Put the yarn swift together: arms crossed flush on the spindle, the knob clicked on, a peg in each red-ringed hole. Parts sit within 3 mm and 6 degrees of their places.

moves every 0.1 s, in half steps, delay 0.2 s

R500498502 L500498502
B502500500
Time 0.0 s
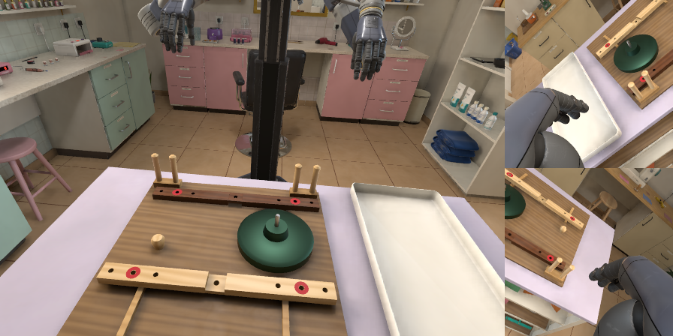C534 R450541477500600500481500402096t515488623i521606624m504606625r487607622l472604602e408533549 L575550455500600500519500598096t515512623i521394624m504394625r487393622l472396602e611552527

B509501502
B518503503
B527504505
B534505506
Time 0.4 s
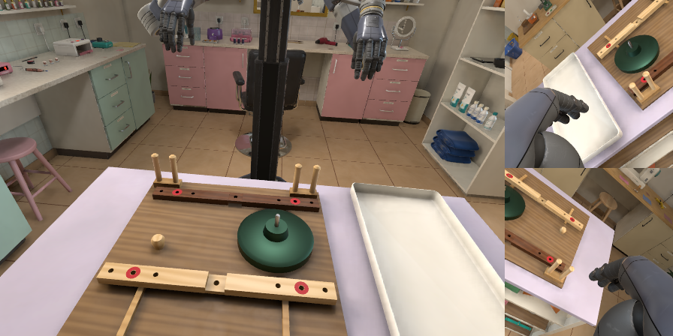C534 R450540475500600500482500402096t515488623i521606624m504606625r487607622l472604602e408533547 L575549454500600500518500598096t515512623i521394624m504394625r487393622l472396602e611552526

L501504494 B541506508
B546506508
B549507509
B551507509
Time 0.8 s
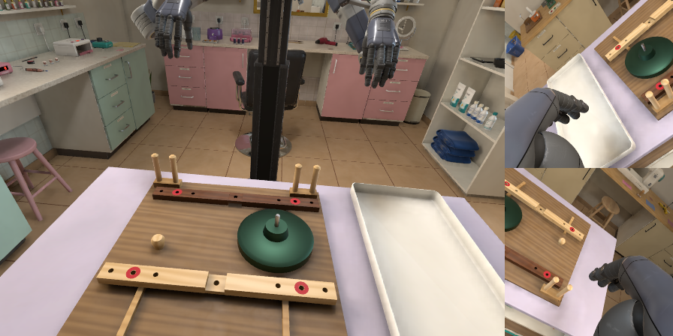C534 R452541456500600500484500401096t515488623i521606624m504606625r487607622l472604602e409533530 L577550438500600500516500599096t515512623i521394624m504394625r487393622l472396602e612552513

B552508510
B552507510
B549507509
B545506508
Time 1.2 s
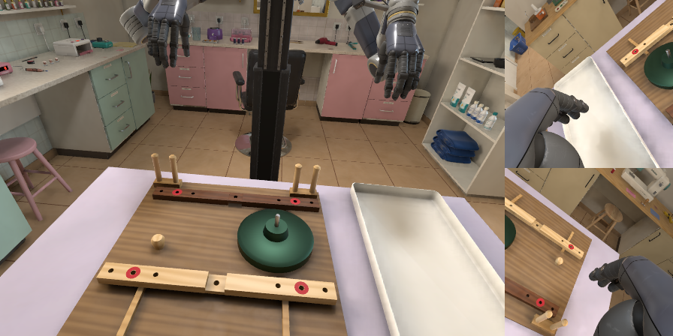C534 R455541431500600500487500401096t515488623i521606624m504606625r487607622l472604602e409533505 L581550416500600500513500599096t515512623i521394624m504394625r487393622l472396602e613552493

B540506507
B534505506
B527504505
B518502504
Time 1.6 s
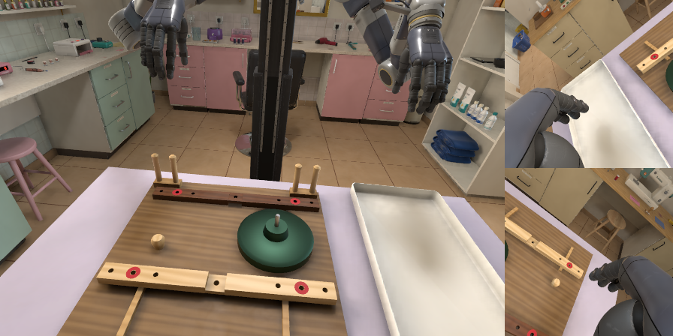C534 R458541409500600500489500401096t515488623i521606624m504606625r487607622l472604602e411533481 L584550398500600500511500599096t515512623i521394624m504394625r487393622l472396602e615552475

B510501502
R499498508
hold
hold
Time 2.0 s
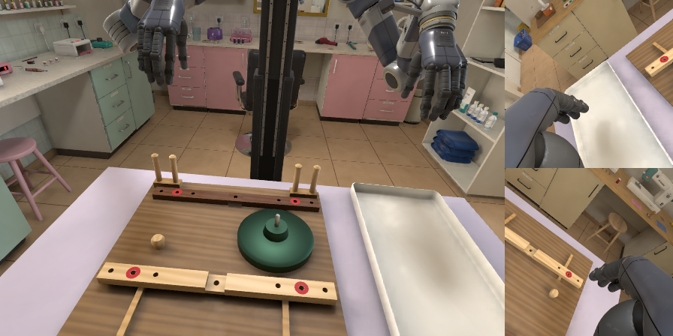C534 R460541402500600500490500401096t515488623i521606624m504606625r487607622l472604602e411533471 L586550391500600500510500599096t515512623i521394624m504394625r487393622l472396602e616552467

hold
hold
R504506486t500504501i500496501m500496500r500496500l500497502 L490492502500504500500
R506510475t500512501i500488501m500488500r500488500l500491505 L476482512500508500500
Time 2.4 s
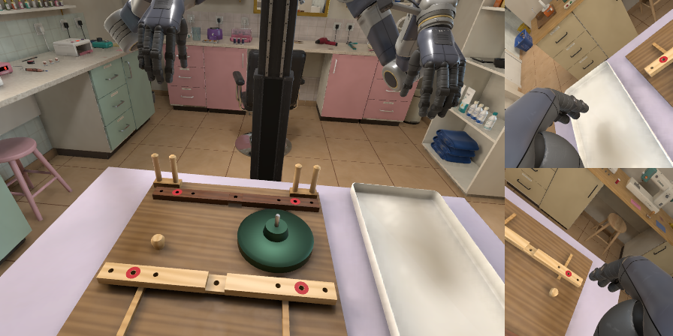C534 R459541403500600500490500401096t515488623i521606624m504606625r487607622l472604602e411533471 L585550392500600500510500600096t515512623i521394624m504394625r487393622l472396602e615552467

R510518459500498500500i500486501m500488500r500488500 L458470524500512500500
R515524446t500512500i500489500m500488500r500489500l501491504 L445458530500514500500
R519530430498498500500t500512500i500490500m500488500r500488500l501490503 L432450534500518500500e503468456
R521536418498496500500t500506501i500498500m500498500r500493500l500494502 L424448535500522500500e520446450
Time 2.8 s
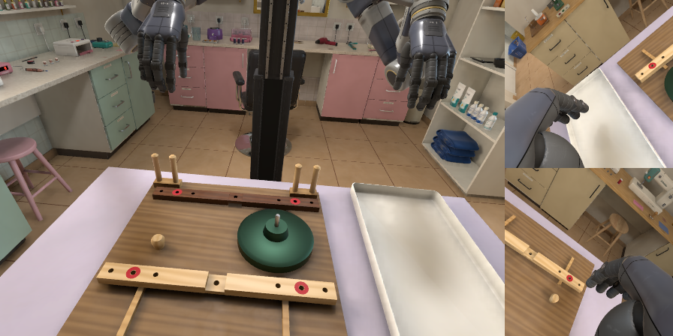C534 R461544395500600501491501400079t515499624i521592626m504595625r488595622l472596607e413533468 L579545395500600500517500599096t515512623i521394624m504394625r487393622l472396602e616551464

R523538417t501520499i500490500m500495500r500494500l500495501 L422446534500522500500e532426448
R523536417498498500500t500502500i500499500m500499500 L425446537500522502500e534412451
R523534417498496500500t501515498i500492499m500493499 L432452534500520502500e529412458
R523536417t499494500i500501500m500497500 L443460529500516500500e518420462
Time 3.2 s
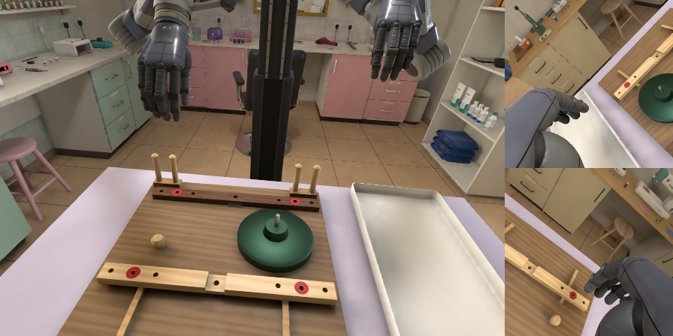C534 R466552377500600501493501400054t515516625i521583626m504587625r488585622l472587609e419532460 L562534402501600500532500595096t515512623i521394624m504394625r487393622l472396602e619539453

R524536415498498502500 L458470522502512500500e512436474
R522536414496498501500i500503500 L474480514502508502500e510452487
R521534416496496499500t500496500 L489490508e507476497
R523534419
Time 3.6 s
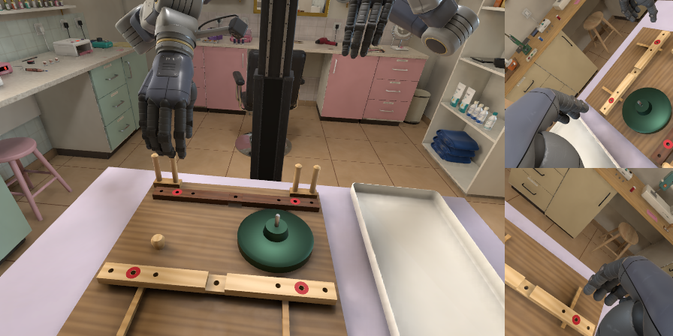C534 R471561358500600501495501400055t515513625i521583626m504583625r488584622l473586609e429529449 L551526408501600500543500590096t515512623i521394624m504394625r487393622l472396602e624522445

R521530428498498500500 L500498502
R515522442
R510516459498498500500
R506510475
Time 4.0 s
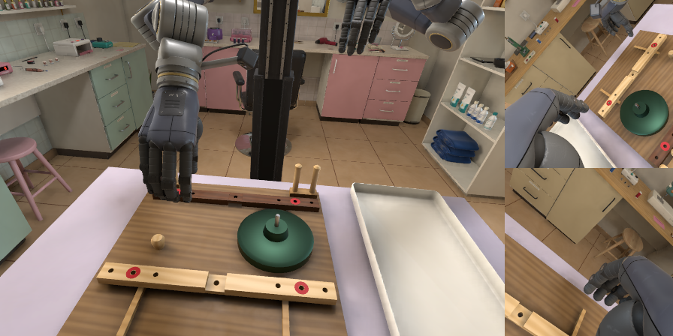C534 R475569340500600501497501400058t515510624i521583625m504583625r488584622l473586609e443524440 L550525408500600500543500590096t515512623i521394624m504394625r487393622l472396602e625518445

R502502488
hold
R499498504
hold
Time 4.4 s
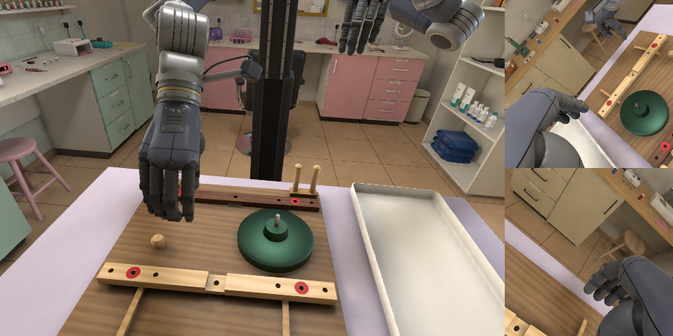C534 R477571335500600500498500400058t515510624i521583625m504583625r488584622l473586609e451520436 L550525408500600500543500590096t515512623i521394624m504394625r487393622l472396602e625518445

hold
hold
R499498506 L499498504
R497496508 L499498506
hold
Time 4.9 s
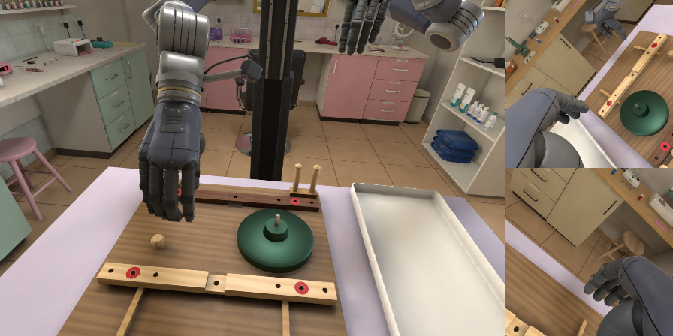C534 R477571335500600500498500400058t515510624i521583625m504583625r488584622l473586609e451521436 L550525408500600500543500590096t515512623i521394624m504394625r487393622l472396602e625519445

hold
hold
R501500504 L498500502
R501508504e502504498 L498508502e500508498
R499518504e502516498 L499520504e500520498
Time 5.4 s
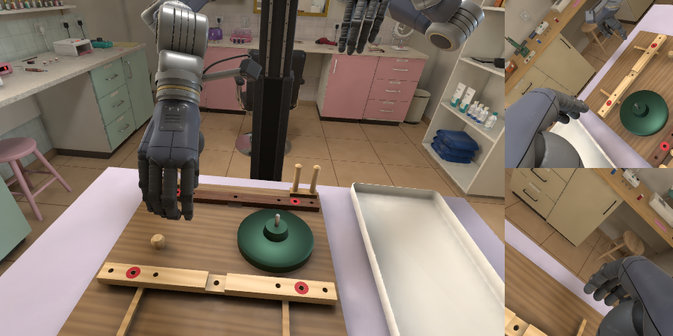C534 R476570335500600500498500400058t515510624i521583625m504583625r488584622l473586609e450521436 L550525408500600500543500590096t515512623i521394624m504394625r487393622l472396602e625519445

R497528504e502530498 L499530504e500532498
R500538502e504540499 L500538502e498540498
R500548502e506544499 L498548502e498548500
R499556504e508548499 L500556502e499556504
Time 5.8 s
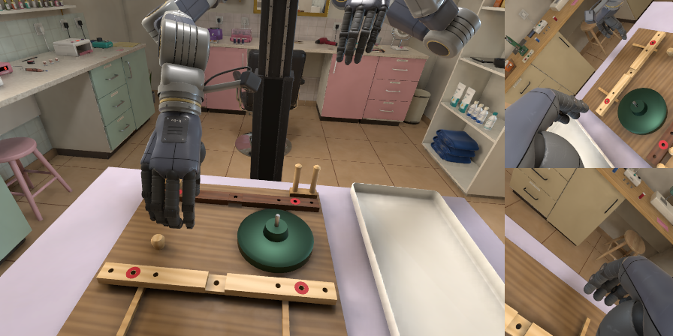C534 R476576335500600500498500400058t515510624i521583625m504583625r488584622l473586609e450525436 L550531408500600500543500590096t515512623i521394624m504394625r487393622l472396602e625523445

R499550504e506546499 L499550504e500550502
R499544504e504544499 L499544504e498546500
R499540504e504542499 L497540504e498544498
R499540504e504542499 L497540504e498542498
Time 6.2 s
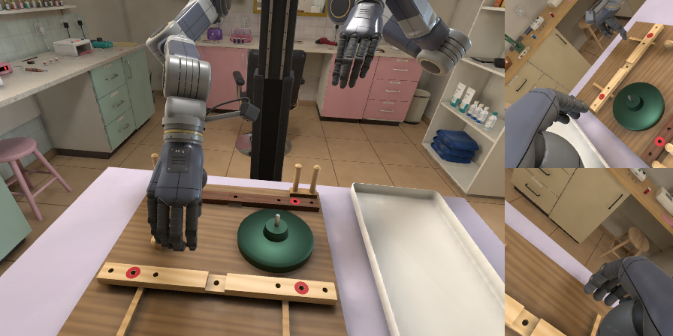C534 R476588335500600500498500400058t515510624i521583625m504583625r488584622l473586609e450536436 L550542408500600500543500590096t515512623i521394624m504394625r487393622l472396602e625534446

R497542504e504542499 L500542502e498544500
R499542504e504542499 L500542502e500544500
R499540504e504540499 L500540502e498542498
R500540502e504540499 L500540502e498542500
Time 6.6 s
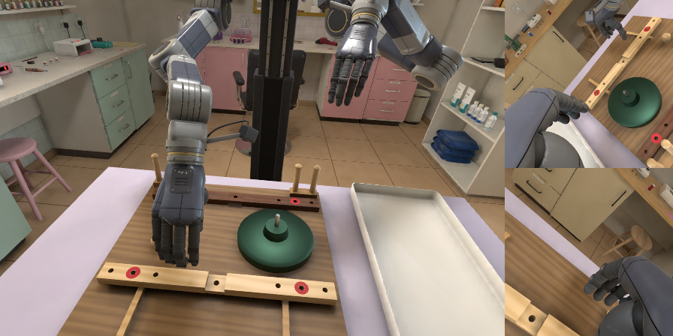C534 R476597335500600500498500400058t515510624i521583625m504583625r488584622l473586609e450545436 L550552408500600500543500590096t515512623i521394624m504394625r487393622l472396602e625544446

R498540502e504540499 L497542504e498542500
R499540504e504542499 L497542504e498542500
R499538504e504542499 L500540502e498542500
R499538504e504540499 L500538502e498540498
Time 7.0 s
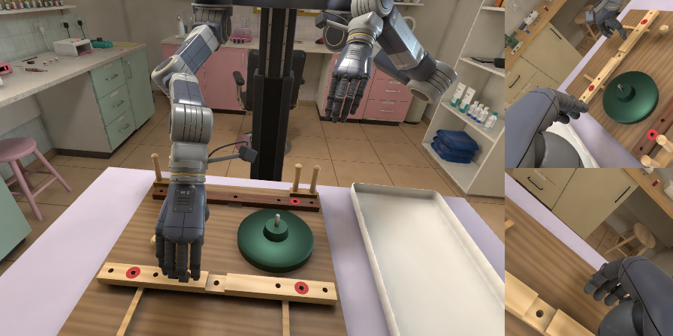C534 R476607335500600500498500400058t515510624i521583625m504583625r488584622l473586609e450555436 L550562408500600500543500590096t515512623i521394624m504394625r487393622l472396602e625553446

R499532504e502536498 L500532502e499536496
R500520502e502526498 L500520502e497524493
R500508502 L499508504
R499500504
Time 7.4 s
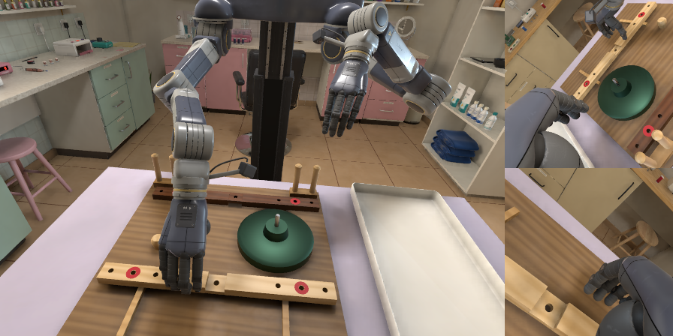C534 R476615335500600500498500400058t515510624i521583625m504583625r488584622l473586609e450564436 L550570408500600500543500590096t515512623i521394624m504394625r487393622l472396602e625562445

hold
hold
hold
R500512502t500503500i500497500m500497500r500498500l500499500
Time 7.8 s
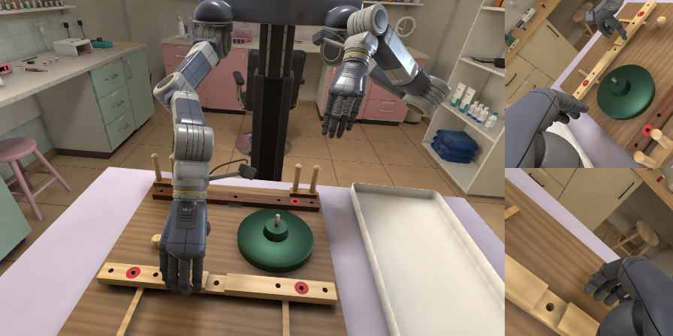C534 R476615335500600500498500400058t515510624i521583625m504583625r488584622l473586609e450565436 L550570409500600500543500590096t515512623i521394624m504394625r487393622l472396602e625563445

R497524504498500500500t500505500i500495500m500495500r500495500l500496500
R497528504i500495500m500495500r500495500
R497528504t500504500i500495500m500495500r500495500l500496500 L498498502
R499524504t500504500i500495500m500495500r500495500l500497500
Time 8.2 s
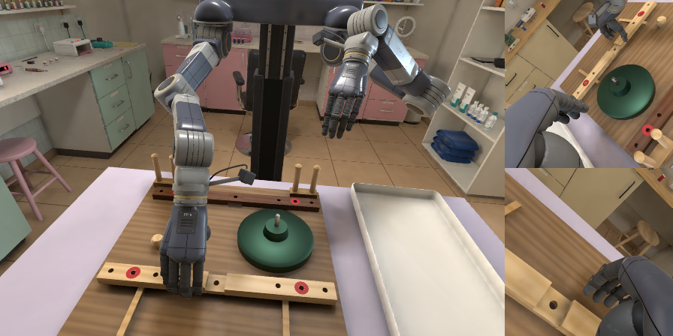C534 R476619336500600499498499400051t515514624i521580625m504579625r488580622l473583610e450567437 L550570408500600500543500590096t515512623i521394624m504394625r487393622l472396602e625563445

R499520504t500504500i500495500m500495500r500495500l500497500
R500510502t500504500i500495500m500495500r500495500l500497500
Rt500504500i500495500m500495500r500495500l500497500
Rt500504500i500495500m500495500r500495500l500496500
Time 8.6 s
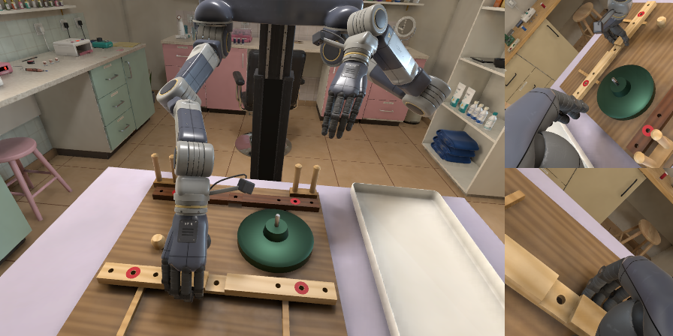C534 R476624335500600499498499400041t515518625i521574625m504574625r488575622l473580610e451569437 L550570408500600500543500590096t515512623i521394624m504394625r487393622l472396602e625563445

Rt500505500i500495500m500495500r500495500
Rt500500499i500501500m500498500r500495500l500496500
Rt501512498i500494499m500497499r500495500l500491500
Rt502525493i500488496m500495497r500497500
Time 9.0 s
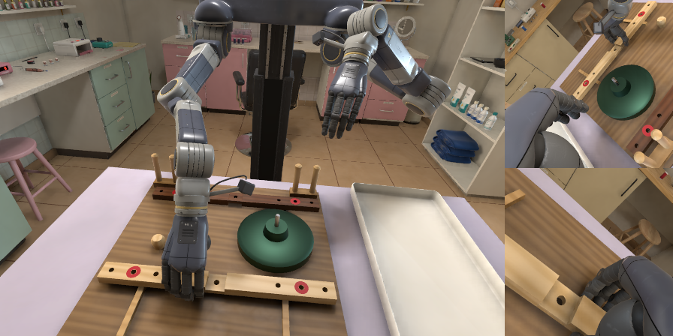C534 R476624335500600499498499400033t515521625i521569626m504568626r488568622l472575610e452569437 L550570408500600500543500590096t515512623i521394624m504394625r487393622l472396602e625563445

Rt503534489i499483495m500492497r500495498
Rm500492497r500494498
R499494504i499482495m500491497l500498500
R499482504
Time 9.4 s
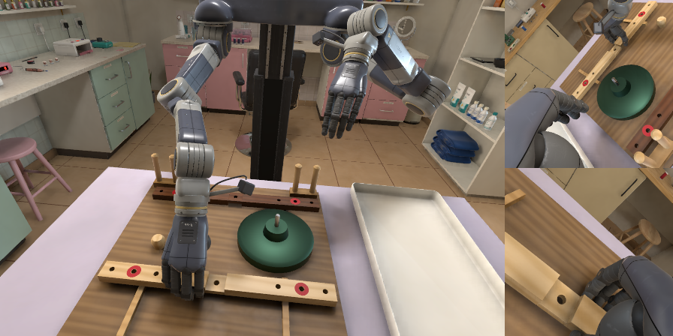C534 R476624335500600499498499400030t516523624i521569625m504568625r487566622l472567610e452569437 L550570408500600500543500590096t515512623i521394624m504394625r487393622l472396602e625563445

R503468505
R523458508500494500500t501532489m501491497
R546450513500484498500
R570452521500476498500
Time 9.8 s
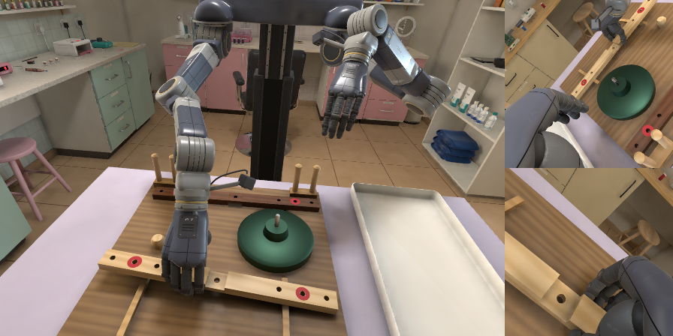C534 R477620336500600499499499400030t517523624i520569626m503567625r487565622l472565610e451568437 L550570408500600500543500590096t515512623i521394624m504394625r487393622l472396602e625563445

R583458527500472498500
R585460540500470498500e505494497
R575460554500470498500
R558460570500470498500
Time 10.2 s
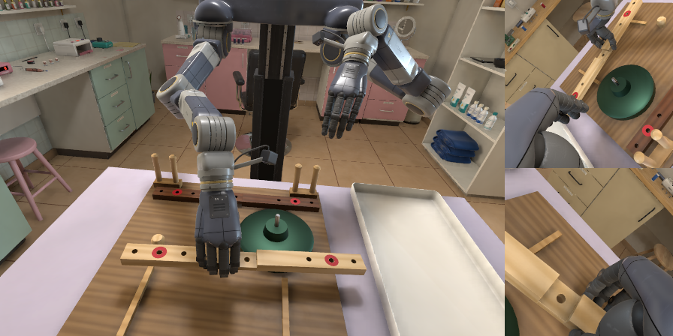C534 R493611340501600500517499401030t517523624i520569626m504567625r487565622l472565610e452567436 L550570408500600500543500590096t515512623i521394624m504394625r487393622l472396602e625563445

R544462580503470496500t499532489r501496499
R533470576502474498500
R524480567500478498500
R514498543502486498500e484510510 L500500502
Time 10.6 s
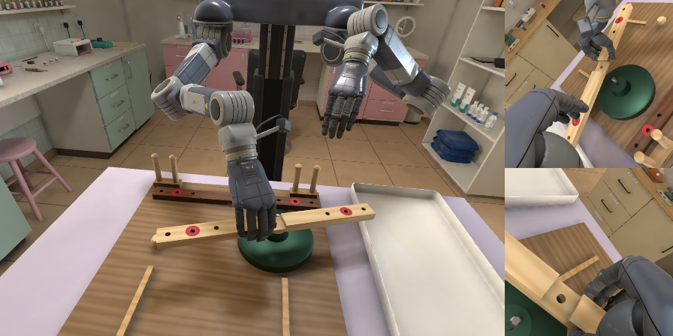C534 R506602355502600500539500408030t516523624i520569626m504567625r487566622l472565610e447569438 L550570408500600500543500590096t515512623i521394624m504394625r487393622l472396602e625563445

R505514521502494498500e493506505
R501512508
hold
hold
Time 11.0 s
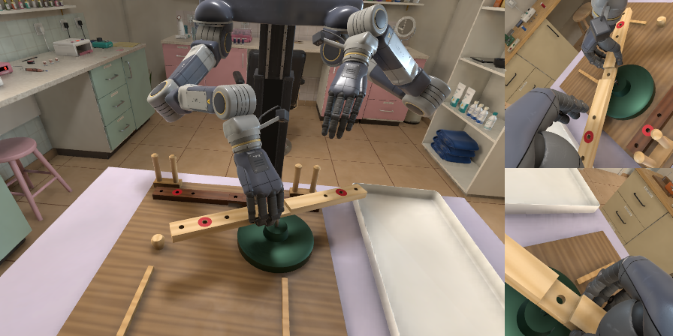C534 R509603363502600501547500412030t516523624i520569626m504568625r488566622l472565610e443572441 L550570408500600500543500590096t515512623i521394624m504394625r487393622l472396602e625563445

hold
R498500502501496496500
R498502502501492494500
R498504502501492496500t499532489
R498504502503494496500
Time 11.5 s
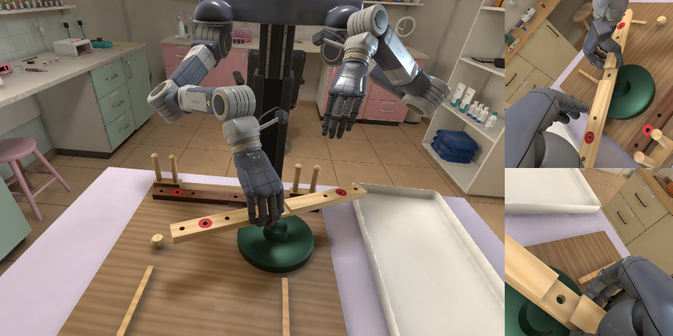C534 R509603363503600501548499412030t516523624i520569626m504568625r487566622l472565610e443572441 L550570408500600500543500590096t515512623i521394624m504394625r487393622l472396602e625563445

R498508502
R500512502
R500516502
R500518502
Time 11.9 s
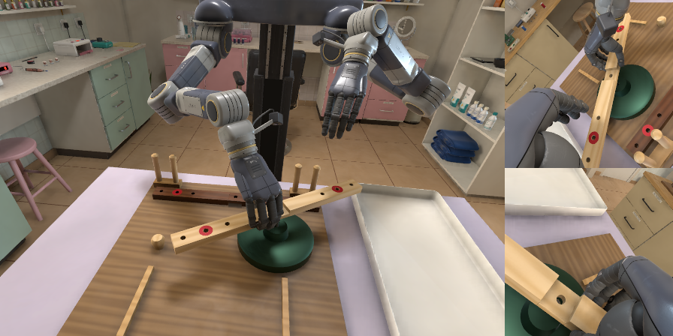C534 R509605363506600503552499415030t515523624i520569626m504568625r487566622l472565610e443573442 L550570408500600500543500590096t515512623i521394624m504394625r487393622l472396602e625563445

R499520504
R497522504t499532489l500498499
R498518502
R498512502
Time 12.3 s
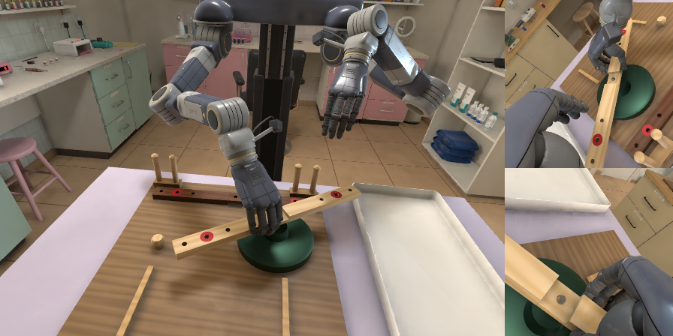C534 R509609363506600503552499414030t515523624i520569626m504568625r487566622l472565610e444576443 L550570408500600500543500590096t515512623i521394624m504394625r487393622l472396602e625563445

R500504502
hold
hold
hold
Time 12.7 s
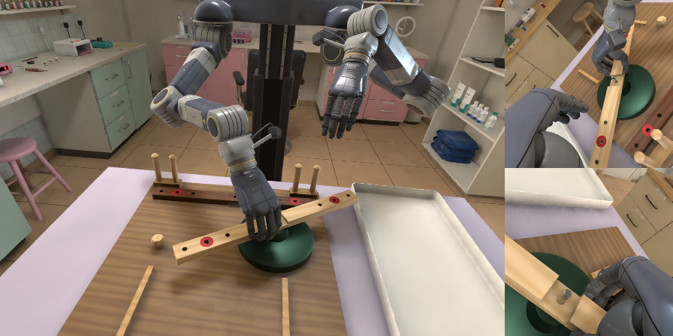C534 R509613363506600503552499414030t515523624i520569626m504568625r487566622l472564609e444577443 L550570408500600500543500590096t515512623i521394624m504394625r487393622l472396602e625563445

hold
R499502504t498524493i500486496m500494498r500496499 Lt500496501i500504501m500504500r500504500l500503502
R499504504t499508498i500495499m500498499r500499500l500499500 Lt500489501i500512501m500512500r500512500l500509505
R499504504t500499500i500501500m500501500r500501500l500501500 Lt500489501i500514501m500512500r500512500
Rt500498500i500502500m500502500r500502500l500503500 L498500502t500487500i500511500m500512500r500512500l501509504
Rt500498500i500503500m500503500r500504500l500504500 L488508502500498500500t500488500i500510500m500512500r500512500l501510503
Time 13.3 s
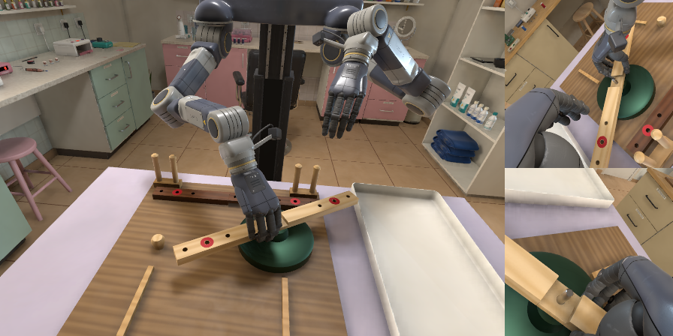C534 R509614363506600503552499414031t515522624i520569626m504568625r487566622l472564609e444578444 L550570408500600500543500590092t515507624i521400626m504399625r488399622l472399604e625563445

R498496502t500497500i500504500m500504500r500505500l500505500 L474520500500496500500t500495500i500502500m500502500r500507500l500506502
R498486502t500490500i500511500m500511500r500512500l500515500 L458536495498494500500t501481499i500510499m500505499r500505500l500505501
R493474505t500490500i500511500m500512500r500513500l500516500 L446548494498492500500t500497500i500501500m500501500
R473468518500506500500t500493500i501508500r500510500 L436558492500488500500t501484499i500509500m500507500r500502500
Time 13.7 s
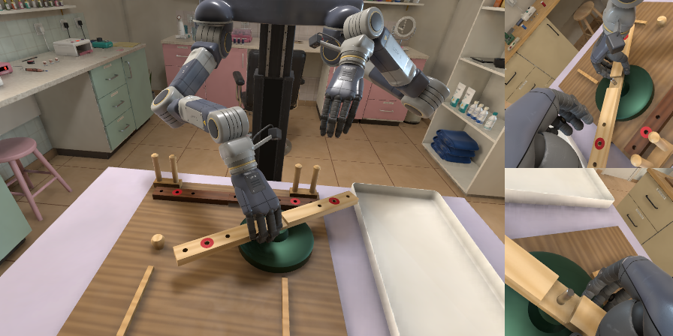C534 R509614363506600503552499414038t515519624i520572626m504571625r487570622l472568609e444578444 L548572408500600500542500591064t515493624i521414626m504413625r488414622l473412609e623564443

R450468533500514500500t500498500l500506500e456502521 L429566491500486500500t499506500i500499500m500502500
R433468542500516502500e447506530 L422568492498488500500
R424466547500518502500e446508536 L422568492498488500500
R421466550500520502500e447508540 L425568490498488500500
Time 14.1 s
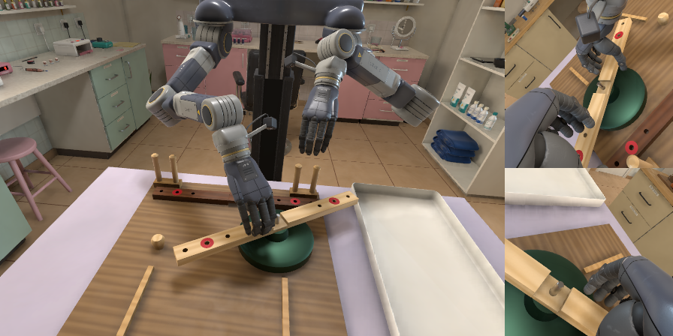C534 R503608366506600502547499412058t515510624i521583626m504583625r487583622l472585609e438577446 L534585406500600500534500594047t516481624i521420626m504417625r488416622l473414609e613568437

R421468550502520502500e451508541 L427568491500486500500
R421468550502520502500e455506542 L429568491500486500500
R421466550502520502500e457504542 L429566491498488502500
R421464550502518502500e459502542 L436560492498490502500
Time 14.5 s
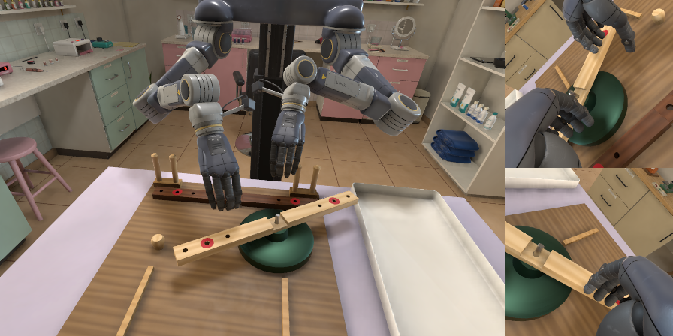C534 R488601375505600501536499407058t515510624i521583626m504583625r487583622l472586609e427580455 L519599404501600500526500597058t515489624i521417625m504416625r488416622l473414609e599573432

R421464550502518502500e463500543 L446550494498490500500
R423466551502520502500e465498543 L462534496500492500500
R424466549502520502500e467498543 L478522499500496502500
R424466549502520502500e469496542 L492510499
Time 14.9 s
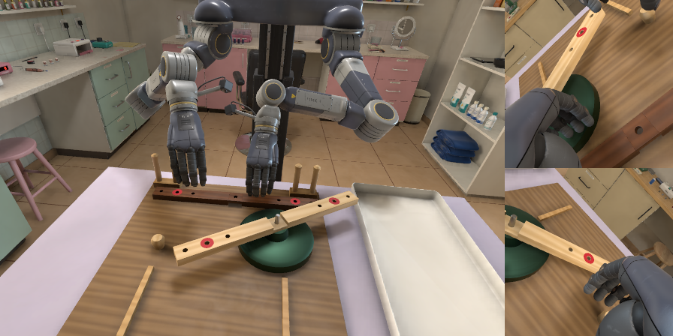C534 R468593387504600500520499402058t515510624i521583626m504583625r487583622l472586609e417580465 L503614401501600500516500599058t515490624i521417625m504416625r488416622l473414609e585578430

R424464549502520502500e471494542
R424464549502520502500e471492542 L502498502
R424464549500518502500e473492544
R423466551500518502500
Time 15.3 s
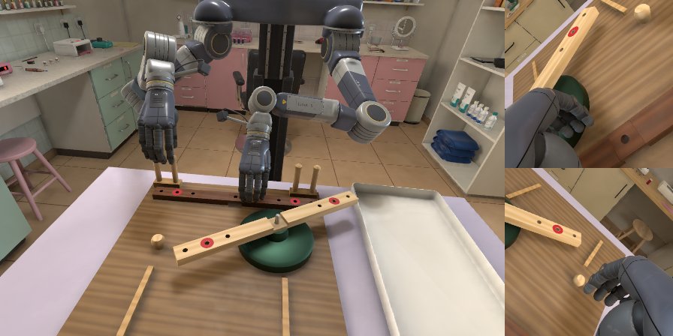C534 R453587397503600500506500400058t515510624i521583626m504583625r487583622l472586609e410580475 L500618400500600500514500599058t515490624i521417625m504416625r488416622l473414609e582578430

R423466551502520502500
R424466549502520502500
R428466545502518502500
R439470541500516502500e480478539
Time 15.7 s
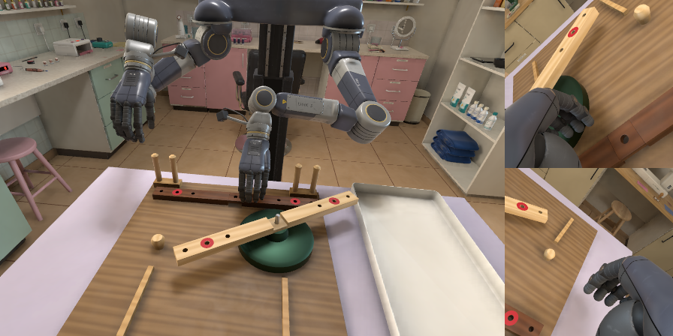C534 R433578409502600500489500401058t515510624i521583626m504583625r487583622l472586609e405578486 L499617401500600499514501599058t515490624i521417625m504416625r488416622l473414609e582579430

R450476533500514502500e474466547
R461482526502510500500e480472535
R475486518500508500500e491486519
R488492510
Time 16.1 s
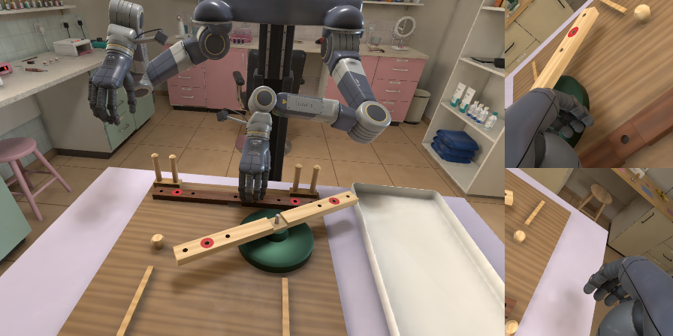C534 R419572418500600499476499403058t515510624i521583626m504583625r487583622l472586609e401574495 L499617401500600500515500599058t515490624i521417625m504416625r488416622l473414609e582579430

hold
hold
hold
hold
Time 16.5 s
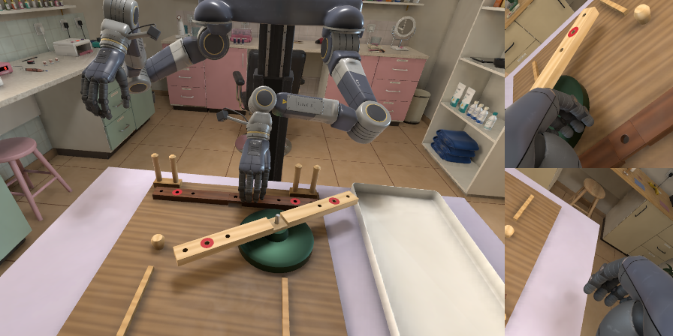C534 R415571420500600499473500404058t515510624i521583626m504583625r487583622l472586609e400572498 L499618401500600500514500599058t515490624i521417625m504416625r488416622l473414609e582579430

hold
R506498501 L504498503
hold
R504498501
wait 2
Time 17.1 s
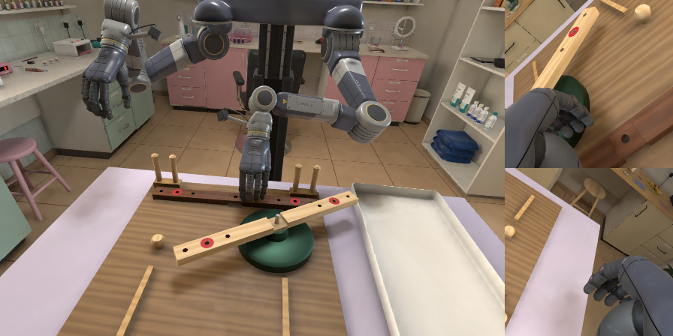C534 R415571420500600499473500404058t515510624i521583626m504583625r487583622l472586609e400572498 L500617401500600499514501599058t515490624i521417625m504416625r488416622l473414609e582579430

L502512502t500496500i500504500m500504500r500504500l500503500
L504522503t500495500i500505500m500505500r500505500l500504500
L504528503t500495500i500505500r500505500l500504500
L504526501t500496500i500505500m500505500r500505500l500503500e501506504
L504524501t500496500i500505500m500504500r500505500l500503500e502504502
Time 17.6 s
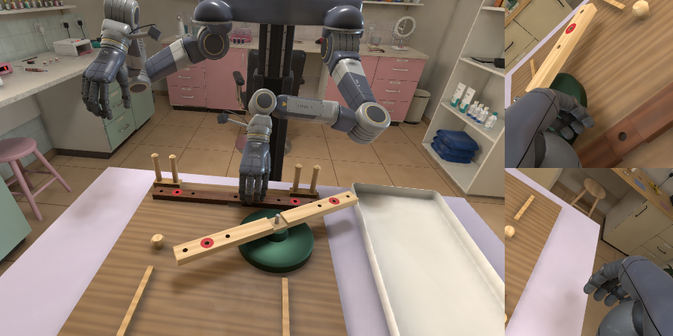C534 R415571420500600499473500404058t515510624i521583626m504583625r487583622l472586609e400572498 L500619401500600500515500599054t515488624i521419625m504418625r488418622l473416610e582580430

L502518500t500496500i500505500m500504500r500505500l500503500
L502510502t500496500i500505500m500504500r500505500l500503500
Lt500496500i500505500m500504500r500505500l500504500
Lt500496500i500505500m500504500r500505500
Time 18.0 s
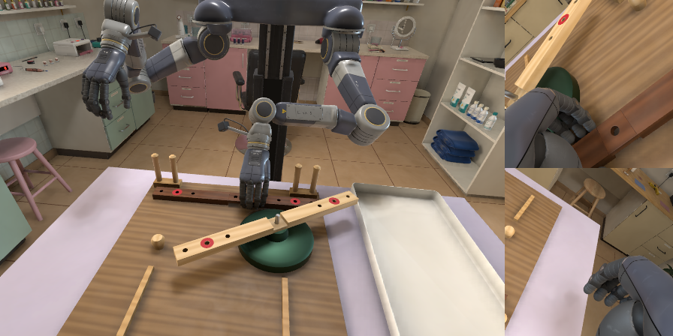C534 R415571420500600499473500404058t515510624i521583626m504583625r487583622l472586609e400572498 L500625401500600500515500599041t515482624i521426625m504425625r488425622l473421610e583582431

Lt500496500i500499500m500504500r500505500l500504500
Lt500501500i500499500m500504500r500505500l500504500
Lm500504501r500501500l500504500
Lt501492499i500505499m500501500r500501499l500506500
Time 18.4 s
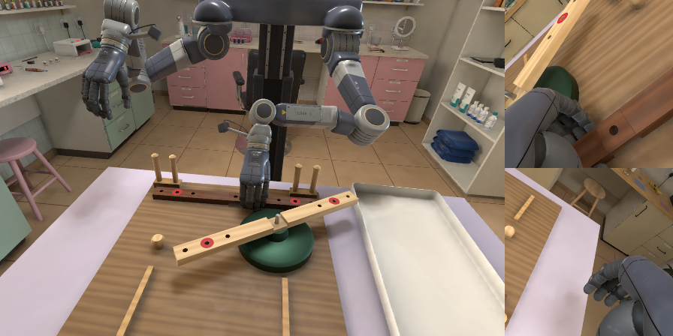C534 R415571420500600499473500404058t515510624i521583626m504583625r487583622l472586609e400572498 L500626401500600499514501599034t515479625i521429626m504430625r488431622l472425610e583582432

Lt502478495i500511498m500502499r500503499
Lt503468490i499516496m500505497r500504499
L502496500t503467488i499517495m500507497
L502484500i499518495m500509497r501505499l500502500
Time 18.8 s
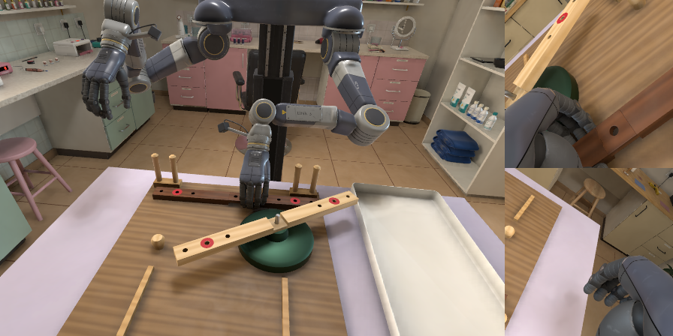C534 R415571420500600499473500404058t515510624i521583626m504583625r487583622l472586609e400572498 L500626401500600500515500599033t515478625i521430625m504431626r488432622l472431610e583582432

L502468500t502469489i500519495
L502446502
L501424504i500520494e491466480
L502408502e490456476
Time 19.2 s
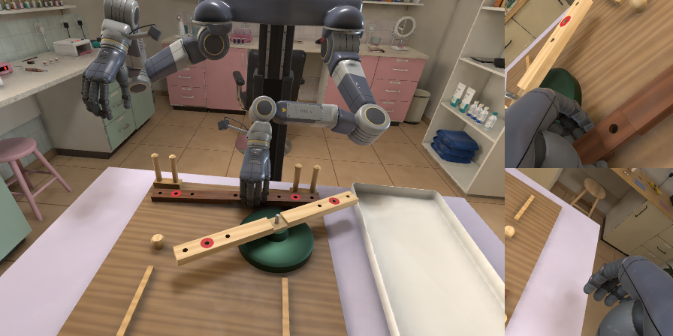C534 R415571420500600499473500404058t515510624i521583626m504583625r487583622l472586609e400572498 L500623401500600500514500599030t516475624i521430626m504431625r488432622l472434610e583581431

L502402500500502500500e490452476
L513406492500510500500
L527416482500518500500
L541448470500526502500
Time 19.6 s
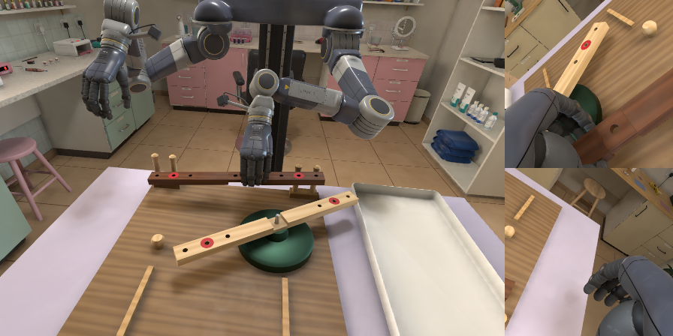C534 R415570420500600499473500404058t515510624i521583626m504583625r487583622l472586609e400572498 L500604401500600499515501599030t516476624i521430626m504431625r488433622l472434610e581572426

L548480465502532502500
L549502461502536500500
L545512460500536502500e561508524
L537516457500536502500
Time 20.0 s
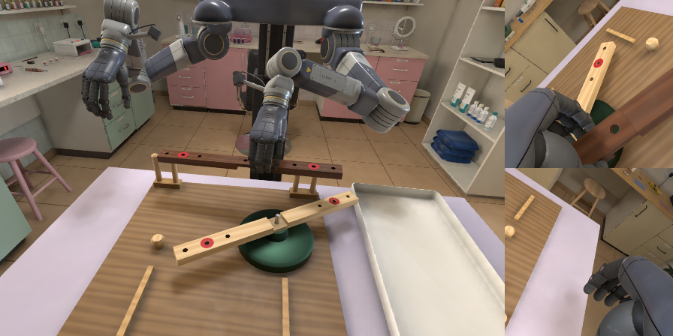C534 R415571420500600499473500404058t515510624i521583626m504583625r487583622l472586609e400572498 L508593395500600500533500594030t516476624i521430626m504431625r488433622l472434610e591568427

L531516454500536500500
L524516451500534502500t500469489
L520516450502534502500
L516516448502536500500
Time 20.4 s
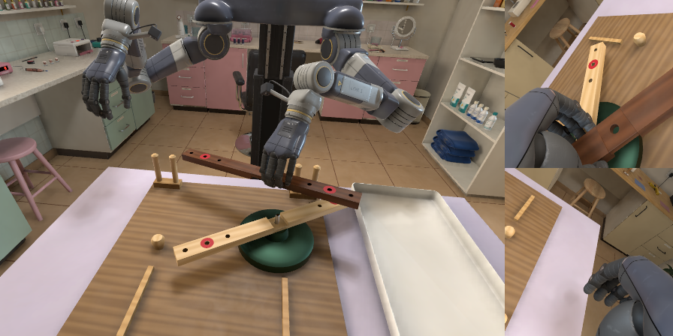C534 R415570420500600499473500404058t515510624i521583626m504583625r487583622l472586609e400572498 L516596385500600500558500581030t516476624i521430626m504431625r488433622l472434610e601570431

L512516447500536502500
L509516445500536502500
L506516446500534500500
L503512452498530500500
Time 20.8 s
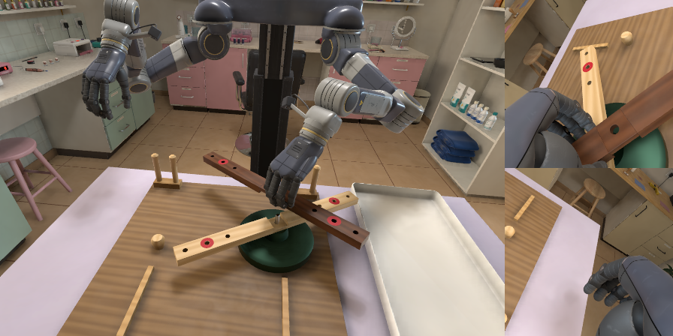C534 R415570420500600499473500404058t515510624i521583626m504583625r487583622l472586609e400572498 L519600373499600502577499563030t515476624i521430626m504431625r488432622l472434610e601570431

L502510460498526502500
L503508470500520502500e470482485
L503504482500512500500
L501500494
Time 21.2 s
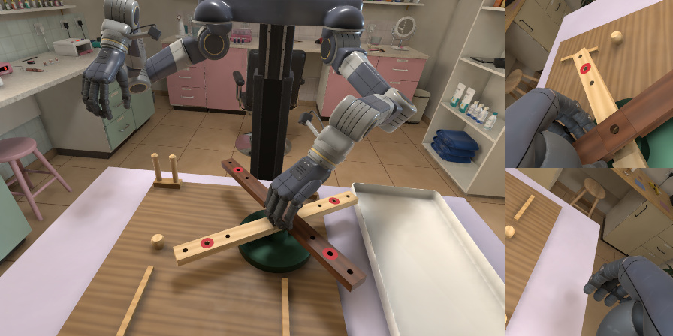C534 R415571420500600499473500404058t515510624i521583626m504583625r487583622l472586609e400572498 L519604361499600502590500544030t515476624i521430626m504431625r488432622l472434610e593568427

hold
hold
hold
L506500503502504502500
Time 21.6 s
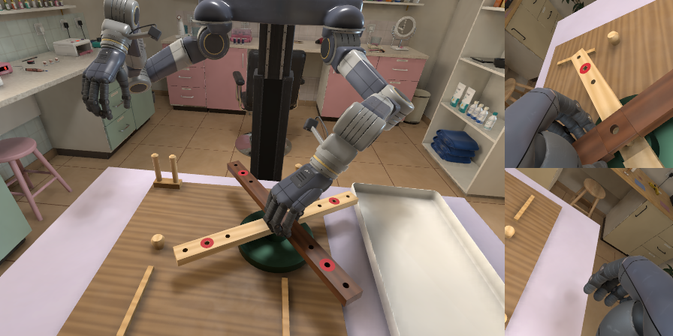C534 R415571420500600499473500404058t515510624i521583626m504583625r487583622l472586609e400572498 L519605359499600502592500539030t515476624i521430626m504431625r488432622l472434610e591566426

L508502503503506505500
L506502503503504505500
L504502503501504504500
L504506503
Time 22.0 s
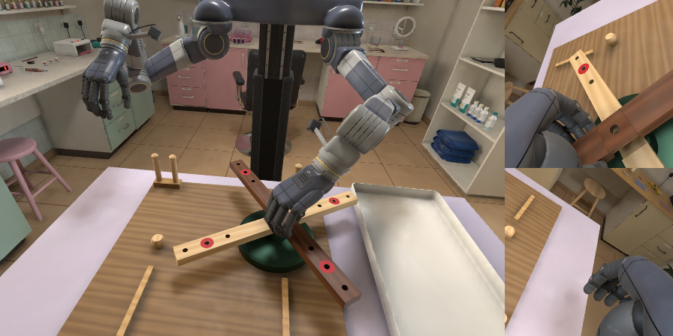C534 R415571420500600499473500404058t515510624i521583626m504583625r487583622l472586609e400572498 L520605359498600504593501536030t515476624i521430626m504431625r488432622l472434610e591566426

L503510505
L501510504
L502510502
L502510502
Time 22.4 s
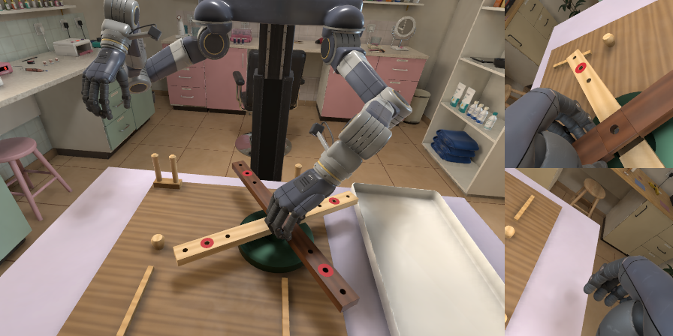C534 R415571420500600499473500404058t515510624i521583626m504583625r487583622l472586609e400572498 L520607359496600504594502535030t515476624i521430626m504431625r488432622l472434610e590568426

L502508502
L502506502
L502504502
hold
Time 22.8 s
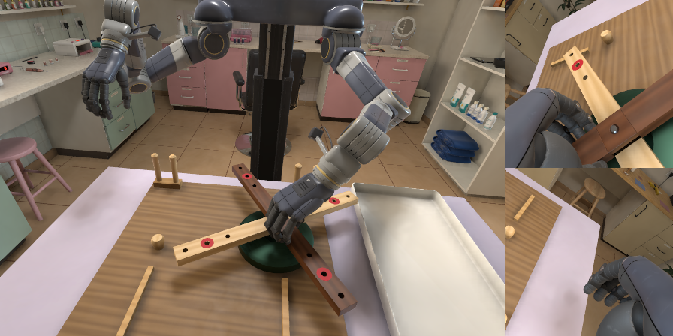C534 R415571420500600499473500404058t515510624i521583626m504583625r487583622l472586609e400572498 L520610359496600504594502535030t515476624i521430626m504431625r488432622l472434610e590569427

hold
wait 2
L502500502502498500500
L502502502
L502504502
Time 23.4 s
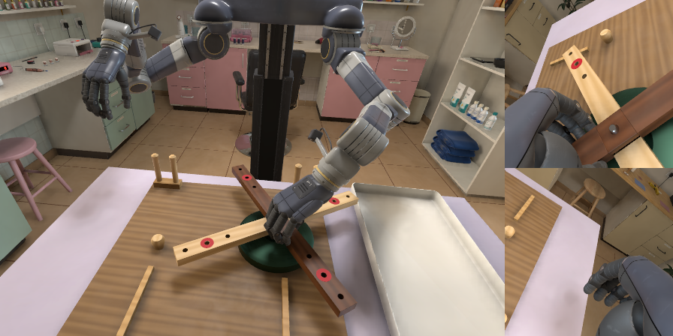C534 R415571420500600499473500404058t515510624i521583626m504583625r487583622l472586609e400572498 L520611359496600504594502535030t515476624i521430626m504431625r488432622l472434610e590569427

hold
L502502502
hold
hold
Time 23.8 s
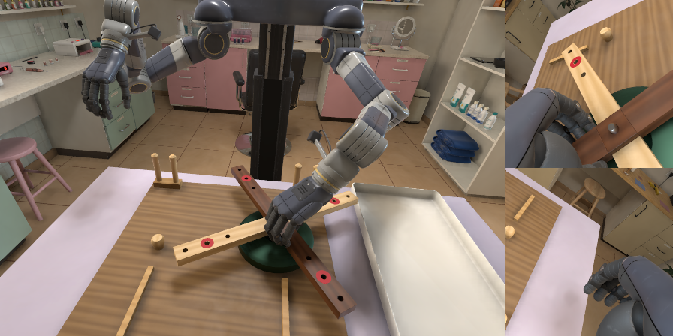C534 R415571420500600499473500404058t515510624i521583626m504583625r487583622l472586609e400572498 L520612359496600505593502536030t515476624i521430626m504431625r488432622l472434610e590570427

Lt499469489m501509497r500505498
hold
hold
Rt500498500i500503500m500502500r500499499
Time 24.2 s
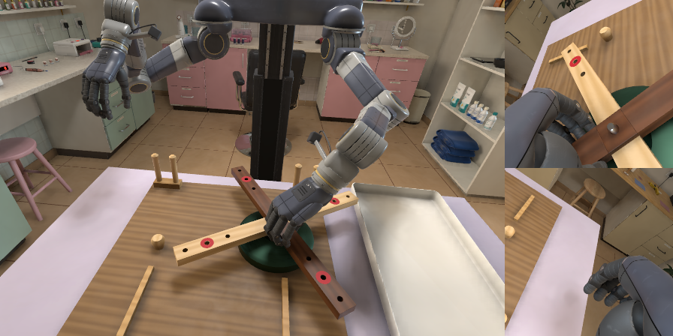C534 R415571420500600499473500404058t515510624i521583626m504583625r487583622l472586609e400572498 L520612359496600505593502536030t515476624i521430626m504431625r488432622l472434610e590570427

Rt500491501i501511501m501507501r501485495l501492501
Rt500483500i502514500m502515501r501465478l504471495
Rt500482498i502517498m502519500r502462460l507454472
Rt500487498i502512498m502515499r502476453l505464455
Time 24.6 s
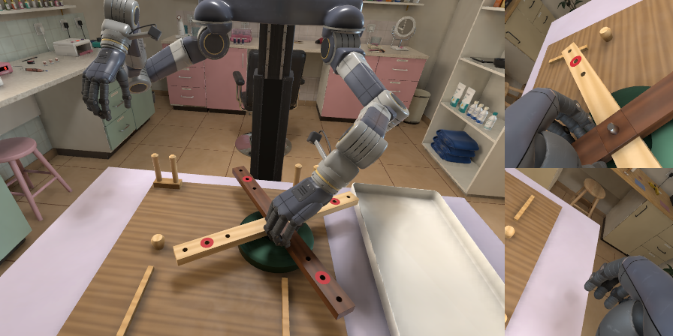C534 R415571420500600499473500404071t515504625i522591627m504588626r488573618l473580610e400572498 L520612359496600505593502536030t515476624i521430626m504431625r488432621l472434610e590570427

Rr502492468l503485461
Rl500501480
Rm500501500r500500497l500501493
Rr500500499l500501497
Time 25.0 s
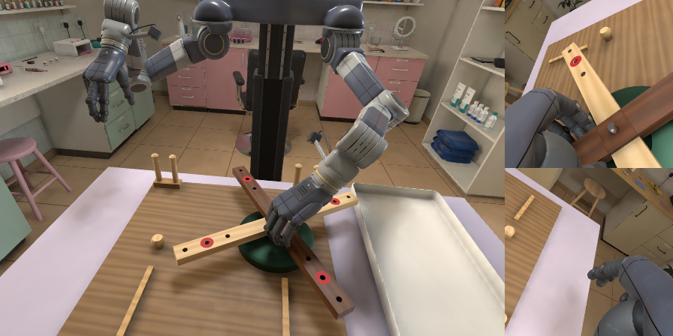C534 R415571420500600499473500404096t515488623i524606624m506605625r490540568l479538565e400572498 L520612359496600505593502536030t515476624i521430626m504431625r488432621l472434610e590570427

hold
R504502499t500511501i500491501m500493500l500500499 L504500503t500481495i499512497m500506498r500503499
R510510487500496500500t500517501i500486501m500488500 L504502503t500497500i500502500m500501500r500501500
R518520473500494500500t500515501i500487500m500488500 L502504502t500501500i500499500m500499500r500499500l500499500
R529532458500490500500t500513500i500489500m500488500 L502504502t500502500i500498500m500497500r500497500l500497500
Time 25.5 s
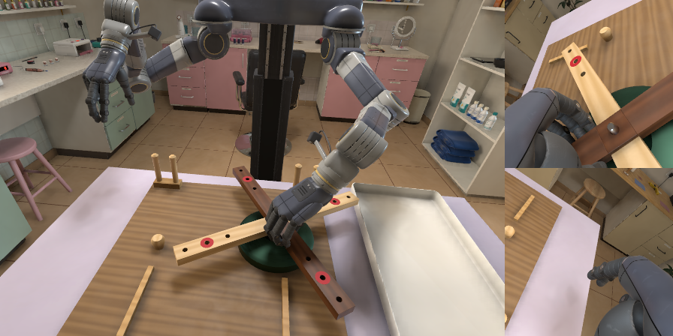C534 R415571419500600499473500404096t515491624i524603625m506604625r490540566l478539560e400572498 L520612359496600505593502536030t515476624i521430626m504431625r488432621l472434610e590570427

R537542445500488500500t500507500i500488500m500488500 Lt500502500i500496500m500496500r500496500l500495500
R542550436500486502500t500506500i500494500m500488500 Lt500506500i500494500m500494500r500494500l500491500
R543554430500484502500t500505500i500495500m500495500 L502494502t500512499i500488499m500488500r500487500l500485500
R544554428500484500500t499500500i500499500e519512456 L502482502t500510500i500491500m500491500l501488500
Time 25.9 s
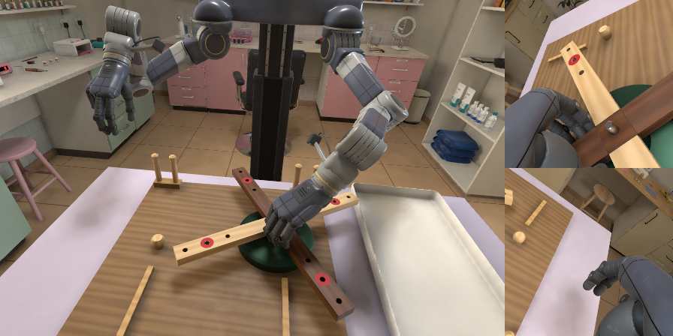C534 R420576412501600500479500402066t515508624i524588625m506590625r490540566l478539560e402575492 L520613359496600505593502536035t515479625i521428626m504429625r488430621l472432610e589570427

R546554428498484500500t500506500i499495500m500498500r500500499l501500499e519508456 L506468511500496500500i500495500l501492499
R546554428498484500500t500501500i500498500m500498500r499500500l501500500 L518460529498488500500l500496499
R546554428498484500500t501506500i500497500m500496500r500500499l500500499 L529456549498482500500
R546554428498484500500t500499500i500501500m500499500r500500501l500500501 L539452563500476498500t500499500e570502529
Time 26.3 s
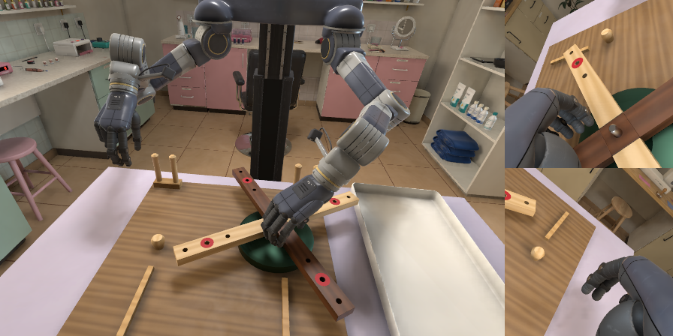C534 R430590394500600501492501400054t515512624i524581625m506582625r490540566l478539560e406578483 L520610359496600505593502537058t515490624i521417626m504417625r488417621l473417610e591569427

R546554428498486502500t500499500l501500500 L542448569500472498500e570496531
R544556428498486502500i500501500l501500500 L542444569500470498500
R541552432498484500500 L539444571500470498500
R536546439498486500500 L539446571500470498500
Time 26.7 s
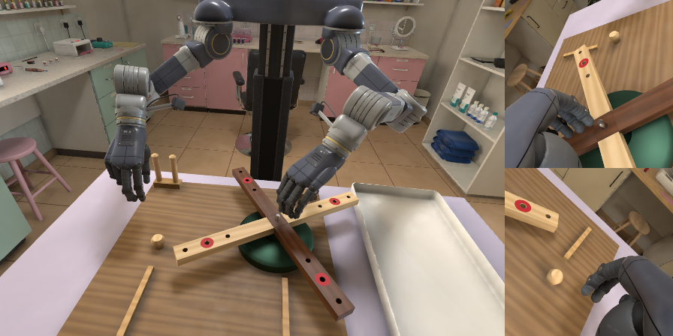C534 R440603377500600501504501400050t515515624i524579625m506579625r490540566l479539560e412580472 L528599372497600503585501553058t515490625i521417626m504417625r488416621l473414609e606570434

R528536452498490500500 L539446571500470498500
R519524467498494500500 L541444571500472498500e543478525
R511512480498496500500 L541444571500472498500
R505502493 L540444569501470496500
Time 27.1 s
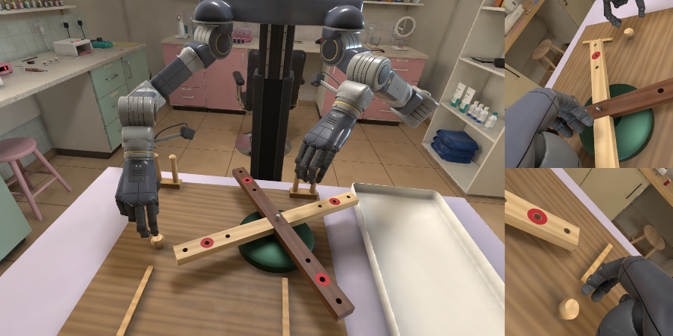C534 R448614364500600501514501401051t515514624i524580625m506580625r490540566l479539560e420580462 L537588387497600501570501571058t515490625i521417626m504417625r488416621l472414609e617569441

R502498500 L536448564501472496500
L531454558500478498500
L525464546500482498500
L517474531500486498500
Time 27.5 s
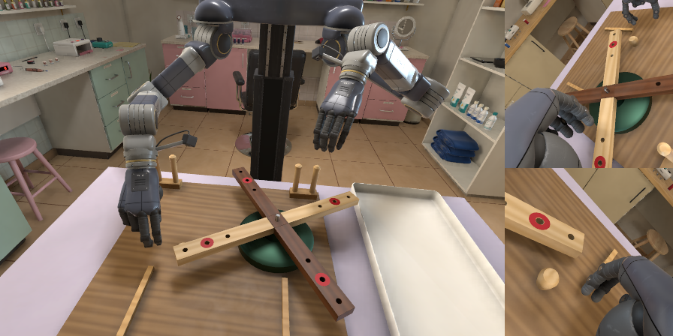C534 R449616361500600500516500401051t515514624i524580625m506580625r490540566l479539560e421579460 L546576401499600500553501585058t515490625i521417626m504417625r488416621l472414609e625564445

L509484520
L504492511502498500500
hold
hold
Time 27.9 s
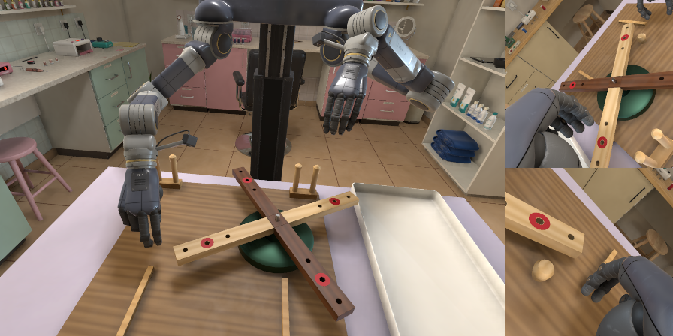C534 R449616361500600500516500401051t515514624i524580625m506580625r490540566l479539560e421579460 L550570409500600499544501590058t515490625i521417626m504417625r488416621l472414609e627560447

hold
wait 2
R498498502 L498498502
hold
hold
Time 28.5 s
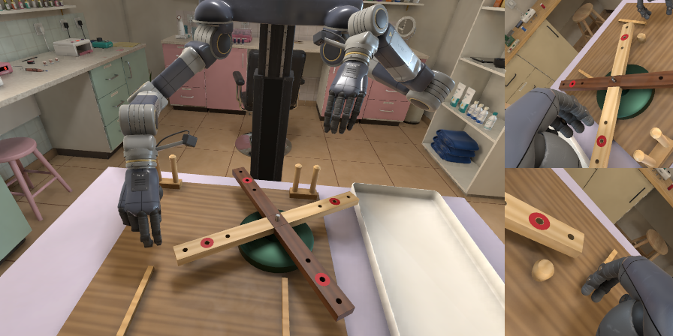C534 R449616361500600500516500401051t515514624i524580625m506580625r490540566l479539560e421579460 L550570409500600500544500590058t515490625i521417626m504417625r488416621l472414609e627560447

hold
R506486501t500505500i500495500m500495500
R515478496
R538486488t500505500i500495500m500495500e512482476
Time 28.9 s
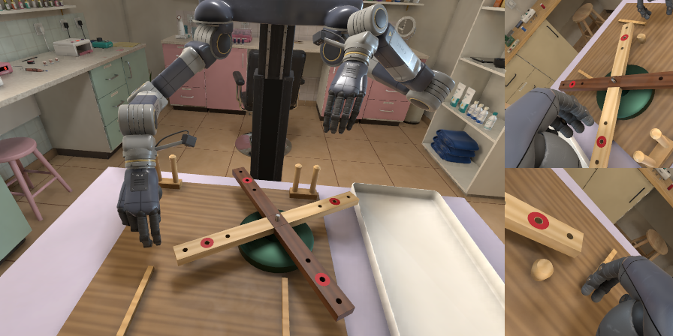C534 R449615361500600500516500401050t515514624i524579625m506579625r490540566l479539560e421579460 L550570409500600500544500590058t515490625i521417626m504417625r488416621l472414609e627560446

R558502481t500507499i500497499m500497499r500500499l500500499
R565510476t500501500i500499500m500499500l499500500
R562512477
R547508485
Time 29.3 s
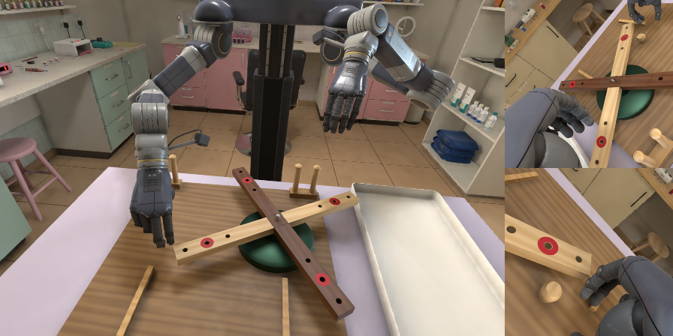C534 R459614357500600500516500401037t515522624i524573625m506573625r490540566l479539559e424577455 L550570409500600500544500590058t515490625i521417626m504417625r488416621l472414609e627560446

R530504492l501500500
R512500498
hold
hold
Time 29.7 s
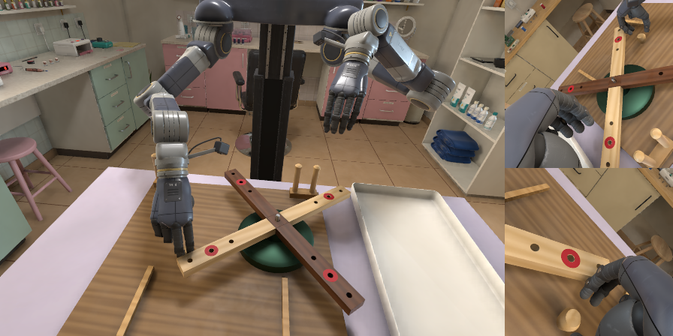C534 R468616354500600500516500401039t515520624i524574625m506574625r490540566l479539560e430576450 L550570409500600500544500590058t515490625i521417626m504417625r488416621l472414609e627560446

hold
hold
R500498502500504500500t500495500i500506500m500506500
R500498502500510500500
R500498502500518500500
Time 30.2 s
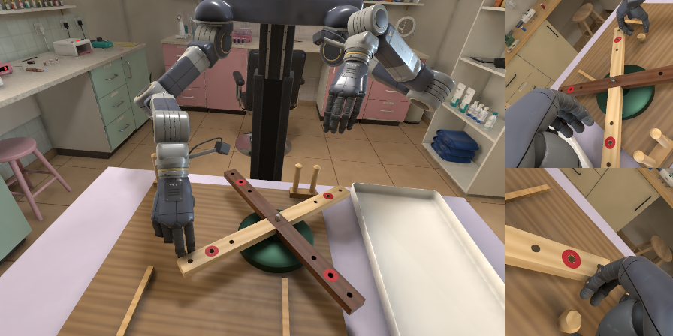C534 R468616353500600500516500401039t515519624i524574625m506574625r490540566l479539560e430576450 L550570409500600500544500590058t515490625i521417626m504417625r488416621l472414609e627560446

R500500502500524500500t500498500m500501500
R502500502500528500500
R502498502500532500500e510494489
R500498502500534500500 Le502494500
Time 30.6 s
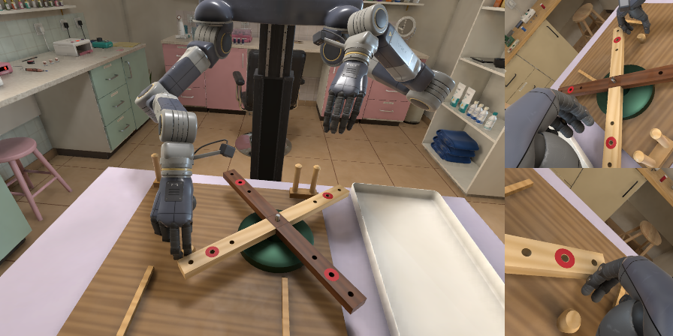C534 R468616353500600500501500400050t515515624i524579625m506579625r490540566l479539560e431576449 L550570409500600500544500590058t515490625i521417626m504417625r488416621l472414609e627560446

R498498502500534502500
R500498502500534502500
R500498502500534500500
R500498502500534500500
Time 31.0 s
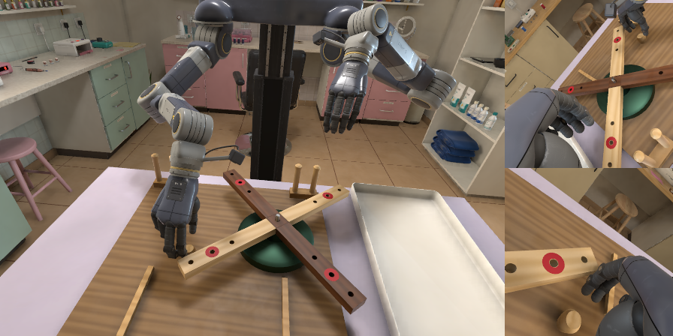C534 R468616353500600500475500403050t515515624i524580625m506579625r490540566l479539560e434576447 L550570409500600500544500590058t515490625i521417626m504417625r488416621l472414609e628559446

R500498502500532500500
R502498502500528500500
R500500502500524500500
R500500502500518500500
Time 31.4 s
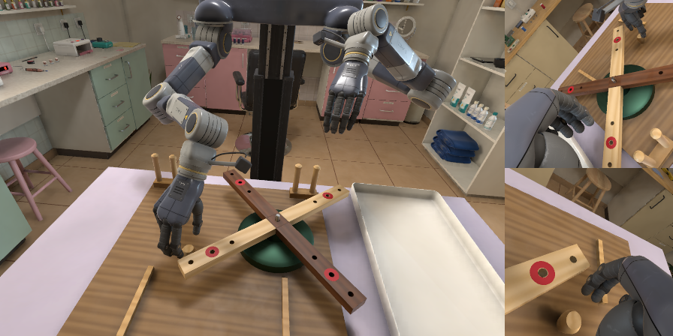C534 R468616353500600500454500411050t515515624i524580625m506579625r490540566l479539560e439575444 L550570409500600500544500590058t515490625i521417626m504417625r488416621l472414609e628559447

R499498504500510500500
R497498504500504500500
R500498502500502500500
hold
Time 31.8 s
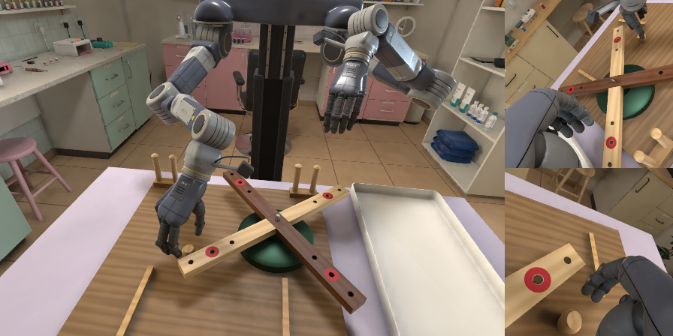C534 R468616353500600500442500419050t515515624i524580625m506579625r490540566l479539560e442574443 L550570409500600500544500590058t515490625i521417626m504417625r488416621l472414609e628559447

hold
R500510502t500505500i500496500m500496500
R500522502i500495500m500495500
R500526502t500505500i500495500m500495500
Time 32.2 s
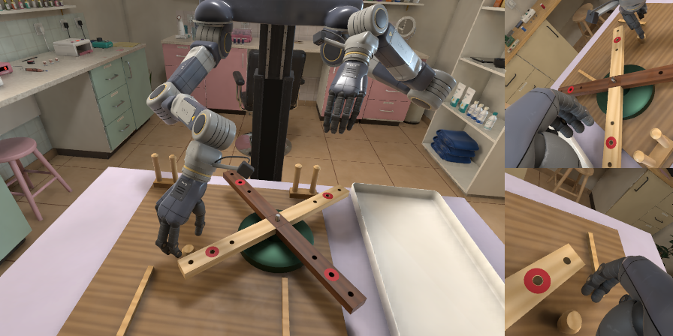C534 R468616353500600500441500419050t515515624i524579625m506579625r490540566l479539560e442574442 L550570409500600500544500590058t515490625i521417626m504417625r488416621l472414609e628559447

R500522502t500504500i500495500m500495500e502502500
R499520504t500504500i500495500m500495500
R500516502t500504500i500495500m500495500
R500510502t500504500i500495500m500495500
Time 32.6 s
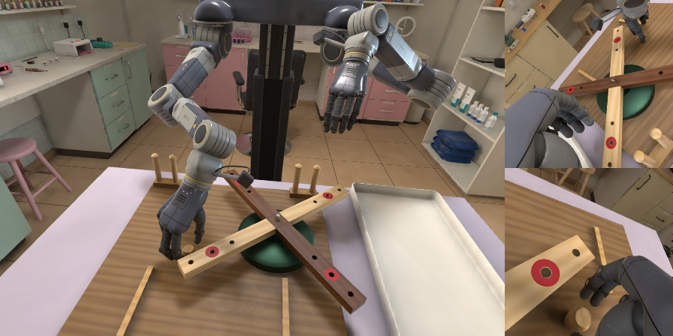C534 R468621353500600500441500419037t515521624i524573625m506572625r490540566l479539560e442576443 L550570409500600500544500590058t515490625i521417626m504417625r488416621l472414609e628559447

Rt500504500i500495500m500495500
Rt500505500i500495500m500495500
Rt500505500i500495500m500495500
Rt499500500i500495500m500500499
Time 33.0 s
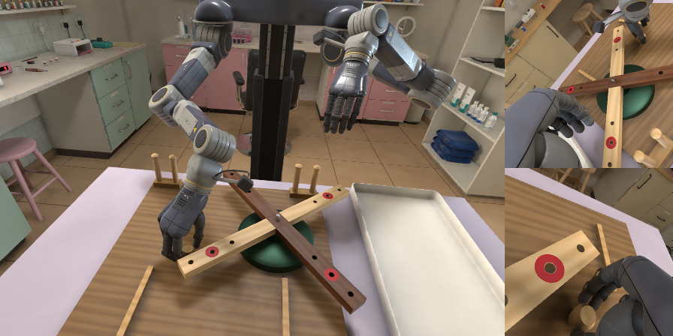C534 R468623353500600500441500419026t515525625i524566625m506566626r490540566l479539560e443576443 L550570409500600500544500590058t515490625i521417626m504417625r488416621l472414609e628559447

R500496502t500504499i500498499m500498499
R500484502t501510497i499498498m500496498r500501498l500500498
R501470504t502515496i499496498m500494498r500500497
R509452506t501513497r500500497l501500497
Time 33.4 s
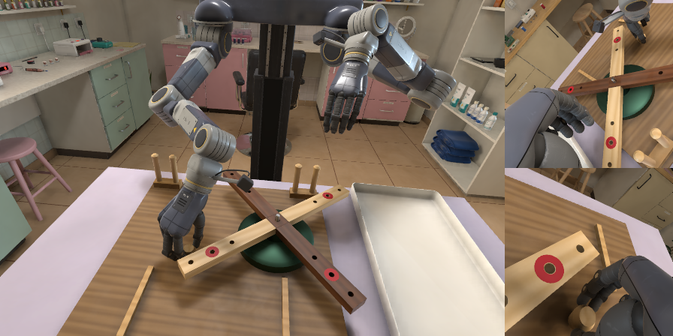C534 R468623353500600500441500419024t515525625i524564625m506565625r490540566l479539559e443576443 L550570409500600500544500590058t515490625i521417626m504417625r488416621l472414609e628559447

R521438507t501511497i499494499r500500497
R542436515r500500497l501501497
R564444520r500500497e525474480
R579456525e536476477
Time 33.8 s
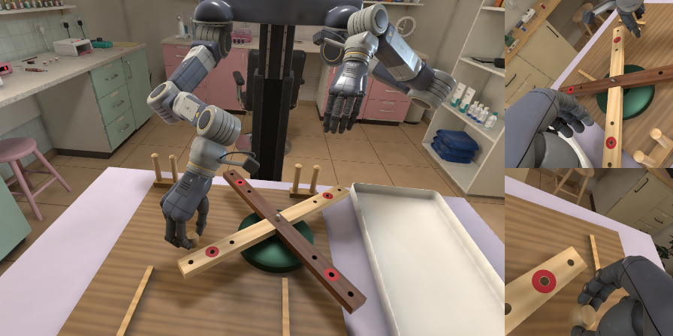C534 R471612354500600500441500419022t516527624i524565625m506565625r490540562l479539556e443573442 L550570409500600500544500590058t515490625i521417626m504417625r488416621l472414609e628559447

R589470528r500501497l500500498e546482479
R591478528
R589476526
R589476526r499501498l500501498
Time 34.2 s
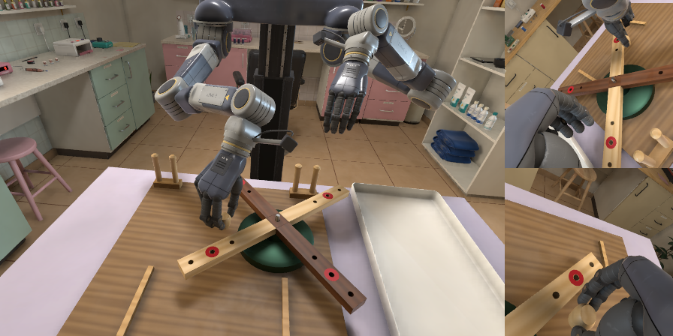C534 R490603359500600500442500419022t516527624i524565625m506565625r490541558l479540553e450569437 L550570409500600500544500590058t515490625i521417626m504417625r488416621l472414609e628559447

R587478528
R575484524
R560490519r500502499l500501499
R536504514
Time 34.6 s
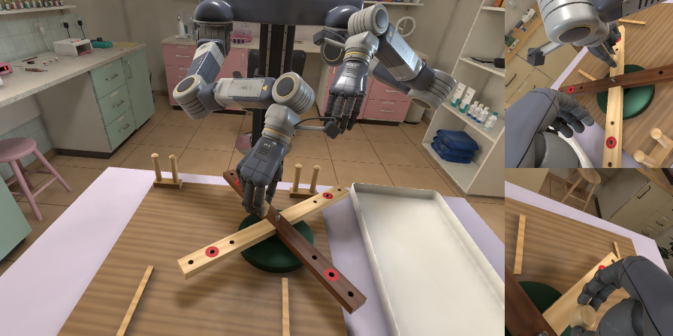C534 R509599365500600500442500419022t516527624i524565625m506565625r490542556l478541551e463566434 L550570409500600500544500590058t515490625i521417626m504417625r488416621l472414609e628559447

R515514508e510500500
R501514504
hold
hold
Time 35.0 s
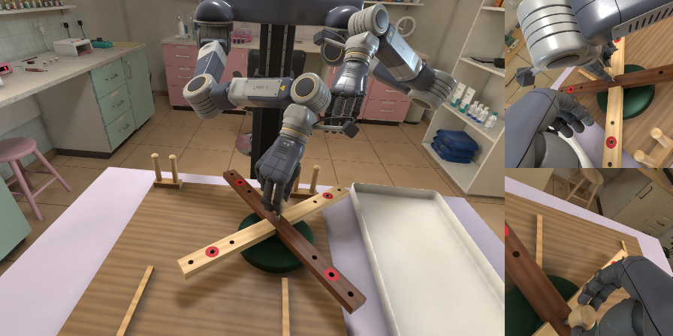C534 R517600367500600500441500419022t516527624i524565625m506565625r490543556l478542551e469565434 L551570409500600500544500590058t515490625i521417626m504417625r488416621l472414609e628559447

R498498502
hold
R498502502498500502500
R498508502495500503500
R500512502
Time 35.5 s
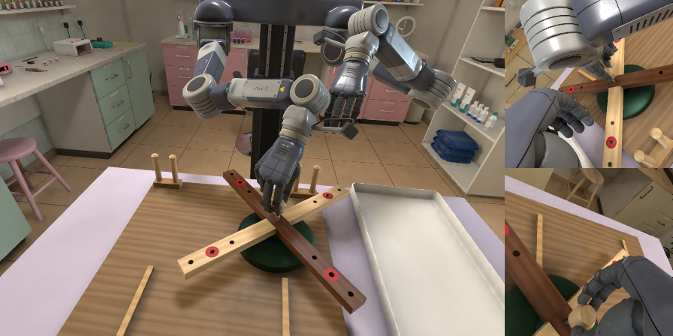C534 R516600367500600500441500419022t516527624i524565625m506565625r490543556l478542551e469565434 L551570409500600500544500590058t515490625i521417626m504417625r488416621l472414609e628559447

R500512502
R497512504
R497512504
R498510502
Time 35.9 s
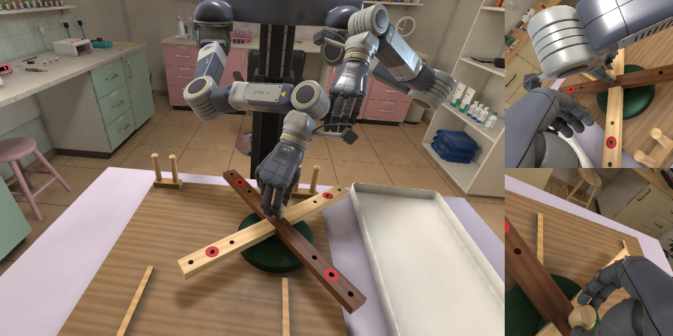C534 R517603366499600498441498419022t516527624i524565625m506565625r490543556l478542551e469567434 L550570409500600500544500590058t515490625i521417626m504417625r488416621l472414609e628559447

R498508502
hold
R498502502
hold
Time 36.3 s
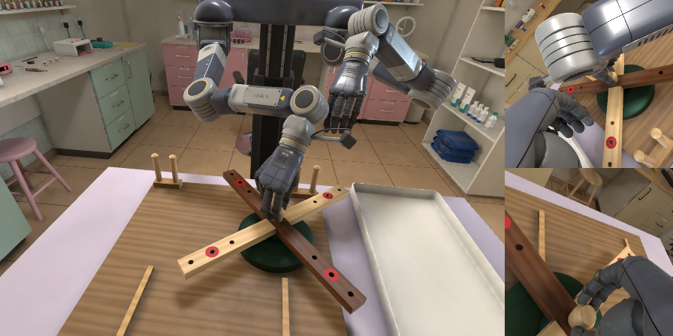C534 R516605367499600498441498419022t516527624i524564625m506565625r490543556l478542551e469568435 L550570409500600500544500590058t515490625i521417626m504417625r488416621l472414609e628559447

hold
Rt500508499i500496499m500496499
Rt500503500i500499500m500498500
Rt500499500i500501500m500501500
Rt500498500i500502500m500502500
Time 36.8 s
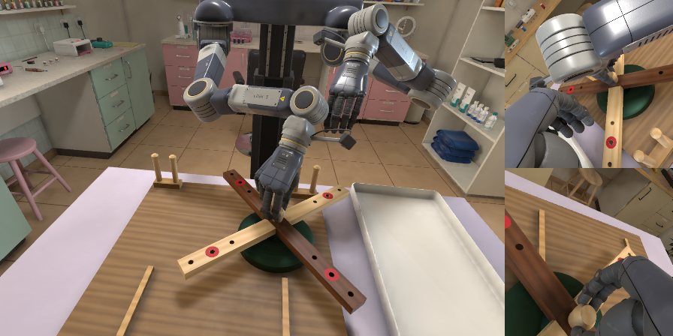C534 R516606367499600498441498419023t516527624i524564625m506565625r490543556l478542551e469568435 L550570409500600500544500590058t515490625i521417626m504417625r488416621l472414609e628559447

Rt500497500i500504500m500504500
R499498504t500496500i500505500m500504500
Rt500495500i500508500m500507500r500498504l500498504
Rl500499503
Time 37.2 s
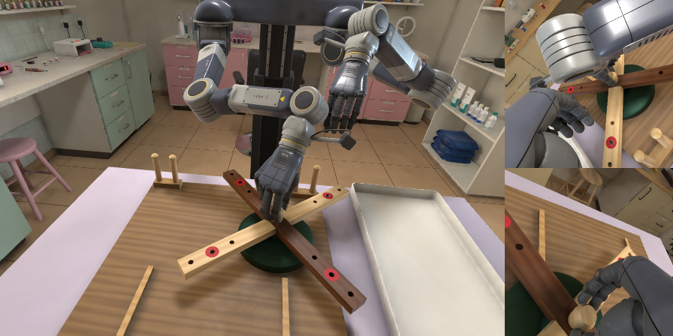C534 R516606366499600498441498419028t515524624i524567625m506567626r490543556l478542551e469568435 L550570409500600500544500590058t515490625i521417626m504417625r488416621l472414609e628559447

R498498502r500498507l501498505
Ri500501500r500500504l501499503
Rr500500502
Rr500500502l500500502
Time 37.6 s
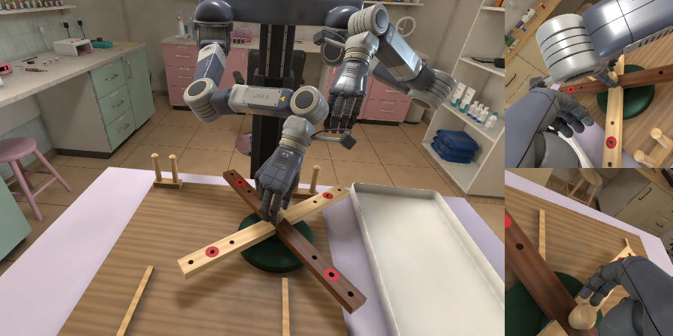C534 R516606367499600498441498419039t515520624i524574626m506574626r490541560l478540554e469568435 L550570409500600500544500590058t515490625i521417626m504417625r488416621l472414609e628559447

R498496502
R498484502500500498500r500500502l500500502
R499472506502500498500r500500502l500500502
R507470517502500498500
R518480529l501500501
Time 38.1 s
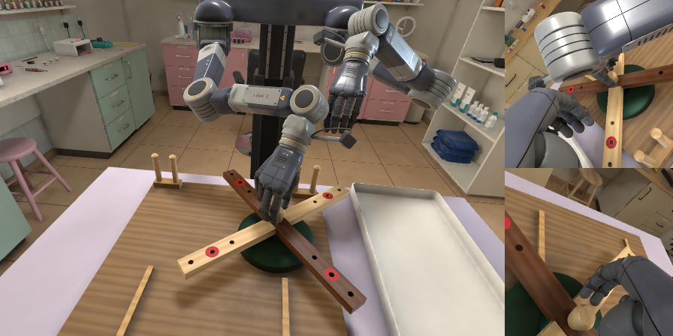C534 R516604366499600498441498419040t515519624i524575626m506574626r490541564l478539558e469568435 L550570409500600500544500590058t515490625i521417626m504417625r488416621l472414609e628559447

R518494529
R511508520
R504512511
R499510506
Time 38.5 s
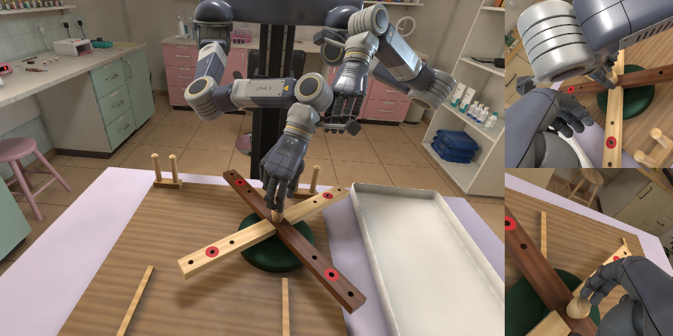C534 R519600370500600499442499419040t515519624i524575626m506574626r490541566l479539559e470567434 L550570409500600500544500590058t515490625i521417626m504417625r488416621l472414609e628559447

R497514504
R497518504
R497518504504500499500
Ri500499500
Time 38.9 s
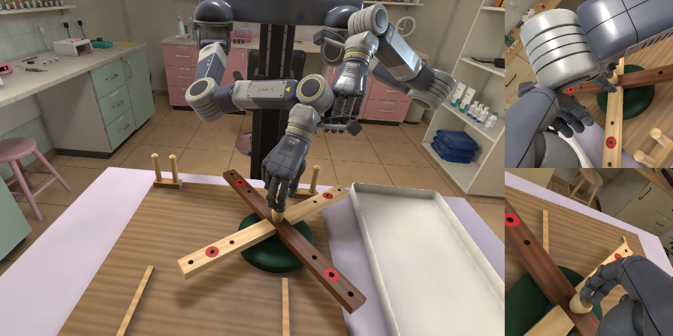C534 R520601372500600498441498419040t515519624i524575625m506574625r490541566l479539560e470568435 L550570409500600500544500590058t515490625i521417626m504417625r488416621l472414609e628559446

hold
Ri499499500
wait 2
Rm500501501 Lt500501500i500499500m500499500
Lt500505501i501493501m500496501r500506499l500501501
Lt500513501i502486501m501488501r501526489l502516500
Lt500518499i502482499m502482500r502542465l506541485
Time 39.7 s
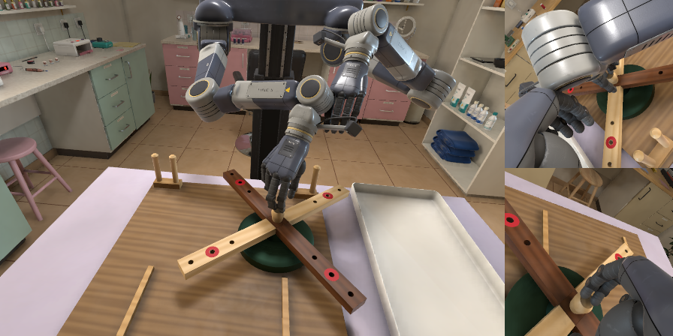C534 R520602372500600498442498419040t515519624i524575625m506574625r490541566l479539560e471568435 L550570409500600500544500590058t515490625i521416626m504417625r488416621l472414609e628559447

Ri500498500 Lt500516497m502482499r502534452l506543464
Ri500498501 Li501493498r502515463l503526456
Ll500505470
Ll500500486
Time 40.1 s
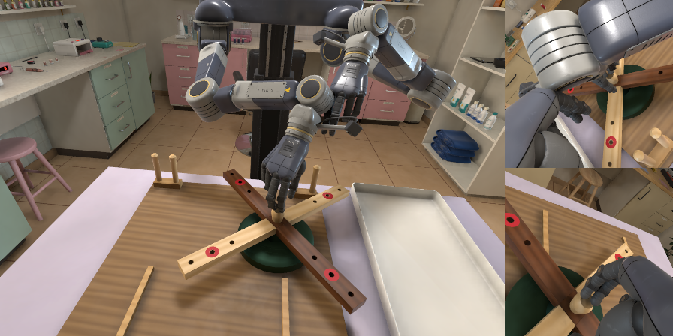C534 R520602372500600498442498419040t515519624i523575625m506574625r490541566l479539560e471568435 L550570409500600500544500590094t515508624i523397625m506399626r489459587l478455593e628559447

Ri500498500 Lr500499495l501499494
R497518504 Ll501500497
hold
Rm501501501
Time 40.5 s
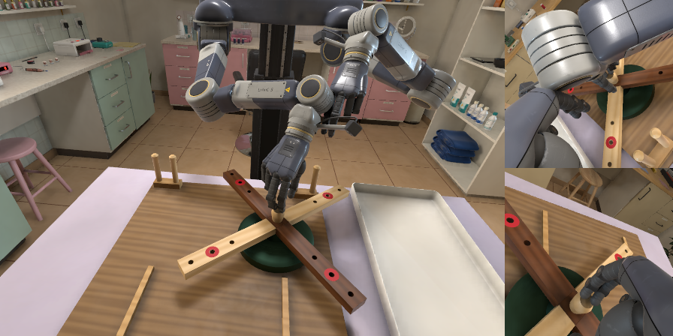C534 R520602372500600498441498419040t515519624i524575626m506574625r490541566l479539560e470568435 L550570409500600500544500590096t515512623i524395625m506394625r490460569l478461561e628559446

hold
hold
Rm500502501
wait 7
Rm501503502
Ri500499500
Ri500499499
hold
hold
Ri500499500m500503502
Ri500501501
hold
Rm500503502
Rm500503502
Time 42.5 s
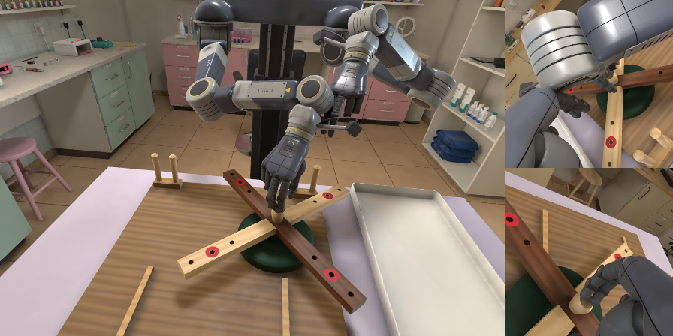C534 R520602372499600498441498419039t515519624i524573625m506574625r490541566l479539560e471568435 L550570409500600500544500590096t515512623i524395625m506394625r490460566l479461560e628559447

hold
hold
hold
Ri501501500
hold
Ri501502500
hold
hold
hold
hold
hold
Ri500502501
hold
hold
hold
hold
hold
hold
hold
Ri500502500m501502502
hold
hold
hold
hold
hold
hold
hold
hold
hold
hold
Rm500502502
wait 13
R497516504t500499500m501503502 L496502501t500498501i500501500m500501500
R497510504t500498500i500504501m501505502 L494510501500498500500t500485502i500509501m500509500
R497502504e496494497 L490524500500494500500t500483502i500512501m500512500
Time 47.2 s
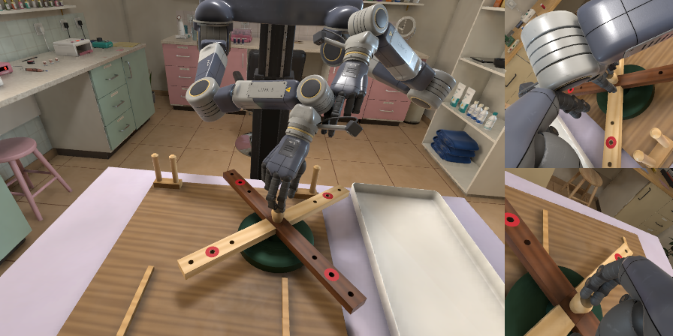C534 R520602372499600498442498419040t515519624i524574625m506575625r490541566l479539560e471568435 L550570409500600500544500590096t515512623i524395625m506394625r490460566l479461560e628559446

R498498502i500504500 L486540502500492500500t500487500m500512500
R496492501i500501500m500504501 L483554503498490500500t500491499i500509499m500512500
R487488508500496498500i500499499 L487568504498492498500t500489500i500510500m500512500
R473488516500492500500i500498500m500500499 L489576504500494498500t500493500i500510500m500512500e497542520
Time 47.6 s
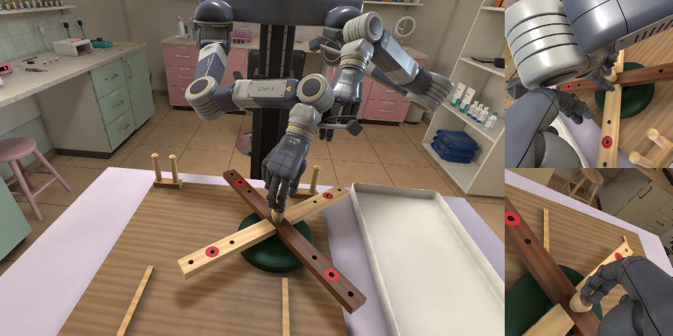C534 R520601372500600500442499419044t515518624i524578626m507576626r490541566l479539560e470567434 L549575409499600500540500592074t515496625i523407626m506406625r490460566l479461560e627562446

R456490525500484500500m500497499 L491570505500496500500t500494500i500510500m500510500e502538527
R438494535500478500500i500499500m500497499 L495558503i500504500m500505500e504534527
R422496543500474500500 L497542504t500497500i500504500m500503500
R414494547502470500500 L497526504t500499500
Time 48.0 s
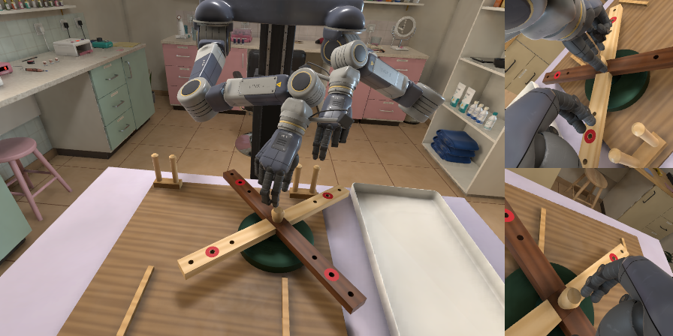C534 R515599375500600500447500415045t515518624i524577626m507578626r490541566l479539560e463569435 L547591409500600500536500593051t515486624i523420626m506421625r490460566l479461560e626571450

R410494547502470500500e395526548 L500512502t501491499i500506499m500506499r500500498l500500498
R409494549500470500500e398522559 Lt500498500i500502500m500502500r499500500l500500499
R411492549500470500500e406524568 Li500499500m500499500r500500501l500500501
R411494549502468500500e413524577 Lr500500501l500500501
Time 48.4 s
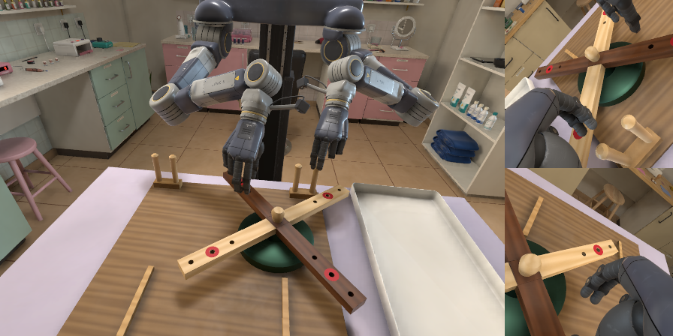C534 R497598384500600500467500406044t515518624i524576626m507577626r490541566l479539560e441576444 L546598409500600500536500593043t515482624i523424625m506425625r490460565l479461559e627575454

R411494549502468500500e422522585 Lt500502500
R409494549500470500500e431520590
R409494549500470500500e440518596
R409494549502470500500e450516597
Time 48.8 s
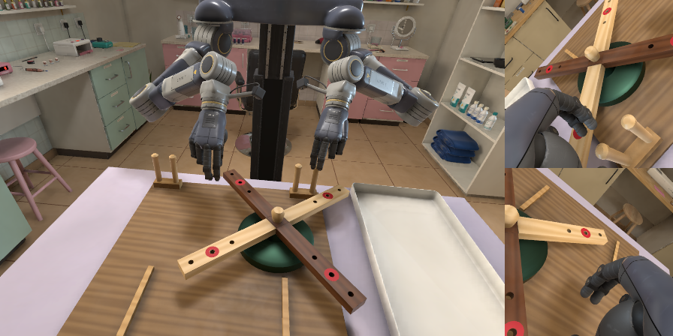C534 R477597395500600500490500400044t515518624i524576626m507577626r490541566l479539560e421581461 L546598409500600500536500593043t515482624i523424626m506424625r490460566l479461560e627575454

R409492549502470500500e463512595 L500498502
R411494549500468500500e471510593
R414494547500468500500
R414494545500470500500
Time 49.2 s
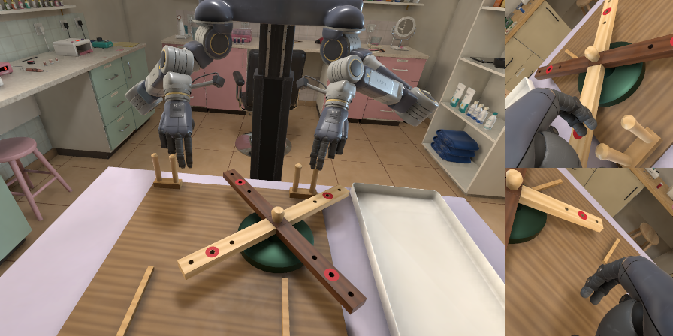C534 R460595404500600500510500401044t515518624i524576626m507577626r490541566l479539560e410585483 L546598409500600500536500593044t515483624i523423626m506424625r490460566l478461560e627575454

R423498541500474500500
R438504535500478500500
R462512522502486502500
R484518512502494502500
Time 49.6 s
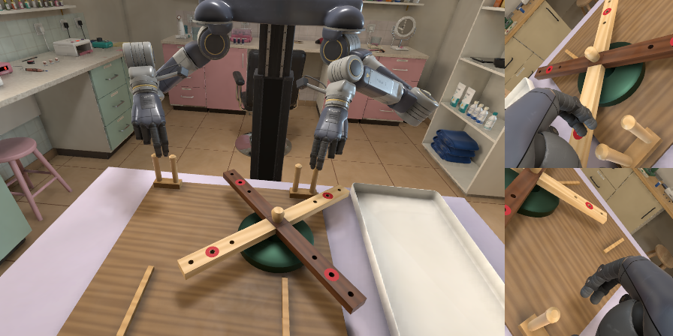C534 R439594415501600499535499406044t515518624i524576626m507577626r490541566l479539560e408587500 L546598409500600500536500593044t515483624i523423626m506424625r490460566l478461560e627575454

R497514504
hold
hold
hold
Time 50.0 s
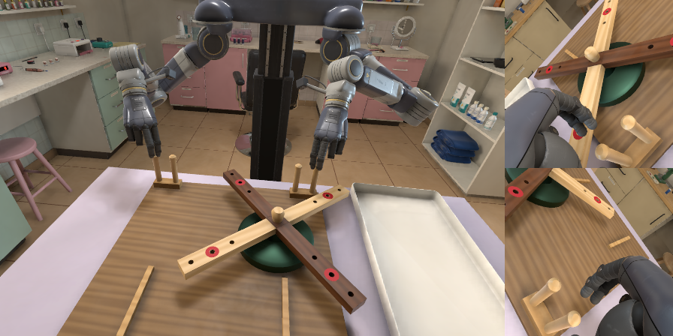C534 R434597418500600500541500409044t515518624i524576626m507577626r490541566l479539560e409588504 L546598409500600500536500593044t515483624i523423626m506424625r490460566l478461560e627575454

R500512502t500504500i500495500m500495500 L500514502t500496500i500504500m500504500
R502530502t500512500i500488500m500487500e510512514 L502530502t500488500i500512500m500512500
R502546502i500488500m500487500 L502544500t500488500i500512500m500512500
R502552502t500511500i500487500m500487500 L502552500t500489500i500513500m500512500
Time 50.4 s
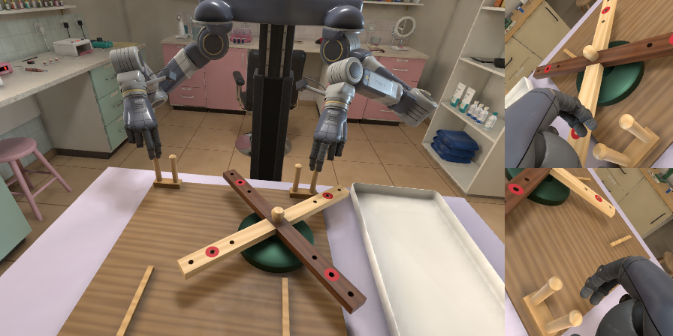C534 R434600418500600500541500409039t515520624i524573626m507574626r490541566l479539560e409589505 L546600409500600500536500593040t515481624i523426626m506426625r490460566l478461560e627576454

R502548502t500510500i500494500m500493500 L502550502t500490500i500506500m500505500
R502538502t500503500i500494500m500495500 L502540502t500497500i500506500m500505500e503514521
R500530502t500504500 L502528502t500496500i500504500m500504500
R500522502t500503499i499496499m499497499 L502520502t500499499i500502499m500501499
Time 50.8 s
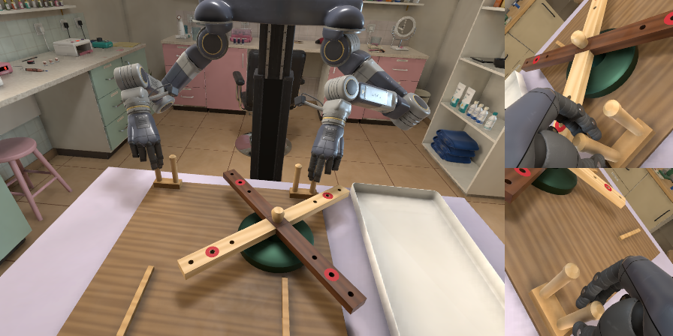C534 R434610418500600500541500409011t515533625i524560626m507559626r490541566l479539560e414594508 L546611409500600500536500593012t515467624i524439626m506439625r490460566l478461560e627581460

R502512502t501508497i499496498m499496498r500500498l500500498 L500512502t501493498i499502499m500501499r500500498l500500499
Rt501510497i499495498m499496498r500500497 Lt501489496i499504498m500503498r500500497l501500497
Rt501509497m500497498l501500497 Li499505498r500500497
Rt501510497i499495498m500496498r500500497 Lt501490497i499506498m500505498r500500497l501499497
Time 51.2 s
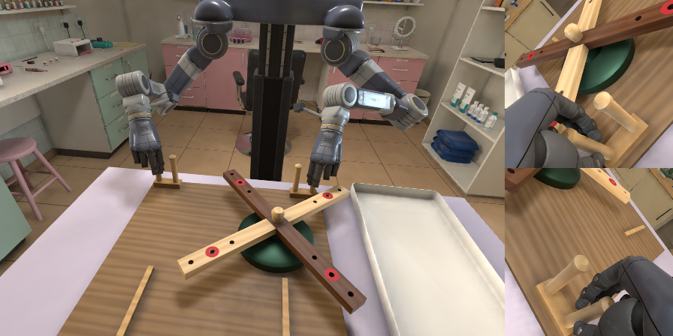C534 R434614418500600500541500409009t515534624i524558625m506557625r490541565l479539558e417597510 L546614409500600500536500593010t515466624i523441625m506441625r490460565l478461559e627583463

Rr500500497l501500498 Lr500500497
Ri499494498l500500498 Lr500500497l500500498
Rr500500497l500500498 Lr500500497l500500498
R500498502l500500498 L500498500
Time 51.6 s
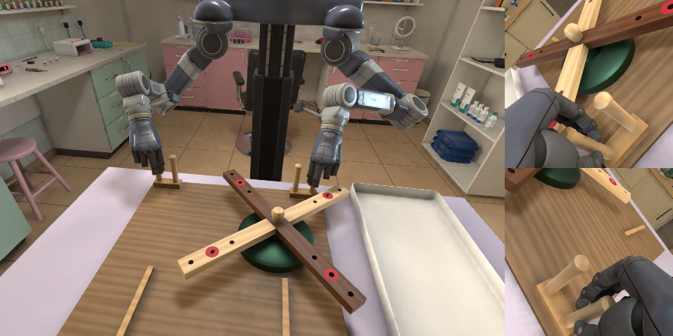C534 R434614418500600500541500409008t515534624i524558625m506557625r490541561l479539556e417597510 L546614409500600500536500593008t515465624i523442625m506441625r490460561l479460555e627583463

R500486502r500501497l500501498 L502486500r500499497l500499498
R500470500 L502468502
R502448500 L500446502
R502430502t502510497r499501498l500501499e463462476 L500430502r499499499l500499498
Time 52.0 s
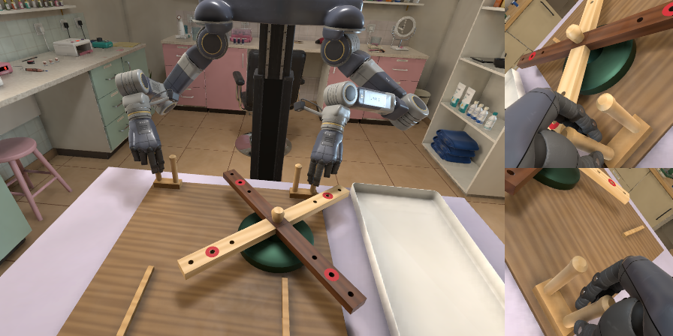C534 R434612418500600500541500409008t515534624i524558625m506557625r490541558l479540553e416596510 L547612409500600500536500593008t515465624i523442625m506441625r490459558l479459553e627582462

R506414499e457450467 L499414494e498452451
R515410492e458446455 L499408482e495444444
R538428476e469450438 L495428455r500498499e486450447
R561452459e483460427 L493454426e479462454
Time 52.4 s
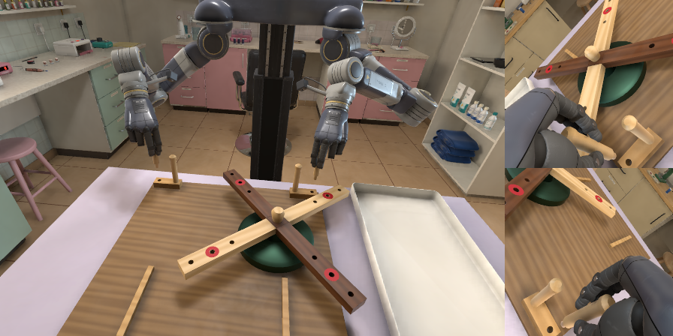C534 R435596418500600500541500409008t515535624i524558625m506556625r490542556l478541552e409588505 L546596408500600500536500593008t515465624i523442625m506441625r490458557l478458551e626575454

R575480449e500474425 L492482408e476476462
R583504450e511488429 L493502404e473488467
R587514459e518496434 L493512404e470494469
R590516468e522498437 L493514404e466492468
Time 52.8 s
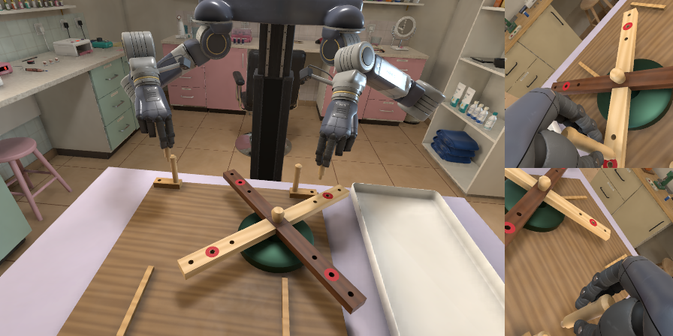C534 R446588410500600500541500409008t515535624i524558625m506556625r490542556l478541552e405579490 L545588394500600501536499593008t515465624i523442625m506441625r490457556l478458551e622566444

R594516478e527500442 L493514404e465490466
R597516489e531502444 L493514404e459490467
R598516497e533502446 L491516401e453490466
R595516501e537502447 L491516401e449486466
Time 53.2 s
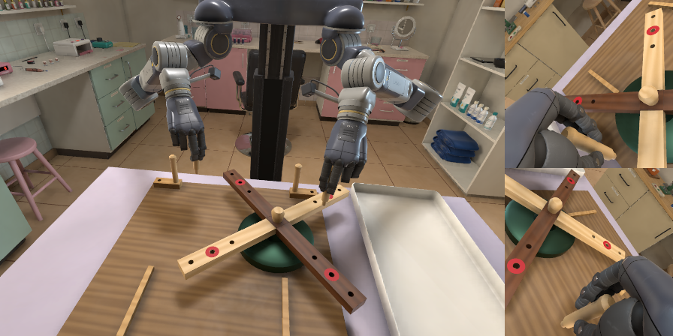C534 R466591402500600500541500409008t515535624i524558625m506556625r490542556l478541552e410578475 L542590372500600501536499593008t515465624i523442625m506441625r490457556l478458551e615564436

R584512505e536502453 L493514404e443484465
R570510507e530502462 L493514406e437482466
R549508508t501510497i498493497m500497499r500501499l500501499 L493512416
R530504505 L495510430
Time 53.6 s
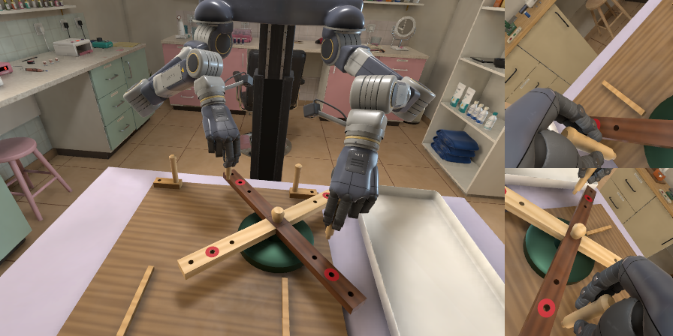C534 R488595401500600500541500409008t515535624i524558625m506556625r490542556l478541552e417579464 L540594347500600501536499593008t515465624i523442625m506441625r490457556l478458551e603560429

R514500504 L498508451
L499506469
L500504486
hold
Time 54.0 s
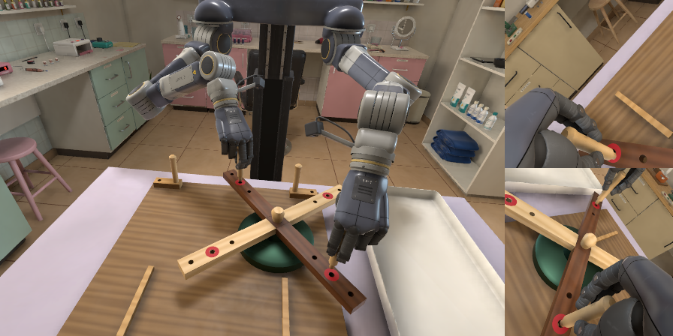C534 R494596401500600500541500409008t515535624i524558625m506557625r490543555l478542551e421579459 L538596333500600501536499593008t515465624i523442625m506441625r490457556l478458551e590557423

hold
hold
hold
L502498502
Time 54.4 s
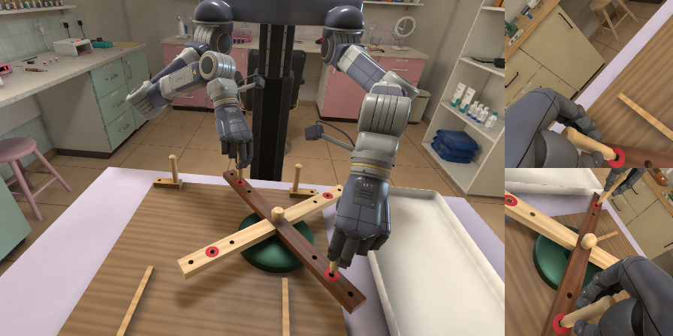C534 R494596402500600500541500409008t515535624i524558625m506557625r490543555l478542551e421579460 L538596332500600500536500593008t515465624i523442625m506441625r490457556l478458551e588556423

hold
L502498502
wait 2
R502500502498500500500 L501502506496500501500
R502502502496500501500 L501506508493500503500
R502504502 L503506507
R500504502 L501502504
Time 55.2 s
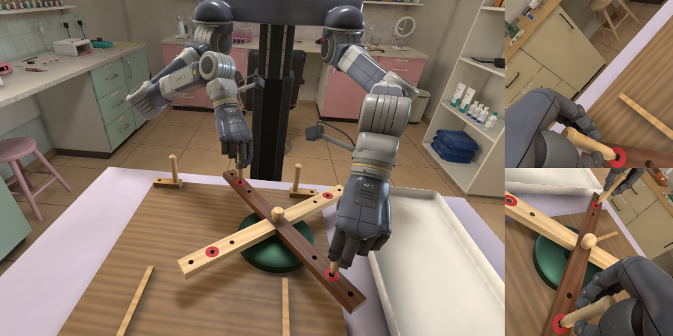C534 R494596402500600500541500409008t515535624i524558625m506557625r490543555l478542551e421579460 L539596332500600500536500593008t515465624i523442625m506441625r490457556l478458551e589557423

R500506502 L499504504
R500506502 L499506504
R500504502 L500504502
R500504502 L500502502
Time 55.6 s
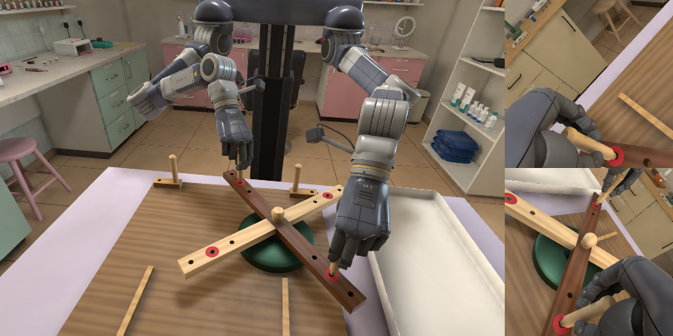C534 R494598402499600498541499409008t515535624i524558625m506557625r490543555l478542551e421580460 L539598332499600497536503593008t515465624i523442625m506441625r490457556l478458551e591559424

hold
hold
hold
R500506502 L501506504
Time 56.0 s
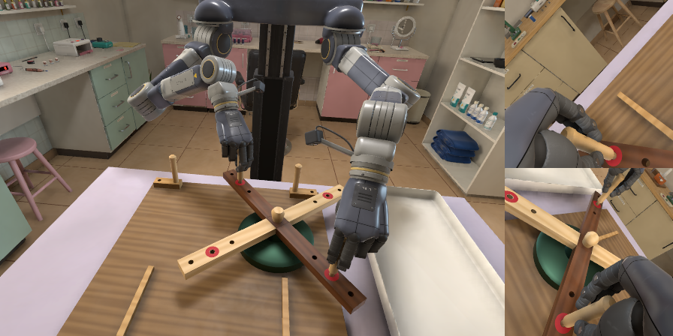C534 R494598402499600498541499409008t515535624i524558625m506557625r490543555l478542551e421580461 L539599332499600497536503593008t515465624i523442625m506441625r490457556l478458551e591559424

R500512502 L501512504
R502514502 L500512502
R502514502 L500512502
R500514502 L500514502
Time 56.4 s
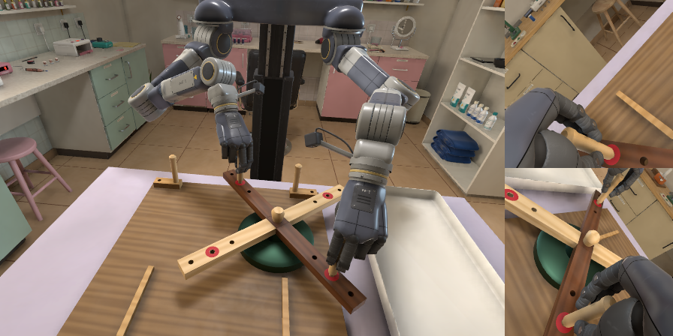C534 R494600402499600498541498409008t515535624i524558625m506556625r490543555l478542551e421581461 L539600332499600497536503593008t515465624i523442625m506441625r490457556l478458551e591560424

R500514502 L502514502
hold
hold
hold
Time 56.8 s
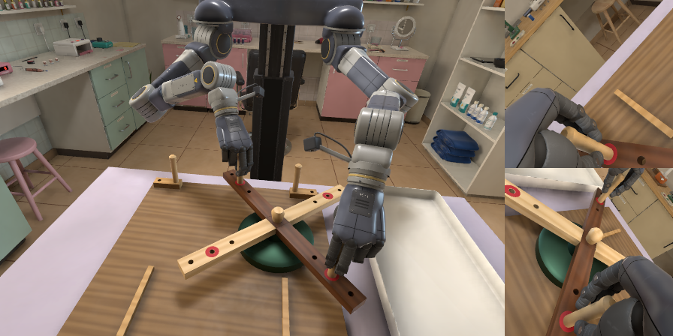C534 R494602402499600498541498409008t514535624i524558625m506556625r490543555l478542551e421583463 L539602332499600497536503593008t515465624i523442625m506441625r490457556l478458551e590561424

R500502502
R500500500500498500500 L502502502
R498500500500496500500 L503502505502496500500
R494502497500496500500 L507502507500494500500
hold
R500500502500498500500
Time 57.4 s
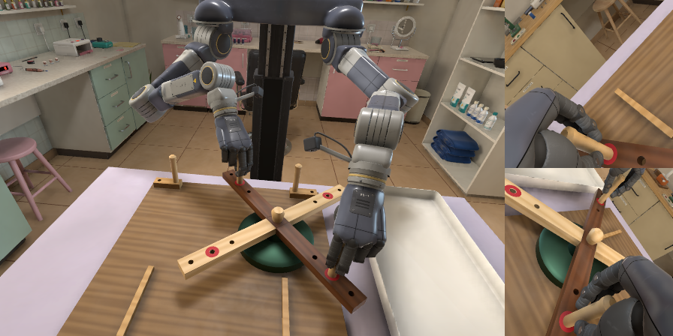C534 R494602401500600498543498410008t514535624i524558625m506556625r490543555l478542551e421583463 L539602333498600497534503594008t515465624i523442625m506441625r490457556l478458551e591561424

hold
hold
L500498502
hold
hold
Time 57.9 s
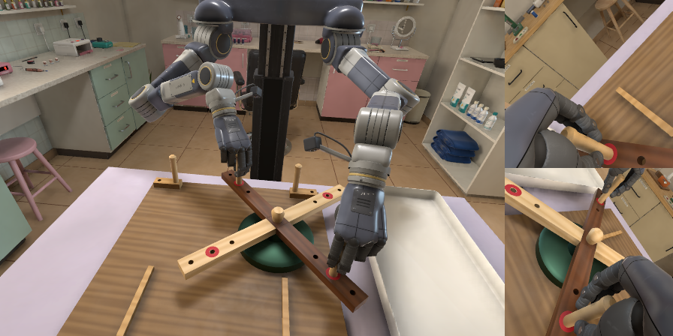C534 R493602401500600498544498410008t514535624i524558625m506556625r490543555l478542551e421583463 L539602333499600497533503594008t515465624i523442625m506441625r490457556l478458551e592561425

hold
Rt503510497m500498499
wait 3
Rt502507498i499495499 Lt501494498i500503499m500503499
Rt500502500i500498500m500499500 Lt500498500i500501500m500501500
Rt500499500i500501500m500501500 L502502502t500501500i500499500m500499500
Rt500498500i500502500m500503500 Lt500502500i500498500m500498500
Rt500497500i500504500m500504500 Lt500503500i500496500m500496500
R500500502t500496500i500504500m500506500 Lt500505500i500495500m500495500
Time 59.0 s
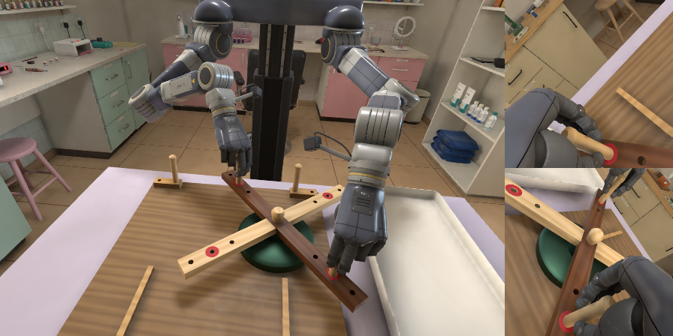C534 R493602401500600498544498410009t515534624i524559625m506557625r490543555l478542551e421583463 L539602333499600497533503594010t515466624i524441625m507440625r490457556l478458551e591561425

Rt500488500i500512500m500514500r500499502l500499501 Lt500513500i500487500m500488500r500500503l500501501
Rt500487500i500513500m500515500r500498506l500498503 Lt500513500i500486500m500487500r500502506l501502505
Ri500511500r500499504l501498506 Lt500510500r500504505l500502504
Rr500499506l501499503 Lr500502505l501502504
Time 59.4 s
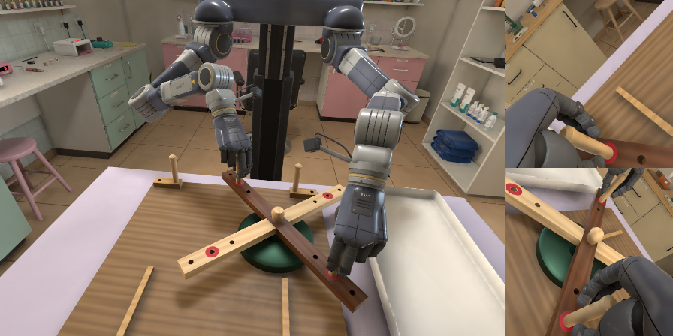C534 R493602401500600498544499410023t515528624i524565625m506565625r490542556l478542551e421583463 L540602333499600497533503594024t515472624i524434625m507433625r490457556l478458551e592561425

Rr500499505l501498503 Lr500499503l501501505
Rr500499505l501499503 Lr500499503
Rr500500502 Lr500500502
Rr500500501
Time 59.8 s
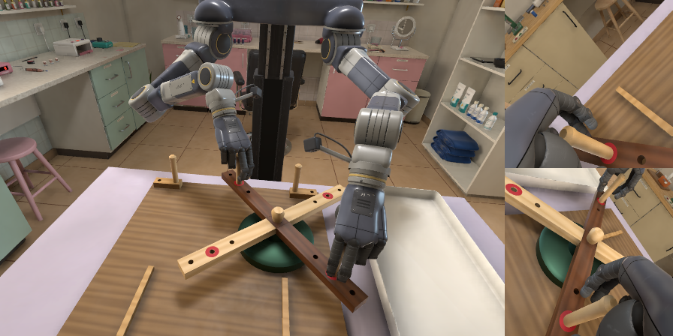C534 R493602401500600498544498410043t514518624i524576625m506576625r490540563l478539556e421583463 L540602333499600497533503594043t515482624i524424625m507424625r490459563l479461557e592561425

Rl500500501 Lr500501501
Rl500500501
R500496502 L499496504
R500484502 L499484504
R502466502 L502466502
R502446502 L502444502
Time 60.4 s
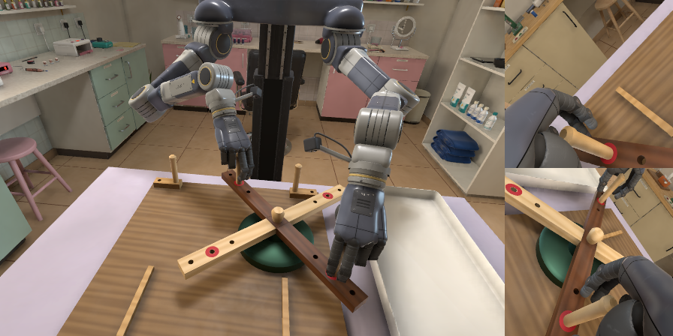C534 R493602401500600498544499410044t514518624i524576625m506576625r490540566l479539559e421583463 L539602333499600497533503594044t515482624i524423625m507424625r490460566l479461559e592561425

R502426502 L501426504
R500410502e500442460 L499410504
R500402502e503434458 L500402502
R500400502e506432460 L500398502
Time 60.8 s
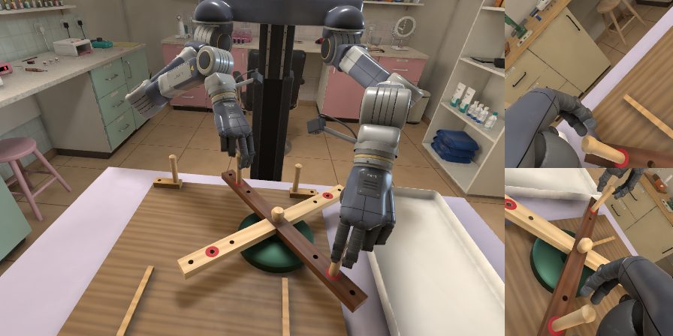C534 R493591401500600498544498410044t514518624i524576625m506576625r490540566l479539559e421577458 L540591333499600497533503594044t515482624i524423625m507424625r490460566l479461559e592556423

R501400504 L499398504
R501398504 L499398504
R497400504 L499400506e474432496
R481412507500504500500 L499406522500502500500
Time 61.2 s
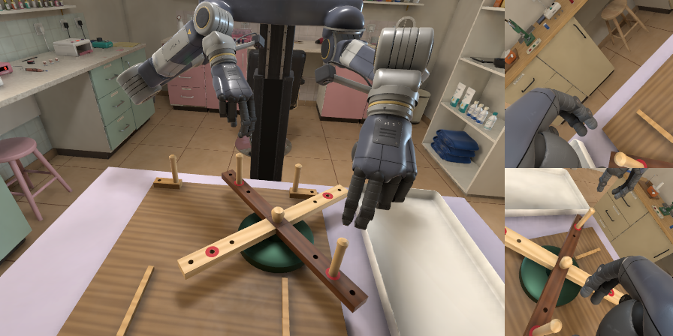C534 R493569401500600498544498410044t514518624i524576625m506576625r490540566l479539559e422562450 L540569333499600497533503594044t515482624i524423625m507424625r490460566l479461559e589544422

R463438514500506500500e478446511 L499426542500504500500
R446496522500510500500e447482542 L496476566502506500500
R435548524500512500500e445532556 L493524582502508500500
R433572524502512500500e454564560 L495550586502510500500
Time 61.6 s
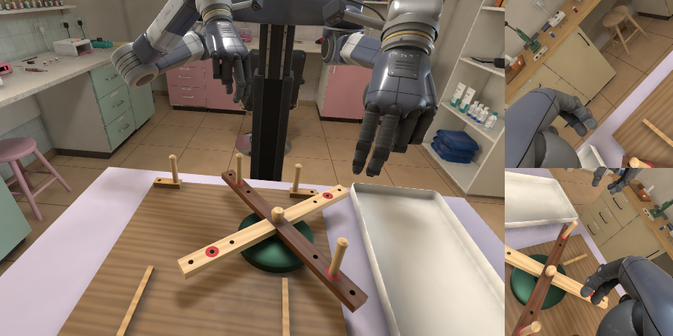C534 R489550402500600498542499409044t514518624i524576625m506576625r490540566l479539559e421548447 L539549337499600497535503594044t515482624i524423625m507424625r490460566l479461559e588533422

R436574522502510500500e461570565 L495558584502510498500
R438576523502510500500e466570572 L495562584502508498500
R439576525500512500500e474570577 L493560584502508500500
R437574525500512500500e481570580 L493560584502508500500
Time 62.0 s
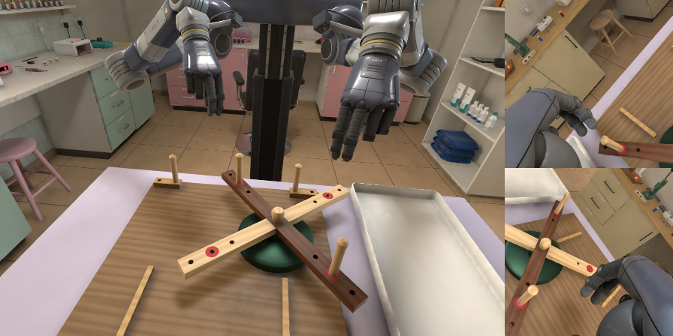C534 R475564407499600499533499406044t514518624i524576625m506576625r490540566l479539559e410559461 L538558355499600498541502591044t515482624i524423625m507424625r490460566l479461559e602543426

R438572523500510500500e489568583 L493560584502510500500
R438574523502510500500e499564587 L493558584502510500500
R442572523502510500500e507560586 L495558582502508500500
R448562520500510500500e513552575 L495558582502508498500
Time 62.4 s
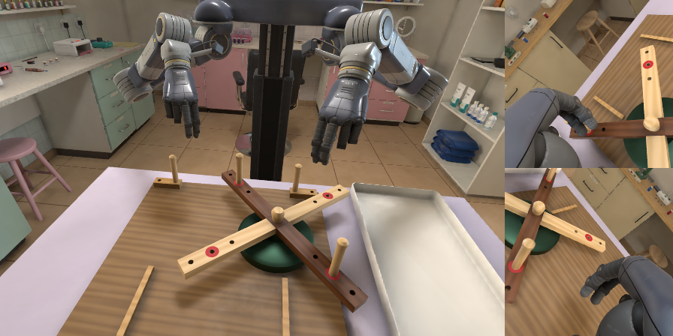C534 R463578412500600499526499403044t514518624i524576625m506576625r490540566l479539559e405575479 L537569371499600498546502589044t515482624i524423625m507424625r490460566l479461559e611555431

R457552518500508500500e515540561 L493558582502510498500
R470536511500506500500 L493558582502510500500
R481522507500504502500 L496556580502508500500
R491510505 L497548570502508498500
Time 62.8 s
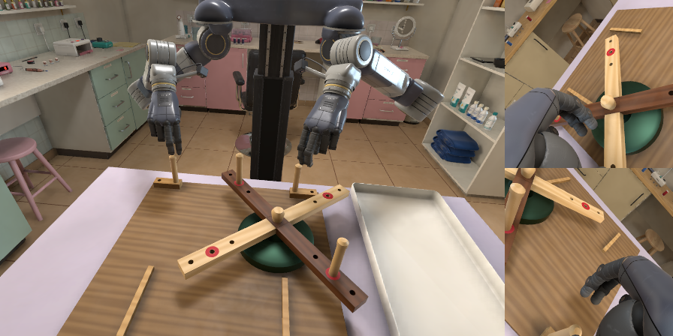C534 R449595417500600500518500402044t514518624i524576625m506576625r490540566l479539559e408586497 L535584392500600499553501585044t515482624i524423625m507424625r490460566l479461559e617565439

L497540558502506498500e510524524
L497528542500504500500
L498518526500504500500
L500508514
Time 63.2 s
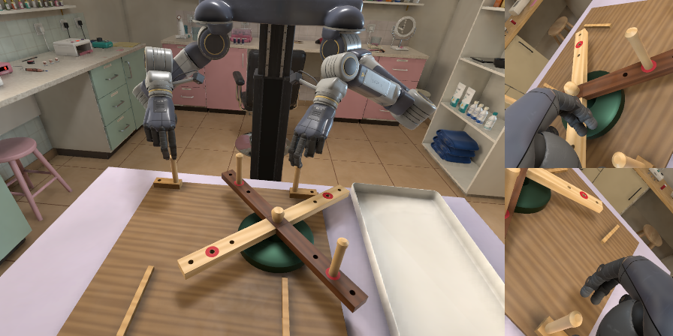C534 R447598417500600500517500401044t514518624i524576625m506576625r490540566l479539559e409589500 L534595407500600500557500582044t515482624i524423625m507424625r490460566l479461559e620574446

hold
hold
hold
hold
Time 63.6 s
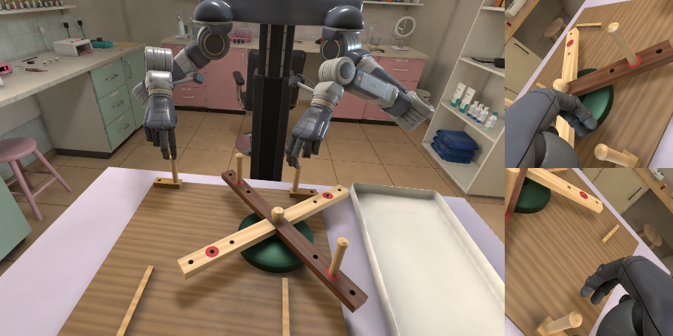C534 R447598417500600500516500401044t514518624i524576625m506576625r490540566l479539559e409589500 L534598410500600500559500581044t515482624i524423625m507424625r490460566l479461559e621576448

hold
L500500500
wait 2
R500502502t501501500i500499500m500499500 L502500502i500501500
R500512502t501509500i500490500m500491500 L502512500t500491500i500509500m500509500
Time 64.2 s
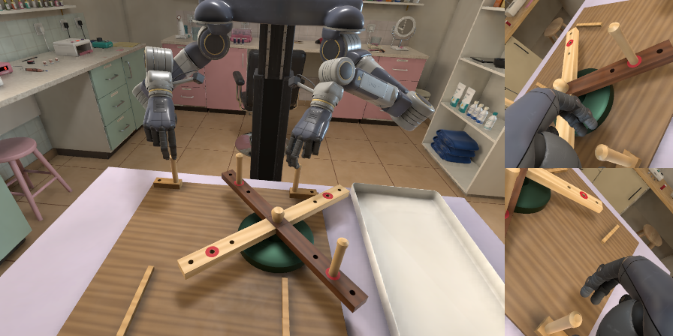C534 R447598417500600500516500401044t514518624i524576625m506576625r490540566l479539559e409589500 L534598410500600500559500581044t515482624i524423625m507424625r490460566l479461559e620576447

R502526502t500512500i500488500m500488500 L502528500t500488500i500512500m500512500
R502544502t500511500i500487500m500488500 L502544502t500489500i500512500m500512500
R502554502t500510500i500489500m500488500 L502554502t500490500i500512500m500512500
R502548502t500508500i500494500m500495500 L500548502t500491500i500506500m500505500e503522523
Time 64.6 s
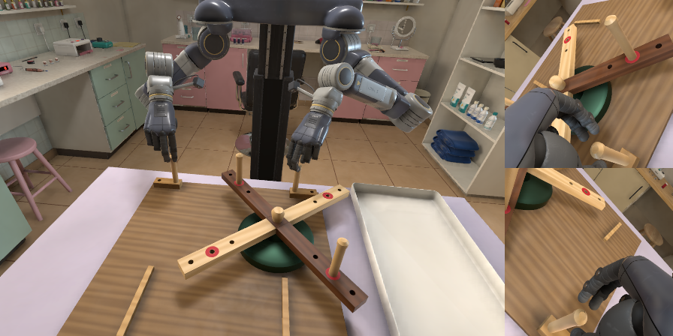C534 R446602417500600500516500401025t515527624i524566626m506566625r490540566l479539559e411591502 L534602410500600500559500581025t515473624i524433626m507433625r490460566l479461559e621578449

R502538502t500503500i499496500m500495500 L500538502t500498500i500505500m500505500e503514517
R500528502t500500499i499498499m500499499 L502528500t500501500m500501500
R500522502t500504498i499496498m500497498 L502522500t501497499i499504499m500503499r500500499l500499499
R502512500t501509497i499495498m500496498r500500497l500501498 L500512502t501491497i499505498m499504498r500500497l500500498
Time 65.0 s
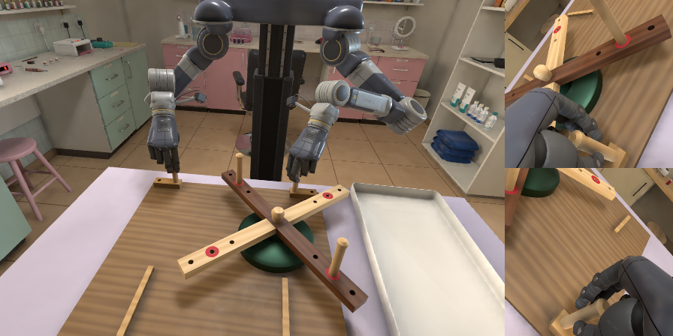C534 R447612418500600500516500401010t515533625i524559626m506559626r490540566l479539559e416597507 L534612410500600500559500581011t515467624i524441626m507441625r490460566l479461559e621583454

Rt501511497i499495499l501500497 Lt501489497l501500497
R500500502r500500497l501501497 Li499504498r500500497l501500497
Rr500500497l501501498 Lt501490497i499506498m500505498r500500497
Ri499495498m500496499r500500497l501500498 Lr500500497l500500498
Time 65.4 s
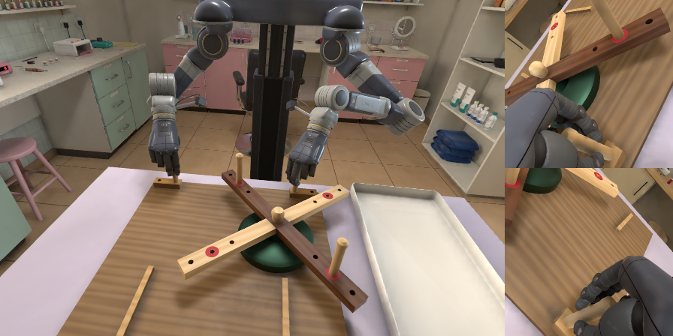C534 R447614417500600500517500401008t515534624i524557625m506557625r490540563l479539557e418598508 L534614410500600500559500581008t515466624i524443625m506442625r490460563l479461557e621584456

Rr500500497l500500498 Lr500500497l500500498
hold
R500498502r500501497l500500498 L502498502r500499497l500499498
R500486502 L502488502
R500468502l500501498e478480482 L500472500
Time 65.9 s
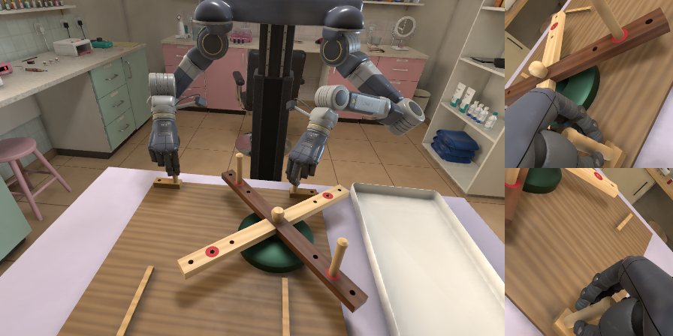C534 R447614417500600500517500401008t515534624i524557625m506557625r490540560l479540554e418598508 L534614410500600500559500581008t515466624i525443625m506443625r490460559l479461554e621584456

R502444502500500498500e468468471 L500454500r500499499l500499499
R502424500r500501499e464458458 L502440502
R505410493500500500500e461446441 L502424500
R511406480e461436425 L507416493i498506498r499499499l500499499
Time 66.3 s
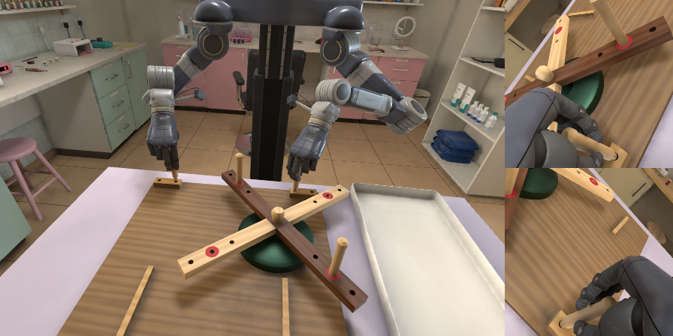C534 R447608417500600500516500401008t515534624i524557625m506557625r490541557l478541552e414594505 L534609410500600500559500581008t515466624i525443625m506443625r490459557l479460552e621582453

R526428451r499501499l500501499e476440409 L522430475
R538458427e495450402 L539454456
R546488414e513464407 L551490443
R546506410e523476417 L556516442
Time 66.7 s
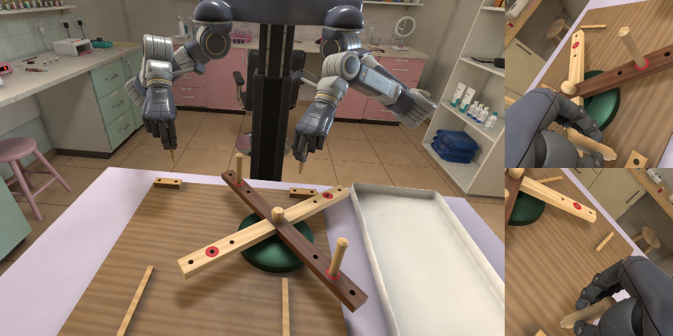C534 R449589412500600500516500401008t515534624i524557625m506557625r490542556l478541551e406582489 L536592407500600500559500581008t515466624i524443625m506443625r490458556l478458551e621573446

R546512410e530482424 L548526449
R546514412e536482427 L539522458498498500500
R545514410e539480429 L527516472
R543516409e545480432 L517510484
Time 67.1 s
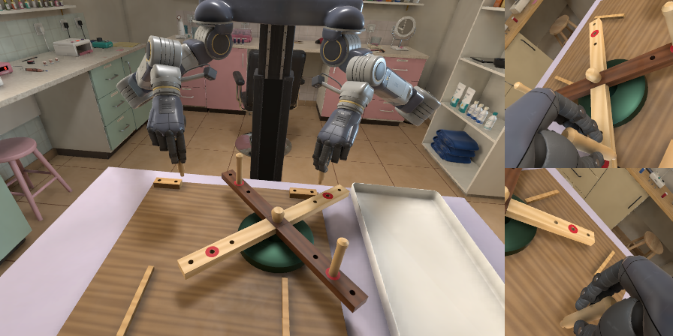C534 R459589392500600501516501401008t515534624i524557625m506557625r490542556l478542551e410575470 L547594395500600501559499581008t515466624i524443625m506443625r490458556l478458551e625573451

R545516410e551480435 L507506493
R545516410e556478438
R543514409e562478441 L500498502
R542514411e566474443
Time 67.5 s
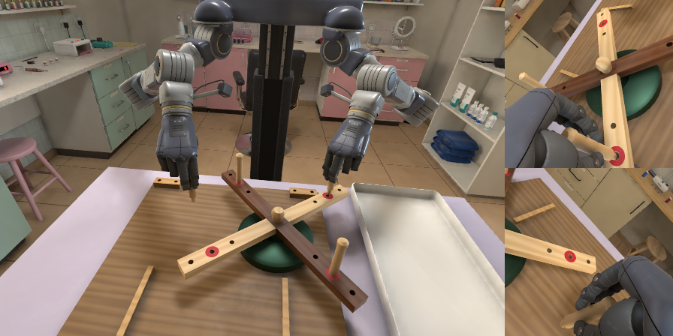C534 R469592371500600501516501401008t515534624i524557625m506557625r490542556l478542551e420570454 L551596390500600500558500581008t515466624i524443625m506443625r490458556l478458551e626574452

R536514423
R531512434
R520508452
R511506471
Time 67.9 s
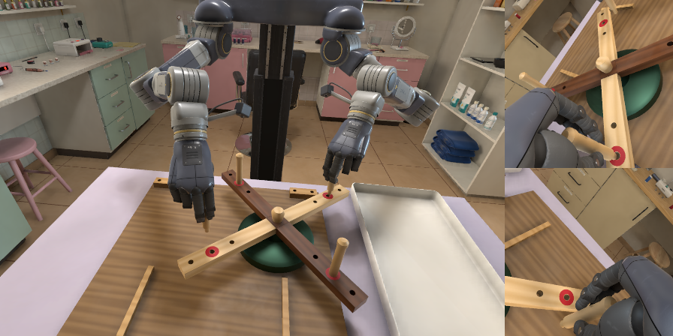C534 R478595354500600501517501401008t515534624i524557625m506557625r490542556l478542551e434564442 L551596390500600500558500581008t515466624i524443625m506443625r490458556l478458551e626574452

R502504486
hold
hold
hold
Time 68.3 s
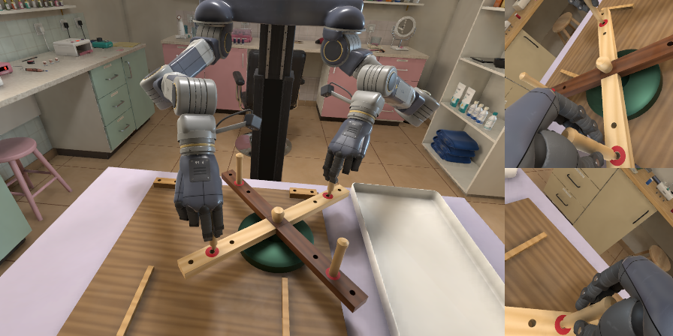C534 R483596344500600501516501401008t515534624i524557625m506557625r490542556l478542551e442561437 L551596390500600500558500581008t515466624i524443625m506443625r490458556l478458551e626574452

hold
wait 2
L497498504
hold
hold
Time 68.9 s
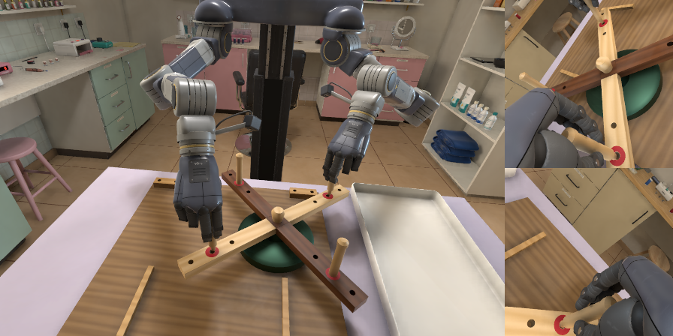C534 R482597344500600500516500401008t515534624i524557625m506557625r490542556l478542551e442561438 L551596390500600500558500581008t515466624i524443625m506443625r490458556l478458551e626574452

hold
R498500502498500502500 L500500502498500502500
R497500504495500503500 L499502504497500504500
R499500504495500503500i500496499m499495498r500501500 L499504504497500504500
R499500504 L499504504
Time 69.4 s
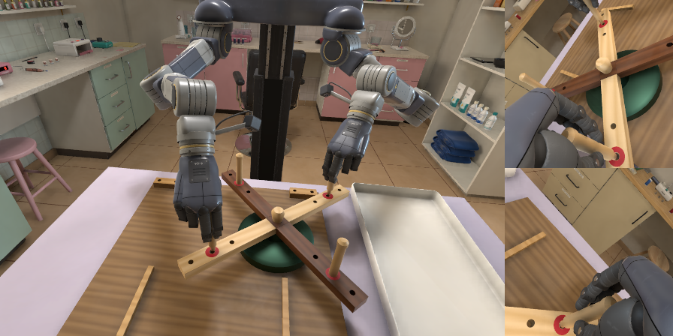C534 R482597344500600500516500401008t515534624i524557625m506557625r490542556l478542551e441562438 L551596390500600499558501581008t515466624i524443625m506443625r490458556l478458551e626575453

R499502504498500502500 L498506502
R500504502 L498506502
R500504502t500510497i498494498 L500504502
R499504504 L500502502
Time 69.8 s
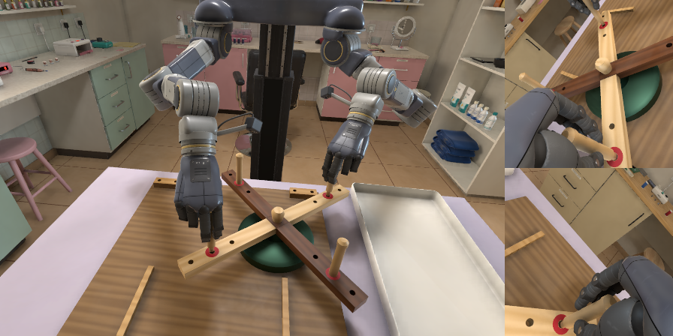C534 R482597344498600497516498401008t515535624i525558625m505557625r490543556l478542551e441562438 L551598390498600498558503581008t515466624i524443625m506443625r490458556l478458551e626576454

R499504504
R498506502 Lt500490497m500504499r500499500
hold
hold
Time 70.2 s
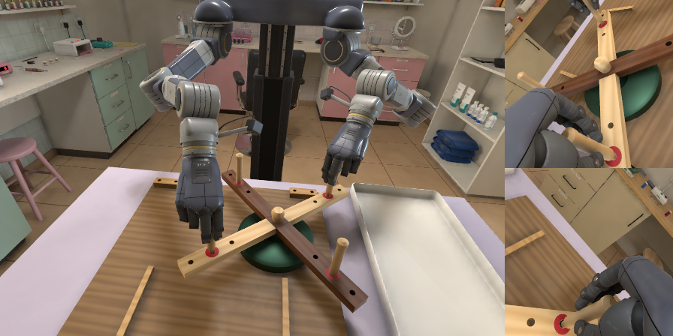C534 R482598344497600497516497401007t515535624i524557625m505557625r490543556l478542551e441563438 L551598390498600498558503581008t515466624i524443625m506443625r490458556l478458551e626577455

hold
R500498502
R499494504
R499494504
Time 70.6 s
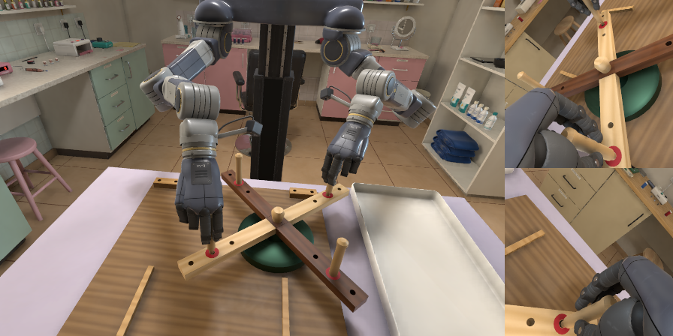C534 R482598344497600497516497401007t515535624i524557625m505557625r490543556l478542551e441563438 L551598390498600498558503581008t514465624i524443625m506443625r490457556l478458551e626577455

hold
R498494502501500496500
R498496502501500492500
R497498504
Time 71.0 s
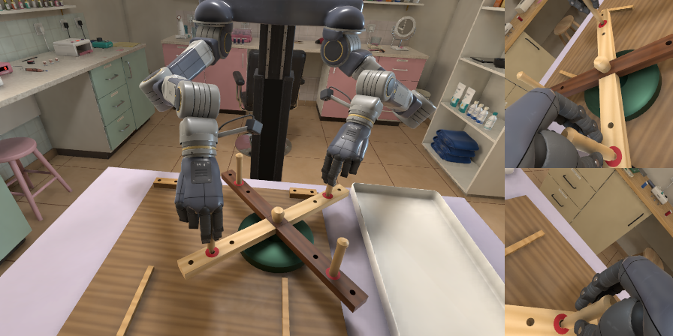C534 R482598344498600497516498401007t515535624i524557625m505557625r490543556l478542551e441563438 L551599390498600498558502581008t514465624i524443625m506442625r490457556l478458551e626577455

hold
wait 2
R500496502
hold
hold
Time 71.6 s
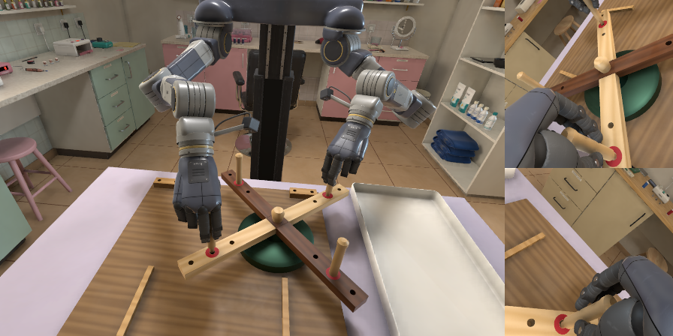C534 R482597344501600498516498401007t515535624i524557625m505557625r490543556l478542551e440563439 L551599390498600498558503581008t514465624i524443625m506442625r490457556l478458551e626577455

Lt502490497m500505498
R499496504498500500500
R501496504496500499500
hold
hold
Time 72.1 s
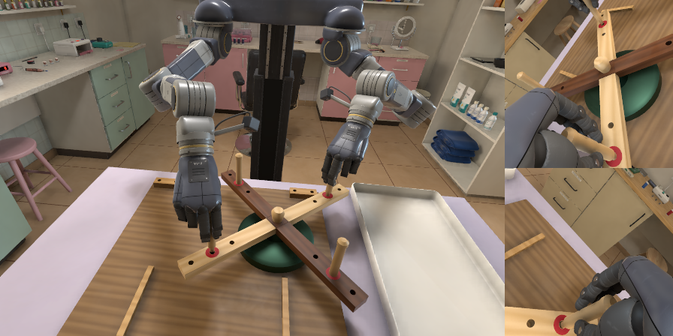C534 R482597344501600497516497401007t515535624i524557625m505557625r490543556l478542551e440563439 L551599390498600498558503581008t514466624i524443625m506443625r490457556l478458551e626577455

hold
R498500502
R498500502498500502500
R500502502
R500502502500500500500
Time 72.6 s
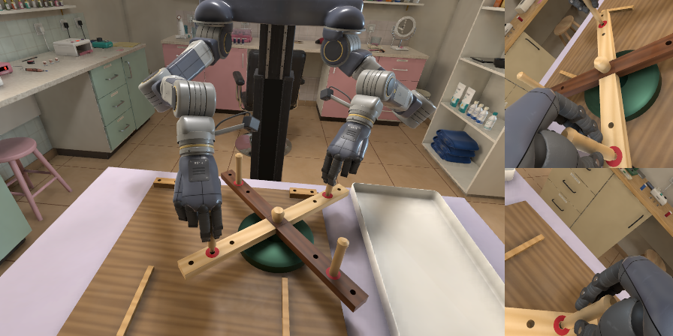C534 R482597344501600496516496401007t515535624i524557625m505557625r490543556l478542551e440564439 L551599390498600498558503581008t515466624i524443625m506443625r490457556l478458551e626577455

R500504502
R500504502
R499504504
R499504504
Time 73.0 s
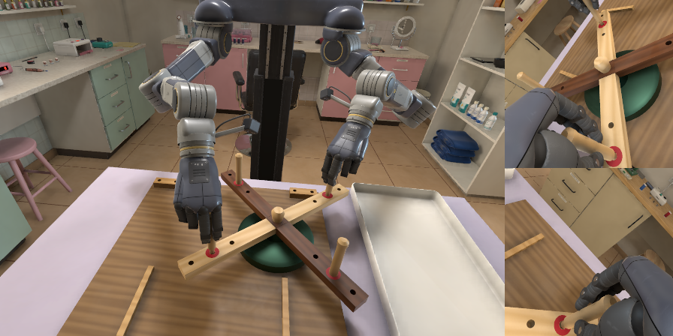C534 R482598344501600496516496401007t515535624i524557625m505557625r490543556l478542551e440564439 L551599390498600498558503581008t515466624i524443625m506443625r490457556l478458551e626577455

hold
hold
hold
R500506502 L499504504
R498512502 L499510504
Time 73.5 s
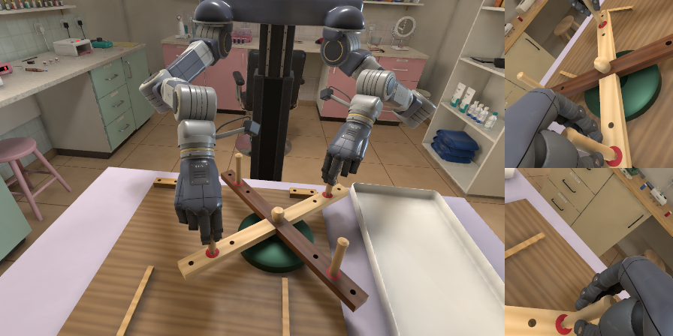C534 R482599344500600496516496401007t515535624i524557625m505557625r490543556l478542551e440565439 L551599390498600498558503581008t515466624i524443625m506443625r490457556l478458551e626577455

R498514502 L498512502
R500514502 L500514502
R500514502 L500514502
R500514502 L500514502
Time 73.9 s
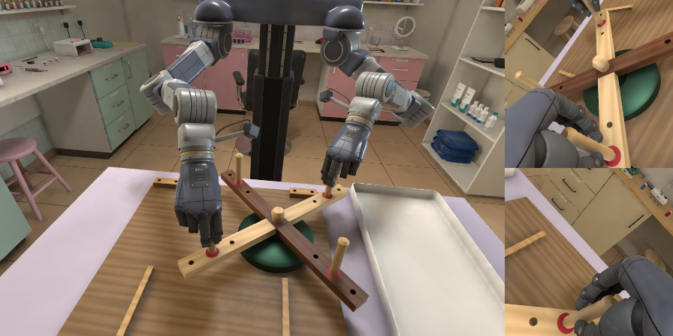C534 R482601344500600495516495401007t515535624i524557625m505557625r490543556l478542551e440565440 L550600390498600498558503581008t515466624i524443625m506443625r490457556l478458551e626578455

hold
hold
hold
Rt500505499i499497499m500498499 Lt501495499i499503499m500502499
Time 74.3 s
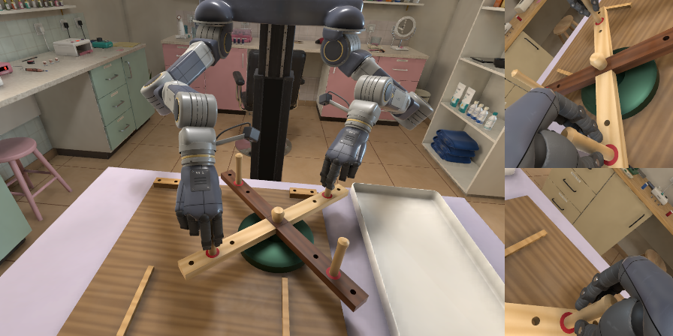C534 R482602344501600495516495401007t514535624i524557625m505557625r490543556l478542551e440566440 L551602390498600498558503581008t515466624i524443625m506443625r490457556l478458551e626579456

R498504502t499500500i500499500m500499500 L500500502t500499500i500500501m500501500
Rt500498500i500502500m500502500 Lt500501500i500498500m500498500
Rt500498500i500503500m500503500 Lt500503500i500497500m500497500
Rt500497500i500504500m500504500 Lt500504500i500496499m500496500
R499494504t500492500i500509500m500509500r500499502l500499501 L500496502t500508500i500491500m500491500r500501502l500501501
R499482504t501484500i500516500m500517500r500497503l501497503e499486496 L500484502t500515500i500484500m500484500r500500504l500500503
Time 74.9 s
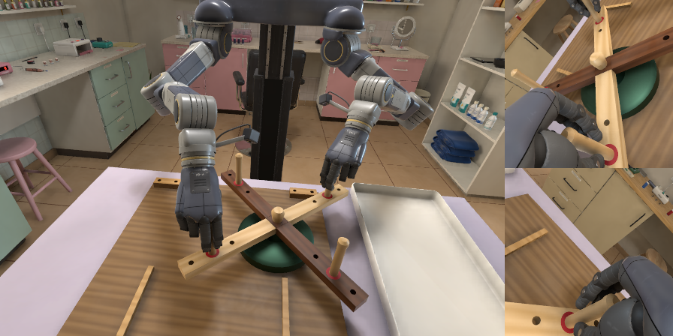C534 R482603344500600496516496401012t514532624i524560625m505559625r490543556l478542551e440567440 L551602390498600498558502581013t514468624i524440626m506440625r490457556l478458551e626579456

R500466502t501478500i500522500m501523500r500498506l500499504e497478495 L500470502t500522500i500478500m500478500r500501504l500501504
R500448502t501480500i500521500m501521500r500499504l501499503 L499450504t501520500i500479500m500479500r500503504l501503504
R499430506l501500505 L499432506r500502504l501502505e504458472
R503418521r500500502 L499420520r500501505e508450475
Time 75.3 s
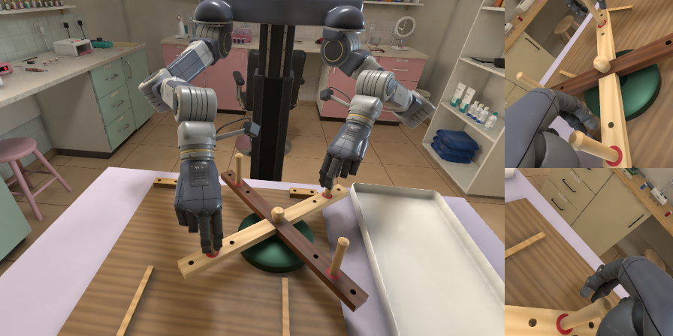C534 R482599344500600496516496401044t515517624i524576626m505576625r490540559l478540553e440564439 L551599390498600498558503581044t514483624i524424626m506424625r490458560l478459554e626577455

R502414539t500498500r500500502l500500504 L502414537r500499503e511452483
R504414551r500500502l500500502 L504416551r500500502l500500501e512456490
R503420557r500500502 L505422557e511458494
R504432553r500500502 L504434553e511460496
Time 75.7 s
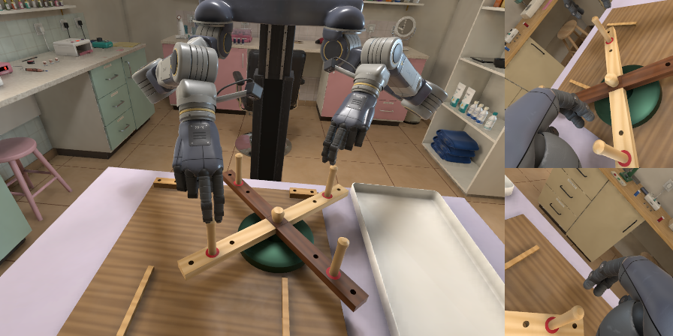C534 R483580349500600495516495401070t515504624i524589626m506589625r490540563l479539559e437557439 L551580395498600498558503581070t515496624i524411626m506411625r490460565l478461559e628568450

R503444545 L503446543
R503460533r500500501 L501460531
R503474521 L501474520
R500488510 L500488512
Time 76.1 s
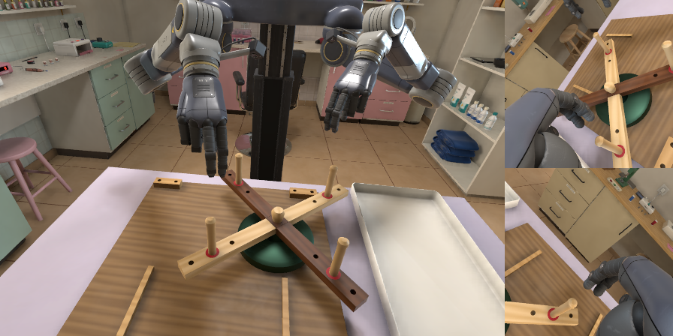C534 R484566359500600495516495401070t515504624i524589626m506589625r490540566l479539559e432552440 L552566406498600498558503581070t515496624i524411626m506411625r490460566l478461559e630559450

hold
hold
hold
hold
R502498502
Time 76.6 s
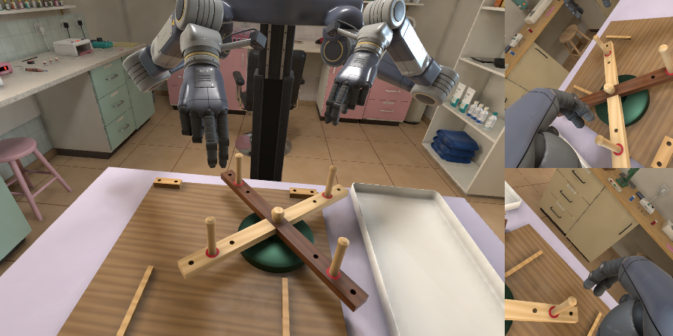C534 R484564361501600496516496401070t515504624i524589626m506589625r490540566l479539560e432551440 L552564407498600498558503581070t515496624i524411626m506411625r490460566l478461559e631557449

hold
hold
hold
hold
hold
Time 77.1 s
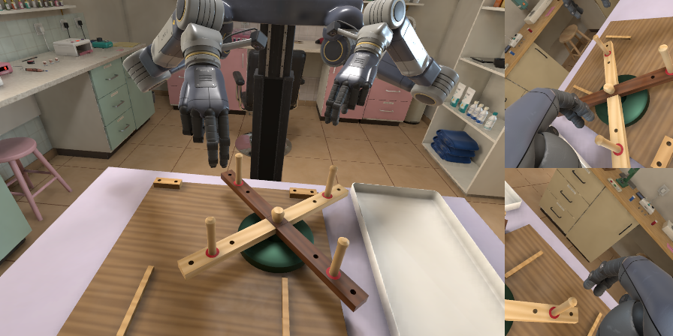C534 R484564361500600496516496401070t515504624i524589626m506589625r490540566l479539560e432551440 L552564407498600498558503581070t515496624i524411626m506411625r490460566l478461559e631557449

hold
hold
hold
hold
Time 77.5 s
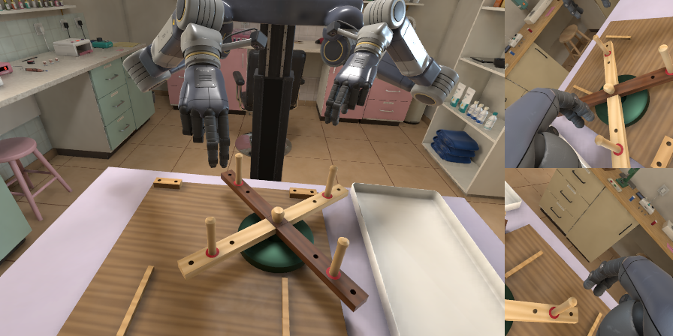C534 R484564361500600496516496401070t515504624i524589626m506589625r490540566l479539560e432551440 L552564407498600498558503581070t515496624i524411626m506411625r490460566l478461559e631557449

hold
hold
hold
hold
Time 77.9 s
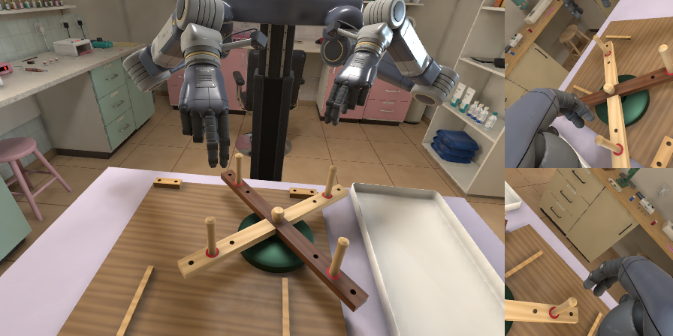C534 R484564361500600496516496401070t515504624i524589626m506589625r490540566l479539560e432551440 L552564407498600498558503581070t515496624i524411626m506411625r490460566l478461559e631557449

done
